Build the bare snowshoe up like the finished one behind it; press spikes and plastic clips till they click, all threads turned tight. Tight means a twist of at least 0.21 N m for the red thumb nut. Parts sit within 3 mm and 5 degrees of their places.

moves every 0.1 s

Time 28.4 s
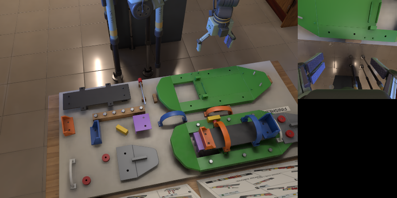C556 R569689445500600500403500474120e571652532

hold
Re502504498
Re506512496
hold
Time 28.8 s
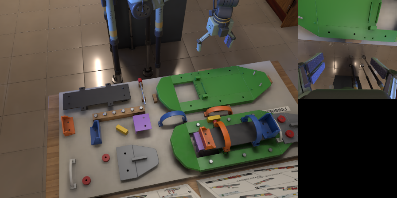C556 R569689445500600500403500474120e572654531

hold
hold
B501499501
B506495505
B513487512
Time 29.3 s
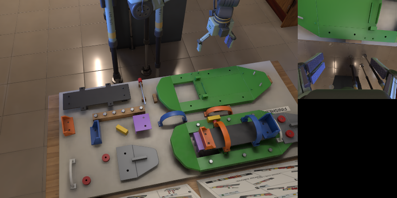C556 R569689444500600500404500473120e572655531

B521480520
B527474526
B533469531
B538465535
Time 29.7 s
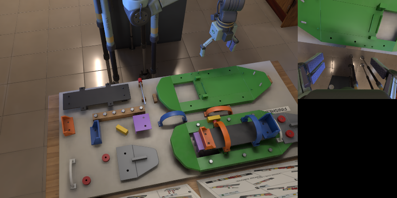C556 R571689437500600500406500465120e568655525

B541462538
B542461539
B540463537
B538465536
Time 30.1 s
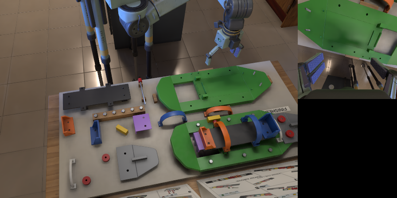C556 R575689427500600500411500455120e562655514

B535468533
B529473528
B523478522
B516485515
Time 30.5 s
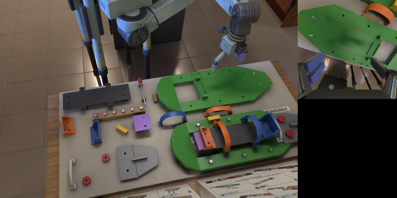C556 R579689421500600500415500448120e558655506

B508492507
hold
hold
hold
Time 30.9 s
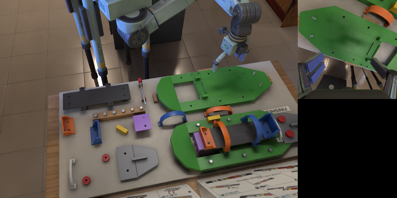C556 R579689421500600500415500447120e558655504

hold
hold
hold
R493493497500499500460
R483486492500498500460
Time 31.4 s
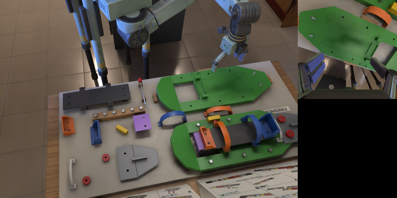C556 R577687420500600500416500446116e558654504

R467485485500495500460
R454489479500493500460e503492485
R447495475500493500460e506494480
R444499474500492501460e507495476
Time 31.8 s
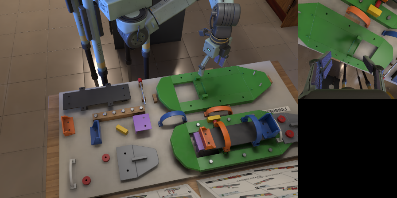C556 R558684410501600500421500438082e558650498

R444501473500492501460e508496471
R444503473500492500460e505491468
R443504473500492501460e504489465
R444505474500492501462e505493460
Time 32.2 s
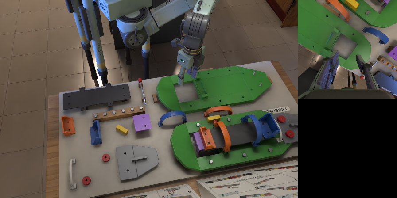C556 R533685399501600500429501429046e560646484

R444506474500492501500e508501452
R444508474499492501500e508508445
R444509474499492501500e503505443
R445512474500492501500e498505441
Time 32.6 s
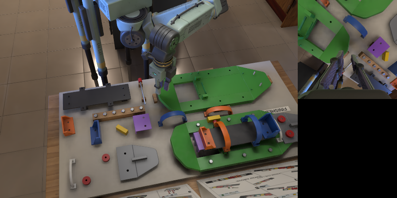C556 R509688388501600500438501421021e562646461

R451515477500493501500e493504446
R457518480499494501500e494512450
R471521486499496500500e497513464
R485522492499498500500
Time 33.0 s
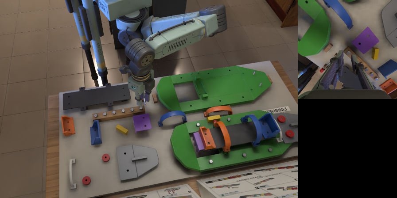C556 R493696381501600500444501417021e560650441

R494516497
R499509499500499501500
R501504499
hold
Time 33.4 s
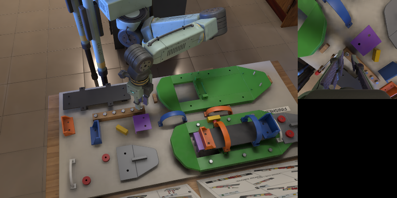C556 R493700380500600500446500416021e560651439

R500500500
hold
R500500501
R501504501500501500500
R501509502
R501512501
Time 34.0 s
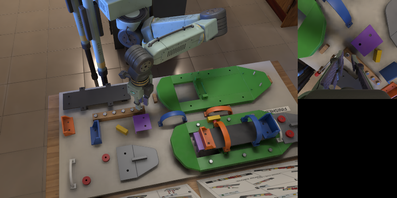C556 R493702381500600500445500417021e561653439

R501512501
R501510500
R500507500499500500478
hold
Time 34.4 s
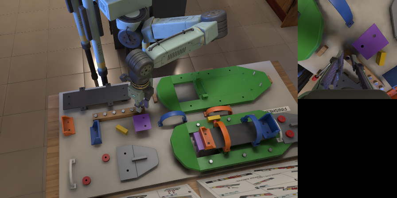C556 R493706381500600500445500417021e562655439

R500501500
hold
hold
R500501500
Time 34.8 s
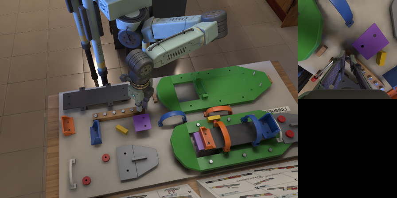C556 R493707381500600499445499417011e562655439

hold
hold
R500490500
R501478500
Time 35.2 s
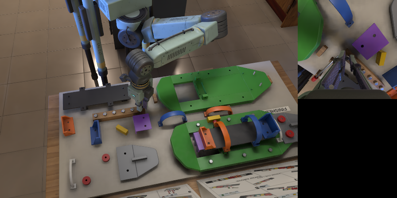C556 R493705381500600499445499417011e562654439

R505467501500501500500
R513462501501502500500
R529469502501504500500e503496518
R544480504500507499500
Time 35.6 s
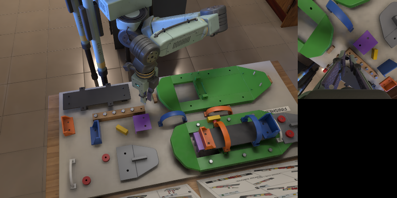C556 R499691381500600500442500418011e562651444

R553492505500508499500
R557499504501508499500e511511531
R558504504501509500500e508506535
R558506505500509499500e504501536
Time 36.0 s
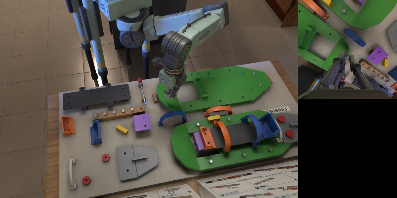C556 R523689383499600500432500426011e566656457

R552511505500508499500e502501531
R544516504500506499500e503507522
R530520502500504499500
R515521501500502499500
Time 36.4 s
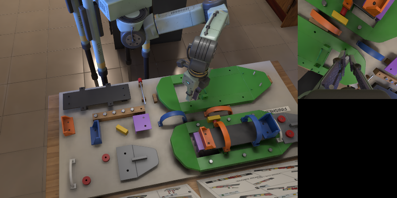C556 R542695385500600500426500433011e568660467

R505516500
R502510500
hold
hold
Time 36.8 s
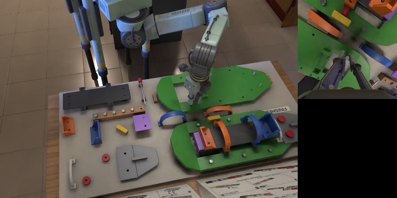C556 R543700385500600500425501434011e569662468

R499500500
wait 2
R500501500
R500503500500501501500
R500508500
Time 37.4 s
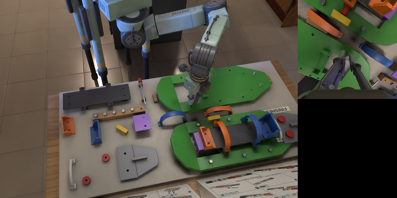C556 R543701385500600500425500434011e569663468

R500511500
R500514500
R500515500
R500514500
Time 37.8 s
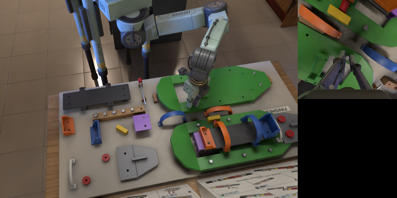C556 R543706385500600500425500434011e570666468

R500511500e501502503
R499510500
hold
hold
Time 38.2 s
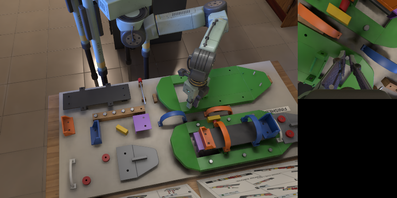C556 R543707385500600499425500434011e570666469

R500505500500500500500
R499501500
R499500500
R499500500500501500512
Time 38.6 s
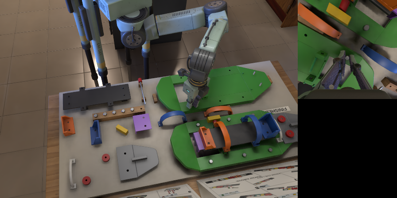C556 R543707385500600499425500434011e570666469

hold
hold
hold
R500498500
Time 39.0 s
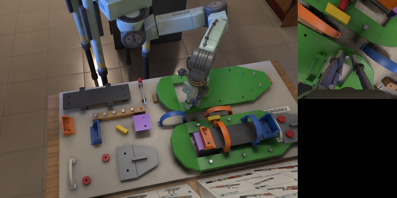C556 R543707385500600499424500435023e570666469

R499489500
R495478499500499500500
R482469498500497500500
R467466497500496500500e491473485
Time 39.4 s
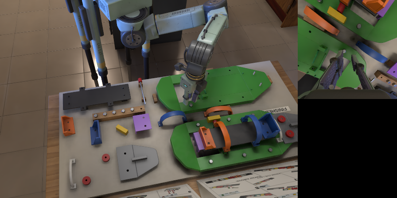C556 R537697384500600499426500432023e569661467

R454473495500494500500e489471480
R447483494500493500500e488474476
R441491494501492501500e487476473
R440496494501492501500e487480469
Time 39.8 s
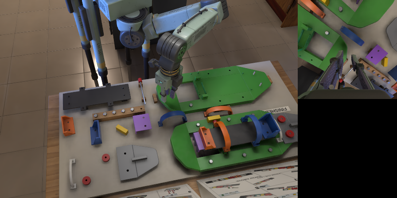C556 R514690382501600500434500425023e563649457

R441501494500493501500e490494461
R441504494500493501500e491504454
R448509494500493501500e490506456
R454513495500494501500e489508459
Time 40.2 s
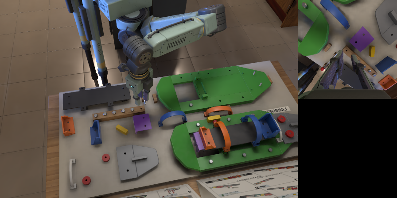C556 R490692380501600500442500418023e558648439

R470518497500496501500e495517469
R484522499500498501500e500518481
R495517499e502511493
R499509499e502505499
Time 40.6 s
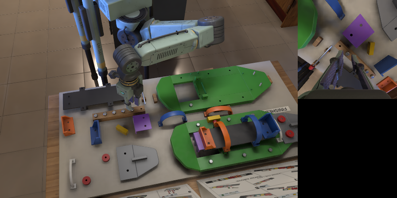C556 R484700379500600500444500417023e557653430

hold
hold
hold
R501505501
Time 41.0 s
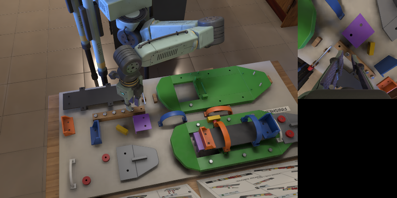C556 R484700379500600500444500417023e557654430

R501510501500499499500
R501512500
R500512500
R500510500
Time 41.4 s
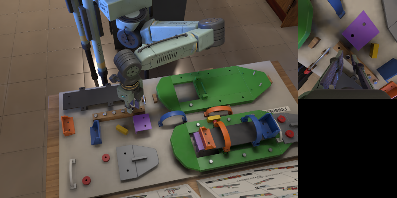C556 R484705379501600500445501416023e558655430

R500507500500500500477
hold
R500502500
hold
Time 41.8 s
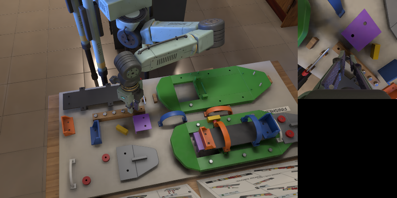C556 R484707379501600500445500416012e558656429

hold
hold
hold
R501488500
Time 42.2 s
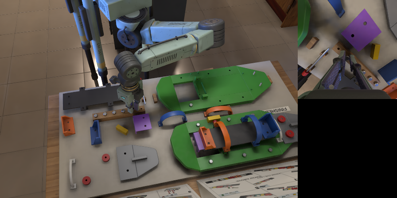C556 R484706379500600500445500416011e558656429

R502473500500500500500
R509460501
R519458503500498500500
R537468505500497500500
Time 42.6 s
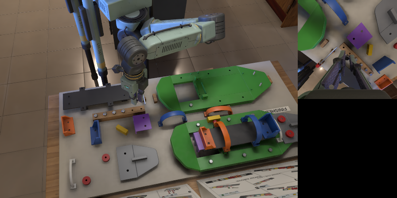C556 R490690380500600499447500415011e558652433

R554482508500496500500e517506538
R564495509500495500500e519513544
R565501509501494500500e513504549
R567503509501494499500e510502549
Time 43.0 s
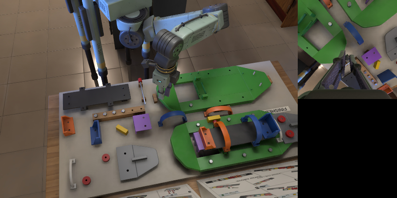C556 R517688383499600500453500412011e565655452

R566502510500495499500e505499545
R565503509500495499500e501497540
R566504509500494499500e501503534
R564505509500494499500e503510525
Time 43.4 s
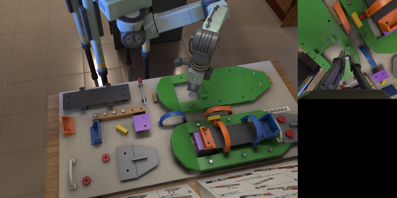C556 R545689387499600500461500408011e567656469

R565508509500494499500e499500525
R560512508500495499500e497496520
R554514507500496499500e500504513
R540520505500497499500e503512508
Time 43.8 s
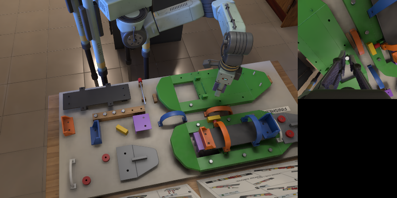C556 R570694391499600500467500406011e567658477

R524522502500498499500e503511505
R510516500
R503509500
hold
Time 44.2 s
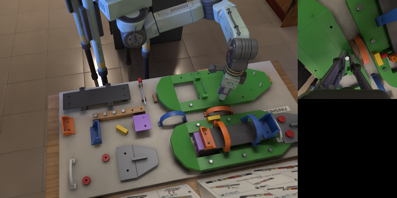C556 R574700391500600500468500405011e568661479

hold
hold
R498502499
R498504499
R498507499
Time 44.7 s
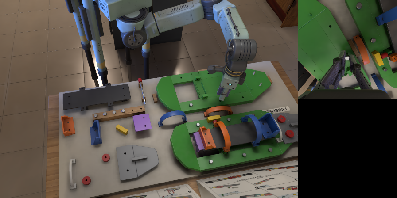C556 R574701391500600500468500405011e568662479

R499510500
R500513500
R500516500499500501500
R500515500
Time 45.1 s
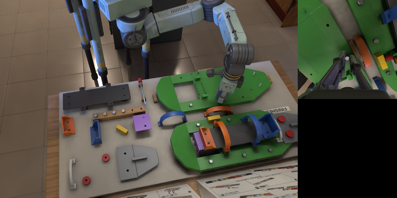C556 R573706391500600500468500405011e569665479

R500512500
R500510500
hold
hold
R500505500
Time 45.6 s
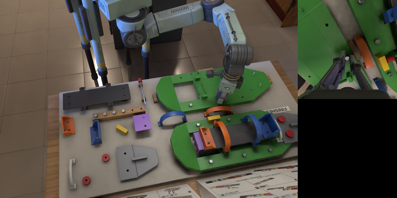C556 R573707391500600498468499405010e569666480

R499501499500500500500
R499500499499500500500
R499500500499500500512
hold
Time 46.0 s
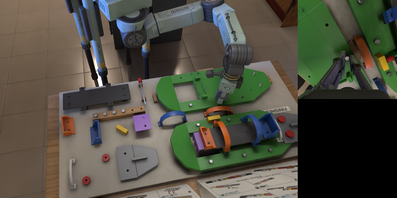C556 R573707391500600498468498405013e569666480

hold
hold
R500497500e499495499
R498487499e497488498
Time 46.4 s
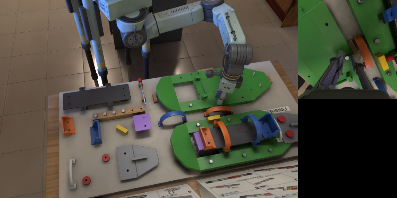C556 R573707391500600498468498405023e569666480

R493475499
R477468497
R460469494
R445479491501500500500e495480486
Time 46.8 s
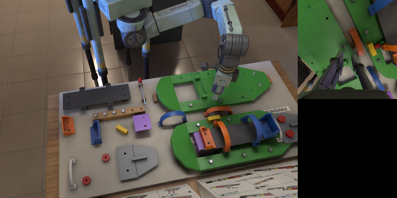C556 R563695390500600497468498405023e567658478

R438491490e495482484
R433496490e495484480
R435497491e495485477
R434497490e493484472
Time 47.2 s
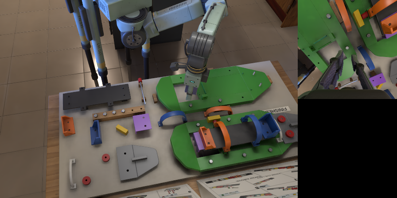C556 R536692386501600498468499405023e565651470

R434497490e497496462
R433497490e496498456
R433499490501500501500e494501449
R433500490e488498447
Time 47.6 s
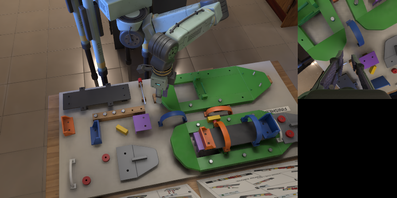C556 R508690381501600499469499405023e562648451

R433503490e485503443
R438507491e483504447
R444511492e482511448
R462517494e487513463
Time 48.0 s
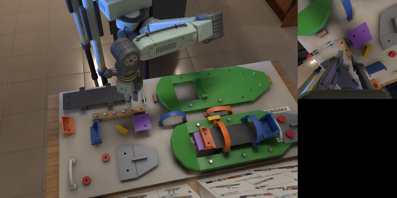C556 R481693378501600500468500405023e554649428

R479521496
R492517499
R498509500
R500504500
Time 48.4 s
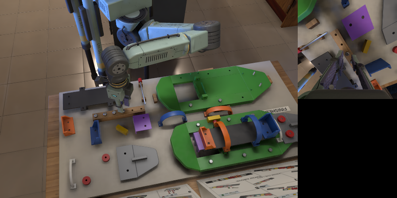C556 R475700377500600499468500405023e552652422

hold
hold
hold
R501504500
R502509500501500501500
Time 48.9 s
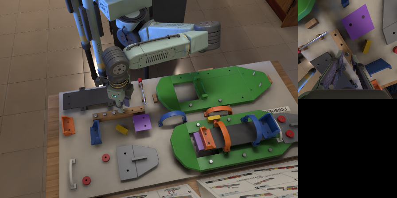C556 R475701377500600499468499405023e553653422

R501512500
R500512500
R500510500
R500507500500500500477
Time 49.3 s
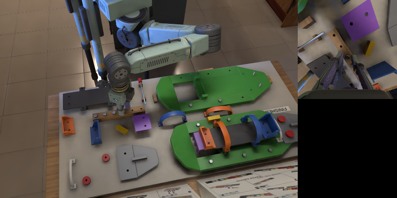C556 R476705377499600500468500405023e554656422

R500504500
R500502500
hold
hold
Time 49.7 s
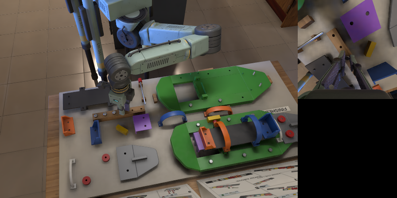C556 R476707377499600500468500405012e554656422

R500489500
R502476500
R509465501
R518463503
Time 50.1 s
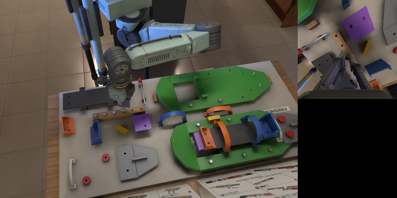C556 R477698377499600500468500405011e553653423

R535469506
R550479508500500499500e520504535
R559489509e523511540
R561496510e520508546
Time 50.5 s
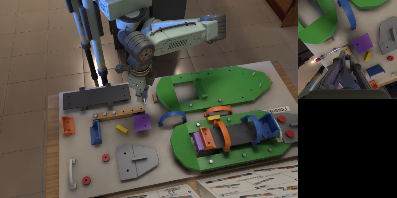C556 R496687380499600500468499405011e561655437

R562500510e516504550
R562501510e510498550
R562502510e507499547
R561502510e503497543
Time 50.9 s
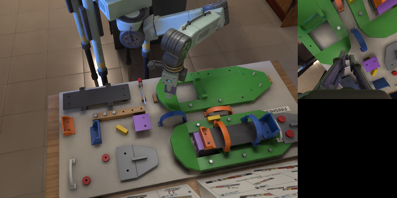C556 R523688384499600500468500405011e566656458

R560502509e500496538
R561502509e501502530
R561502509e500503525
R561502510e497497523
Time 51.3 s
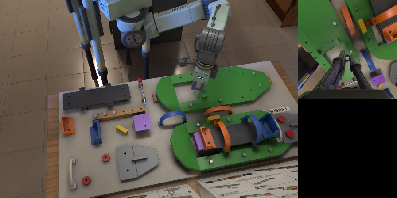C556 R549688388499600500468500405011e567656472

R562502510e498499518
R561503509e501505511
R562507509e503510506
R560509509e503509502
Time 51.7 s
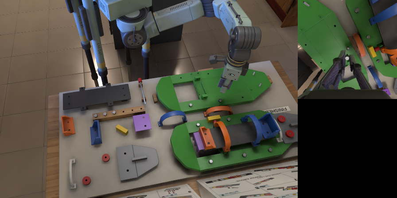C556 R575690393499600500468500405011e567658478

R556511508e502507500
R549514507500500498500e499497500
R535518504e499497501
R520518502
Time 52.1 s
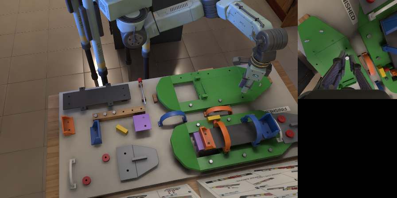C556 R596696396500600500469500405011e567659478

R509515500
R502509500
hold
hold
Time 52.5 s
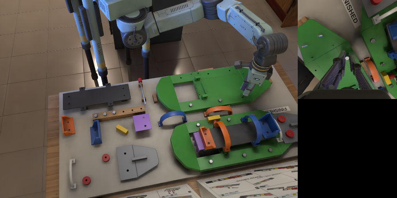C556 R598700396501600500468500405011e568661479

R500500499
hold
hold
R500502499
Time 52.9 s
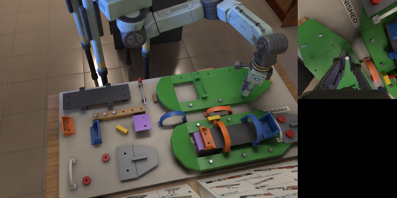C556 R598700396500600500468500405011e568661478

R499504498500501501500
R499507499
R499510500
R500513500
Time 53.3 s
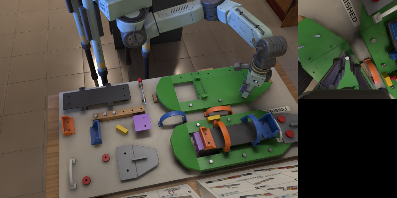C556 R598703396500600500468500405011e568663478

R500515500
R500515500
R500513500e500502503
Re500501502
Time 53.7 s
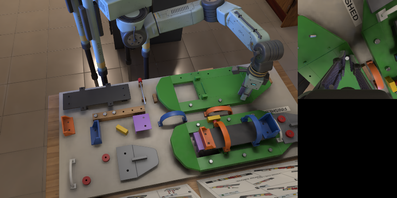C556 R598707396500600499468500405011e569665479

hold
hold
hold
R500505499
R500501499500500500500
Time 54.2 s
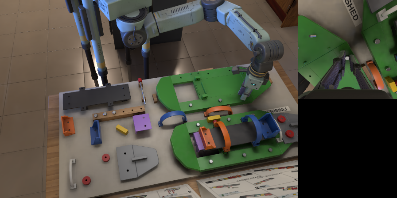C556 R598707396500600500468500405011e569664479

R500500500
R500500500500500500512
hold
hold
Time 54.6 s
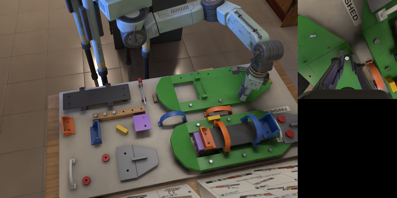C556 R598707396500600500468500405022e569664479

hold
R500498500
R499488500
R495478499
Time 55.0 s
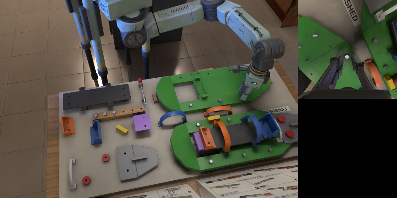C556 R597704396500600500468500405023e569664479

R479474496500499500500
R462476494500498500500e494483501
R449481492500497500500e493482502
R441487491500496500500e494485501
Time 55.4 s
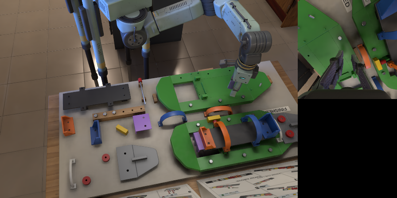C556 R580694393501600500471500404023e566657479

R438491490500496501500e496487497
R438494490500496501500e496487494
R438495490500496501500e496487490
R436497489500497501500e495486486
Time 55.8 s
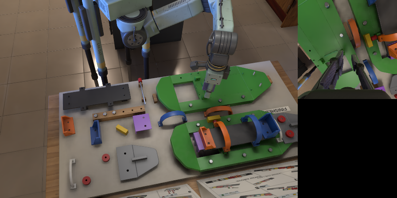C556 R554692389501600500477500403023e564651477

R436498489500497501500e497490480
R436498490500496501500e501499474
R437497490500496501500e500497470
R437498490500496501500e500501463
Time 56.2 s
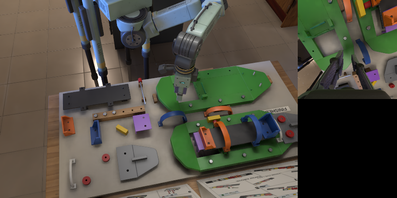C556 R527691385501600500482500402023e563648467

R437498490500496501500e497499460
R438498489500497501500e495502454
R436498489500497501500e492502449
R436500490500496501500e488503446
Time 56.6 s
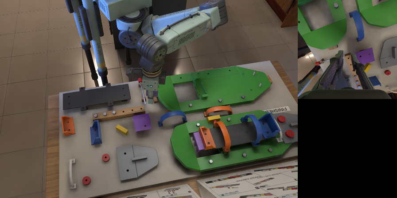C556 R500690380501600500487500401023e561648447

R438502490500496501500e481495450
R439504490500497501500e478500449
R442508491500497501500e475501452
R450513492500497501500
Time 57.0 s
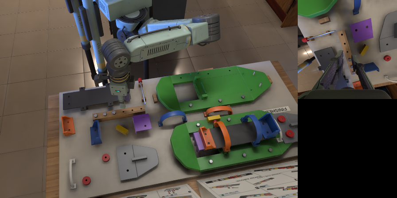C556 R474693377501600501492501400023e551647425

R466517494
R481520496499499501500e493510481
R493516498e501518487
R498510499e503517491
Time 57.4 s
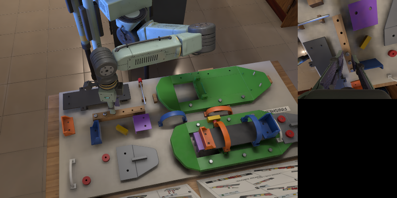C556 R467699375500600500494500400023e546650416

R500504500
hold
hold
hold
R500505499
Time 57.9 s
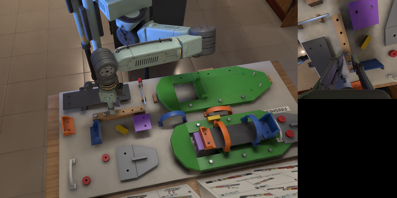C556 R467700375500600500494500400023e547652415

R500510500500499500500
R500512500
R501511500
R500510500
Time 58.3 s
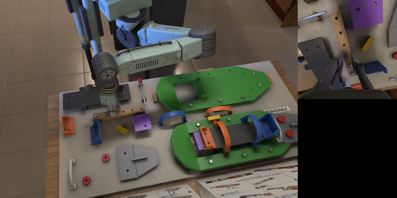C556 R467705375500600500494500400023e548654415

R500507500500500500477
R500504500
hold
hold
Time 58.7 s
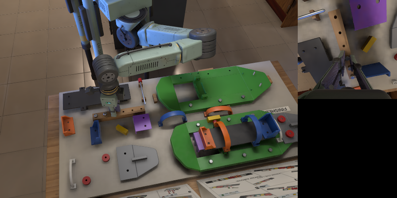C556 R467707375500600500494500400012e548655414

hold
R500489500
R501476501
R506465504
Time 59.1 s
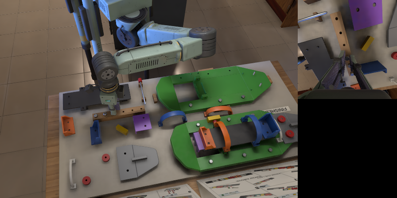C556 R467702375500600500495500400011e547653415

R514460510500499500500
R528467519501497500500
R542477528501495500500
R549488533501495500500
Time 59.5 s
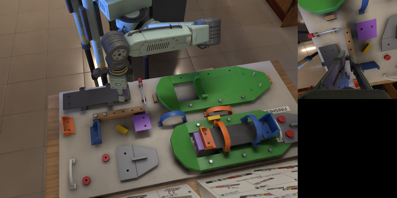C556 R478688383499600500499500400011e554651427

R552496534501495499500e528505560
R552502534501494499500e524503568
R552503536501494499500e518502574
R552505536501495500500e513507575
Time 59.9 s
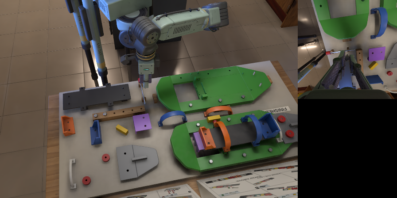C556 R500687397499600499507499400011e565653455

R552506535501495500500e504505577
R552508534501494499500e497506575
R551509534501494499500e490505573
R547512532500495499500e484504567
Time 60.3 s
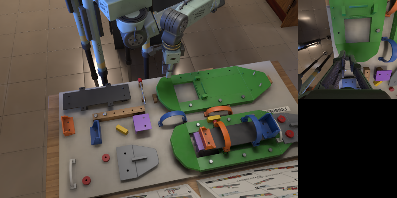C556 R522690412499600500515500401011e565657487

R540516527500496499500e485507553
R529520520501497499500e487506538
R517521511e489500524
R507516504e493497512
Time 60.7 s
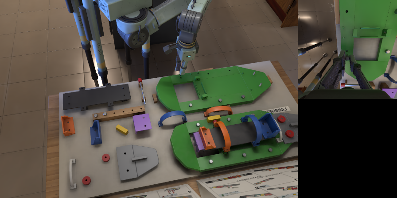C556 R535698421500600500519501402011e559659505

R502508501
R500504500
hold
R500500500
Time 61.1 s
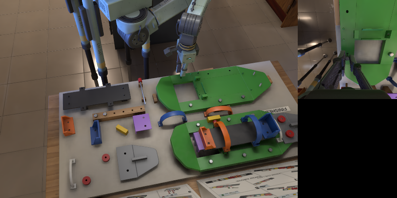C556 R536700421500600501519500402011e558658506

hold
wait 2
R500501500499499500500
R500503500
R500507500
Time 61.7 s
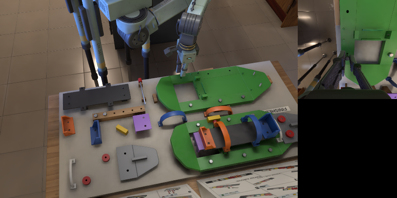C556 R536701421500600500520500402011e558659507

R500511500
R500514500
R500515500
R500514500
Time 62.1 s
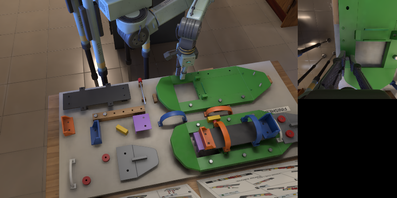C556 R536706421500600500520500402011e559662507

R500512500
R500510500
R500510500
hold
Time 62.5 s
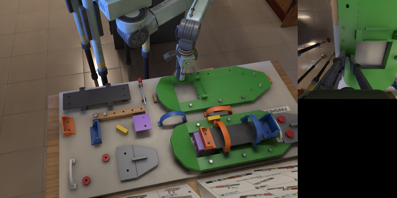C556 R536707421500600499520499402011e559662507

hold
R500505500
R500501500500500501500
R500500500
R500500500500499500512
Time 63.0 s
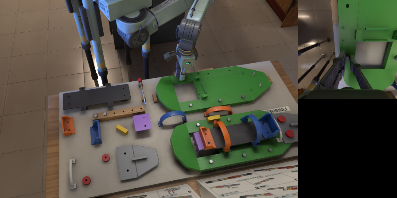C556 R536707421499600499520499402011e559663507

hold
R500500500500500500500
hold
R500497500
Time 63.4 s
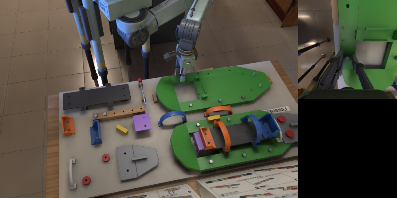C556 R536707421500600499520499402023e559663507

R499488499
R496477498
R484472490500503500500
R470472481500506500500e503472470
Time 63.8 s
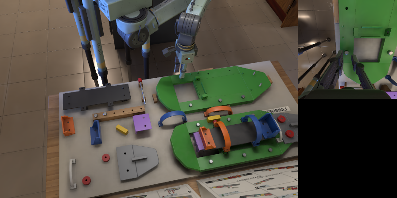C556 R533699419500600499519499402023e559658504

R457479473500509500500e503468458
R449486469500510500500e508477443
R447493467500510501500e510487433
R446495466500510501500e510495423
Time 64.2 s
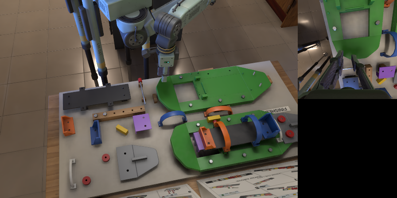C556 R513692407500600499505499400023e562647481

R446496467500511501500e503498420
R447497468500511501500e495500421
R445498467500511500500e489504418
R446499466500510500500e479501423
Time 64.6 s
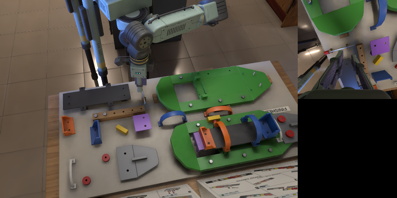C556 R489690393500600500489500401023e560647446

R446501466499510501500e472501430
R447503467499510501500e469506434
R449507469499510501500e467506442
R455512472500509500500
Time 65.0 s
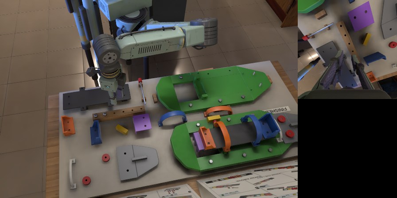C556 R467692379500600501474500403023e546647418

R470518482499506500500
R484522490499503501500
R495517495
R499510498
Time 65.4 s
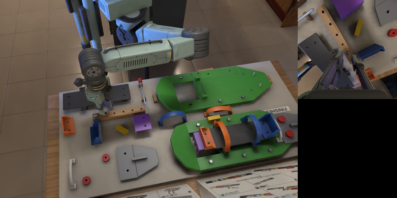C556 R458699374500600500469500405023e540650409

R500504500
hold
hold
R501505500
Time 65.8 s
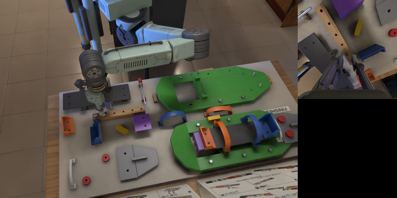C556 R458700374499600500469500405023e541650409

R501510500500501499500
R500512500
R500512500
R500510500
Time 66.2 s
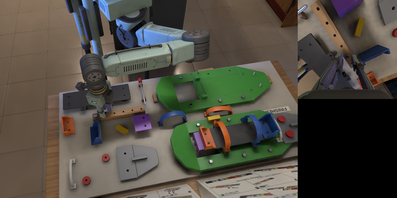C556 R458705374500600500468500405023e541652408

R500507500500500500477
R500504500
R500502500
hold
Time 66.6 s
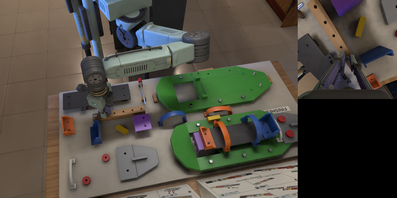C556 R458707374500600500468500405012e541653408

hold
R500488500
R501473500
R508460504e503484513
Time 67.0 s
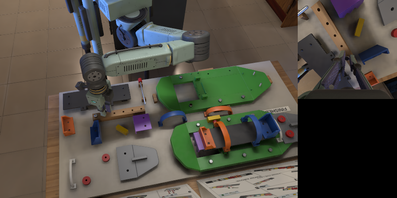C556 R458701374500600500468500405011e541651409

R518457509
R535467517500500500500
R550483524
R557495528
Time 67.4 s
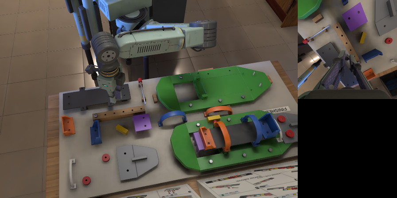C556 R472687380500600499468499405011e550649421

R560500530
R561503531e534514564
R562503531e527507573
R562502532e519504578
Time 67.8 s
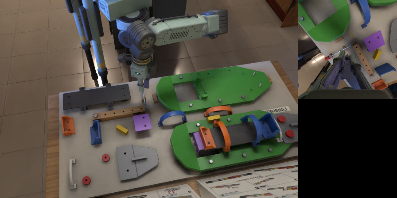C556 R498688393500600499468499405011e564656447

R561502530e510502579
R561502530e501498581
R561502531e493497578
R560503530e487498570
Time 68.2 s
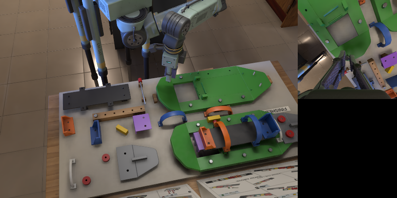C556 R524688406499600499468499405011e566656481

R560504529e484500560
R561506530e481500555
R559507530e482502545
R556510528e481499538
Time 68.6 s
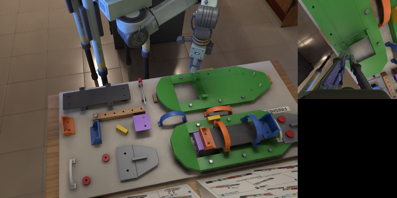C556 R549691419499600500468499405011e559657505

R550514525e486504528
R536519518e494511517
R523522511e500516510
R511517504e501510505
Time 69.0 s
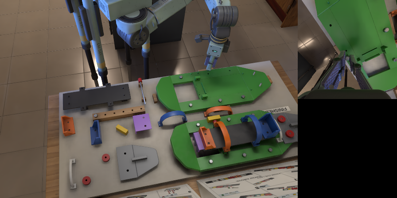C556 R566698427500600500468500405011e555661513

R503509501500500500500
hold
hold
hold
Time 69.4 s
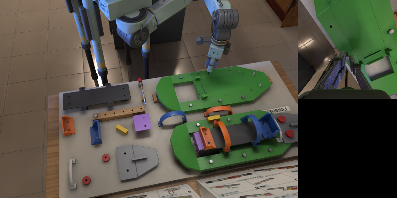C556 R566700427500600500468500405011e555662514

R500502499
R501504499500501499500
R500507499
R500510499
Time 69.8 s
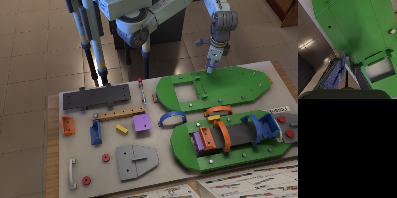C556 R566702427500600500467500405011e556663514

R500513500
R500515500
R500515500
R500512500
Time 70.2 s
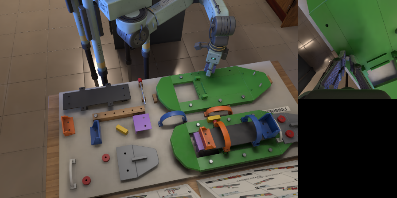C556 R566707427501600500467500406011e556666515

R500510499
hold
hold
R500505499
R500501499
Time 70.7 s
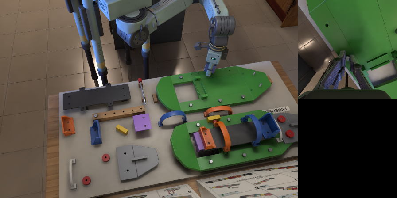C556 R566707427500600500467500406011e556666515

R500500499499500500500
R500500499499500499512
hold
R500500499500500500500
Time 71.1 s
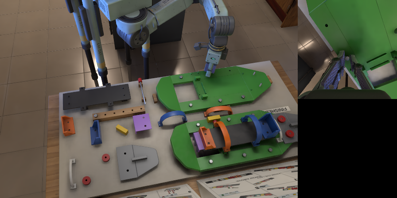C556 R566707427501600499467500406018e556666515

Re498495501
R500498501
R500488500
R497478498
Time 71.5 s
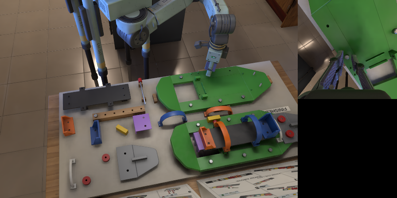C556 R566704427501600499467500406023e556664515

R482474492
R467475484
R455481478e502476481
R448487475e502474476
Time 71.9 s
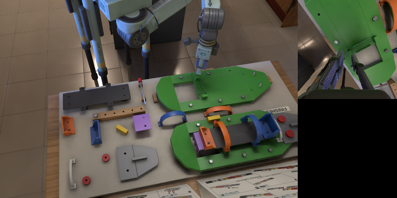C556 R551694419502600500467500406023e556656509

R445491474e507481470
R444493474e513491461
R444495473e511488457
R444497473e512492450
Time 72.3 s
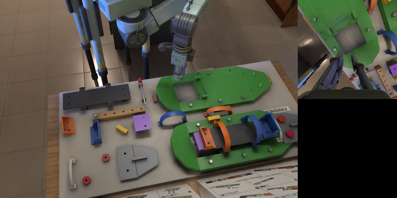C556 R527691408502600500467501405023e560649493

R444497473e511494444
R444498473e509498437
R444498473500499502500e505501430
R444498473e500505426
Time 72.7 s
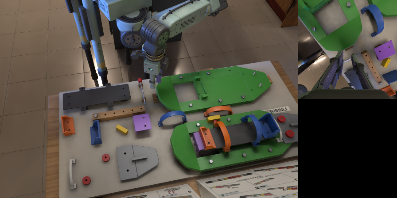C556 R503690397501600500468500405023e563646466

R444498473e491502427
R444498473e484502427
R443499472e478505427
R443501472e470498436
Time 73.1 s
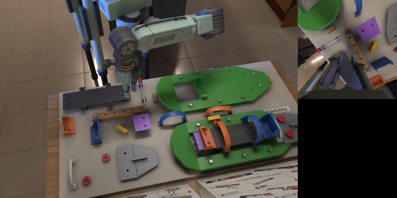C556 R479690386501600500468501405023e556647434

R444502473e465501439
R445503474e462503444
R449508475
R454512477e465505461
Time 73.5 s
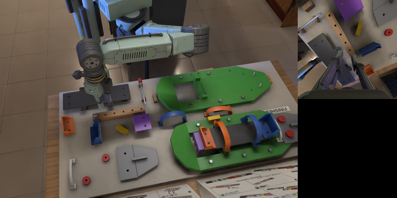C556 R456692375501600501468501405023e540646411

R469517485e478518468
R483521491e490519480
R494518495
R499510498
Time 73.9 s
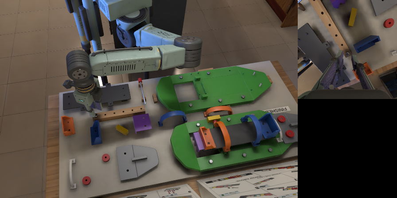C556 R449699372500600500468500405023e533652401

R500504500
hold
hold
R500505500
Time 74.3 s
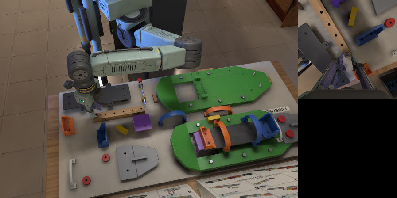C556 R449699372500600500468500405023e533653401

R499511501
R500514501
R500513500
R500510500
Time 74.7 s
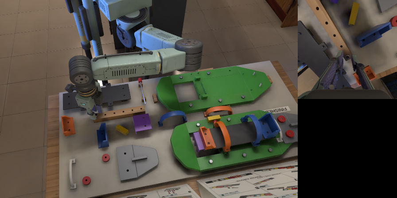C556 R449705372500600500468500405023e534655401

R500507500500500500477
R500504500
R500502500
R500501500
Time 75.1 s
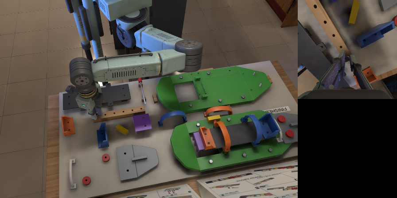C556 R449706372500600500468500405012e534656400

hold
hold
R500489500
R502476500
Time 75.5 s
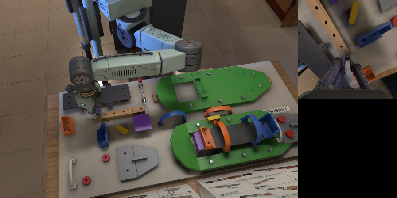C556 R449703372500600500468500405011e534655400

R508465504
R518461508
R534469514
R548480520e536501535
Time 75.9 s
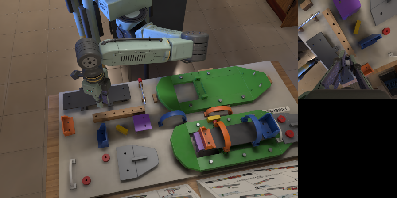C556 R460689376500600499468499405011e539651407

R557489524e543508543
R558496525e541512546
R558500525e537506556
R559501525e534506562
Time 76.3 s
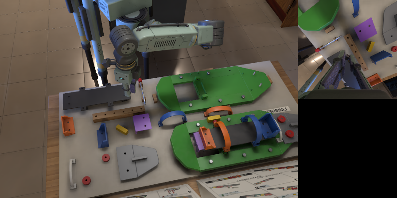C556 R485687387500600499468499405011e557655428

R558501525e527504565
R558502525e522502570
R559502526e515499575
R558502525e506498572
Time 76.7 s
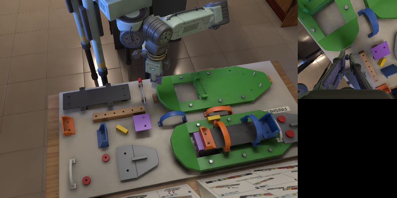C556 R510688397499600499468499405011e566656458

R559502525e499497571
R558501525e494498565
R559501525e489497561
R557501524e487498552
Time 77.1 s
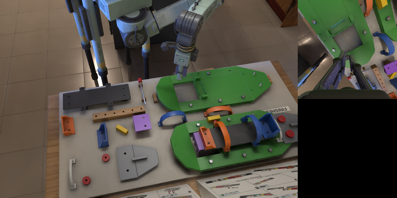C556 R535688408500600500468499405011e565656486

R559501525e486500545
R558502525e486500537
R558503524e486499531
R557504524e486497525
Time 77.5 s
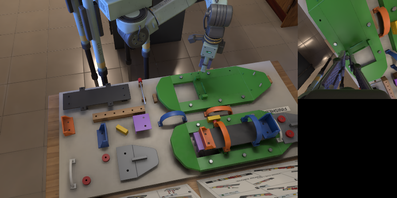C556 R559689419499600500468499405011e559656503

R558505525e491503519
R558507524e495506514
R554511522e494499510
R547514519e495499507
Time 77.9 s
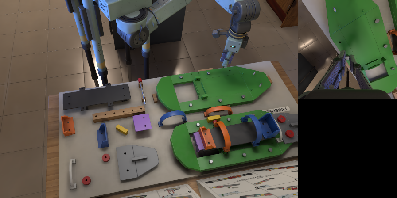C556 R583693429499600500468500405011e555657511

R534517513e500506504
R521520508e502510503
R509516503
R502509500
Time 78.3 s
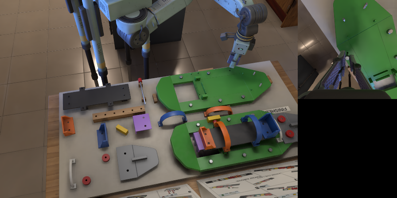C556 R591699432500600500468500405011e555660512

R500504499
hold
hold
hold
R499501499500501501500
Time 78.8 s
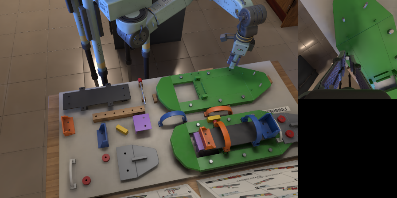C556 R591700432500600500468500405011e555661513

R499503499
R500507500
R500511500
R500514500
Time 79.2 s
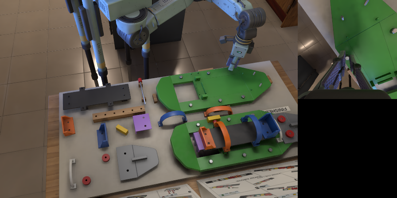C556 R591704432499600500467500405011e556662513

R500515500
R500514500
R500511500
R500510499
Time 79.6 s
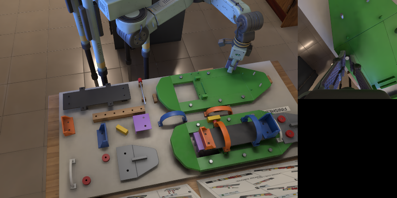C556 R591707432500600499467500405011e556665513

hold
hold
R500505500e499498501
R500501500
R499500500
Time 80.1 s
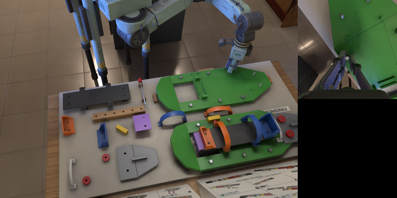C556 R591707432500600500467500405011e556664514

R499499499500500500512
hold
hold
hold
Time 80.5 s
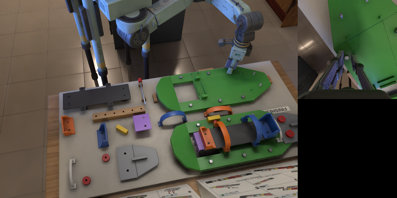C556 R590707432500600500467500406023e556664513

R500498500
R500488499
R496477496
R484473483500498500500
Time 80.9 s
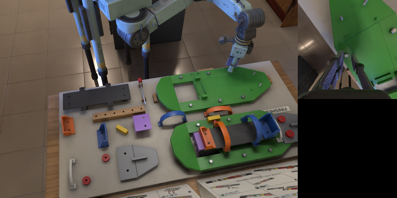C556 R590702431500600500467500406023e556662512

R471475469500495500503e503478480
R461482459501494500500e504476473
R456487454500493500500e505477468
R454492452500493500500e510487463
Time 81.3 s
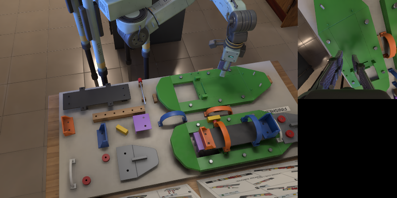C556 R574693415500600500475500403026e558652501

R454495451500493500500e515497458
R454498451499493501500e512495455
R454498451499492501500e507490453
R454498452500492500500e508498448
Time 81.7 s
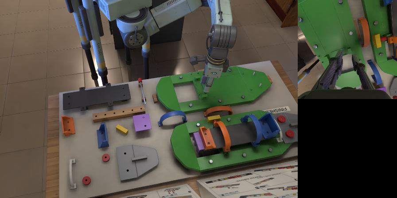C556 R554692394500600500486500401026e562648482

R454499451499493500500
R454500450499493501500e502503441
R455499452499493501500e497502441
R454499451499493500500e492502439
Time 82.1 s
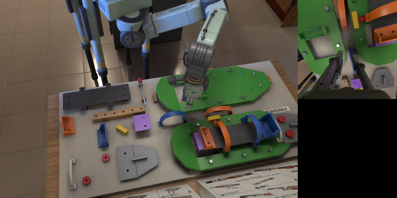C556 R535691373499600501497501400026e563649456

R454499451499492500500e488504437
R454500451499492500500
R455501451499493500500
R455502451499493500500
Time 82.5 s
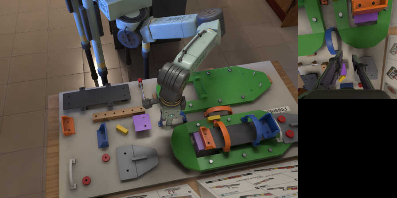C556 R514691352500600501508501400026e555649430

R455504452499493500500e467497450
R457508454499493500500e465500454
R464512460499494500500e469505461
R475519471499496500500e480509473
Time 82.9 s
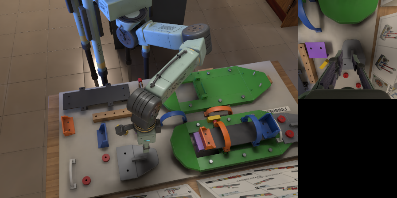C556 R496694333500600501518501402026e540649410

R486522483499497500500e491509485
R496517493
R500510498
hold
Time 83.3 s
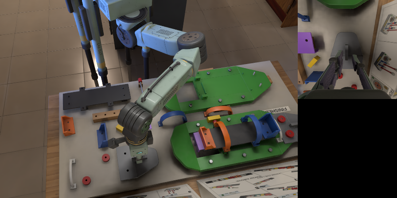C556 R492701328500600501520501402026e538652405

hold
hold
hold
R501506501500501500500
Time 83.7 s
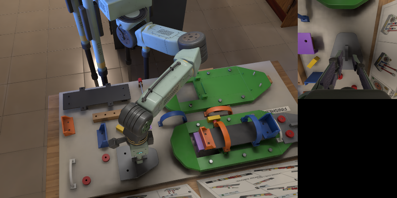C556 R492702329500600500520500402026e538652405

R501513502
R501517502
R500516501
R500512500
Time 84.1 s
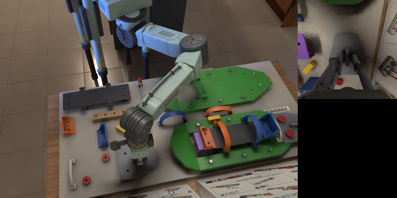C556 R492708329500600500520500402026e540655405

R500507500499500500474
R500504500
R500502500500500500500
hold
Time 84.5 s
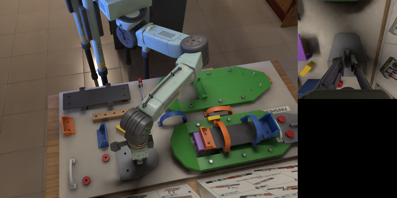C556 R492710329500600500520500402010e541656405

hold
hold
hold
hold
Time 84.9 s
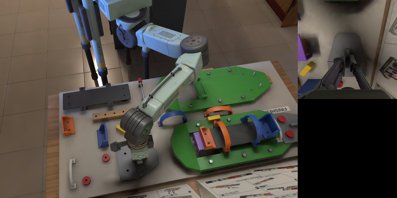C556 R492710329500600500520500402009e541657405

R501487501e497492502
R504473502e496485505
R513459508e501481512
R524452516e508479521
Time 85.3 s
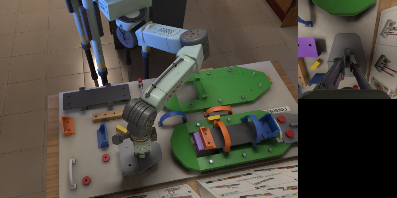C556 R496697331500600499520500402009e540651408

R536457524e516482529
R545468529e521488535
R551478532e524493540
R554484535e525497542
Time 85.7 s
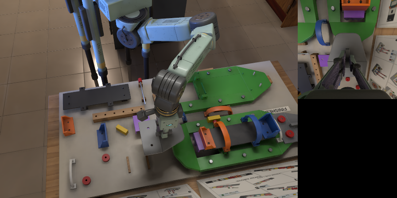C556 R516684344500600499520499402009e549646423

R554491536e524500543
R555496536e522503543
R556498536e520506542
R556499535e517507540
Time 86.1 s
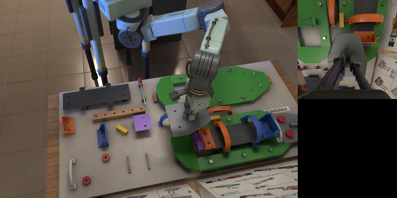C556 R540682360500600499520499402009e559647442

R556500536e514507539
R554500535e511508537
R554499535e509508535
R556499536e507507533
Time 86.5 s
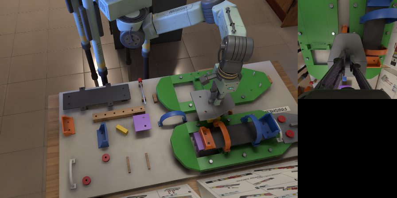C556 R563682375500600499520499402009e564650458

R556500536e505507530
R555500535e503507526
R554499535e502506522
R555499535e501505519
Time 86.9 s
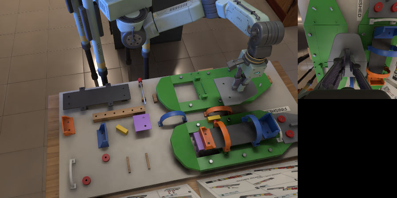C556 R587682390499600500519500402009e566653470

R556500536e501504516
R554501534e501504511
R554502534e501504507
R555505535e501504503
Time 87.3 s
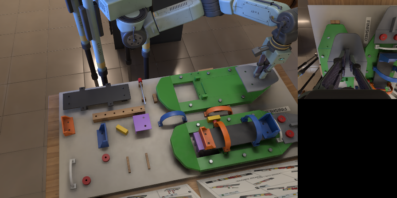C556 R611682405499600499520500402009e566656476

R554508535e502505499
R552512533500501498500e503506496
R549520530e504509495
R540527524e505513496
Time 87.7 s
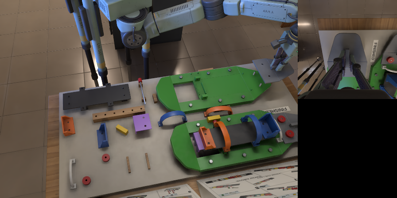C556 R633689420500600499519499402009e568659474

R525529514501500499500e505514498
R513528507e503513504
R505519501
R501510500
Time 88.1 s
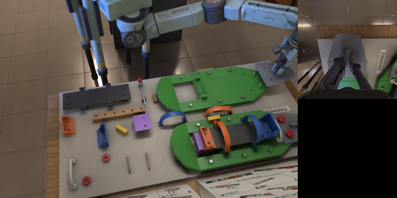C556 R638699423500600500519500402009e569664475

hold
R500501499
hold
hold
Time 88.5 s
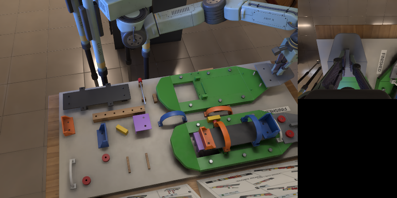C556 R638700423500600500519500402009e569664475

R494500498
R488500497500499500500
R485500498
R485500498
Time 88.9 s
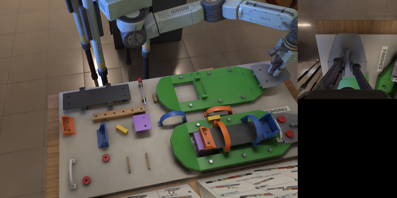C556 R633700422501600500520500402009e569665479

R487501497500500500500
R489501497
R493501499
R496501500
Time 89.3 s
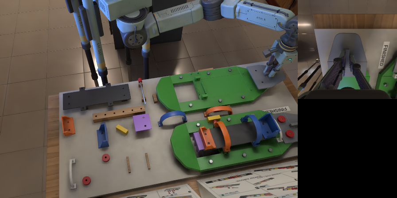C556 R629700421501600500520500402009e569666483

R498505499
R499510499
R500513500e499503505
R500513500e499504505
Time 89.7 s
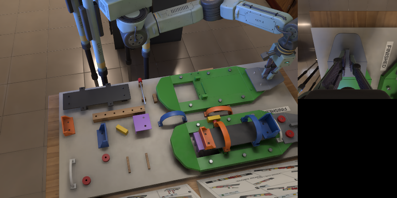C556 R629705421501600500520500402009e569667484

R500507500
hold
R500501500
R500501500500499499500
hold
hold
R500500500500500500500
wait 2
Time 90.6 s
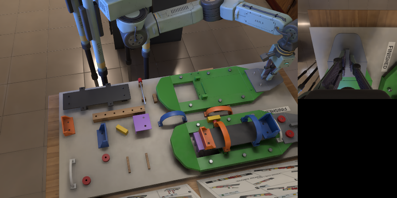C556 R629706421500600500520500402009e569668484

hold
R500500500500500500511
hold
hold
hold
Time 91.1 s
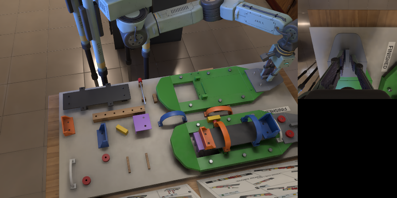C556 R629706421500600500520500402020e569668484

R500499500
R500490500500500499500
R499477499
R487469492500501499500
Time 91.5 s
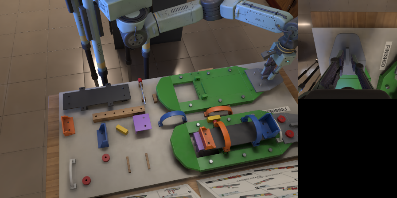C556 R629701421501600500520500402020e568666484

R471468483500502500520e496482497
R457473473500504500500e496484498
R448482468500504500500e497489498
R443491465500505501500e499494496
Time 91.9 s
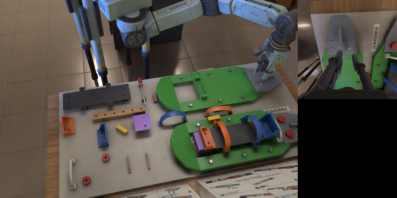C556 R612690410502600500515500401032e567660483

R443495465500505501500e500495492
R441497464500505501500e501496488
R442500465500504501500e501496484
R443502464500505501500e501496480
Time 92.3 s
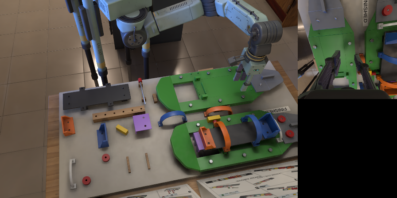C556 R587689395502600500508500400040e567658478

R443502464500505501500e501496475
R442502464500505501500e500495471
R442502464499505501500e498493468
R441502464499505501500e497494465
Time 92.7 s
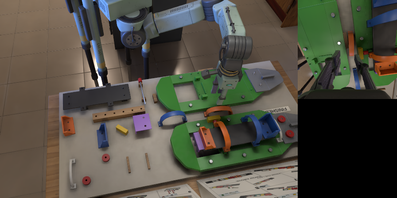C556 R562689380502600500501500400040e566655466

R442501465500505501500e495494461
R442501464500505501500e492493458
R442502464500504501500e489492456
R443502465499504501500e486493455
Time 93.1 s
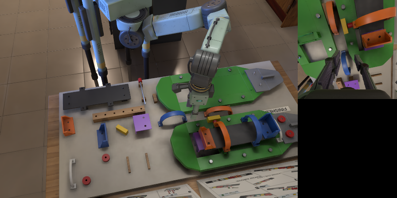C556 R537690365501600501494501400040e563651448

R443501464499505501500e483494454
R443501465499505501500e479495452
R443501465500505500500e476497452
R442501464499505500500e471497451
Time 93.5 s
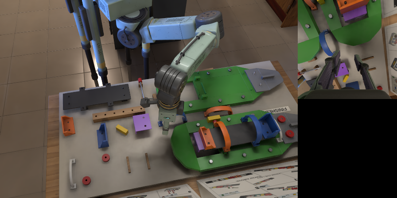C556 R512691350501600501487501401040e554649427

R444502465499505500500e468498455
R443502465499505501500e464499455
R442502464499505501500e460502455
R444502465499504500500e456503458
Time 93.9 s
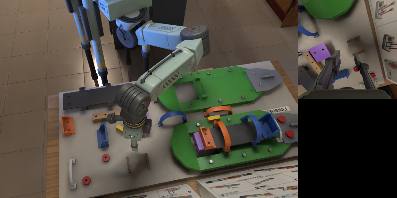C556 R488691335500600500480500402040e538649407

R443504464499505500500e451504460
R443506464499505500500e448507463
R445508465499505501500e446510466
R448512467499504501500e446513471
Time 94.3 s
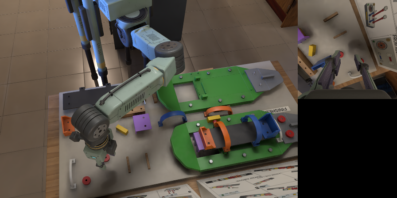C556 R463694320500600501473501404040e515652391

R453517470499504500500e447515476
R466522478499503500500e463515484
R481525487
R494521494
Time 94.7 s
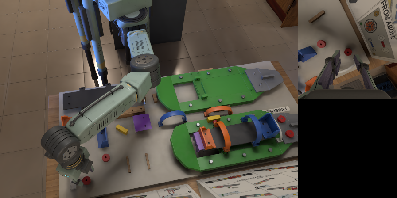C556 R447702311500600501469501405040e498658383

R500512497
R501504499
R501501500
hold
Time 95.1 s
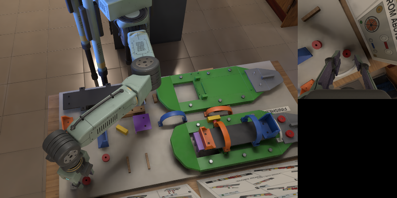C556 R447705310500600500469500405040e498660383

hold
R501505501
R502510502500501500500
R502513501
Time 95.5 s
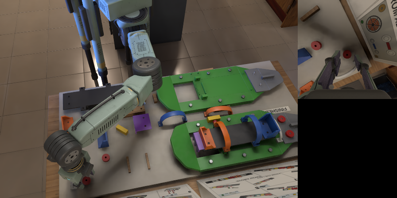C556 R447707310500600500468500405040e500661383

R501513500
R500511500
R500507500500500500460
R500504500
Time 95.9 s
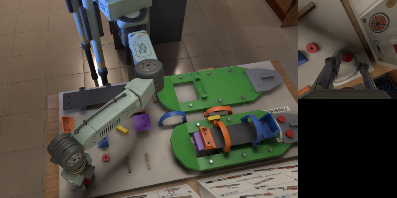C556 R448712310500600500468500405039e501663382

hold
hold
hold
R503488502
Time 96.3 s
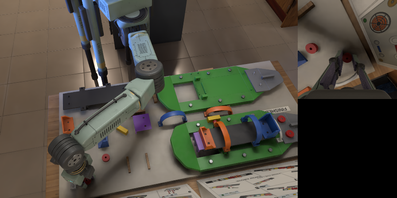C556 R448712310500600500468500405025e501663382

R509476505500501500500e505485506
R525469514500504500500e522480512
R541471523500508500500e540480519
R551477528501510500500
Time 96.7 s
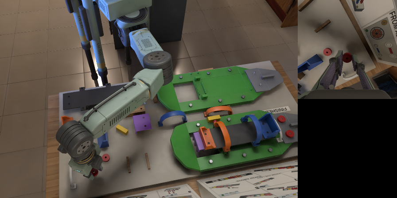C556 R458701316500600499462499407025e511656388

R555483531501510500500
R557489532501510500500e552493533
R558491533501510500500e549495536
R557493533501510500500e545498537
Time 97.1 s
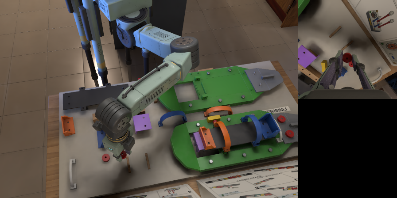C556 R481695329500600499449499414025e533652401

R559495533501511500500e543501539
R558496532501511500500e538503539
R558497533501511499500e535505541
R557497533501510499500e531506541
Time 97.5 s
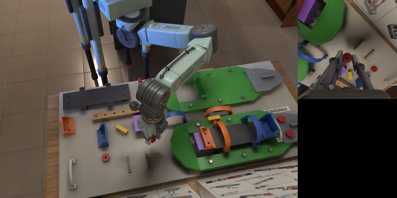C556 R506693343500600499436499423025e551653419

R558496532501510500500e528507543
R558496532501511500500e525508543
R557497532501511500500e522510542
R559497533501510499500e519510542
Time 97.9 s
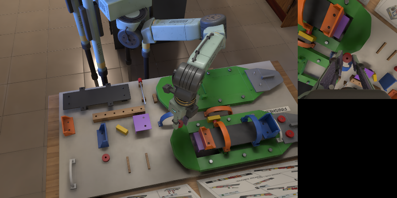C556 R531692357500600500425500434025e562657438

R558496533501510500500e513501544
R557496533500510500500e508494545
R558495533500511499500e506498541
R557496532501511499500e505504534
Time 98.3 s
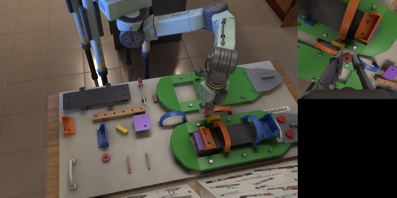C556 R555690371500600499416500446025e567657456

R558497532501510500500e501496534
R558497533500510500500e499493532
R557496533500510499500e500500526
R556497531500510499500e502506518
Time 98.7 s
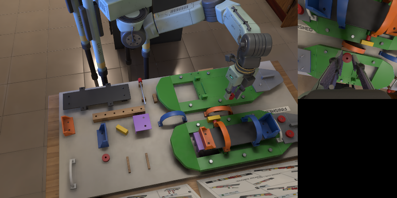C556 R581688385499600500408499460025e567657470

R556500531500511499500e502506515
R558503532500511499500e498497515
R556505532500510499500e497495511
R553510530500509499500e500502507
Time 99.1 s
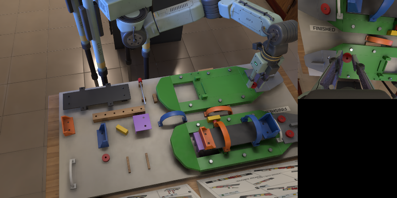C556 R605689399499600500403499474025e567657476

R546517526500509499500e503509504
R531522517501506499500
R517524509501503499500
R507518502
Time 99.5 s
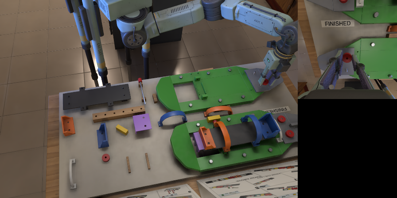C556 R619697407500600500401500483025e568662477

R502511500
hold
hold
hold
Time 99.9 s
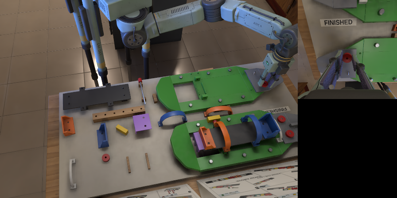C556 R620700407500600500401500483025e569663478

R498501504499501500500
R497502508
R498502508
R499502505
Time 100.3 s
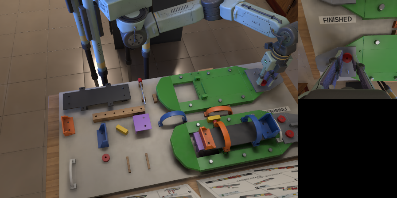C556 R619701410500600499401500484025e568664481

R499504502
R500506501
R500507500
R500509500
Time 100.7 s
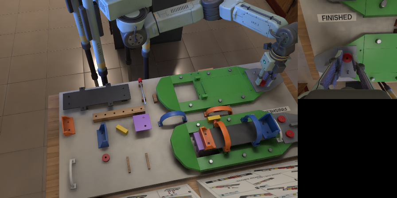C556 R619703410500600500401500484025e569666482

R500505500
hold
hold
R500501499500524500500e500500500
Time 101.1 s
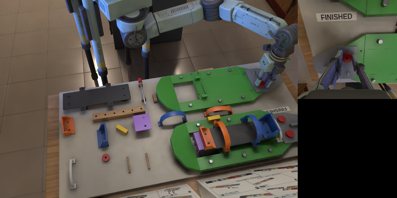C556 R619704411500600499401500487025e569666482

R500501499500548500500
R500501499500558500500e500502500
R500501499500557500500e498493500
R500501499500557500500e497494502
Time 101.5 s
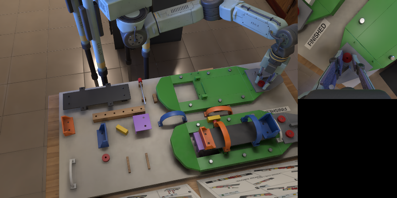C556 R619704411500600500424500565025e569665482

R500501499500558500500
R499501499500558500500e501505500
R499501499500558500500
R499501499500559500500e500499499
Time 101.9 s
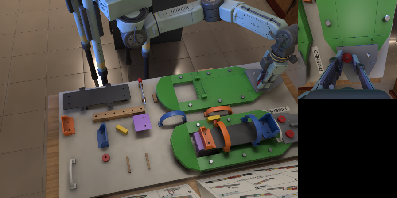C556 R619704411500600500499500600025e569667482

R500501499500558500500e498492500
R500501499500558500500
R500501500500553500500e500502501
R499501500500534500500
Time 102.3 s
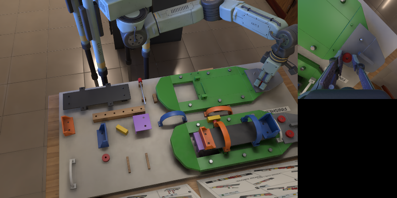C556 R619704410500600500571500571025e569666482

R499501500500509500510
R499501500500479500509
R500501500500455500500e498495502
R501500500500443500500
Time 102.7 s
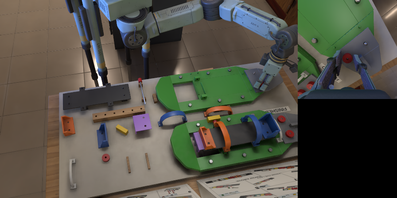C556 R619704410500600500538500593034e568665482

R501499500500443500500e498493500
R500500500500443500500
R500500501500443500500e498493501
R500500500500443500500
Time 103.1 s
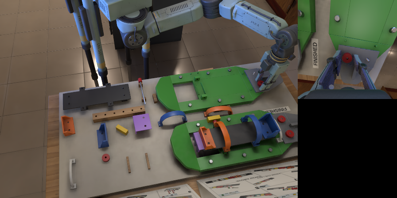C556 R619704411500600500454500589034e568662482

R500499499500443500500e497492501
R500500500500444500500
R500500500500442500500e497491501
R500500500500443500500
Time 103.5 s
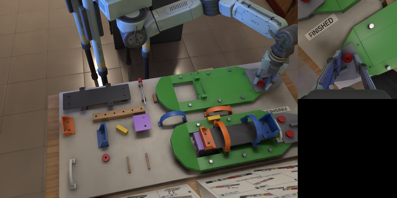C556 R619704410500600500403500525034e567659483

R500500500500447500500e497492500
R500500500500465500500
R500500500500491500483
R499500500500522500500
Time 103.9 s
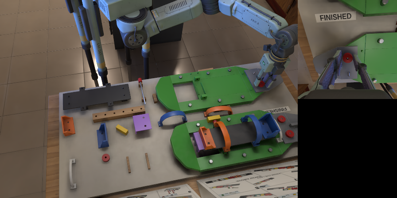C556 R619704410500600500400500491029e566657483

R500500500500545500500e502506501
R501500500500555500500
R500500500500557500500e502507500
R500500500500559500500
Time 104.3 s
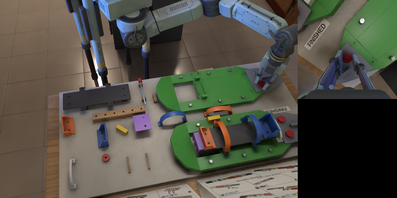C556 R619704411500600500424500565025e567660483

R500499500500558500500e502506499
R500499499500558500500
R500499500500557500500e502505499
R500499500500557500500
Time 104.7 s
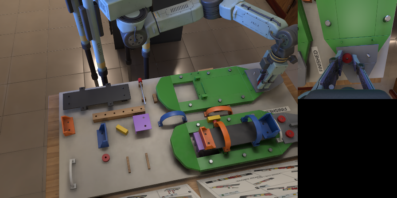C556 R619704411500600500499500600025e568663482

R500499500500558500500e501504499
R500499500500558500500
R499499499500553500500e501504499
R499499499500534500500
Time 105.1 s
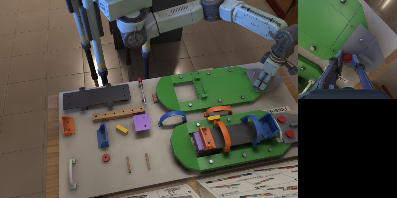C556 R619704410500600500571500571025e569666482

R499499500500509500510
R500499500500479500509
R500499500500455500500e499495500
R500500500500444500500
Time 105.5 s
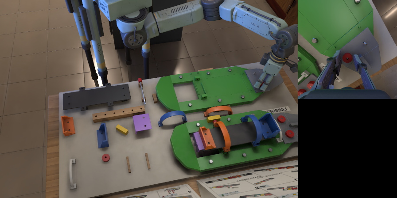C556 R619704410500600500538500593034e569665482

R500501501500442500500e498493501
R500501501500443500500
R500500500500442500500e498492500
R500500500500443500500
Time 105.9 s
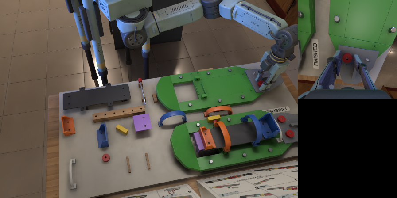C556 R619704410500600500455500589034e568663482

R500500500499442500500e498491501
R500500500499443500500
R500499500500442500500e497492500
R500500499500442500500
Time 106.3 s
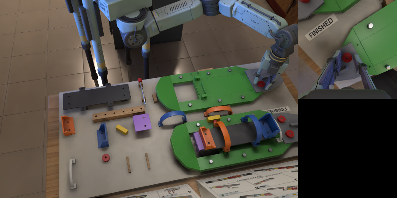C556 R619704410500600500403500525034e567659483

R500500500500446500500e497491500
R500500500500466500500
R500500500500491500483
R500501500500522500500
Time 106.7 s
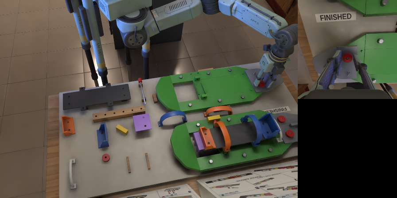C556 R619704410500600500401500490031e566657483

R500500500500546500500e502507501
R500500500500557500500
R500500500500557500500e503507499
R500500500500557500500
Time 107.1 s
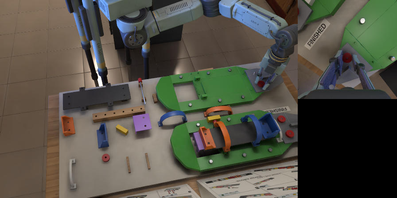C556 R619704410500600500424500565025e567661483

R500500500500559500500e502506499
R500500500500557500500
R500500500500557500490e502505499
R500500500500558500500
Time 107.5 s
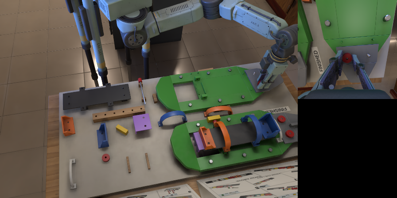C556 R619704410500600500500500600025e568663482

R499500500500557500500e502505499
R499500500500558500500
R500500500500554500500e501504499
R500500500500534500500
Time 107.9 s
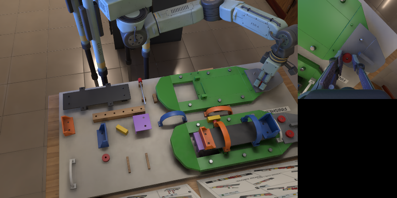C556 R619704410500600500571500571025e569666482

R500500500500512500500
hold
hold
R500500500500477500510
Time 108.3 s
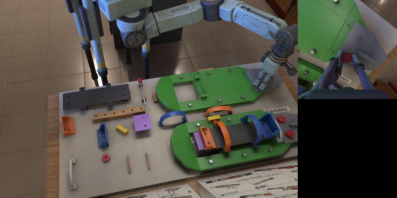C556 R619704410500600500572500570025e569666482

R500500500500453500509e499495500
R500500500500442500500
R500499500501441500500e497493501
R500500500500443500500
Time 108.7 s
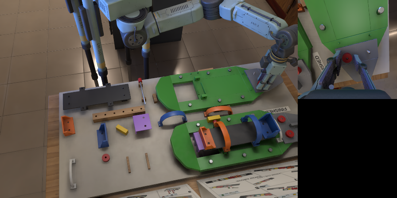C556 R619704410500600500496500600034e568664482

R500500500500443500500e497492502
R500500500500442500500
R500499500500443500500e497492501
R500501500500442500500
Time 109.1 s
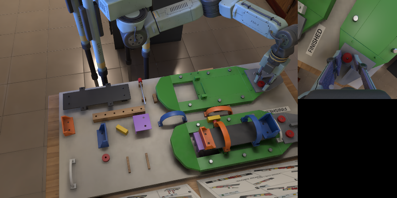C556 R619704411500600500422500563034e567661483

R500500500500443500500e497492501
R500500499500442500500
R500500500500447500500e497491500
R500500500500467500500
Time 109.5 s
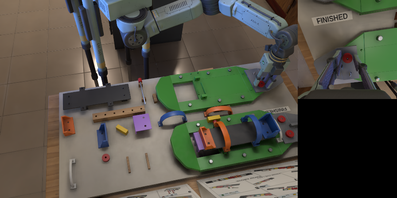C556 R619704410500600500401500489034e566658482

R500499500500491500483
R500500500500522500500
R500501500500545500500e502507501
R500501500500556500500
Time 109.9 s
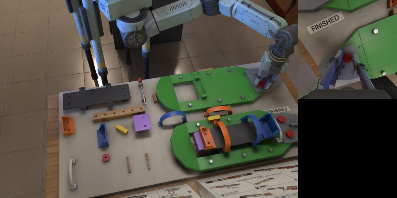C556 R619704410500600500404500528026e566659483

R500500500500558500500e502508501
R500500499500557500500
R500500500500557500500e502506499
R500500500500558500500
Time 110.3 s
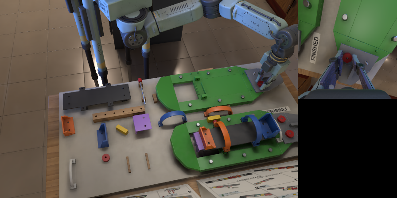C556 R619704410500600500458500591025e568662482

R499500500500558500500e503506498
R499500500500558500490
R499500500500557500500e502504499
R500500500500557500500
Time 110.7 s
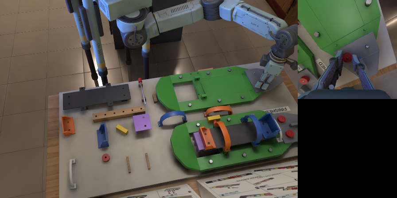C556 R619704410500600500541500591024e568665482

R500500500500554500500e501503499
R500500500500533500500
R500500501500509500510
R500500501500479500509
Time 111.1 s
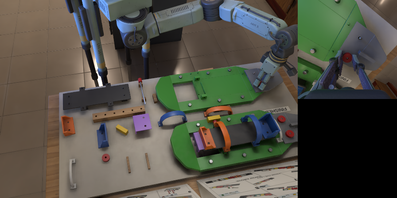C556 R619704410500600500570500572026e569666482

R500500501500455501500e499496500
R500500500500444501500
R500500500500443500500e499493500
R500501499500443500500
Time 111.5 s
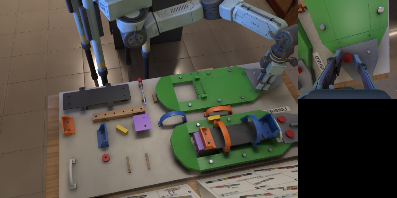C556 R619704410499600500497500600034e568664482

R500500500500442500500e498493501
R500500500500442500500
R500499500500443500500e497492501
R500500500500443500500
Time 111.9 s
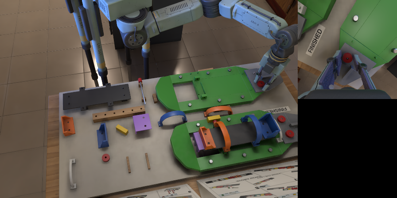C556 R619704410500600499422500563034e567661483

R500500500500443500500e497491501
R500500499500442500500
R500500500500446500500e497491500
R500500500500467500500
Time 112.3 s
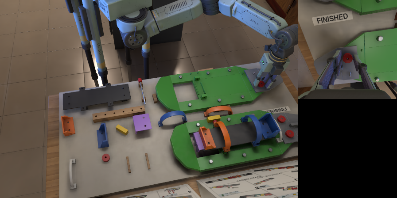C556 R619705410500600500401500489034e566658483

R500500500500492500483
R500500500500522500500
R500500500500545500500e502507501
R500500500500555500500
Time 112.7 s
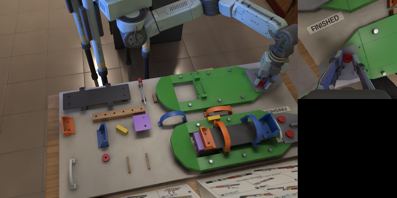C556 R619704410500600499404500527025e567659483

R500500500500557500500e502507500
R500500500500559500500
R500500500500559500500e502506499
R500500500500557500500
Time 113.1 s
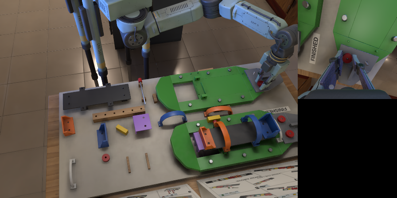C556 R619705410500600500459500591025e568662483

R501500500500557500500e501505500
R501500500500557500500
R500500500500557500500e502504498
R500500500500558500500
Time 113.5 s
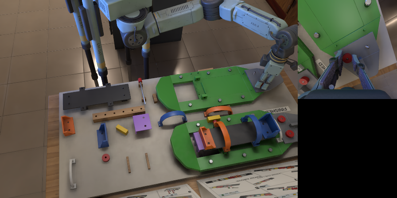C556 R619705410500600500542500591025e568665482

R500500500500553500500e501503499
R500500500500533500500
R500500500500509500510
R500500500500479500509
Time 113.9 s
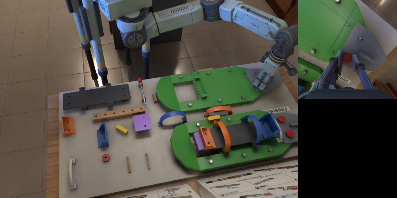C556 R619705410500600500570500572029e569666482

R500500500500455500500e499497501
R500500500500444500500
R500500500500442500500e498494501
R500501500500443500500
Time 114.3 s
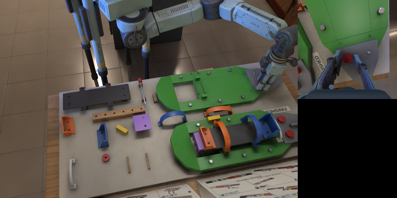C556 R619705410500600500496500600034e568664482

R500500500500443500500e497492502
R500500500500443500500
R500499500500443500500e498493501
R500500500500443500500
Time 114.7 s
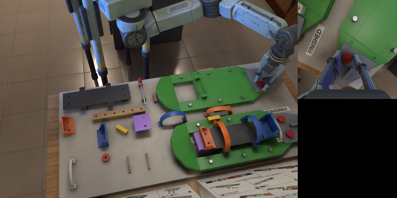C556 R619705410500600500422500563034e567662482

R500500500500442500500e497492501
R500500500500443500500
R500500500500447500500e497491500
R500500500500466500500
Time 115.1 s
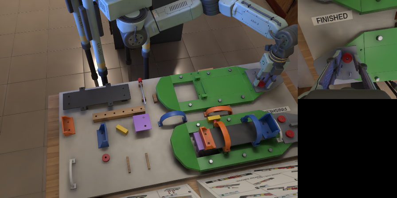C556 R619705410500600500401500489034e566658483

R500500500500487500500
hold
hold
R500500500500524500483
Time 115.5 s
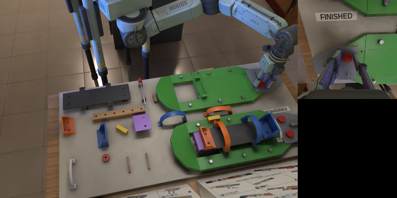C556 R619705410500600500401500488034e566658483

R500500500500548500500e502507500
R500500500500557500500
R499500500500557500500e502507500
R500500500500558500500
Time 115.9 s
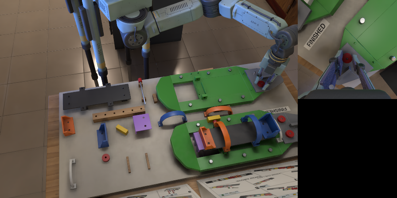C556 R619705411500600500424500565025e567661483

R500500499500558500500e502506499
R500500499500558500500
R500500500500558500500e502505499
R500500500500557500500
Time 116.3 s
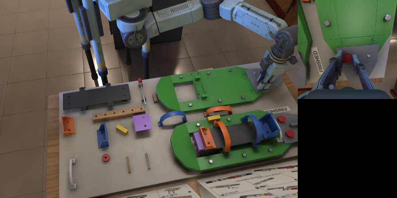C556 R619705410500600500501500600025e568664482

R499500500500557500500e502505499
R499500500500557500490
R500500500500553500500e501503499
R500500500500533500500
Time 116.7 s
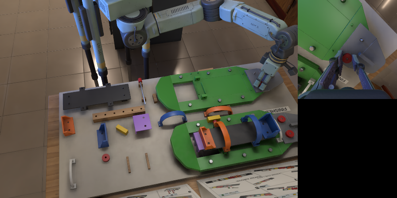C556 R619705410500600500571500571025e569666482

R500500500500509500510
R500500500500478500509
R500500500500455500500e499496500
R500500500500444500500
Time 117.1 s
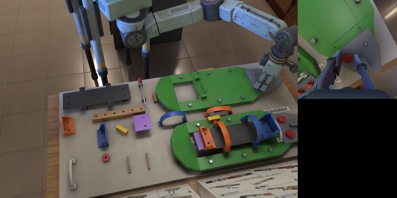C556 R619705410500600500539500592034e569666482

R500499501500443500500e498493501
R500500500500441500500
R500500500500442500500e498493501
R500500500500443500500
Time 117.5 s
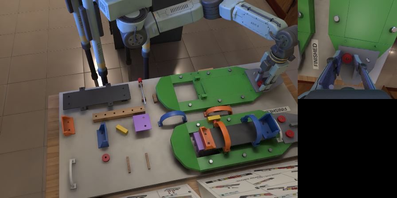C556 R619705410500600500455500589034e568663482

R500499501500441500500e497492502
R500500500499443500500
R500500500500443500500e497491501
R500500499500443500500
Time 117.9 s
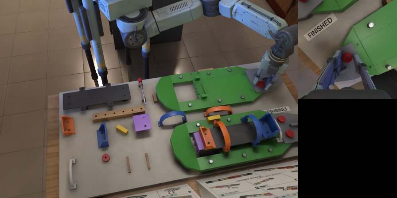C556 R619705411500600500403500526034e567660483

R500499499500445500500e497491499
R500501500500465500500
R500500500500491500483
R500500500500522500500
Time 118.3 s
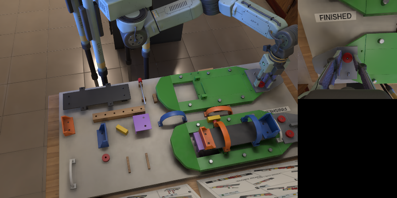C556 R619705410500600500400500491029e566658483

R500500500500545500500e502506501
R500500500500555500500
R500500501500557500500e502507500
R500500500500558500500
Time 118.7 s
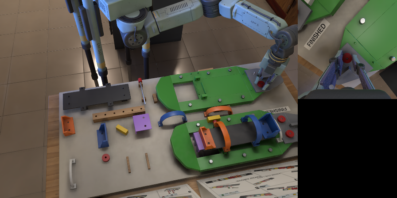C556 R619705410500600500424500565025e567661483

R500501500500558500500e502506499
R500501500500558500500
R500501500500559500500e502505499
R500501500500559500500
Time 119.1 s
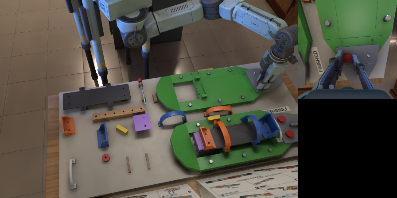C556 R619705411500600500499500600025e568664482

R500501500500557500500e502505499
R500501500500558500500
R499501499500554500500e501505500
R499501499500535500500
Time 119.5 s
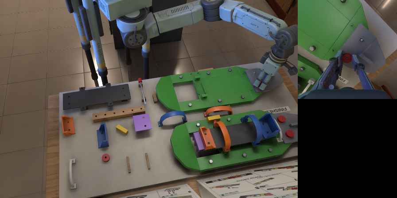C556 R619705410500600500571500571025e569666482

R499501500500509500510
R500501500500479500509
R500501500500455500500e499495500
R500500500500444500500
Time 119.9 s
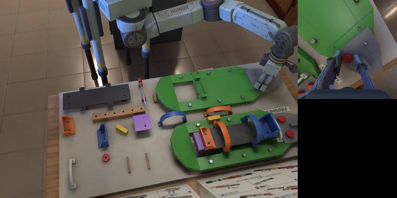C556 R619705410500600500538500592034e569666482

R500499501500441500500e498492501
R500499500500443500500
R500499500500442500500e498493501
R500500500500442500500
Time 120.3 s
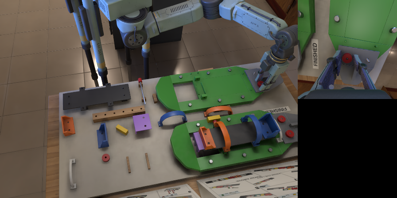C556 R619705410500600500456500590034e568663482

R500500500500442500500e497492501
R500500499500442500500
R500500500500442500500e497492501
R500500500500442500500
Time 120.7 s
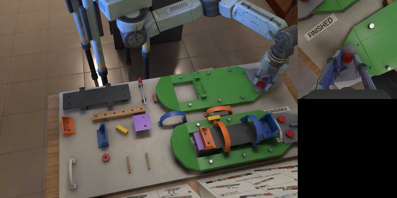C556 R619705410500600500403500525034e567660483

R500500500500447500500e497491500
R500500500500466500500
R500500500500491500483
R500500500499522500500
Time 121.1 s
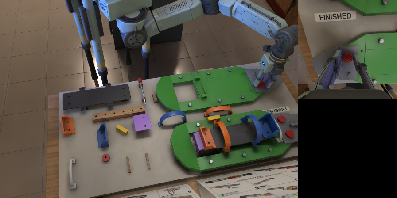C556 R619705410500600500400500490032e566658483

R500500500500545500500e502507501
R500500500500556500500
R500500500500557500500e502507500
R500500500500558500500
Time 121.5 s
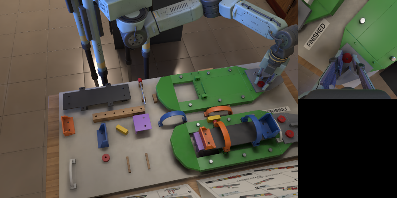C556 R619705411500600500424500565025e567662483

R500500500500558500500e502506499
R500500500500558500500
R500500499500558500500e501504499
R500500499500558500500
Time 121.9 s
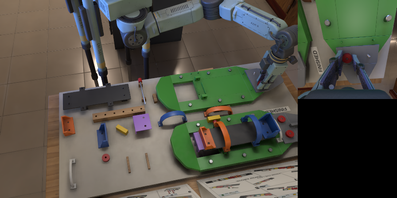C556 R619705410500600500499500600025e568664482

R499500500500558500500e502505499
R499500500500558500500
R500500500500553500500e501505500
R500500500500534500500
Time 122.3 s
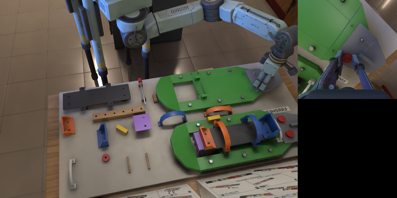C556 R619705410500600500571500571025e569667482

R500500500500513500500
hold
hold
R500500500500476500510e499496500
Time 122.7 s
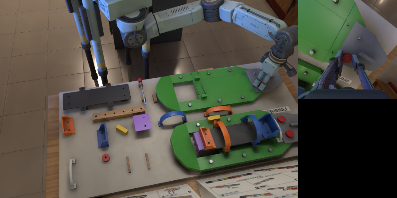C556 R619705410500600500572500570025e569667482

R500500500500452500509
R500500500500443500500e499495500
R500500500500443500500
R500500501500442500500e498493501
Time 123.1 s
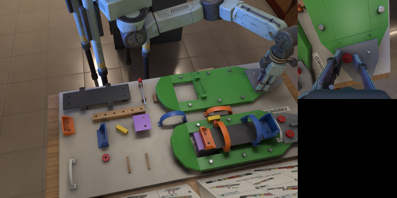C556 R619705410500600500497500600034e569665482

R500500500500441500500
R500500500500442500500e497492502
R500500500500442500500
R500499500500443500500e497493502
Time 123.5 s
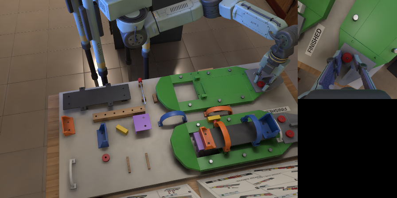C556 R619705410500600500422500563034e568662483

R500500500500443500500
R500500500500442500500e497491500
R500500500499447500500
R500500500500466500500
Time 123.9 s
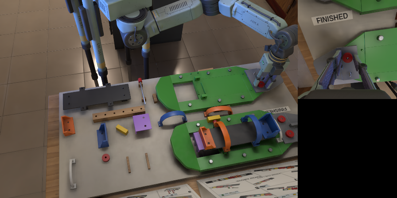C556 R619705411500600499401500489034e567659483

R500500500500491500483
R500500499500522500500e500501500
R500500500500545500500
R500500500500555500500e502507500
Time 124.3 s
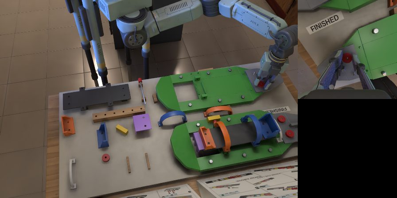C556 R619705410500600500404500529026e567660483

R500501500500557500500
R500501500500557500500e502507500
R500501500500557500500
R500501500500557500500e502507500
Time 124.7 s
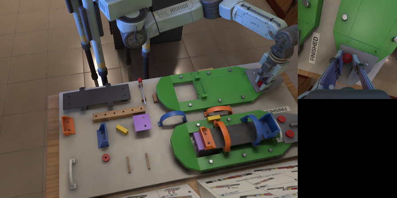C556 R619705410500600500458500591025e568663483

R500501500500558500500
R500501500500558500500e501504500
R500501500500558500500
R499501500500558500500e502505499
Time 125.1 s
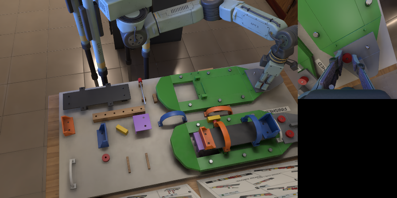C556 R619705411500600500541500591025e569666482

R499501500500554500500
R499501500500535500500
R500501500500508500510
R500501500500478500509e499495500
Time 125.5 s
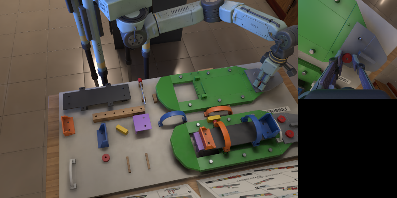C556 R619705410500600500570500572028e569668482

R500500500500455500500
R500499500500445500500e499495500
R500500500500442500500e498494501
R500500500500442500500
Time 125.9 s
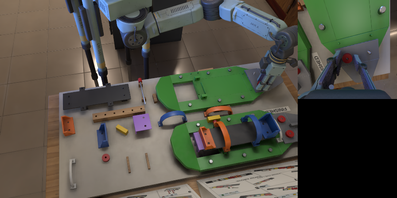C556 R619705410500600500496500600034e568665482

R500499500500443500500e498493501
R500500500500442500500
R500500500500443500500e497493502
R500500500499443500500
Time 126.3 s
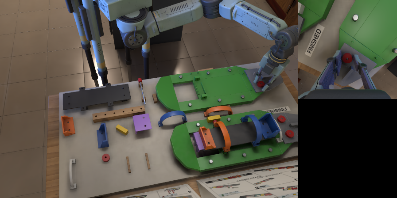C556 R619705410500600500423500563034e568662483

R500499500500442500500e497492501
R500500500500442500500
R500500499500447500500e497491500
R500501500500465500500
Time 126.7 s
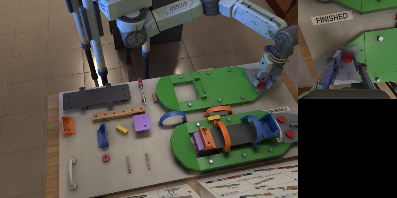C556 R619705410500600500401500489034e567659483

R500500500500491500483
R500500500500517500500
R500500500500536500500e501505500
R500500500500545500500
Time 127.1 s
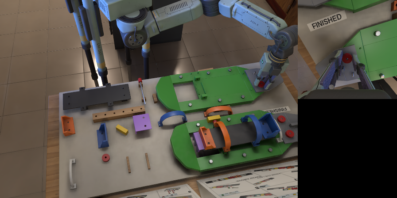C556 R619705410500600500402500520026e567660483

R500500500500547500500e502506500
R500500500500546500500
R500500500500546500500e502505499
R500500500500546500500
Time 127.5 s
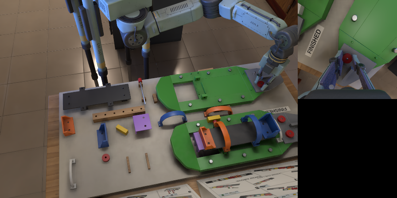C556 R619705410500600500436500577025e568663483

R500500500500546500500e501504500
R500500500500542500500
R500500499500534500500
R500500499500532500500e501503499
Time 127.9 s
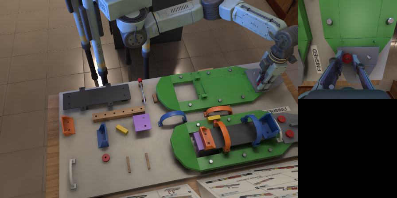C556 R619705410500600500489500599025e568665483

R500500500500532500500
R500500500500532500500
R500500500500532500500e501502499
R500500500500532500500
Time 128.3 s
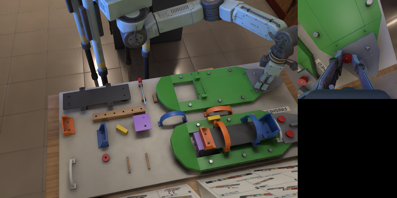C556 R619705410500600500536500593025e569666482

R500500500500532500500
R500500500500532500500e500501500
R499500500500529500500
R499500500500519500500
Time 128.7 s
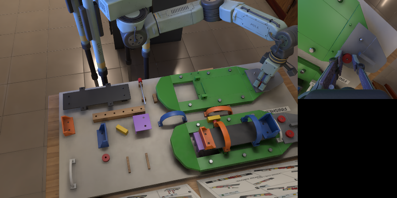C556 R619705410500600500572500569025e569667482

R500500500500503500510
R500500500500477500509
R500500500500455500500e499495500
R500500500500444500500
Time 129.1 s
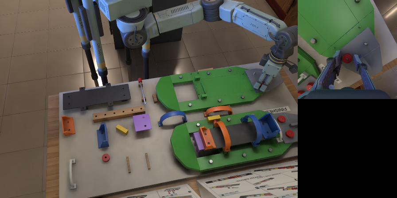C556 R619705410500600500538500592034e569667482

R500500501500442500500e498494502
R500500500500442500500
R500500500500442500500e498492500
R500500499500443500500
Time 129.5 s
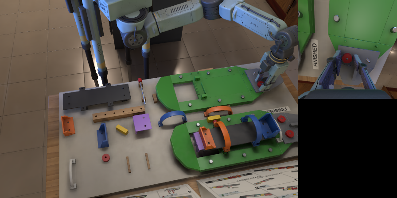C556 R619705410500600500455500589034e568664483

R500500500500441500500e498492500
R500499500500443500500
R500499500500442500500e497492501
R500501500499443500500
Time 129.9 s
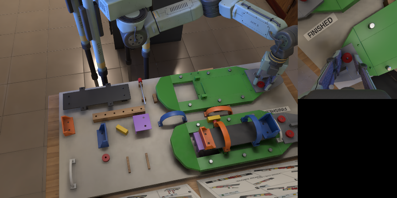C556 R619705410500600500403500524034e567661483

R500500500499447500500e497492502
R500500500500467500500
R500499500500488500500
hold
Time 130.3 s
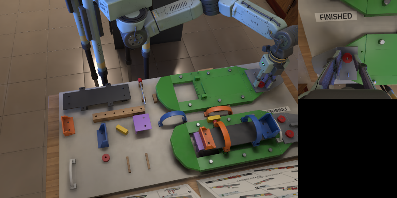C556 R619705410500600499401500484034e566659483

hold
R500500500500514500483
R500500500500528500500
R500501500500534500500e502504499
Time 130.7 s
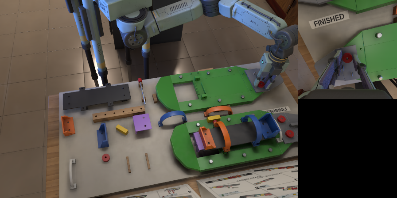C556 R619705410500600499401500510026e567660483

R500501500501535500500
R500500500500535500500
R500500500500534500500e501503500
R500500500500535500500
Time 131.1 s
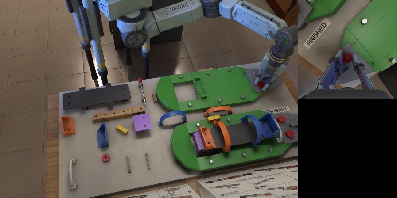C556 R619705410500600500419500559025e567662483

R500500500500534500500
R500500500500534500490e500503501
R500500500500535500500
R500500500500535500500
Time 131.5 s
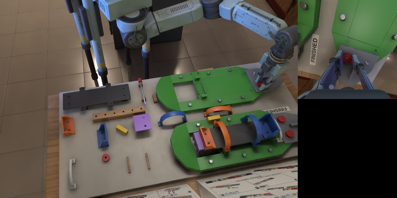C556 R619705410500600500458500591025e568663482

R500500500500534500500e501502499
R500500500500534500500
R500500500500534500500
R499500500500534500500
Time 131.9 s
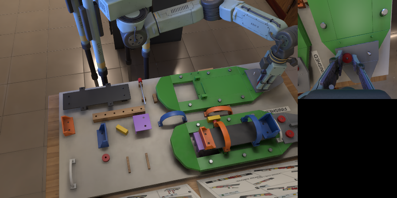C556 R619705410500600500508500600025e569665482

R499500500500535500500e500502501
R500500500500534500500
R500500500500534500500
R500500500500534500500e500503501
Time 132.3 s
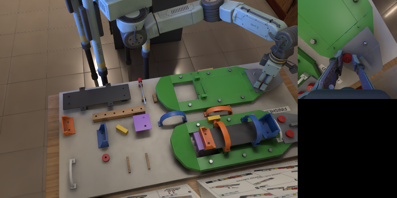C556 R619705410500600500555500583024e569667482

R500500500500532500500
R500500500500520500500
R500500500500489500500
hold
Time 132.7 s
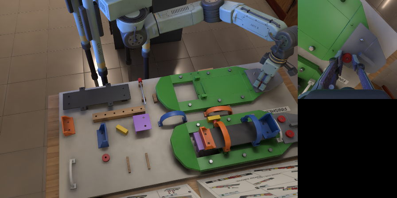C556 R619705410500600500563500578024e569668482

hold
hold
hold
R500499501500477500510e498495502
R500498501500455500509
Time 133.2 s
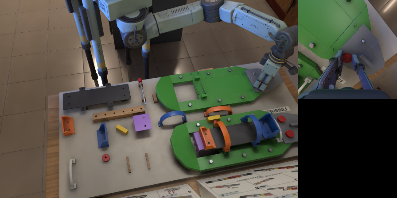C556 R619705410500600500552500585026e569667482

R500498501500446500500e498494502
R500500500500447500500
R500500500500446500500e497494503
R500500500500447500500
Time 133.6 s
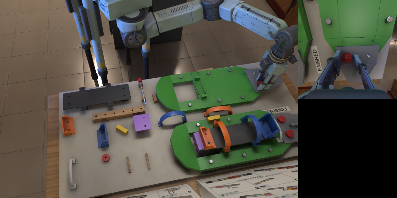C556 R619705411500600500475500597034e568665482

R500499500500446500500e497493502
R500500500500446500500
R500500500500446500500e497493502
R500500500500446500500
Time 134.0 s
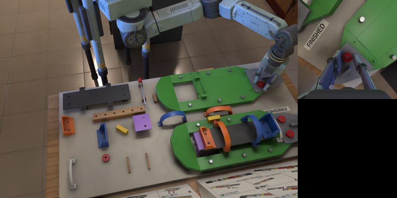C556 R619705411500600500413500550034e568662483

R500500500500446500500e498493500
R500500500500449500500
R500500500500468500500
R500500500500491500483
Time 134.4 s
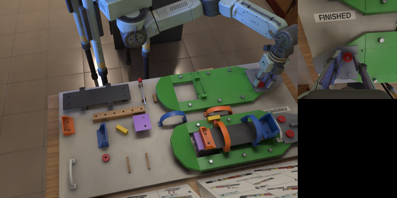C556 R619705411500600500401500485034e567660483

R500500500500512500500e499499501
R500500500500527500500
R500500500500533500500
R500500499500535500500e501504500
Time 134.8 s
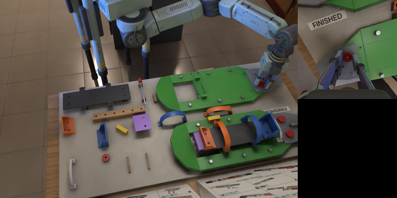C556 R619705411500600500401500516025e567661483

R500500500500499500500
hold
R500500500500492500500
hold
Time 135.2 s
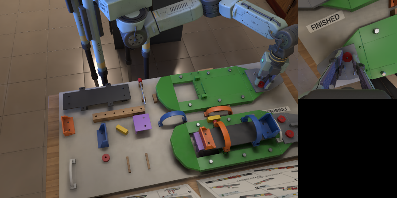C556 R619705411500600500401500516024e567661483

hold
R500500500500507500490
R500500500500514500500
R500500500500512500500
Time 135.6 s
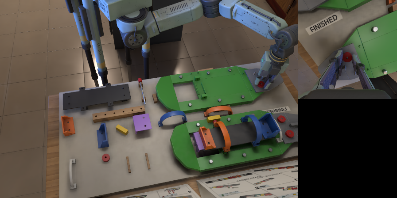C556 R619705411500600500403500525024e567662483

hold
hold
R500500500500502500500
hold
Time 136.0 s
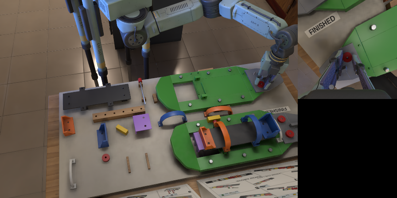C556 R619705411500600500404500528024e568662483

hold
R500500500500501500512
hold
hold
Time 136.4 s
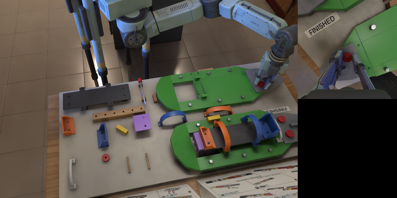C556 R619705411500600500404500529029e568662483

hold
hold
hold
R499494500
R497482499
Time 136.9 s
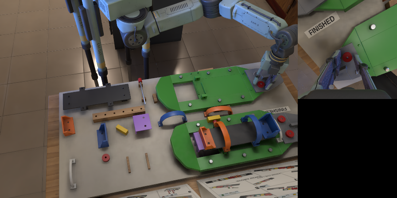C556 R619704411500600500404500530036e567662483

R488472493e495483496
R474468486500499500500e493480496
R459475479500498500503e494483498
R449487474500497500500e495488499
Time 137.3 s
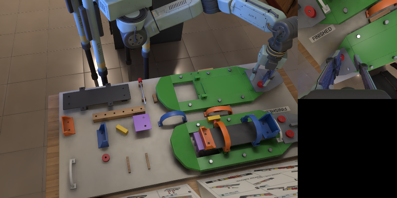C556 R608692405500600500404500528036e565655481

R445496472500497500500e497491497
R443500471500498501500e498493493
R442500470500498501500e498491489
R442500470500497501500e498491485
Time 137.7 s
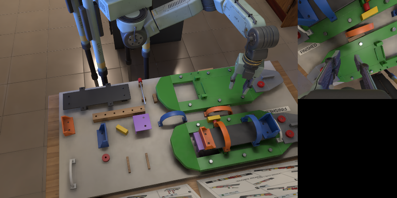C556 R584691393501600500403500525039e564650479

R442500470500497501500e498491481
R443500470500497501500e503502475
R441500469e504505470
R442500469499498501500e500499468
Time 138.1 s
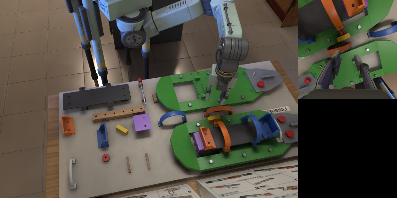C556 R559691380500600500402500521040e564649468

R442500470500497500500e499501463
R442499470500497500500e498504458
R444500471500497501500e493499459
R443500471499497501500
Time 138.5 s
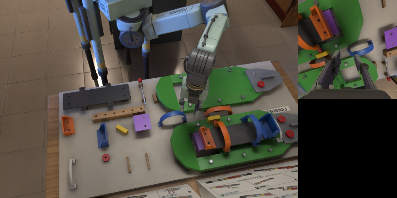C556 R534691367500600500401500516039e562649451

R442499470e488502453
R443499470500498501500e485504451
R443500470500497501500e479498452
R444500471499497500500e476500453
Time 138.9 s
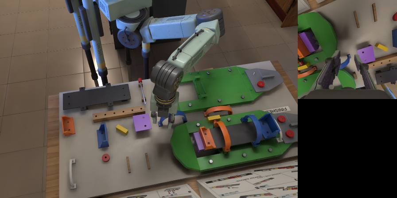C556 R510691355500600501401500513040e555648430

R442501471499498500500e473507450
R443503470500498500500
R443505470500497500500
R443507471499497500500e461500461
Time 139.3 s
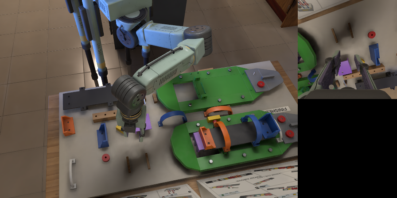C556 R485692342501600501400501509039e541650409

R446512472499498501500e462502465
R451517474499498501500e464506469
R464522481e474510477
R480526489499499500500e489511488
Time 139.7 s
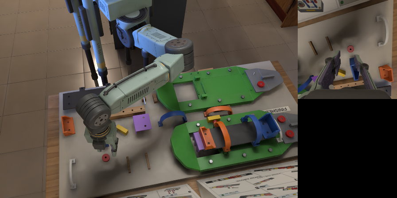C556 R464699332500600501400500506039e525652396

R493522495
R499514498
R500506500
hold
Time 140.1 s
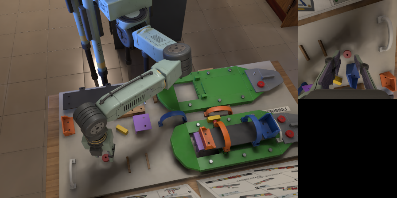C556 R462705331500600500400500505040e525655394

hold
hold
R501505500
R501510501499501501500
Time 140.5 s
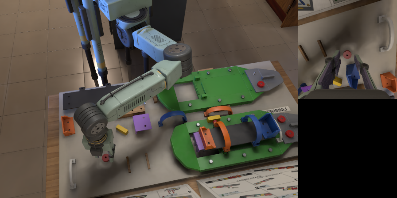C556 R462707331500600500400500506040e525656394

R501513501
R501512500500500500500
R500510500
R499507500500500500460
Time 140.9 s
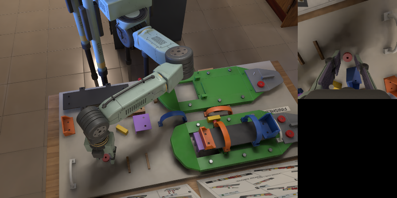C556 R462711331500600500400500506039e527658394

R500504500
hold
hold
R500500500
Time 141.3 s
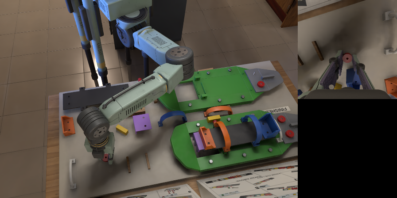C556 R462712331500600499400500506025e527659394

hold
hold
R501488501500499500500
R505475503500497500500e500486506
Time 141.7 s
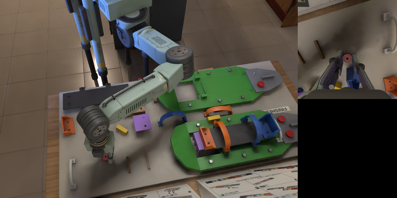C556 R463709331500600499400500505025e527658394

R517465511500490500500e509478516
R529463519500481500500e520480524
R541467527501474500500e531490529
R547477530501471500500e536495534
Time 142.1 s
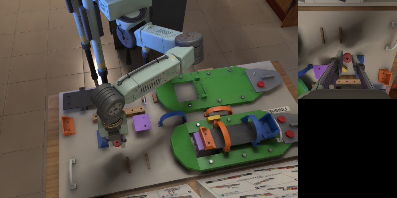C556 R476694340500600499403499475025e535651403

R551485532501468500500e537493541
R551490533501467500500e533490545
R551494534501467500500e534502543
R552496534501467500500e532508543
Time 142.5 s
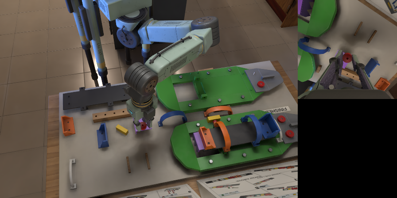C556 R498690354500600499426499433025e550649422

R553498534501467500500e528504548
R553499535501466500500e523499552
R552499534501467500500e517496552
R552500533501467500500e513496552
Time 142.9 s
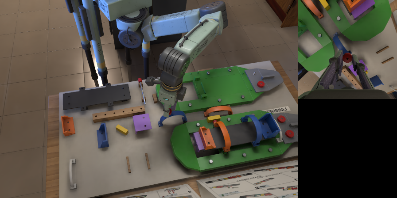C556 R521690369500600499466499406025e561649444

R552499533501467500500e509497552
R553499534501467500500e506498553
R551499533501468500500e502498548
R551499533501467500500e499497546
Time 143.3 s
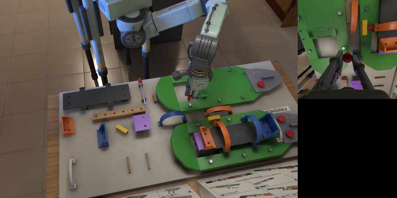C556 R543689383499600500515500401025e564649466

R551499533500467499500e496497543
R552499534500467499500e494498540
R552498534501467500500e493498535
R551498533501468500500e494501530
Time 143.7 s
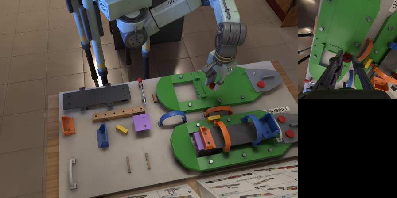C556 R565688397499600500560500420025e562648484

R552499533500467499500e499511525
R553500534500467499500
R551501533501468500500
R550501533501468500500
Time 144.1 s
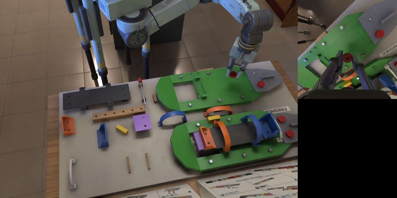C556 R588689412499600500591501458025e561651494

R552504533500467499500e495499513
R552506533500468499500e496499510
R547510530500470499500e499502506
R541515526500474499500e501506504
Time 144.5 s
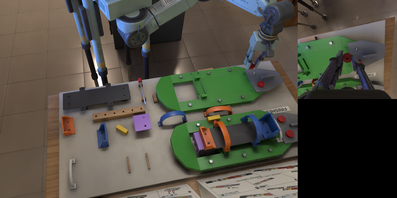C556 R609692426499600499600501504025e559652498

R529520518500482499500
R517521510501490499500
R507516503501496499500
R501509500
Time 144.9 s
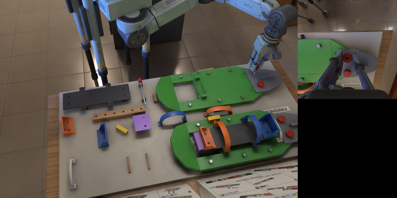C556 R615699430500600500598500518025e561656499

R500504500
hold
hold
hold
R500500496
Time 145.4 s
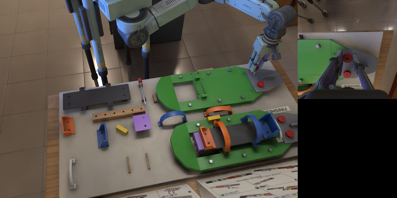C556 R615700430500600500598500518025e561656499

R500501493
R500501493
R501501494499501500500
R501501495
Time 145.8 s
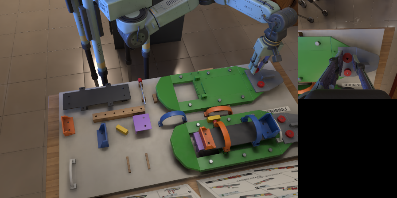C556 R616700427500600500599500517025e562656497

R500502496
R500504498
R500506500
R500507501
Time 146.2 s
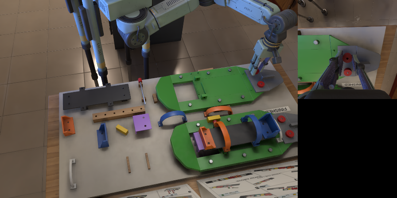C556 R616702426500600499599500517025e562657497

R500508500
R500505500
hold
hold
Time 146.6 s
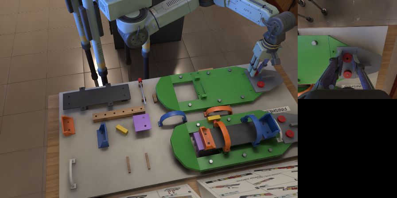C556 R616704426500600499599500517025e562658497

R500501500500524500500e501502500
R500501500500548500500
R500501500500558500500e503509500
R500501500500558500500
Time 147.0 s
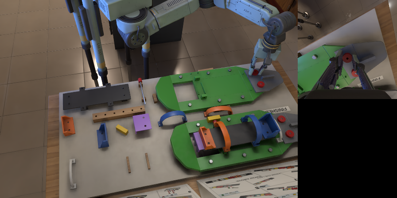C556 R616704426500600499593500463025e563661497

R499501500500559500500e503510500
R499501500500559500500
R499501500500559500500e503508499
R500501500500560500500
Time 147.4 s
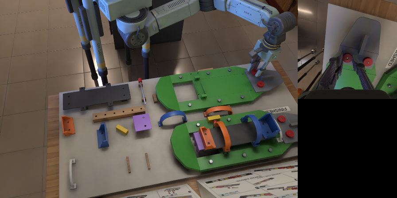C556 R616704426500600500531500405025e564665497

R500501500500558500500e499494499
R500501500500558500500
R500501500500559500500e500501500
R500501500500558500500
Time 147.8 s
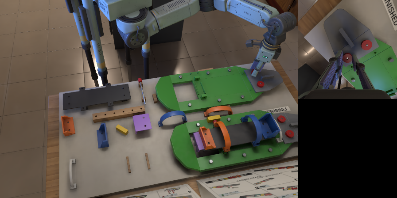C556 R616704426500600500448500415025e564664497

R500501500500559500500e499497501
R500501500500555500500e498493501
R500501500500534500500
R500501500500509500510
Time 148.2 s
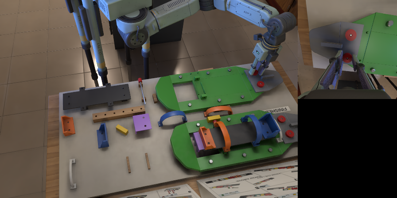C556 R616704426500600500404500471025e564664497

R500501500500478500509e498496501
R500501500500454500500
R500500501500443500500e497490500
R500499501500441500500
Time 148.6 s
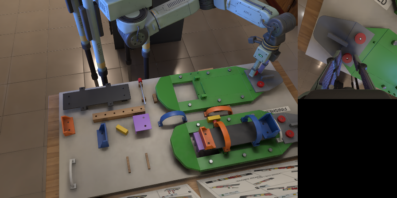C556 R616704426500600500433500426034e563661497

R500499500500441500500e497489499
R500500500500440500500
R500500500500441500500e496489500
R500500500500442500500
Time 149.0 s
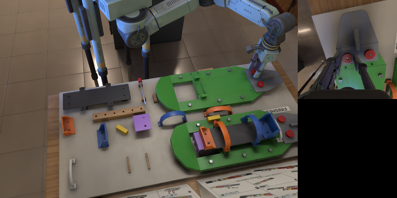C556 R616704426499600500513500401034e562657497

R500499499500442500500e495487499
R500500500500442500500e497494500
R500500500500441500500
R500500500500442500500
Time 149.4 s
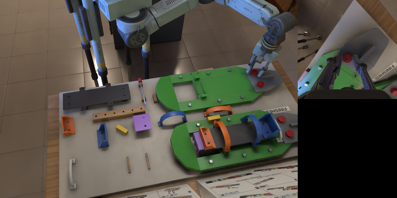C556 R616704426499600500584501446034e561654497

R501500500500441500500
R500500500500446500500e501504502
R500500500500465500500
R500500500500492500483
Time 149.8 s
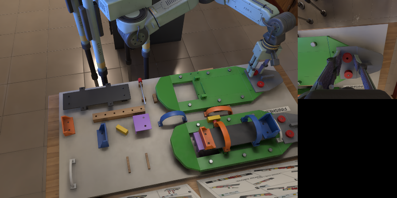C556 R616704426499600499599501515034e561654497

R500500500500522499500
R500500500500546500500
R500500500500556500500e504510500
R500499500500559500500
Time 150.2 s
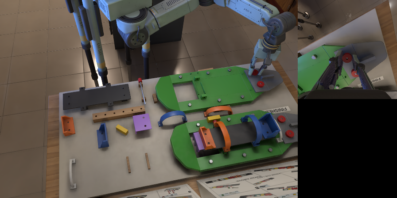C556 R616704426500600500593500463025e562657497

R500499500500560500500e504510499
R500499500500560500500
R500499500500558500500e503508499
R500499500500558500500
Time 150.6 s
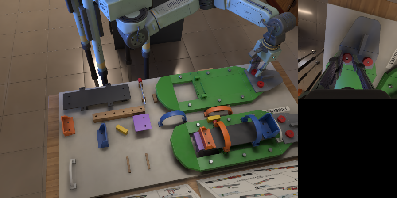C556 R616704426500600500530500405025e563662497

R500499500500558500500e503507499
R500499500500558500500
R500499500500558500500e502506499
R500499500500558500500e499495499
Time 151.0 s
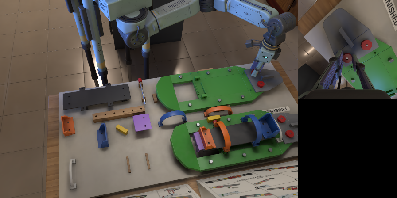C556 R616704426500600500448500415025e565666497

R500499500500559500500e498493500
R500499500500555500500
R500499500500535500500
R500499500500508500510
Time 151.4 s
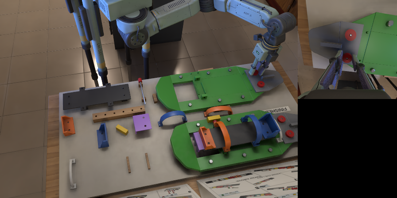C556 R616704426500600500404500471025e565665497

R500499500500478500509e498493500
R500500500500455500500
R500501501500444500500e497491501
R500501500500441500500
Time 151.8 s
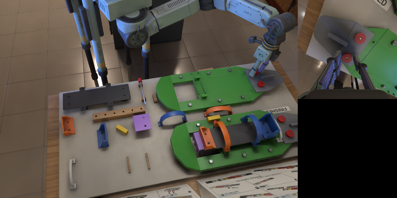C556 R616704426500600500433500426034e564662497

R500500500500442500500e497490500
R500500500500442500500
R500500501500442500500e496489500
R500500500500442500500
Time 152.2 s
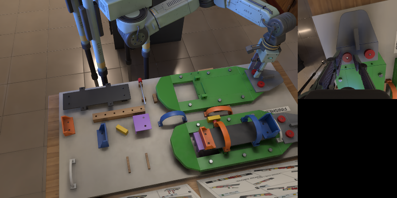C556 R616704426500600500513500401034e562658497

R500500500500442500500e495488500
R500499500500441500500
R500499500500442500500
R500500500500441500500e499500502
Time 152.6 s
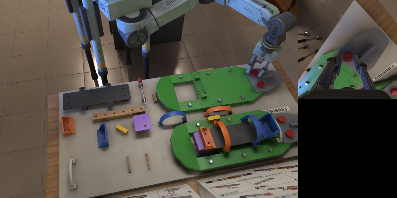C556 R616704426499600500584501446034e561654496

R500501500500442500500
R500500500500445500500
R500500500500465499500
R500500500500491499483
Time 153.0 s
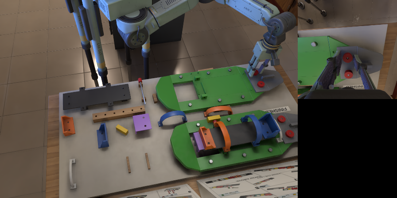C556 R616704426500600500599500515034e560653497

R500500500500522500500e501502500
R500500500500546500500
R500500500500557500500e504511501
R499500500500560501500
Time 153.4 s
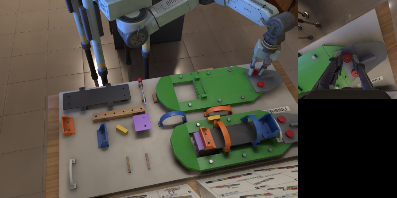C556 R616704426500600500593500463026e561656497

R499500500500560501500e504511500
R500500500500559500500
R500500500500557500500e503509500
R500500500500558500500
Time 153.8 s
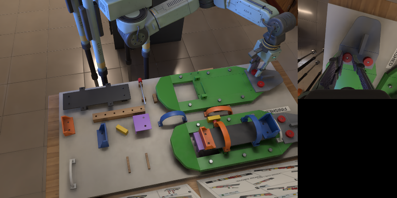C556 R616704426499600500531500405025e563661497

R500500500500558500490e503508499
R500500500500558500500
R500500500500558500500e503506498
R500500499500558500500
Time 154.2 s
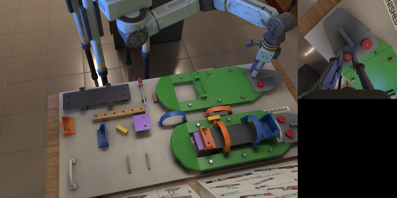C556 R616704426500600500447500415024e564664497

R500500499500558500500e500498499
R500500499500555500500e498493500
R500500500500534500500
hold
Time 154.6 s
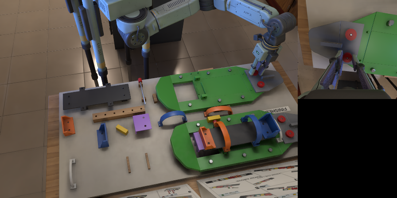C556 R616704426500600501404500471024e564664497

R500500500500502500500
hold
hold
R500500500500476500510e498495501
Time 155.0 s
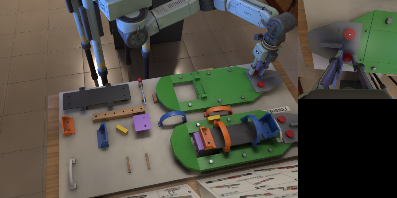C556 R616704426500600501404500473024e564664497

R500500500500452500509
R500500500500442500500e497491500
R500500500500441500500
R500499500500442500500e496489500
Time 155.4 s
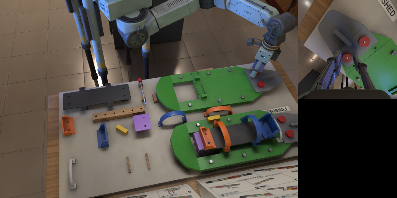C556 R616704426500600500451500413034e563660497

R500500501500442500500
R500500500500440500500e495488500
R500500500500441500500
R500499500500442500500e495487499
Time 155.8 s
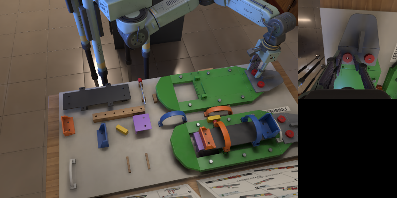C556 R616704426499600500535500406034e561656497

R500500500500442500500e498495501
R500500500500441500500
R500500500500442500500
R500500500500442500500
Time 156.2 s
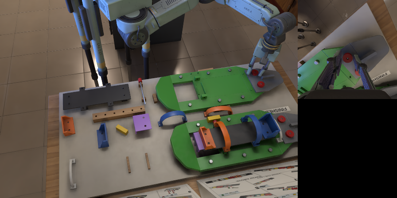C556 R616704426499600500594500466034e560653497

R500500500500446500500e500502501
R500500500500466500500
R500500500500491500483
R500499500500522500500
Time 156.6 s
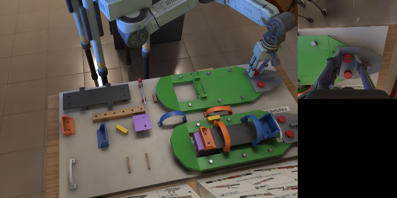C556 R616704426500600500599500515034e560654497

R500500500500546500500
R500501500500556500500e504511501
R499501499500558500500
R499501499500559500500
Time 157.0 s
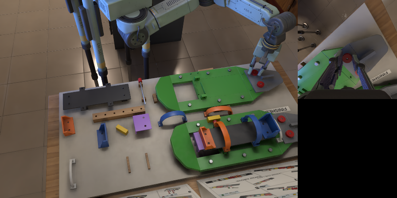C556 R616704426500600500582500443026e562658497

R500501500500559500500e504511500
R500501500500558500500
R499501500500558500500e503508499
R500501500500559500500
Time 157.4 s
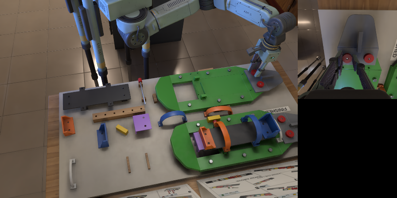C556 R616704426500600500509500400025e564663497

R500501501501558500500e502508500
R500501501501558500500
R500501501500559500500e499495500
R500501500500559500500e498492500
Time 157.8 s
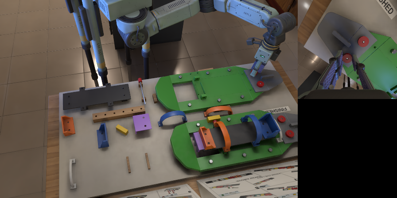C556 R616704426500600500430500428025e564665497

R501501501501554500500
R501501500500536500500
R501501500500509500510
R501501500500478500508e498494501
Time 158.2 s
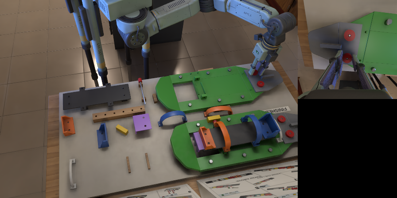C556 R616704426500600500404500471025e565665497

R501501500500454500500
R500500500500444499500e497490501
R499500500500442500500
R500499500500441500500e496489500
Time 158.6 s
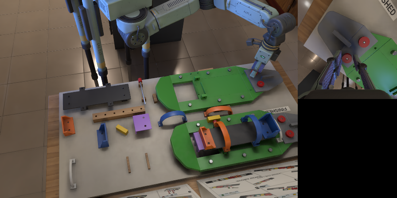C556 R616704426500600500450500413033e564662497

R500500500500441500500
R500500501500441500500e496489500
R500500500500441500500
R500500500500441500500e496488499
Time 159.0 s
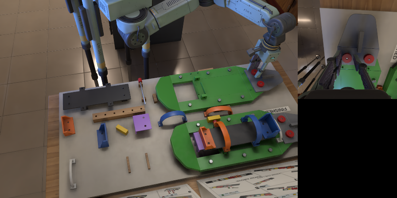C556 R616704426499600500535501406033e562657497

R500500500500442500500
R500500501500442500500
R500500500500441500500e499500501
R500500500500441500500
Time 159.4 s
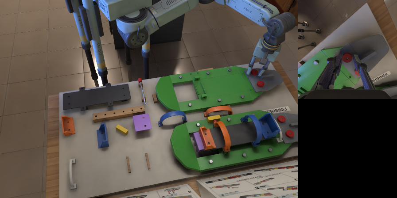C556 R616704426499600500594501466033e561654497

R500500499500446500500
R500500500500467499500
R500499500500491499483e498495500
R500500500500522500500
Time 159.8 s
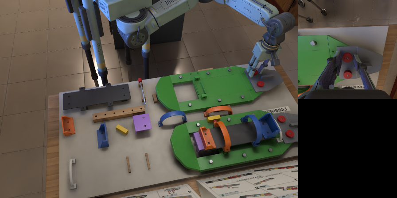C556 R616704426500600500599500515033e560653497

R500500500500546500500e504509501
R500501500500557500500
R500500500500558500500e504511501
R500500500500558500500
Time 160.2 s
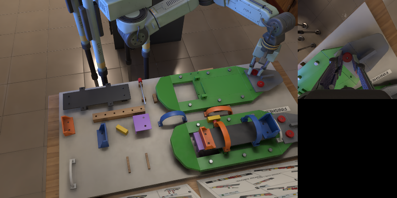C556 R616704426500600500583500444025e562657497

R500500500500559500500e504510500
R501500500500559500500
R501500500500558500500e504509498
R500500500500558500500
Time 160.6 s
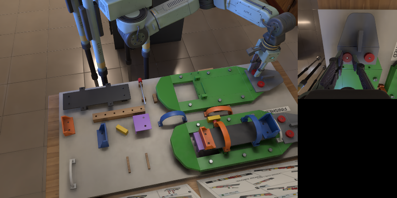C556 R616704426500600500509500400024e563662497

R500500500500558500500e503506498
R500500500500559500500
R500500500500558500500e502508500
R500500499500559500500e500501500
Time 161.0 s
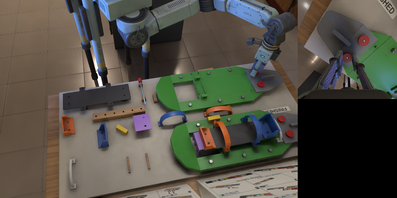C556 R616704426500600500430500428024e565665497

R500500499500554500500e498493500
R499500500500534500500
R499500500500508500510
R499500500500478500509e498495501
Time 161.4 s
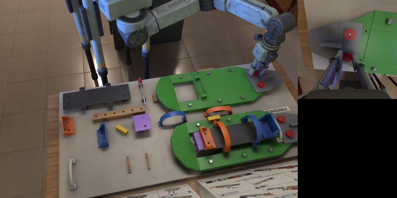C556 R616704426500600500404500471026e564664497

R500500500500454500500
R500500500500443500500e497490500
R501500500500443500500
R500500501500443500500e496490501
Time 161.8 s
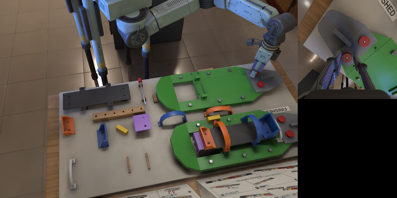C556 R616704426500600500451500413034e563660497

R500500500500442500500
R500500500500442500500e496488499
R500500500500441500500
R500500500500440500500e495487499
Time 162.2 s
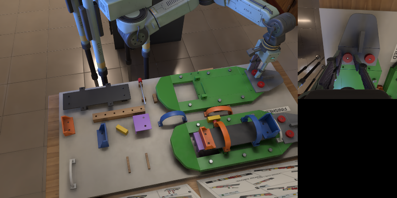C556 R616705426500600500534500406034e561656497

R500500500500441500500e498495500
R500500500500442500500
R500500500500441500500
R500500500500442500500
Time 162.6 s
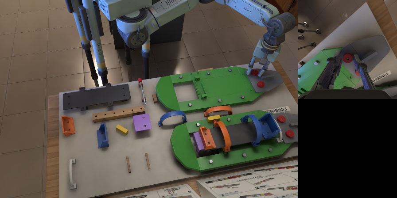C556 R616705426499600500594500465034e560653497

R500499500500445500500e500502501
R500500500500465500500
hold
hold
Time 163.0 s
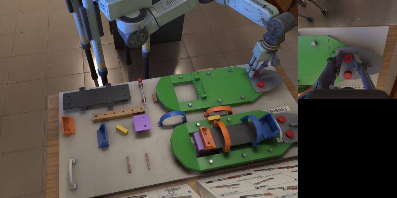C556 R616705426500600500598500517034e560654497

hold
R500500500500524500483
R500500500500548500500
R500500500500557500500e505512500
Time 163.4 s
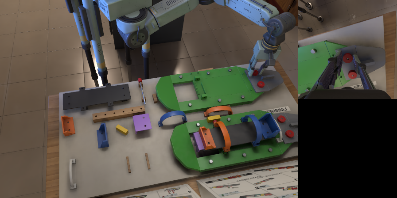C556 R616704426500600500598500482027e562657497

R500500499500558500500
R499500500500560500500e504510500
R500500500500558500500
R500500500500558500500e503509500
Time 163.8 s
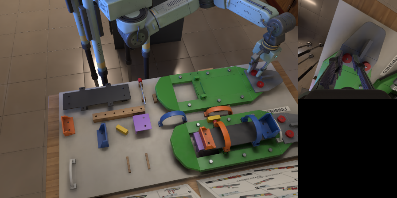C556 R616704426500600500551500414025e563661497

R500500500500558500500
R500500500500558500500e502507500
R500500500500559500500
R500500501500558500500e502507500
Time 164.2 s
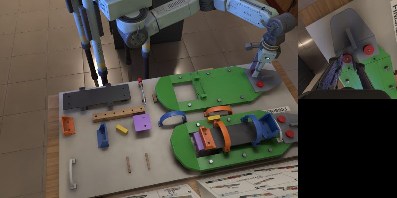C556 R616705426500600500467500406025e564665497

R500500501500559500500e500497499
R500500500500558500500e498493500
R500500501500554500500
R501500501500534500500
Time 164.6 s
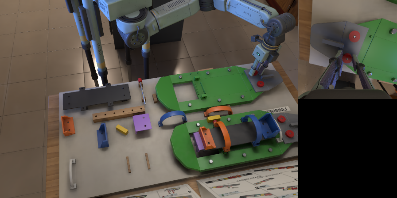C556 R616705426500600500407500463025e564665497

R501500500500508500510
R500500500500478500508e498493500
R500500500500454500500
R500500500500443500500e497490500
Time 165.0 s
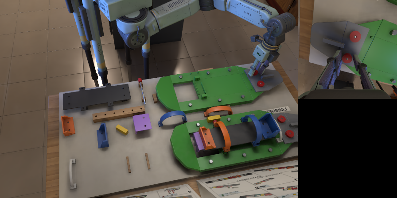C556 R616704426500600500418500442033e564663497

R500501500500441500500
R500500500500442500500e497490500
R500500500500442500500
R500499500500442500500e496489500
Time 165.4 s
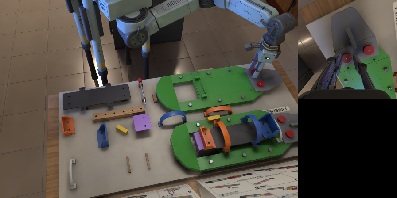C556 R616705426500600500492500400033e563660497

R500500500500442500500
R500500500500442500500e496488499
R500500500500441500500
R500500500500441500500
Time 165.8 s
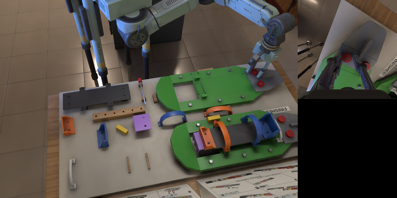C556 R616705426500600500571500429033e561655497

R500500500499442500500e499500502
R500500500500441500500
R500500500500446500500
R500500499500465500500
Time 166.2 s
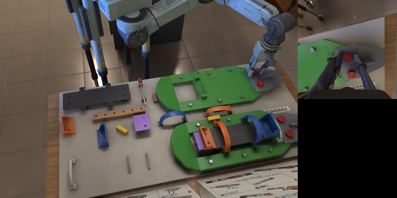C556 R616705426500600500600500506033e560653497

R500500500500491500483
R500500500500522500500e501502500
R500500500500546500500
R500500500500556500500e504510501
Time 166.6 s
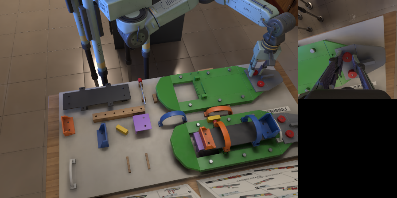C556 R616705426500600500598500482025e561655497

R500500500500558500500
R500500500500559500500e504511500
R500500500500558500500
R500500500500558500500e503509500
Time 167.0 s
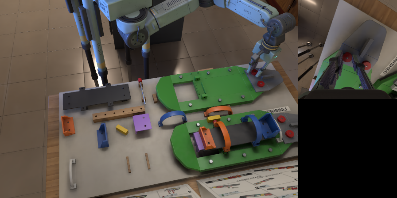C556 R616705426500600500551500414025e563660497

R500500500500559500500
R501500500500559500500e503509500
R500500500500559500500
R500500500500557500500e502507500
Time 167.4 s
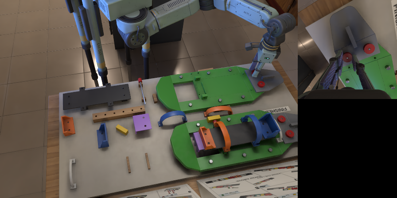C556 R616705426500600500466500406024e564664497

R500500499500558500500
R500500499500559500500e502505499
R500500499500555500500e498493500
R499500500500535500500
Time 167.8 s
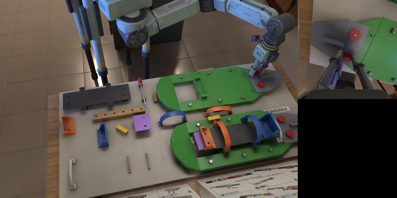C556 R616705426500600500408500462024e564665497

R499500499500509500510
R499500500500478500509e498494501
R500500500500454500500
R500500501500443500500e497490500
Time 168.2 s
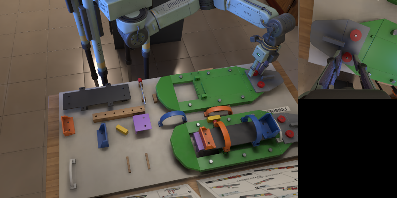C556 R616705426500600501419500441034e564662497

R500500500500442500500
R500500500500443500500e496489500
R501500500500441500500
R500500500500442500500e496489500
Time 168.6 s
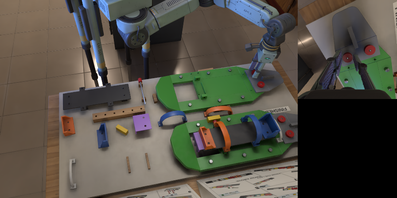C556 R616705426499600500492500400034e562658497

R500500500500442500500
R500499500500442500500e495487499
R500500500500441500500e498497501
R500500500500442500500
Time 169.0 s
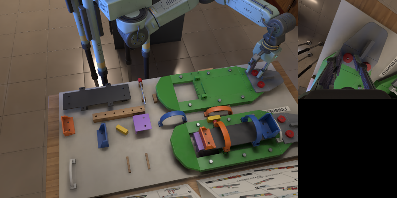C556 R616705426499600500571500430034e561654497

R500501500500442500500
R500500500500443500500e500501501
R500499500500445500500
R500500500500466500500
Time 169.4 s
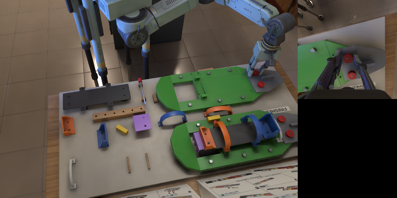C556 R616705426499600500600501506034e561654497

R500500500500491499483
R500500500500522500500
R500500500500546500500
R499501499500556500500e504511501
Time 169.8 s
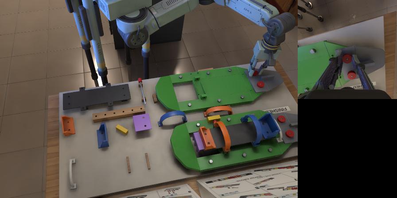C556 R616705426500600500599500483026e562657497

R499501500500559500500
R499501500500560500500e504510499
R500501500500559500500
R500501500500559500500e503509500
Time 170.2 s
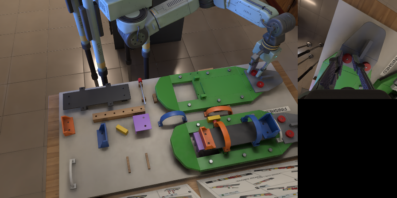C556 R616705426500600500550500413025e563661497

R500501500500558500500
R500501500500559500500e503508499
R500501500501559500500
R500501501500559500500e503508499
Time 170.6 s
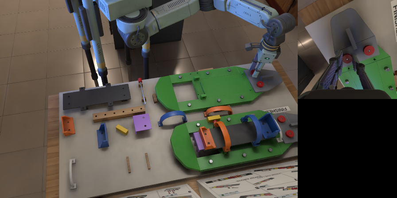C556 R616705426500600500468500405025e564665497

R500501501500559500500e500499500
R500501501501559500500e498493500
R501501501501554500500
R501501501500535500500
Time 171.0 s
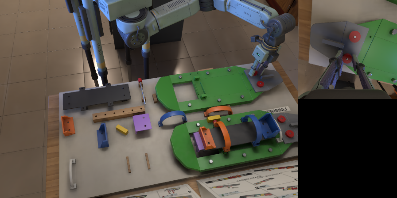C556 R615705426500600501408500461025e564665497

R501501501500514500500e500499500
hold
hold
R501501500500475500510
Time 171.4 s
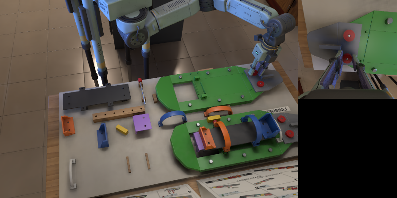C556 R615705426500600500404500474025e564665497

R501501500500451500509e498493500
R500500500500441500500
R500499501500441500500e497490500
R500499500500441500500
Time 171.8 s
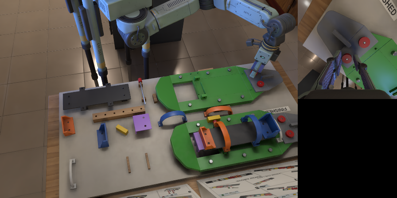C556 R616705426500600500451500413034e563662497

R500500500500442500500e496490501
R500500500500442500500
R500500500500442500500e495487500
R500500500500441500500
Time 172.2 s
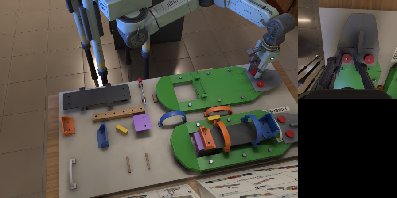C556 R616705426499600500534500406034e562657497

R500499500500442500500
R500500500500442500500
R500500500500441500500e499498500
R500500500500441500500
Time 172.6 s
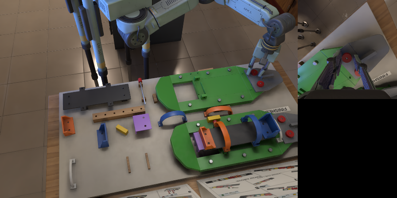C556 R616705426500600500594500465034e561654497

R500500500500446500500
R500500500500465500500
R500500500500488500483
R500500500500506500500
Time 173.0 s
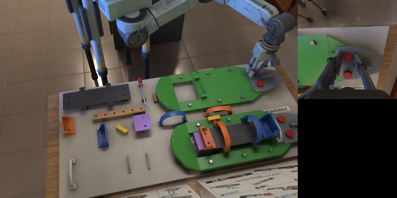C556 R616705426500600500599500517034e560653497

R500500500500517500500e500501501
R500500499500526500500
R500500500500532500500
R500500500500535500500e502506501
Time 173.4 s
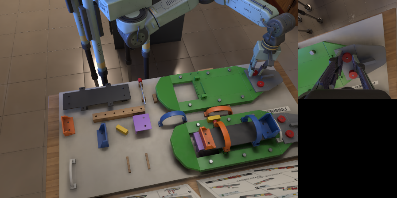C556 R616705426500600500598500482025e561655497

R500500500500536500500
R500500500500535500500
R500500500500534500500
R500500500500535500500e502505500
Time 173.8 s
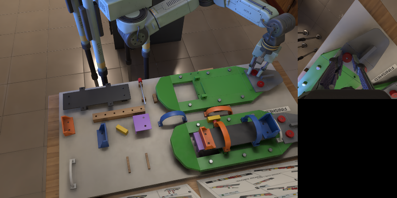C556 R616705426500600500576500435025e562658497

R500500500500535500490
R501500500500535500500
R501500500500535500500e502506500
R500500500500536500500
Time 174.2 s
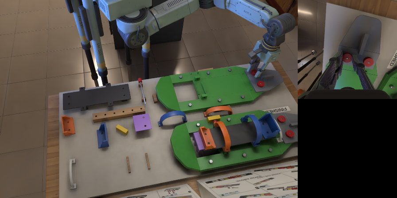C556 R616705426499600500533500406025e563661497

R500500500500535500500
R500500500500535500500e501504500
R500500500500535500500
R500500500500535500500
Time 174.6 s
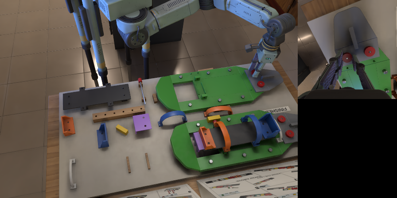C556 R616705426500600500481500402025e564663497

R500500500500536500500e501504500
R500500500500535500500
R500500500500535500500
R500500500500535500500e502504499
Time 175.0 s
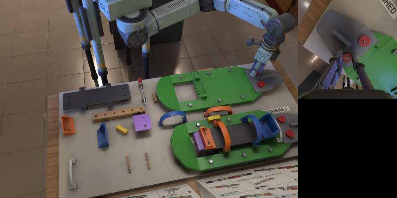C556 R616705426500600501434500425025e565665497

R500500499500535500500
R500500499500535500500e499495500
R500500500500534500500e497490501
R500500500500521500500
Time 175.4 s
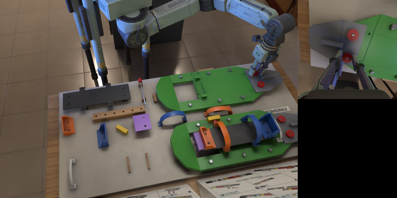C556 R616705426500600500406500466025e564664497

R500500500500496500510
R500500500500489500509
R500500500500496500500
hold
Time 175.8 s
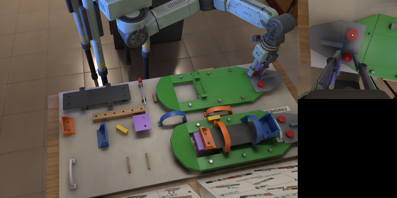C556 R616705426500600500407500462034e564664497

hold
R500500500500514500483
R500500500500525500500
R500500500500519500500
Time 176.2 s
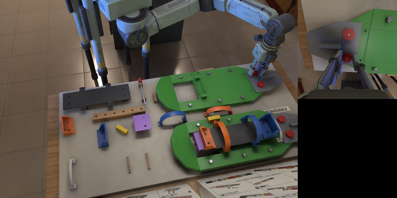C556 R616705426500600500402500480026e564665497

hold
hold
hold
R500500500500512500500
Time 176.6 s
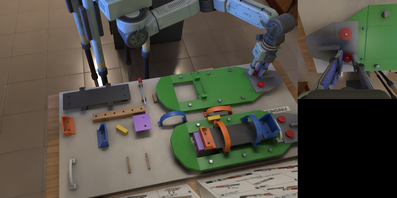C556 R616705426500600500401500486025e565666497

R500500500500522500500
R500500499500517500500
Re500497499
R499500500500502500490
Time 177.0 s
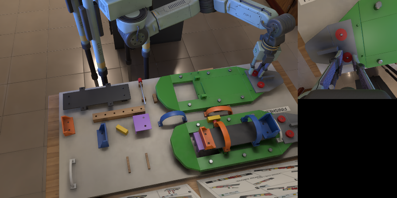C556 R616705426500600500400500506024e565666497

hold
hold
hold
hold
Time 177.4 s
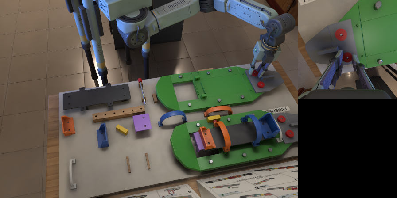C556 R616705426500600500400500506024e565666497

R499499501500476500510
R500499501500451501509e498493500
R501499501500441500500
R501499501500443500500e497491501
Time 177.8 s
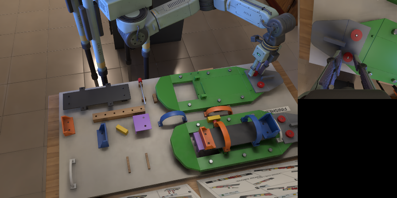C556 R616705426500600500418500443034e564664497

R500500501500444500500
R500500500500443500500e497491500
R500500500500444500500
R500499500500443500500e496489500
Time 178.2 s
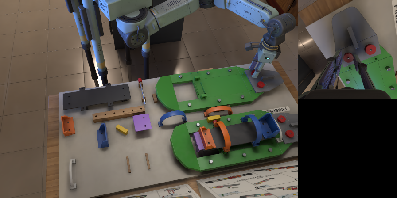C556 R616705426500600500487500401033e563660497

R500499500499444500500
R500500500500443500500e495489501
R500501500500444500500
R500500500500444500500e495487499
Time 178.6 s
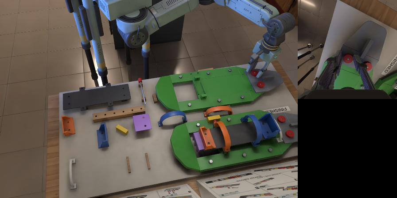C556 R616705426500600500565500424033e561656497

R500500500500443500500e498494499
R500499500500444500500e500501500
R500500500500444500500
R500500500500448500500
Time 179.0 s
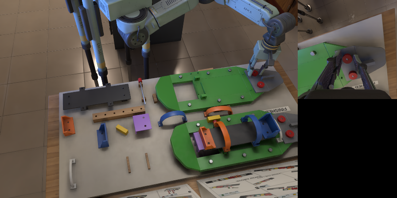C556 R616705426500600500600500497033e561654497

R500500500500468500500
R500500500500490500483
R500500500500513500500e500499500
R500500500500529500500
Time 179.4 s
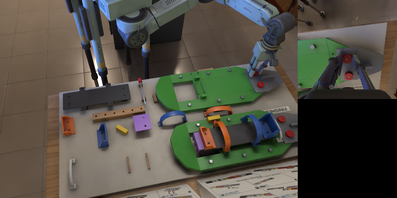C556 R616705426500600500600500502026e560653497

R500500500500536500500
R500500500500538500500
R499500500500537500500e502506501
R499500501500538500500
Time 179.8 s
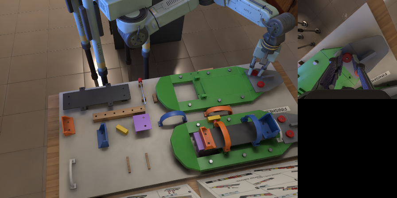C556 R616705426500600500587500450026e562656497

R499500501500538500500
R500500501501538500500e502506500
R501500501501538500500
R501500501500536500500
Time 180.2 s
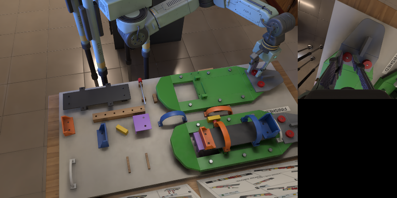C556 R616705426500600500548500412025e563659498

R500500500500492500500e499498500
hold
hold
hold
hold
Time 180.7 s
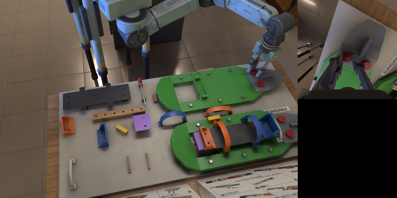C556 R616705426500600500559500419025e562659498

R500500500500504500500
R500500500500508500500
R500500499500507500500
hold
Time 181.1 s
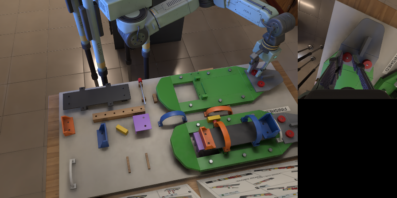C556 R616705426500600500553500415024e563659498

hold
hold
R500500500500506500500
R500500500500511500500
hold
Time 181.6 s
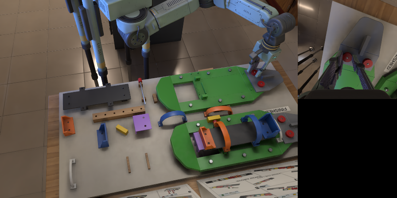C556 R616705426500600500547500412025e563660497

R500500500500504500500
hold
hold
R500500500500501500512
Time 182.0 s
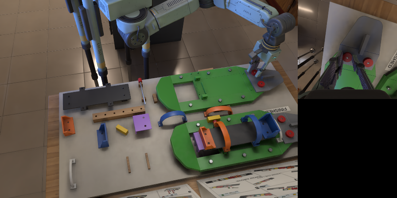C556 R616705426500600500545500411024e563660497

hold
hold
hold
hold
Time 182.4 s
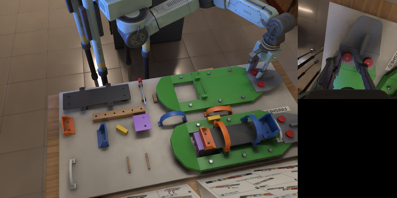C556 R616705426500600500544500410037e563660497

hold
R500498500
R499487500
R496476497500501500500e497486495
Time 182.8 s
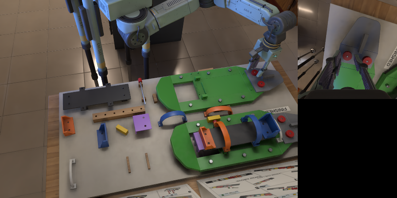C556 R615701426500600500544500410037e563660497

R482471489500505500500e495483496
R466474479500510500487e495485497
R454480471500513500500e496488496
R447486468500515500500e498490493
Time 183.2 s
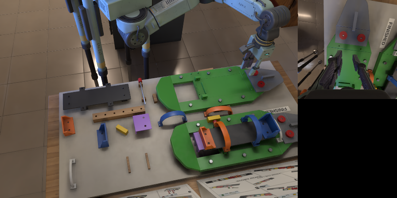C556 R600691416501600500530500404026e561653495

R443492466500517501500e500493490
R442495465500517501500e502494486
R444497465500516501500e503494482
R444498465500516501500e504495477
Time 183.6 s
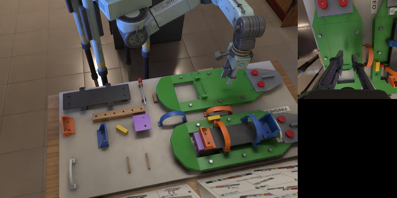C556 R575689402500600500505500400024e561649490

R442499465500517501500e504495473
R443499465500516501500e504495470
R444499465500516501500e503494465
R444500466500516501500e503497461
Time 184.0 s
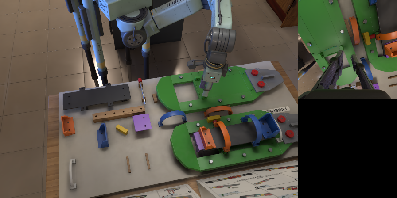C556 R551688387500600500481501402024e562647476

R442500465499517501500e506508453
R444499465499517500500e503509449
R445499466500516500500e495500449
R443499465500516501500e489495448
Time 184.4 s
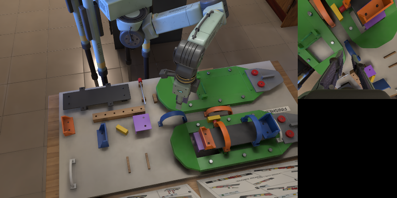C556 R526688372501600501457501410024e562648455

R444499465499516501500e485495449
R444500465499516501500e481495448
R443500465500516500500e480507442
R442499465499517500500e477513439
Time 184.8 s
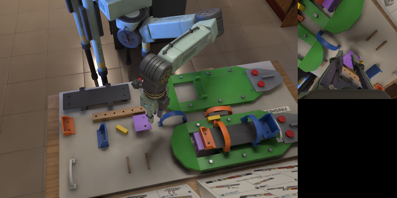C556 R502688357500600501437501423024e555647431

R443500465499517501500e471508445
R444499466499516500500e464501450
R443499466499516500500e459500453
R444499466499516500500e455501457
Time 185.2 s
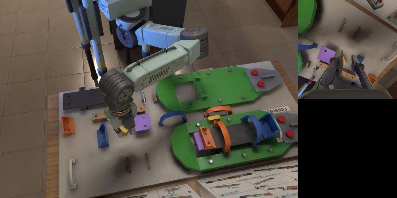C556 R477687342500600501420500440024e539649408

R445500465499516500500e452503460
R445501465499516501500e448505462
R444503464499517501500e444506466
R446505466499516500500e442507471
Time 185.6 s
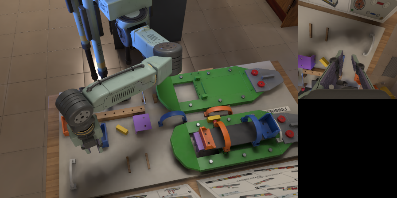C556 R453688327500600501408500462024e516651392

R449509468499515500500e442509476
R455513471499513500500e446511482
R468518478498510500500
R484521487498505500500
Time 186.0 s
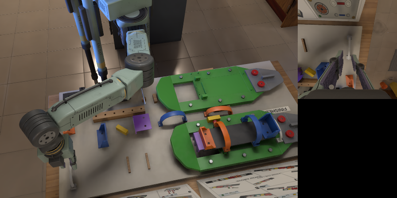C556 R435694317501600501402501479024e493656383

R495517494499502501500
R500509498
R501503499
hold
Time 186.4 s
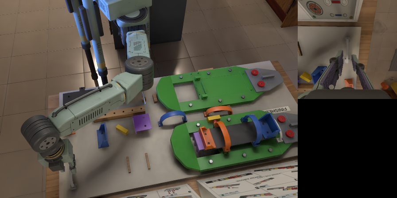C556 R435698316500600501402500479024e493658382

hold
R501507500499500500500
R501514500
R501517500
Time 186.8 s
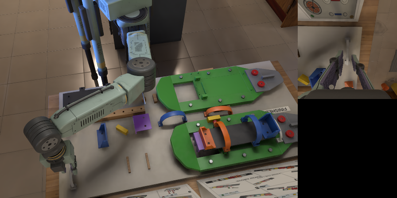C556 R435702316500600500402500479024e494660382

R500516500
R500512500
R500507500500500500476
R500504500
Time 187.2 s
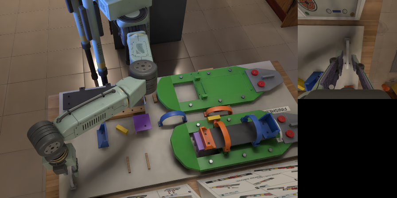C556 R435706316500600500402500479021e496662381

Re500497501
R500501500
hold
hold
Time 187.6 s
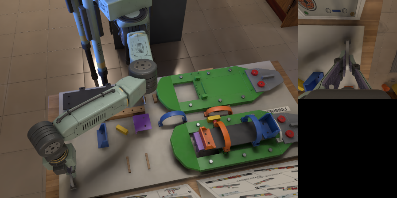C556 R435707316500600500402500479006e496662382

hold
hold
R502487501
R506473503
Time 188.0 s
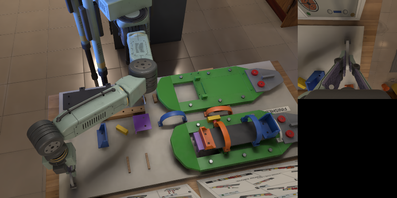C556 R435703317500600500402500479006e496661382

R519463511
R535462520e533478515
R548468527e548480521
R554477532e555486525
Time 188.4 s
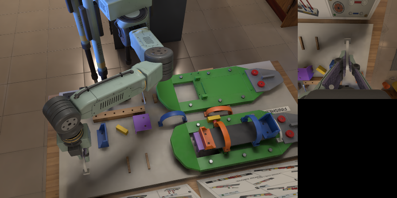C556 R451689326500600498402499479006e509653388

R557487534e557492529
R559491534501501499500e555495532
R558495534e551499535
R558498534e548502537
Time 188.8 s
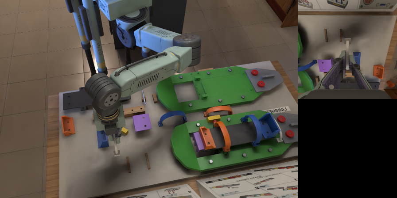C556 R475685340500600498402500480006e532651401

R560499535e547504541
R560499535e543505543
R557500534e538507544
R559500534e535509546
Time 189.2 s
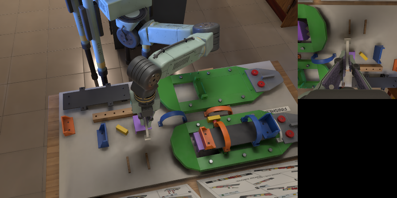C556 R501685354500600498402500480006e551653420

R559500535e531509548
R558500535e524499554
R558500534e519497555
R559499534e516501552
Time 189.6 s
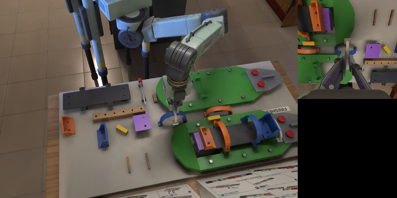C556 R526685369500600499402500480006e563654443

R560499535e511498554
R557499534501501499500e506498550
R557499534e503500546
R558500533e500498545
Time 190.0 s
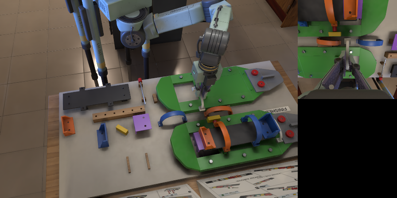C556 R551684384501600499402500481006e566655465

R558500534e499500540
R556500533e498502534
R557501533e494495532
R558501534e494496528
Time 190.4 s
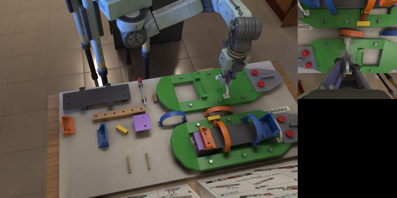C556 R576684398500600500402500481006e565654481

R557503534e497504522
R557508533e500510517
R553513530e501512513
R546517526e499505511
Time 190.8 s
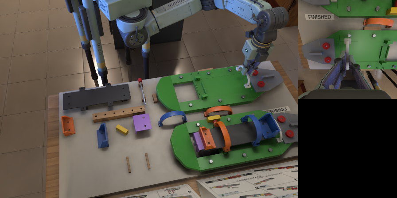C556 R599688412500600499402500481006e565658489

R532522518e497500510
R518523510e499502507
R507518503
R502510500
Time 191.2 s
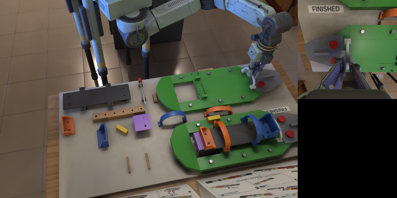C556 R606696416501600500402501481006e564659493

hold
hold
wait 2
R500502500501500500500
R500503500
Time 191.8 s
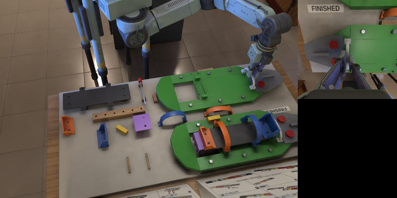C556 R606697416501600500402501481006e564660493

R500506500501500500500
R500507500
R500509500
R500511500
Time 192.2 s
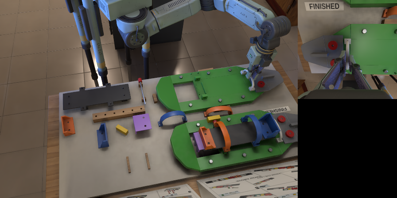C556 R606700416501600501402501481006e565661493

R500510500
R500511500
hold
hold
R500506500
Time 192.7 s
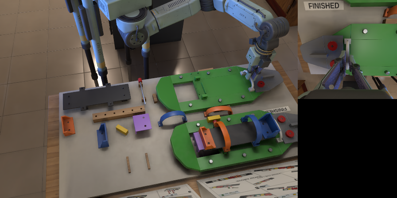C556 R606701416502600500402502481006e565662493

R500501500501501500500
R499500500
R499500500500500500511
hold
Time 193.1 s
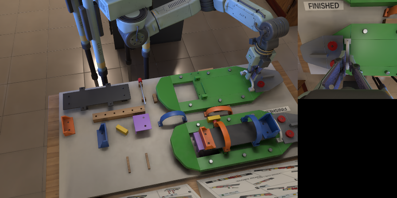C556 R606701416502600500402502481008e565662494

hold
R500499499501501500500
R501497499e499494497
R500487500e498490497
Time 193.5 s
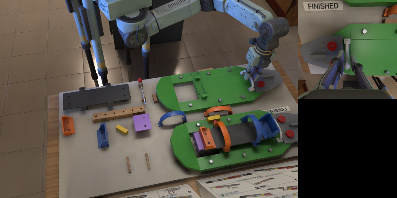C556 R606700416502600501402502482017e565661493

R497476500e497487496
R484470498500504500500e495485499
R468469496500509500540e493485503
R453476494500514500540e493489507
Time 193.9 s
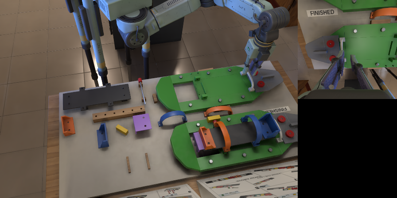C556 R599689415502600501401502488017e563655493

R443485492500516501540e493492510
R438493492500517501540e495495508
R436496492500518501540e497497504
R435499491500518501540e499498500
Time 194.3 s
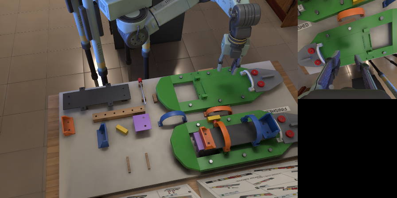C556 R573684412503600500401503514045e560652496

R436501491500518501540e501498496
R434503491500519501540e502498491
R434504492501519502500e503497486
R437503492501518502500e504495481
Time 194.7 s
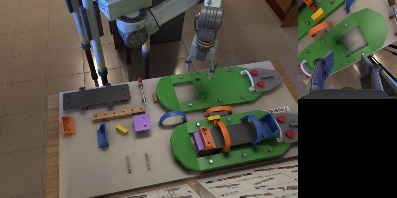C556 R546685408503600500408502539081e560651493

R435503491500518502500e504493476
R435503491500518501500e503490471
R436504491500518501500e501488466
R434504491500518502500e505497452
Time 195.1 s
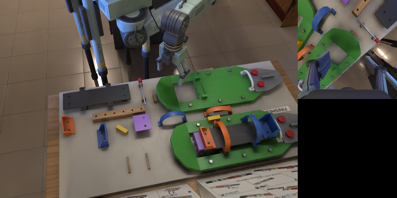C556 R518686405503600500422502563094e561646481

R435503491500518502500e504499444
R435503491500518502500e501502433
R434503491500518501500e494501427
R434504491500518501500e487504422
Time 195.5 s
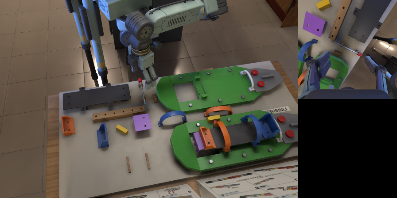C556 R491687401502600500441501581094e561645453

R436505491500518501500e479509418
R434507491500518502500e470505422
R437509491501517502500e463507428
R440512492500517501500e459506437
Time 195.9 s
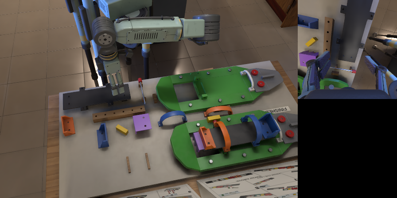C556 R463690398501600500464500593094e548647420

R448516493500515501500e461504452
R463520495500510501500e472511464
R479522497500505501500e485522472
R492517498e495519485
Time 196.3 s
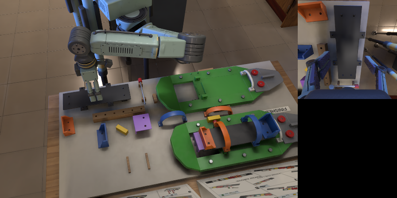C556 R447698396501600501480500598094e535652403

R498509499499501501500
R500504500
R500501500
hold
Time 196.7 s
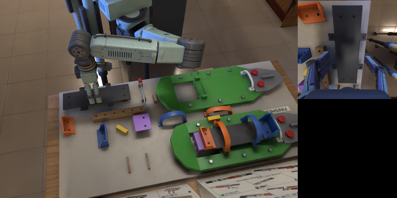C556 R446701395501600500481501598094e535654402

hold
R500507500
R500515500501499501500
R500518500
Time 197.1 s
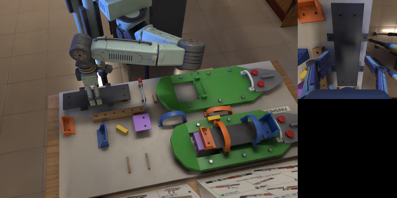C556 R446705395500600501480499598094e536656402

R500518500
R500513500
R500508499500500500460
R500504500500500500460
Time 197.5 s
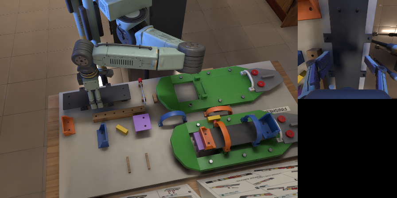C556 R446710395500600501480499598093e536659401

R500502500500500500460
R500501500500500500460
R500500500500500500460
R500500500500500500490
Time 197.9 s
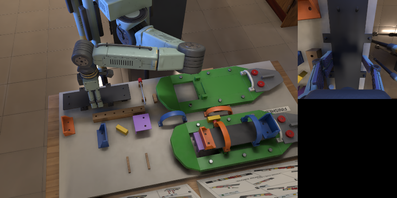C556 R446710395500600501480499598079e536659401

R500500500500500500490
R500500500500500500490
hold
hold
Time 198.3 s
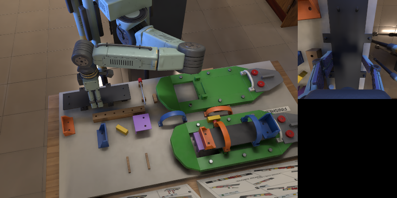C556 R446710395500600501480499598079e536659401

hold
hold
hold
R503488500
R508476501e506490509
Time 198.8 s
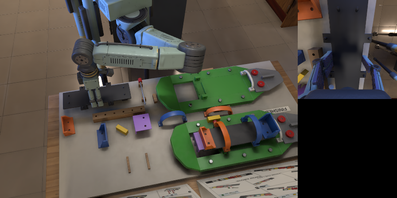C556 R447707395500600501480499598079e536658401

R525469503e519493520
R542468505e532500531
R555473506500500500500e540510539
R560479507e542504553
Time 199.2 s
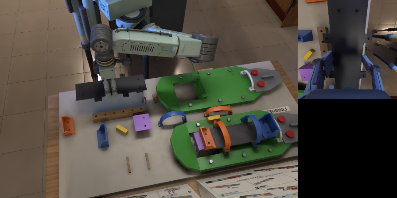C556 R466695397499600500480500598079e549658413

R562486507e540495567
R564489507e535491576
R565491507500501499500e528494577
R564493507e519497574
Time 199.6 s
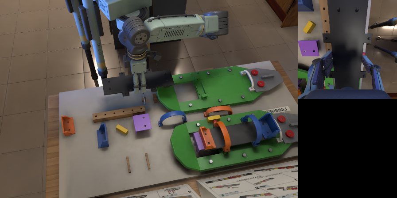C556 R493690400499600500481500598079e564657444

R563494508e511497571
R564494508e503495568
R563494507e497492563
R564495507e494495554
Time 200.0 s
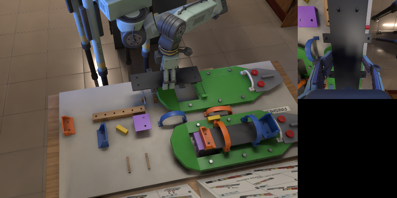C556 R520688403499600500481500598079e567656473

R563496507e492495545
R564497507e493499536
R565499507e492497530
R564502507e495502523
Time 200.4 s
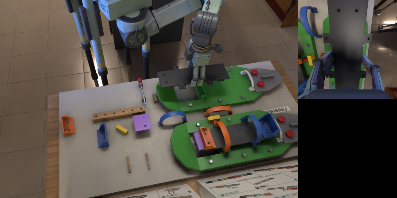C556 R547687406499600500481500598079e564656489

R560507506e495501518
R552513505e495499514
R537519504500500498500e498503509
R522521502e501509507
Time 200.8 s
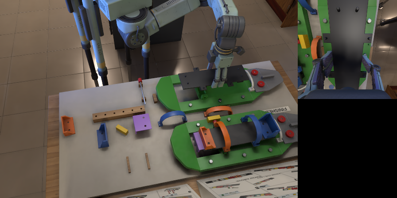C556 R566694409500600500481500598079e563657495

R510516501e502509504
R503508500e501504502
R500503499e500500501
hold
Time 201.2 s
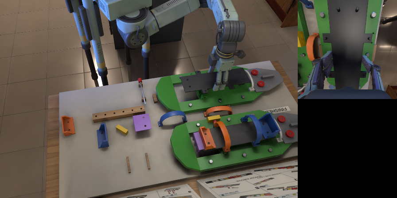C556 R568697409500600500481500598079e563659496

hold
hold
R499501501
R498503501
R498507500
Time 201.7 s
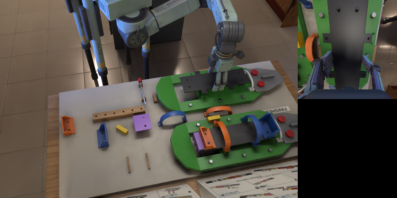C556 R567699409500600500481500598079e563659496

R499511500
R500513500
R500512500
R500507500
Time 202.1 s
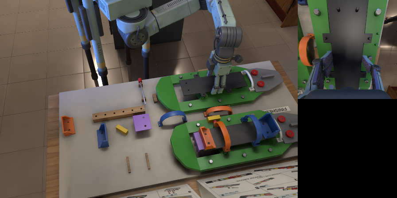C556 R567704409500600500481500598079e564662497

hold
hold
R500499500
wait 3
R500500500500500500511
hold
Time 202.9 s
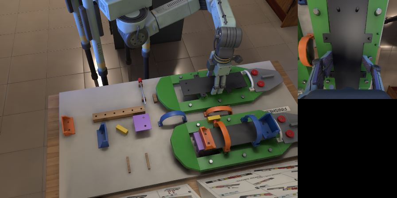C556 R567704409500600500481500598081e564663497

hold
hold
R500496500
R500486500
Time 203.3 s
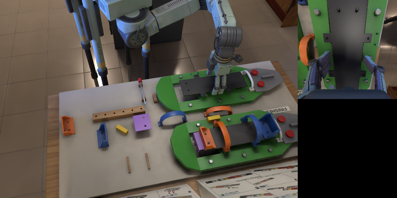C556 R567703409500600500481500598090e564662497

R500480500
R499482500
R500487500
R500494500
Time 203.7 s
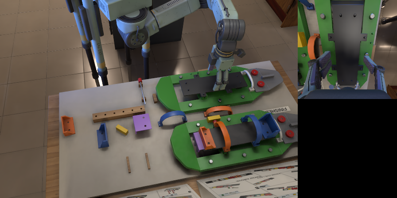C556 R567696409500600500481500598090e563660496

hold
R500500500
hold
B499502500
B495508500
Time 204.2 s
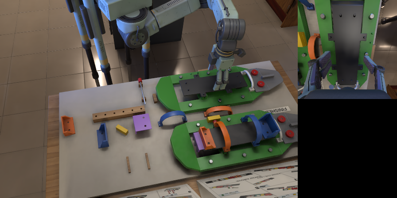C556 R567696409500600500481500598090e564659496

B489518499
B483527499
B480531499
B481529499
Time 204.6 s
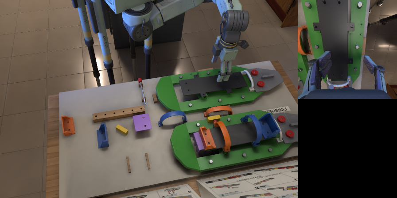C556 R573695421500600500481500598090e569659506

B485523499
B491514499
hold
hold
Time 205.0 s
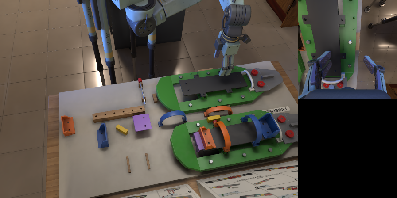C556 R575696426500600500481500598090e572659513

hold
hold
hold
hold
R492492499500496500460
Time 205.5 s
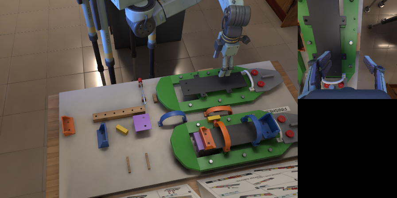C556 R575696426500600500481500598090e572659513

R481484499500490500460
R463483498500481500460e491477499
R448486496500472500460
R440491496500468500460e494481492
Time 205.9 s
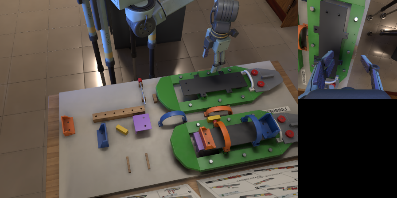C556 R561689425501600500456500590071e568651512

R437495496500466501460e501492485
R437499495500466501464e502492481
R437501495500466501500e504494474
R435501495500465501500e505494467
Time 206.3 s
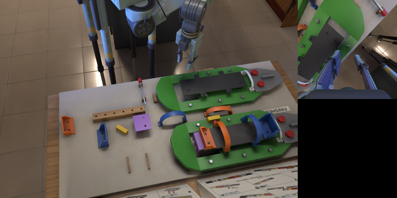C556 R534688423501600500418501557035e569646504

R437502495499466501500e505495461
R437505496499466501500e504497453
R438507496500467502500e502499447
R440510496500469502500e498498443
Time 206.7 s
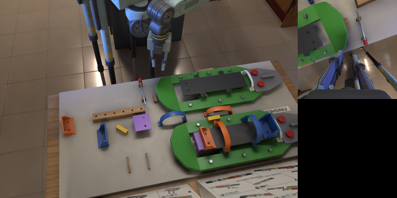C556 R507690422501600500401501510026e570644484

R449514496500473501500e495499447
R463519498500480501500e497506457
R480521498500489501500e502513471
R492516499e505516482
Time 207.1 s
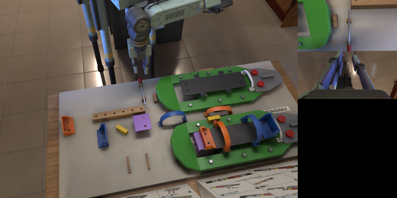C556 R491697421501600501402501481026e568645466

R497509499499499501500e505515489
R499504500
hold
hold
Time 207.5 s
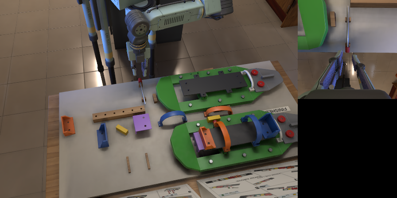C556 R490700421500600500402500480026e569649463

hold
R501507499e504512492
R500514498e506522485
R500518498501500501500e505519489
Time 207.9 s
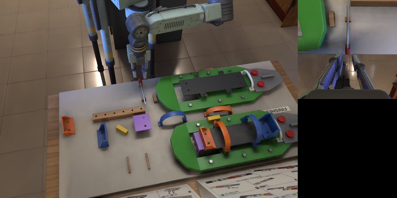C556 R490704420500600500402500480026e571653460

R500517500e503511496
R500512501e501505499
R500508500499500500473e500503499
R500504500
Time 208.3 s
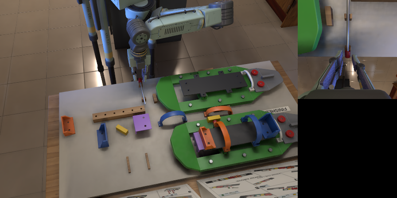C556 R490709420500600500402500480023e572657459

R500502500
hold
hold
hold
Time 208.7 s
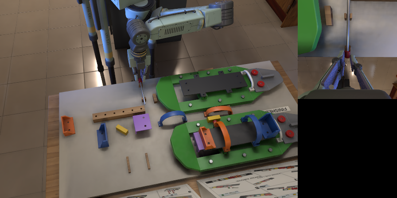C556 R490709420499600500402499480014e572657459

hold
hold
R500488500
R503475500
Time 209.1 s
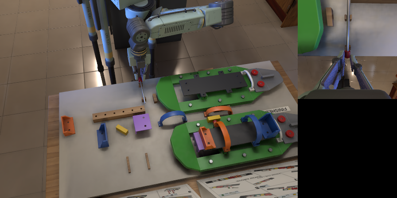C556 R491705420499600500402499480014e572656459

R517469503
R534469507
R548473512e512510547
R555478517501500499500e508502564
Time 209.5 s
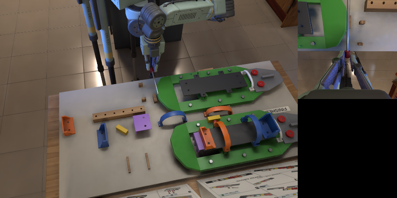C556 R506693424499600500402499480014e575658472

R557482524e500493580
R556486530e491492583
R554489536e482492587
R549494540e475497581
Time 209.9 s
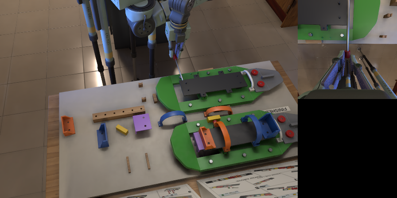C556 R530687437499600500402499479014e573657507

R544501544e467499578
R539510545501501499500e458497575
R528523537e463502558
R517533524e478513537
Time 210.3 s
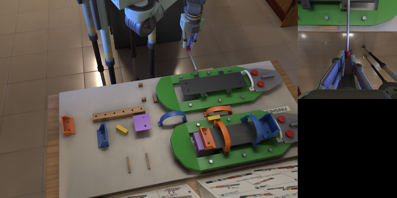C556 R544694454500600500402500480014e558657537

R508535511e485507522
R502530503e489499513
R500519501e494499506
R500509500e498501504
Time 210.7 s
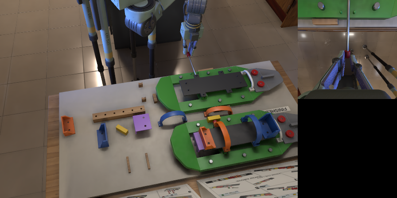C556 R545705455500600501402500480014e553659543

R500504500e500502501
R500501500
hold
hold
R500499499
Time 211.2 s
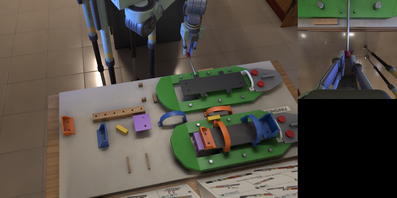C556 R545705455500600501402500480014e553660544

R501499498499499500500
R501500496
R501500495
R501500495
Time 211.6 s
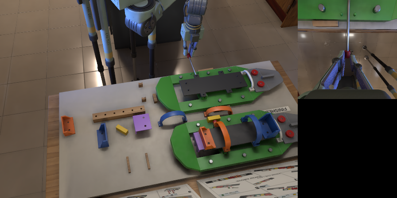C556 R545705454500600500402500480014e554659543

R501500495
R501500495
R501500494
R501500494
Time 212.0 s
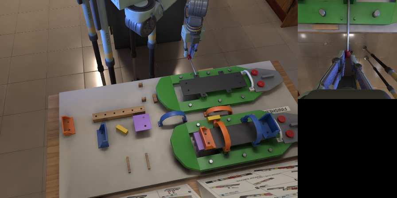C556 R546705452500600500402500480014e556658540

R502500494
R502499495
R501499495
R501500494
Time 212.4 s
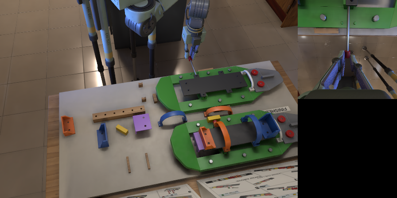C556 R546705449500600500402500480014e557657538

R501500494
R501500496
hold
hold
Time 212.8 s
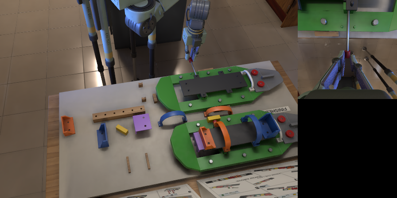C556 R547705448500600500402500480014e558657536

hold
R501500493
R502500486e506492487
R504500481e508490482
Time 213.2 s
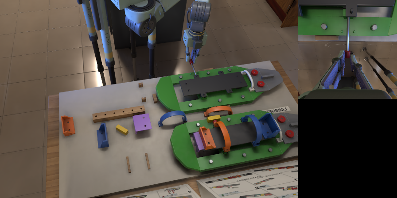C556 R548705444500600500402500480014e560655534

R504500479e510492479
R505499477
R505500477e515503476
R504500479e517511477
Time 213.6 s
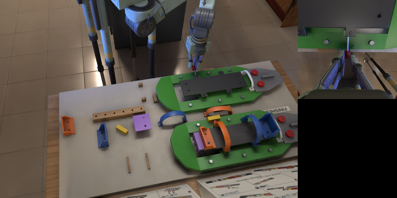C556 R549705434500600500402500480014e565653524

R503500483e513509481
R503500485
R502500487
R502500489
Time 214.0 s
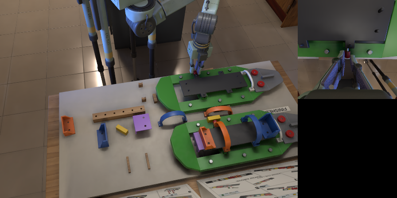C556 R551705428500600500402500480014e569655516

R502499491
R502499493
R501500495
hold
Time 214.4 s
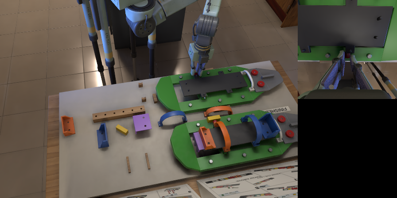C556 R551705425500600500402500480014e570655513

R500500499
hold
hold
R500500499500500500512
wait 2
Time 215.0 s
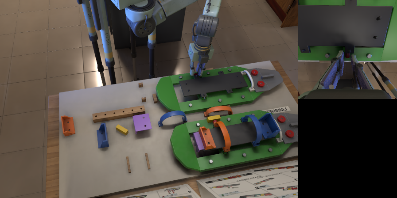C556 R551705425500600500402500480023e570655512

hold
hold
hold
R500493501
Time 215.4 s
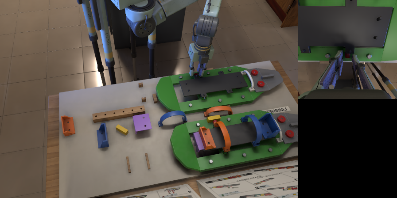C556 R551705425500600500402500480026e570655512

R500480500
R496468496500506500500e497487493
R487461489500519500500e500486481
R477464481500533500536e505492467
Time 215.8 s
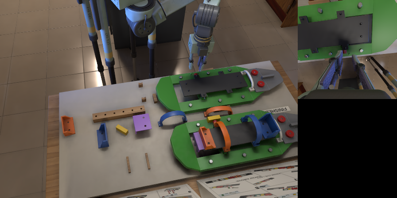C556 R548691422500600500400500498026e570650509

R469475473500544500500e510500454
R465486469500551500500e512506446
R463493468500555500500e510510441
R463497468500555500500e506512440
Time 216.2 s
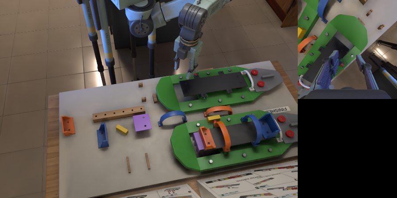C556 R533685409500600500427500568054e574652487

R463499468500554500500e501511441
R464501468500554500500e494500449
R464503468500554500500e490500451
R463504469500554500500e488506449
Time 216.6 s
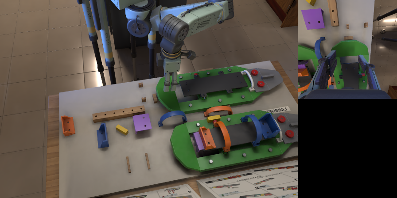C556 R517685395500600501499499600062e572654463

R463505468500555501500e484502452
R464505468499554501500e482501456
R464505469499553500500e480506455
R463507468499555500500e477503458
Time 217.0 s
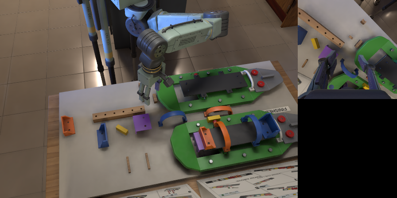C556 R501688381500600501572499570062e564656442

R464508468499554500500e475503461
R464508469499554501500e474508461
R465510469499553501500e472503466
R466513469499553500500e471504469
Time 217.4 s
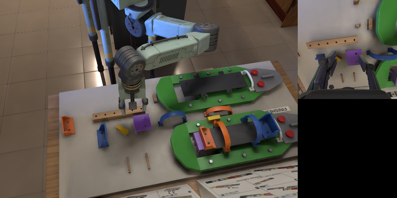C556 R485692368500600501600500497062e552657425

R467515471499550500500e472510470
R474520477499539501500e479516475
R485523485499524501500e489516485
R493521492499513500500e497513493
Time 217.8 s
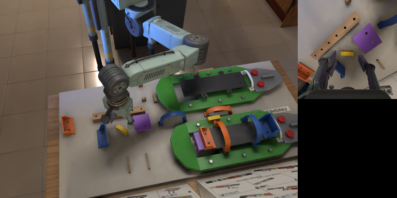C556 R475700359500600501586500449062e542663415

R498513497
R500506500
hold
hold
hold
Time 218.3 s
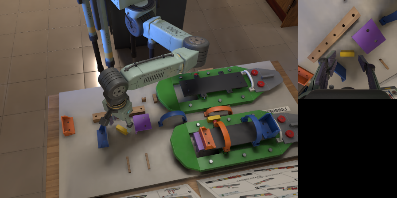C556 R475703359500600500585500447062e542665414

R500507500
R500514500
R501517500
R500516500500500501500
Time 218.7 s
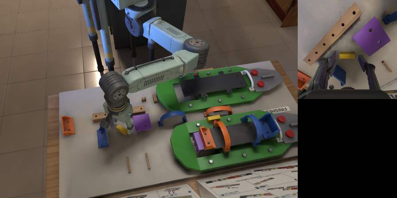C556 R475708359500600500585500447062e543668414

R500512500
R500508500500500500460
R500504500500500500460
R500502500500500500460
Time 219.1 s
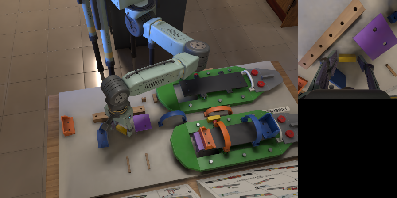C556 R475712359500600500585500447054e544670414

R500500500500500500460e500496501
R500500500500500500460
R500500500500500500490
R500500500500500500490
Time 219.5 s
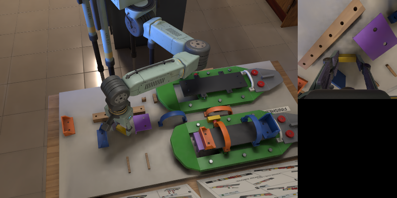C556 R475712359500600500585500447047e544669414

R500500500500500500490
hold
hold
R500487500
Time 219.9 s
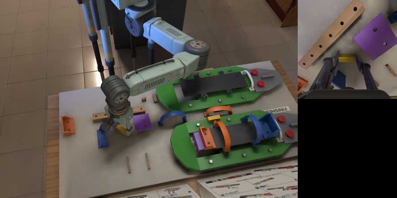C556 R475712359500600500585500447046e544669414

R501473501
R507461507500498500500e501480507
R515457515500496500500e508477514
R529462526500492500500e521481525
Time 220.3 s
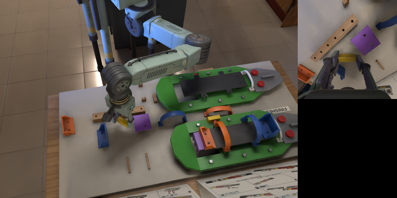C556 R478697362499600500586500450046e545662417

R541474536500489500500e533489536
R548486542501486500500e539494545
R549493544501486500500e538488555
R550497545501486499500e536488561
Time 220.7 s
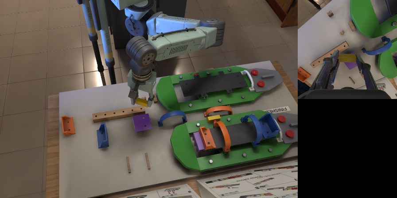C556 R497689379499600499594500467046e561657437

R549499544501486500500e531497559
R549500544502486500500e528506558
R549500544502486500500e521500564
R549500545501486500500e514494571
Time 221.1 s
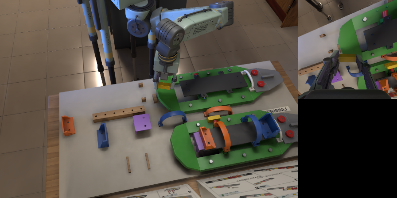C556 R518688398500600499599500487046e573657464

R549500545501486500500e510500570
R549502544501486500500e505505568
R547506542501486500500e498502568
R544513540501487499500e496508562
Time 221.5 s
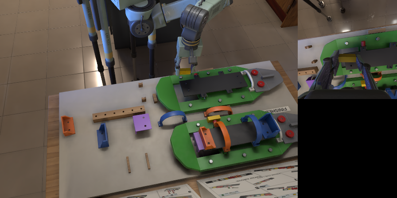C556 R539689416499600499600501507046e576658494

R538520535500489499500e492508555
R526527523501493500500e491503541
R513526511501497500500e495503522
R504518503500499499500e499505508
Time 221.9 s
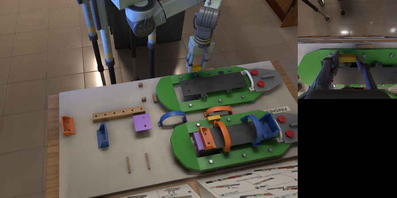C556 R550699427500600500598500518046e573661511

R501510501
R500504500
hold
hold
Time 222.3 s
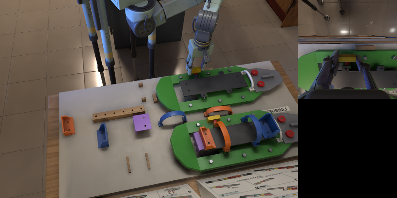C556 R551702427500600500598500519046e573662512

hold
R500501500
R500503501500499501500
R500505501
R500507500
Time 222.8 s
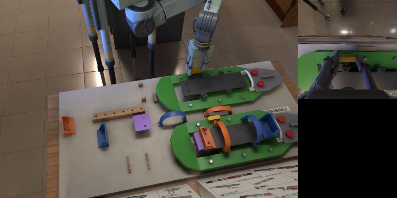C556 R551703427499600500598501520046e573663512

R500509500
R500511500
R500510500
R500512500e500502501
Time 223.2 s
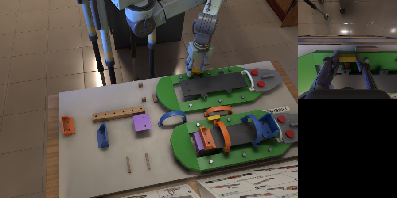C556 R551705427500600499598500520046e574665512

R500512500
hold
hold
R500506500
R500500500
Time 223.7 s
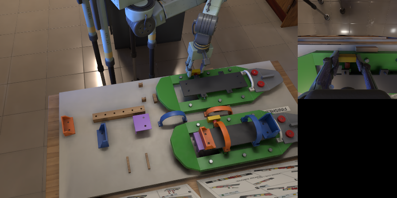C556 R551706427500600499598500520046e573664513

R500499500
R500499500500500500511
hold
hold
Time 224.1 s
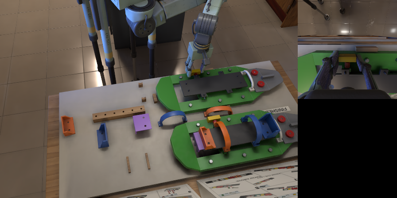C556 R551705427500600499598500520052e573664513

hold
R500498500
R500488500
R498477498500499500500e497486496
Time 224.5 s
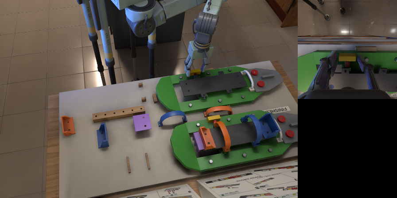C556 R551703427500600500598500520058e573663512

R489470489500492500500e495473486
R479468477500484500522e494464474
R469475466500476500500e492460463
R463484459500471500500e498474449
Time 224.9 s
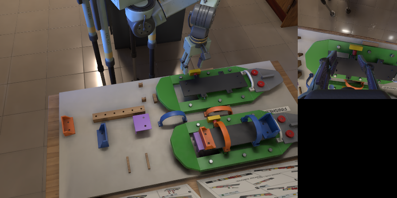C556 R543691418500600500591500540061e571649502

R459490455500469500500e503490438
R459495455500469501500e502499435
R459497454499468500500e497500435
R460499455499468500500e492502436
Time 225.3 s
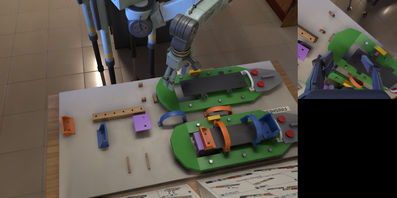C556 R525688399500600500563500578079e570646474

R460500455499468500500e488505437
R459502454499468501500e482504439
R458504454499467501500e478506440
R460506456500469500500e474503447
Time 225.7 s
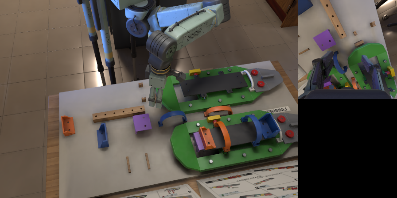C556 R507688380500600500521500598079e563647448

R462510458499470500500e473507450
R468513463499474500500e477511459
R478519474499482501500
R489522486499490500500
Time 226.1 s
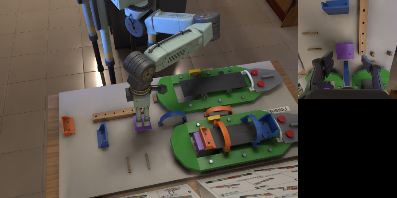C556 R493693364500600501484499599079e552650430

R496518494
R499509499
R501504500
hold
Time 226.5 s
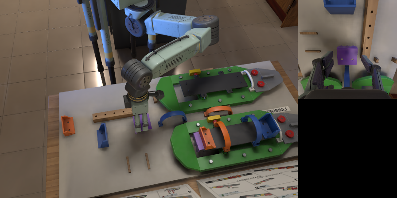C556 R492698363500600500480500598079e552652429

hold
hold
R499509500
R499517500
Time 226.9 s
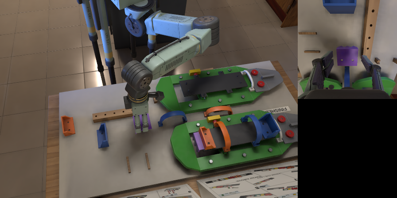C556 R492701363500600500480500598079e553653428

R500516500
R500509500500499501460
R500504500500499501460
R500502500500500500460
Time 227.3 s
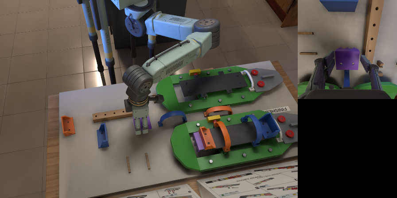C556 R492704363499600500479500598069e554656428

R500501500500500500460e499497501
R500500500500500500490
R500500500500500500490
R500500500500500500490
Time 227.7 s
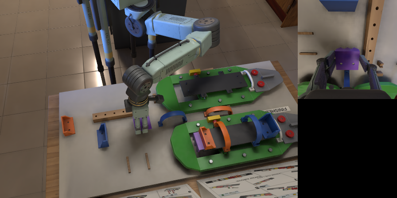C556 R492704363500600500479500598067e553655428

hold
hold
hold
R500488500
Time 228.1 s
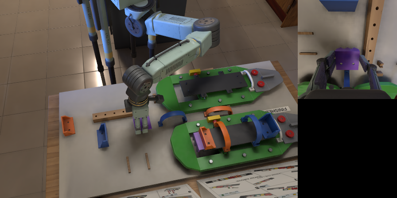C556 R492704363500600500479500598067e553655428

R500475500
R501461501e492482503
R504455504e493479506
R516460515e504483517
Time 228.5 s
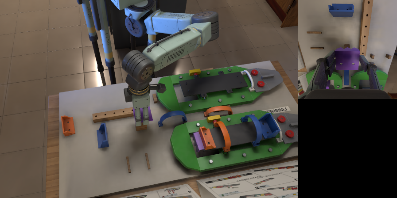C556 R493688364499600500479500598067e551649430

R529472526e517490528
R540483535e527497539
R544492540501501500500e530503544
R547498542e530508548
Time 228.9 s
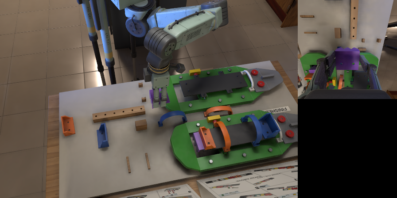C556 R510681379500600499480501598067e561647446

R548500543e527511549
R547504543e525515550
R544510540e521518548
R538519534e515512548
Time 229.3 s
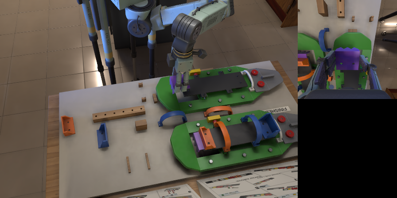C556 R530684397500600499480501598067e572653467

R530527527e509507543
R516530515e505507526
R505528505
R501519500
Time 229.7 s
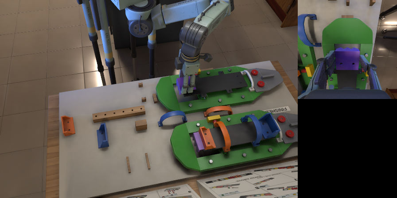C556 R536696402500600500480500598067e576658480

R500509499
R500503500
hold
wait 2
R499500500
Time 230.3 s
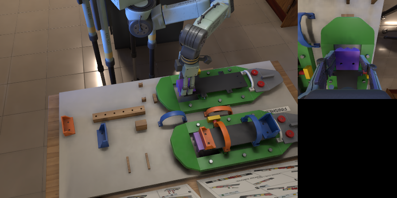C556 R536698402500600500480500598067e576659480

R499502499
R499504499500500499500
R500505500
R500505500
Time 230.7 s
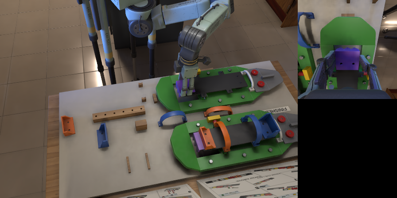C556 R536699402501600500480500598067e576660479

R500505500
R500504500
R500501500
hold
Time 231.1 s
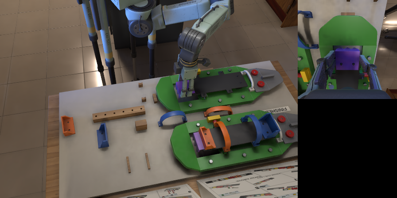C556 R536701402501600500480500598067e577661479

hold
R500500500500500500511
hold
hold
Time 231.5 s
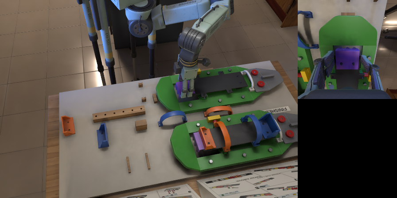C556 R536701402501600500480500598078e577661479

hold
R499498500
R495490498
R487482496500499500500e494485491
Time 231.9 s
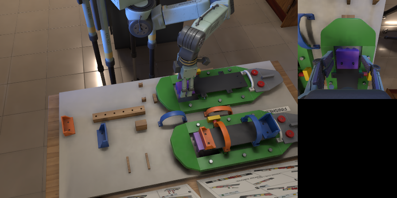C556 R534698401500600500480500598078e576660479

R471479490e490478480
R456480485500499500509e486476467
R446485481500499500500e482476459
R444491481500498500500e481482456
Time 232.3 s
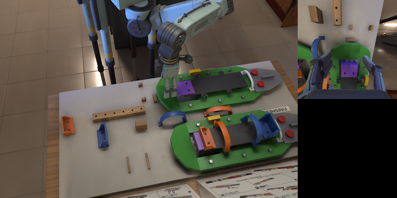C556 R515691395501600500478500598087e570650466

R443495480500498501500e481495448
R442497480500498501500e477497447
R442499480e474502446
R441500480499498500500e470502448
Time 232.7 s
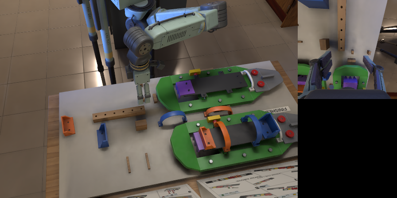C556 R489689386501600501476500597087e560647444

R441501480
R443501480500499501500e463506453
R443501480500498501500e459507455
R443502480e455500462
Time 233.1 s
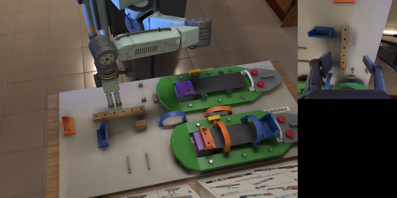C556 R464690378501600501473499596087e543649423

R441502480499498500500e451496468
R442503480e450497472
R444505479499499501500e450500476
R444507479499498501500e448503478
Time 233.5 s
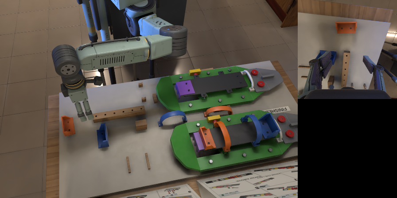C556 R439692369501600501471499596087e521648410

R447511481e450506481
R454514484499499500500e456508485
R470518488e474510491
R484521493499499501500e489510494
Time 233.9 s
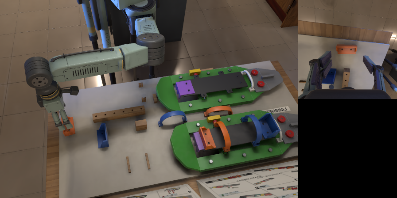C556 R422698364501600501469499595087e502651403

R495517496
R500509498499500501500
R501503499
hold
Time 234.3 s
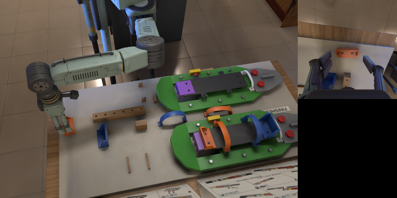C556 R421702363500600500469500595087e502653402

hold
R500509500500501500500
R500518500
R500522500
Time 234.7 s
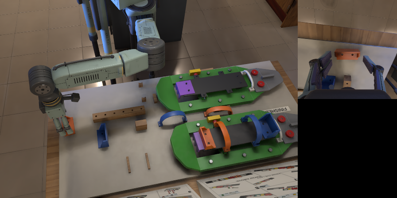C556 R421707363500600500470500595087e502655401

R500520500
R500514500
R500508500500501501460e503501500
R500504500499501501460
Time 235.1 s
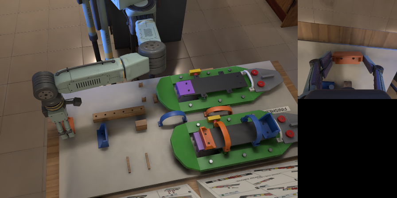C556 R421712363500600500470500596084e503658400

R501502500499500500460
R500501500500499500460
R500500500501500500490
R500500500500500500490
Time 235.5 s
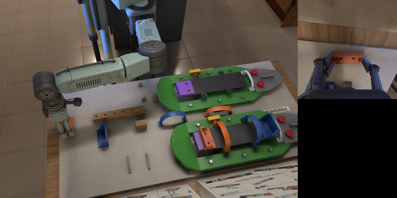C556 R422712363500600500470500595075e504658400

R500500500500500500490
hold
hold
hold
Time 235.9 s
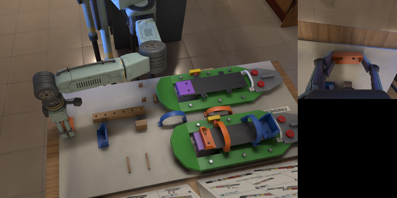C556 R422712363500600500470500595074e504658400

R502489501
R508476503
R524467508e520483511
R540466513500501500500e535481516
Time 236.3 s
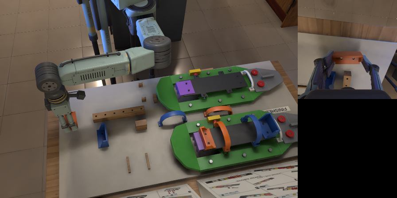C556 R428702365500600499470500595074e508654403

R552471517500502500500e547484521
R557479520e551489524
R561485521501501499500e553494527
R561488521501502499500e550498529
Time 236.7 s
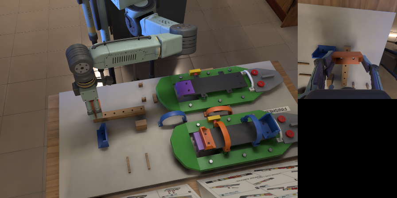C556 R453693374499600499472501596074e530649413

R560492520e549502532
R562493521501502499500e548504536
R562494521e545508537
R563494521501502500500e543509541
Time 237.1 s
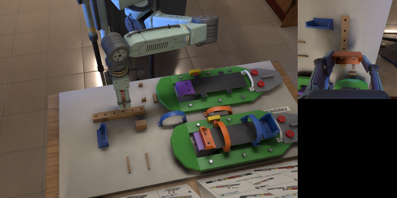C556 R479690382500600499475501597074e551651428

R562495521e539511542
R562495522501502499500e536514543
R563496521e532514545
R563496521501501499500e526502554
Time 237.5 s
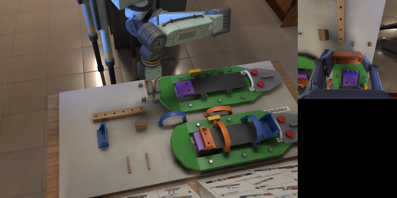C556 R505688391500600499477501597074e567656447

R561498521501502500500e521500555
R561500521e516496559
R558504520501501499500e512501551
R551507517501501499500e508503543
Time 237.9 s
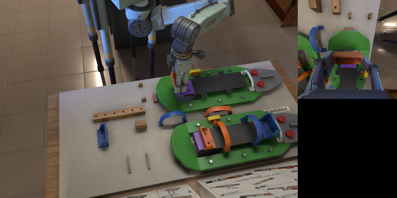C556 R531689400500600500479500598074e574656471

R537513512500501499500e504501535
R523517507500501499500e503503523
R510514503e502504510
R503509501
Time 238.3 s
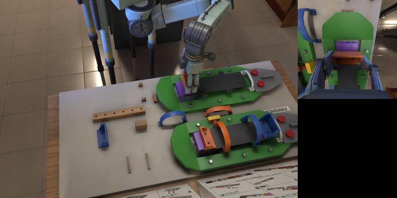C556 R540695403500600500480500598074e576658482

hold
hold
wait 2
R500502499
R500504499500500501500
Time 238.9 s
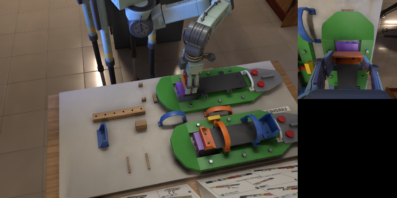C556 R539696403501600500480500598074e576658482

R499506500
R499507500
R500505500
hold
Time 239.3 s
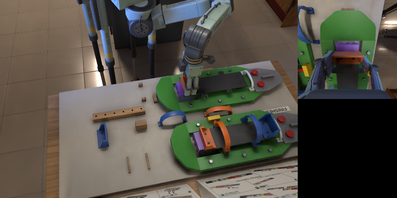C556 R539698403500600500480500598074e577660482

hold
hold
R500500500500500500511
hold
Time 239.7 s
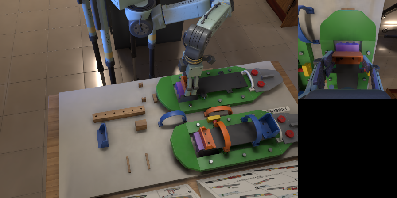C556 R539698403500600500480500598078e577660482

hold
hold
R500493500
R500480500
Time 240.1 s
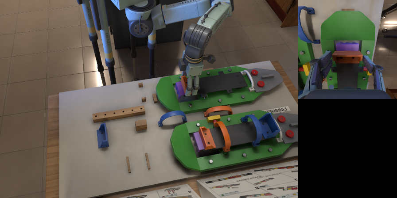C556 R539696403500600500480500598086e576659482

R502467500500493500500e493480501
R506459501500482500500e489471504
R512465503501468500534e488470510
R517484504501455501500e488475516
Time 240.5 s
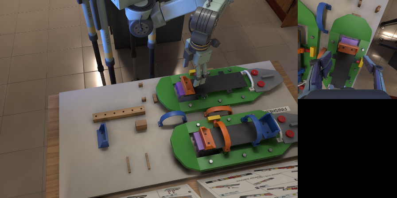C556 R543682403499600501448499585088e573649483

R520501504501445501500e491483519
R521510504501443502500e498497515
R521515504501442502500e502505514
R520521504501445502500e504510514
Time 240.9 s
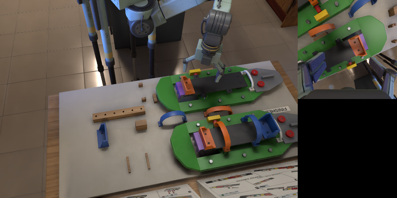C556 R552686405496600500402496517119e571646490

R516528503500455501500e504510514
R510534502500472500500e505513511
R505532502500486500500e508520505
R501523501e509522501
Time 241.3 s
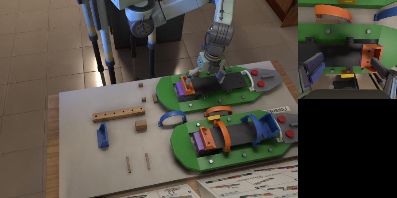C556 R556700406495600499402495479120e573653494

R500512500e506514499
R499505500e503507499
R500501500
hold
hold
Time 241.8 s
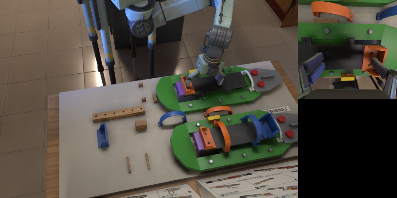C556 R556702406495600499402495480120e575657494

R500501500
R501503500
R501506500
R500508500
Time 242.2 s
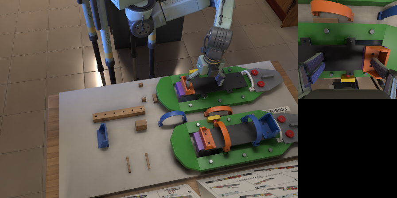C556 R556703406495600499402495480120e575657494

R499510500
R500512500
R500516500
R501519500
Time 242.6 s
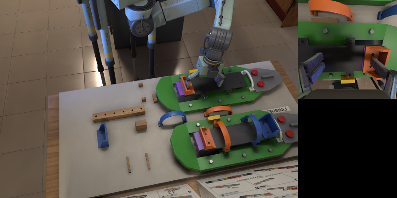C556 R556704406494600498402494480120e576659494

R501519500
hold
hold
R500509500500500499500
R500498500e498495502
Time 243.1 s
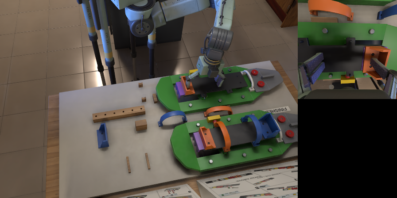C556 R556704406494600498402493480120e576659494

R500486500e496489501
R499472499e495485499
R494458497499497500500e492478494
R486451492500494500468e489471488
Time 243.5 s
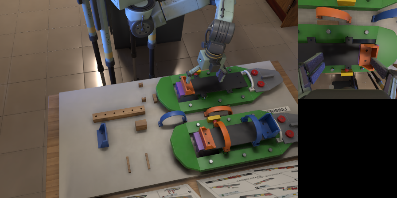C556 R555694405494600498403494479120e574653493

R471454483500487500500e488471476
R457466475500480499500e492481463
R448480470501476499500e494490453
R444490468501474499500e494496447
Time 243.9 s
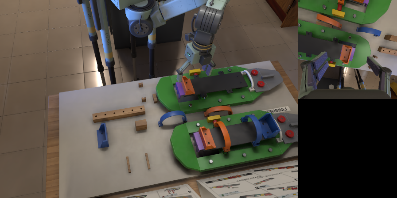C556 R539678396496600497411495454100e570644479

R443497468501474500500e492501444
R443501468500473500500e488504443
R445505468500474500500e483501447
R444506468500474500500e478501445
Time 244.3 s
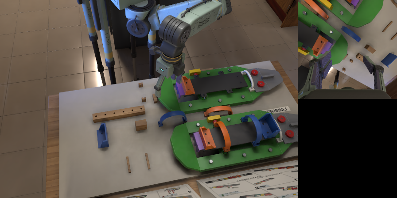C556 R514678382498600498436497423088e564644455

R445507469500474500500e474502447
R443508468500473500500e469504447
R444509468500474500500e464503450
R444510468500474500500e461506452
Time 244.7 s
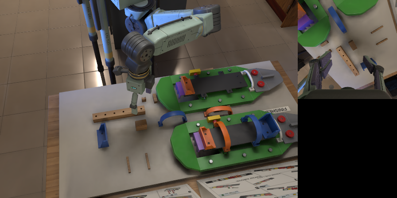C556 R490681369500600499469499405088e550645432

R444512468500474500500
R445514469500474501500
R451517471500476501500
R456520474500479500500
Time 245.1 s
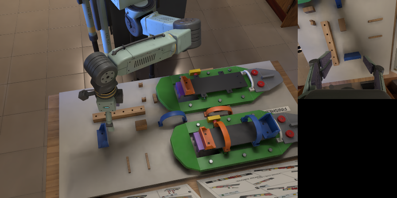C556 R466687356500600500506500400088e531646415

R471524482499486500500e476506484
R485524490499492501500e491505493
R496518496e500506497
R500510498
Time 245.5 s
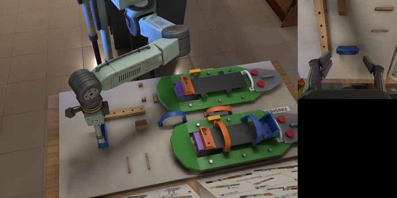C556 R457696351500600501521501402088e524649410

R501504499
hold
hold
hold
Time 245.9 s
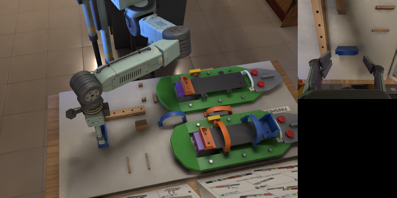C556 R458697351500600500520500402088e524650410

R501507501
R501516501
R501524501
R500527500
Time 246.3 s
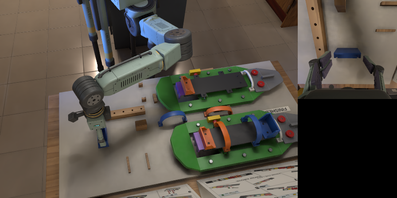C556 R458704351500600500520500402088e526652410

R500525500
R500520500
R501513500e502502500
R500508500500500500460
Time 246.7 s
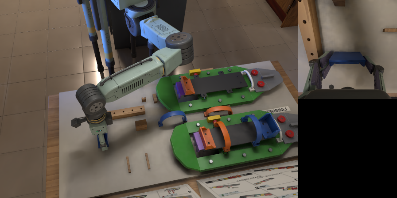C556 R458712351500600500521500402088e528656409

R500503500500500500460
R500502501500500500460
R500501500500500500460
R500500500500500500460
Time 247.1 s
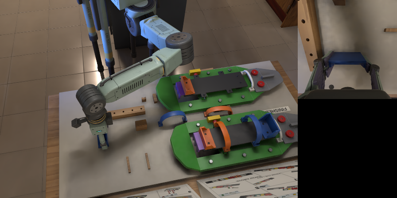C556 R458713351500600500521500402075e528656409

R500500500500500500490
R500500500500500500490
R500500500500500500490
hold
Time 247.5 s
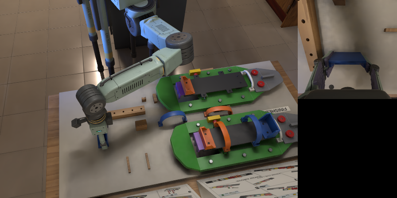C556 R458713351500600500521500402075e528656409

hold
hold
R502488501
R507475503
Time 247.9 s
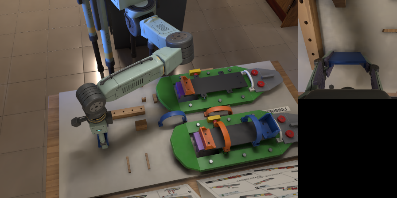C556 R459709352500600500521500402074e528655409

R523466510
R539465518e529482526
R550470523500500500500e538484533
R555478526e540489536
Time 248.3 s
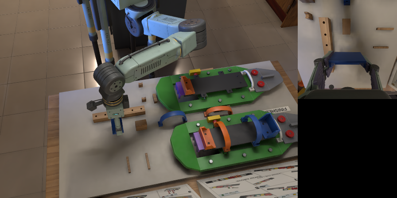C556 R476696359500600499520499402074e539649419

R559483527e541494540
R559487527e539498542
R560490527e536501543
R560492527e533503544
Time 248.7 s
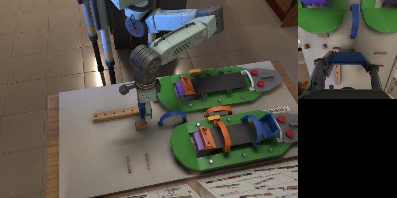C556 R501690371500600499520499402074e556647437

R560493528e531506545
R560493528e527507545
R559493527e523508544
R561494527e520509544
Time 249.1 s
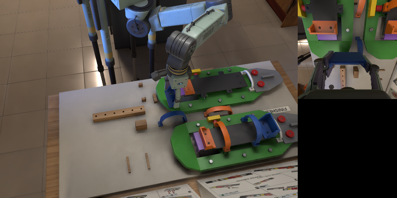C556 R526687383500600499520499402074e568650457

R561494528e516508543
R561493528
R561493527
R560494527e505501539
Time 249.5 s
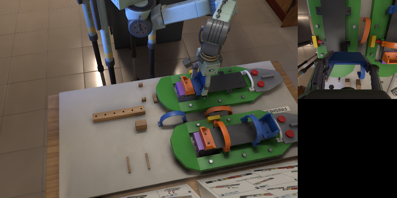C556 R552684394499600499520500402074e574655474

R560496527e500493539
R560496527e500498534
R560500527e502507528
R558505526500501500500e499503526
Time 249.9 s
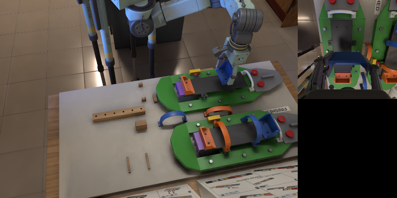C556 R578684406499600499520500402074e575655489

R555512526e497498525
R546517522500500499500e499503519
R532523514
R517525506
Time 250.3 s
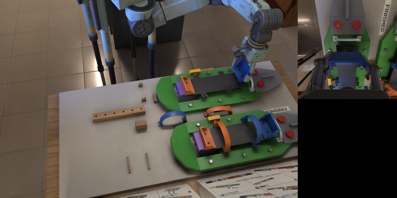C556 R596692414499600499520500402074e575657498

R505518502
R501510501
R500504500
hold
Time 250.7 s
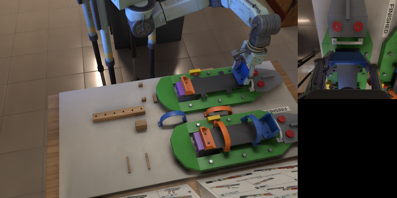C556 R596696414500600500520500402074e576660499

hold
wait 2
R500501500
R500503500
R500505500
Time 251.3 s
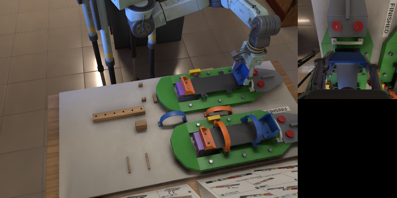C556 R596697414500600500520500402074e576661499

R500507500
R500509500
R500511500
R500511500
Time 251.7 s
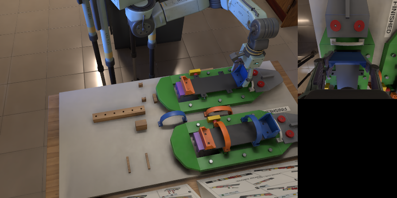C556 R596699414500600499520499402074e576662499

R500512500
Re500501502
hold
hold
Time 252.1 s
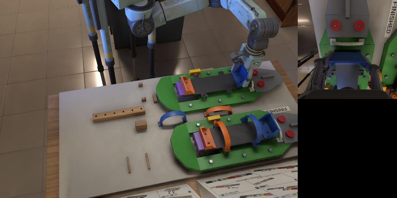C556 R596700414500600499520499402074e576662500

hold
R500514500
R500515500
R500515500
hold
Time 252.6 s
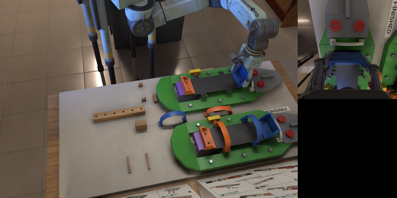C556 R596700414500600499520499402074e576662499

hold
R500507500
R500501500500500500500
R500500500
R500500500500500500511
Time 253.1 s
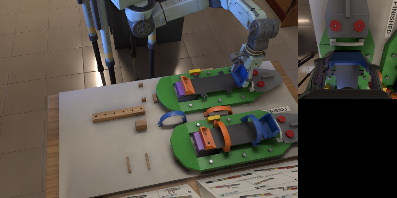C556 R596700414500600499520499402074e576662500

hold
hold
hold
R500498500
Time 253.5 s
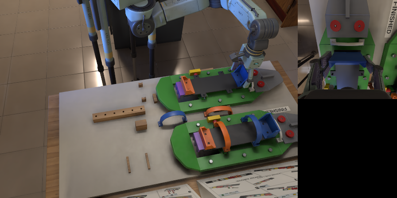C556 R596700414500600499520499402086e576662500

R500488499
R499475499
R499460500
R498452498500500500460e492475489
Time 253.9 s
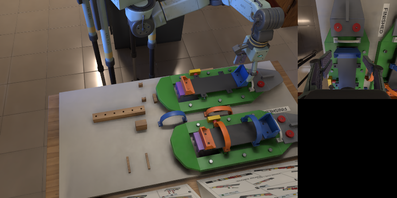C556 R596687414500600499520499402086e575658497

R492458489500501500460e492475482
R484472478500502500460e495482476
R476491464500504500460e499492469
R469505454500505500460e500497463
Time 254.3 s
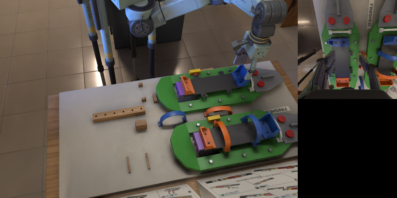C556 R588677402500600499516499401063e573650487

R467516452501504500460e500502461
R467521453500504500467e500506460
R469525457500504500500e500510465
R475527465500504500500e499509472
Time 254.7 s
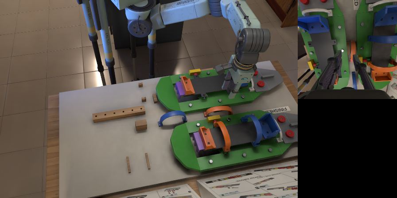C556 R574686383500600501510501400027e572652471

R483528476
R492527488
R498518497
R500509500
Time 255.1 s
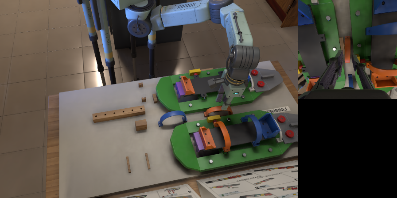C556 R571696379500600501508501400026e573656466

R500503500
hold
hold
R502506501499501500500
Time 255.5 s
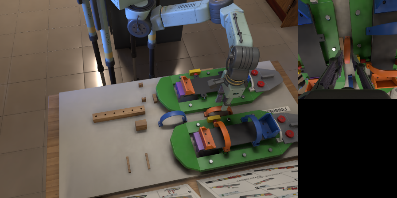C556 R571696378500600500508500400026e573657466

R503512501
R503515501
R501514500
R500511500
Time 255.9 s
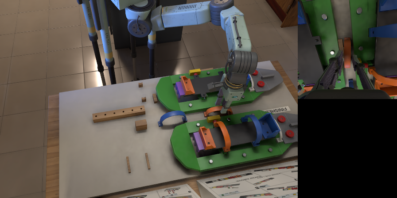C556 R572703379500600499508499400026e575660467

R500507500500500500474
R500504500
hold
R500501500
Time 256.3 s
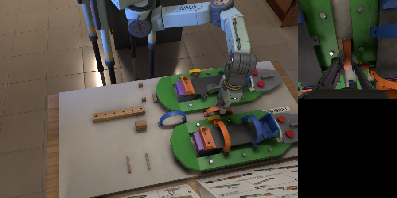C556 R572704379500600499508499400018e575661468

hold
hold
hold
hold
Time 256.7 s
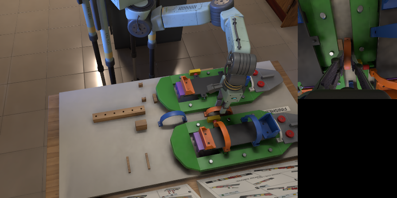C556 R572704379500600499508499400017e575661468

R500490500e497492499
R500478500e495486498
R499462501500502500500e493482496
R497456503500506500500e492481496
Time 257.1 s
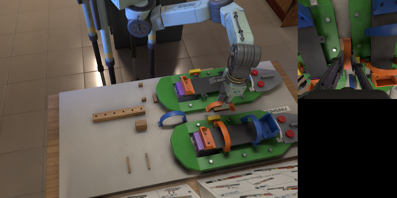C556 R572692379500600499505499400017e574656467

R491462512500519500500e495486504
R486474521501532500500e500494513
R482485527501542500500e504502518
R479491529501547501500e506507519
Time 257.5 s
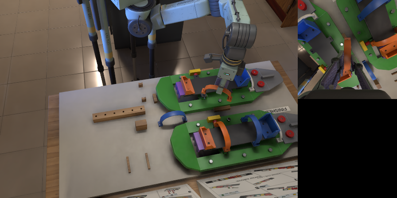C556 R565682388500600499456500410017e573653471

R479494530501548501500e503500524
R479496530501549501500e502499524
R480499529501546500500e500497525
R483505525501540500500e501501522
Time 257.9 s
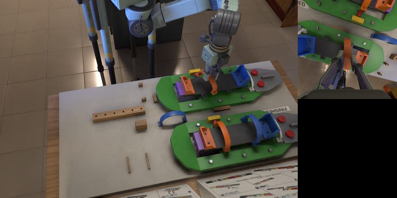C556 R557681401501600500409501458017e574653482

R488512517501528501500e503507515
R492517511501517501500e502505512
R496514505500508501500e499499509
R499508501500503500500e498495507
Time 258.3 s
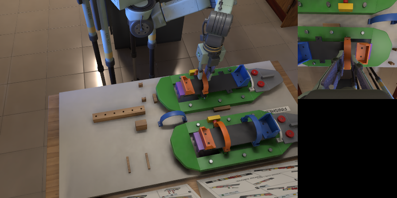C556 R554687405500600500402500480017e574654488

R500504500e498495503
Re499498501
hold
hold
R500501500
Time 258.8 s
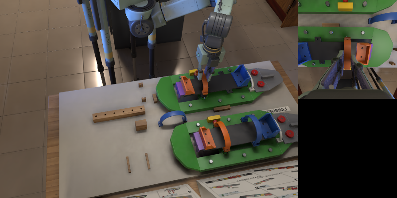C556 R554687405500600500402500480017e574653488

R500503500499500501500
R500505500
R500506500
R500507500
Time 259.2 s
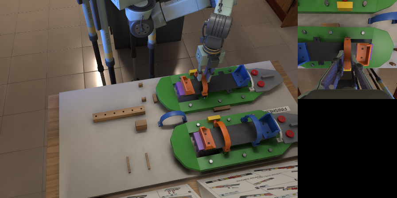C556 R554689405499600500402499480017e575654489

R500508500
R500508500
R500507500
hold
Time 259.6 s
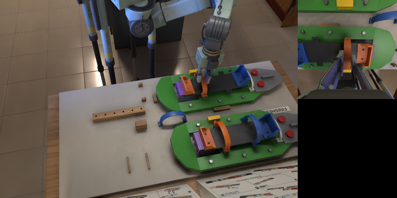C556 R554691405499600500402499480017e575655489

hold
R500503500
R500500500
R500499500
R500499500500500500511
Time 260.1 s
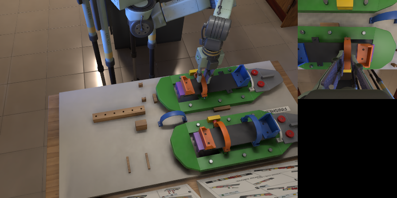C556 R554691405499600500402499480017e575656489

hold
hold
hold
R500498500
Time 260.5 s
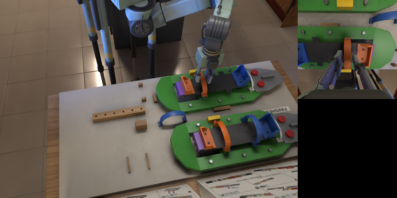C556 R554691405499600500402499480028e575655489

R500489500
R499479498500502500500e496489496
R492473490500512500500e496488485
R484474481500524500503e496491472
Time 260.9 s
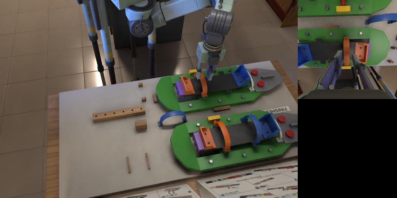C556 R553683403499600500401499487028e574652486

R477483472500535500500e497498460
R473492466500542500500e498506453
R471500464500544500500e496508451
R469504463500546500500e490498458
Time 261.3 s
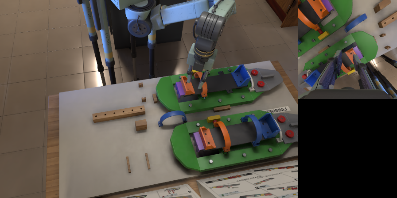C556 R541678389499600500410499544031e572653467

R470507464499546499500e488498461
R472508465499544499500e488505460
R474513468499541500500e490512461
R477516472499536500500e491513468
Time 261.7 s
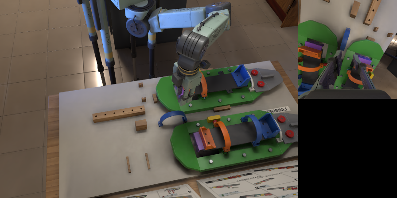C556 R529682374500600501456499590031e567654449

R485519481499524500500e494507482
R492521490499513500500e498500496
R497516497499505500500e501498503
R500509500
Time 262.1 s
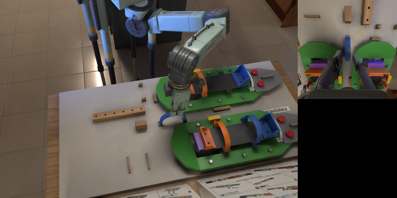C556 R524690369500600500480500598031e565656445

R501503500
hold
hold
R498506501
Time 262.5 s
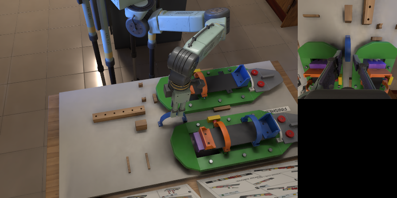C556 R525691369500600500479500598031e566656445

R497512501
R499515500
R500514500
R500511500501500500500
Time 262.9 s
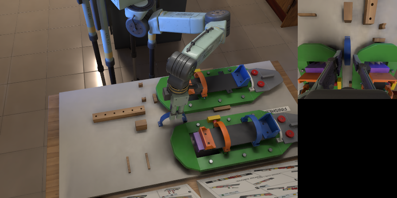C556 R524697369500600500479500598031e567659445

R500507500501500500468
R500504500
R500502500
hold
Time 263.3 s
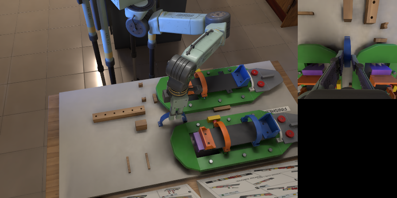C556 R524699369500600501479499598018e567660445

hold
R500487500e497491501
R502472502500498500500e495483503
R508455506500493500500e494477507
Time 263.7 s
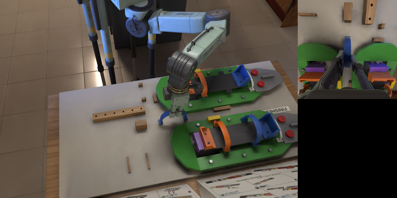C556 R524693369500600501478499598018e566657445

R516446512500487500500e494473513
R527448520500479500500e498473524
R537458528500471500500e503477534
R545473533500465500500e507484542
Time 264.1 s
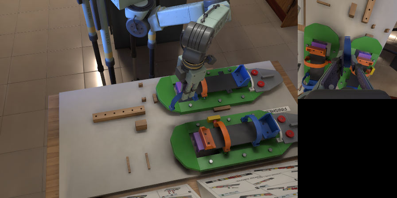C556 R535672377500600500451500587017e565646455

R549485536500461500500e508489547
R550495537501460500500e507493548
R550500537501461500500e505495546
R551505538501460500500e504498546
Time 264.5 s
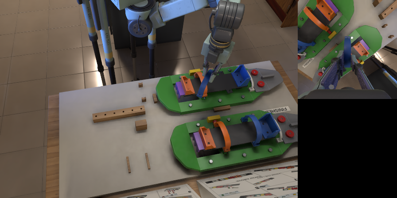C556 R557668393499600500410500545017e569643476

R549508536500461500500e502500543
R545513534500464500500e500501539
R540518530501468500500e500504533
R528522520501478499500e502507523
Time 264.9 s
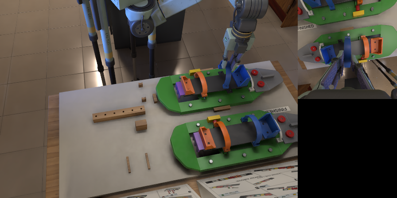C556 R576674408499600499400499491017e569644493

R516524511500488499500e503509515
R506519504500495500500e502507508
R502510502500498500500
R500503500
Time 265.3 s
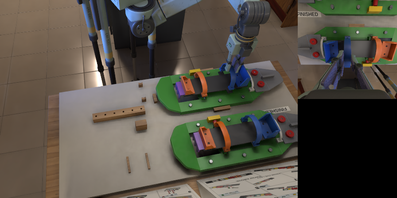C556 R581682411499600500402499480017e570646497

hold
hold
R500501499
R499503499500501500500
R500505500
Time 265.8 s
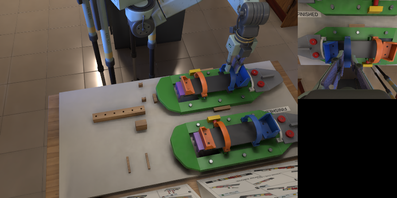C556 R581682411500600499402500480017e570647497

R500506500
R500508500
R500509500
R500509500
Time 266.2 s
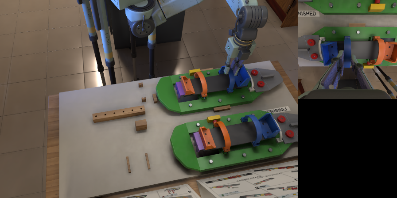C556 R580685411500600499402500481017e571648498

R500508500
hold
hold
R500504500
R500500500500500500500
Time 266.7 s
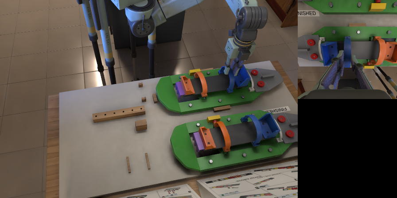C556 R581686411500600500402500481017e571649497

hold
R500500500500500500511
hold
hold
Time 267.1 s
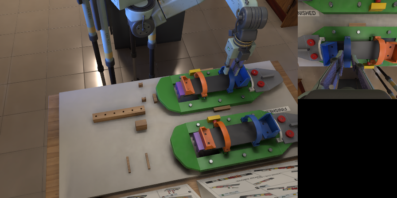C556 R581686411500600500402500481025e571649497

hold
R500498500
R500489500
R498480501e495489498
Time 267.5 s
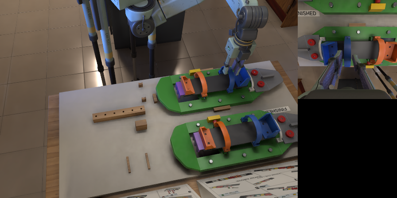C556 R581684411500600500402500481028e571648497

R490475508e492486505
R480476516500500500540e494493512
R471482524500500500540e498503518
R465489528500500500540e499507522
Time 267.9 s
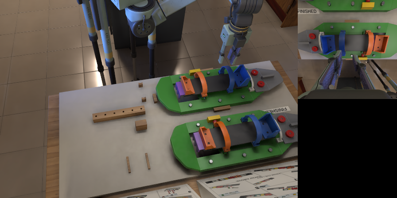C556 R573674417500600500402500481032e569645501

R467495527500500500537e500509521
R472498523
R481500517501500501500
R487500511
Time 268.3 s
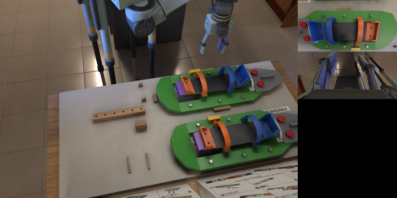C556 R561673427501600499402501481065e568648510

R493500505
hold
R500501500
hold
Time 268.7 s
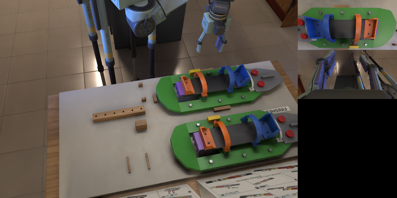C556 R559673428500600500402500481069e568648511

hold
hold
hold
hold
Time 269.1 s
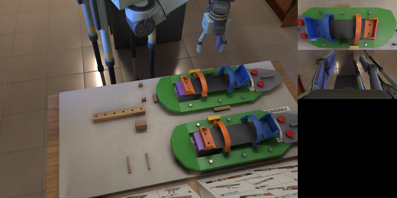C556 R559673428500600500402500481069e568648510

hold
hold
hold
hold
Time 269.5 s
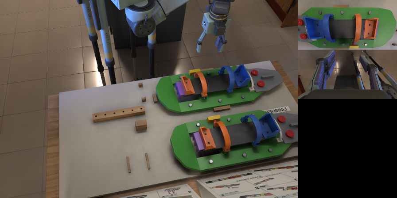C556 R559673428500600500402500481069e568648510

done
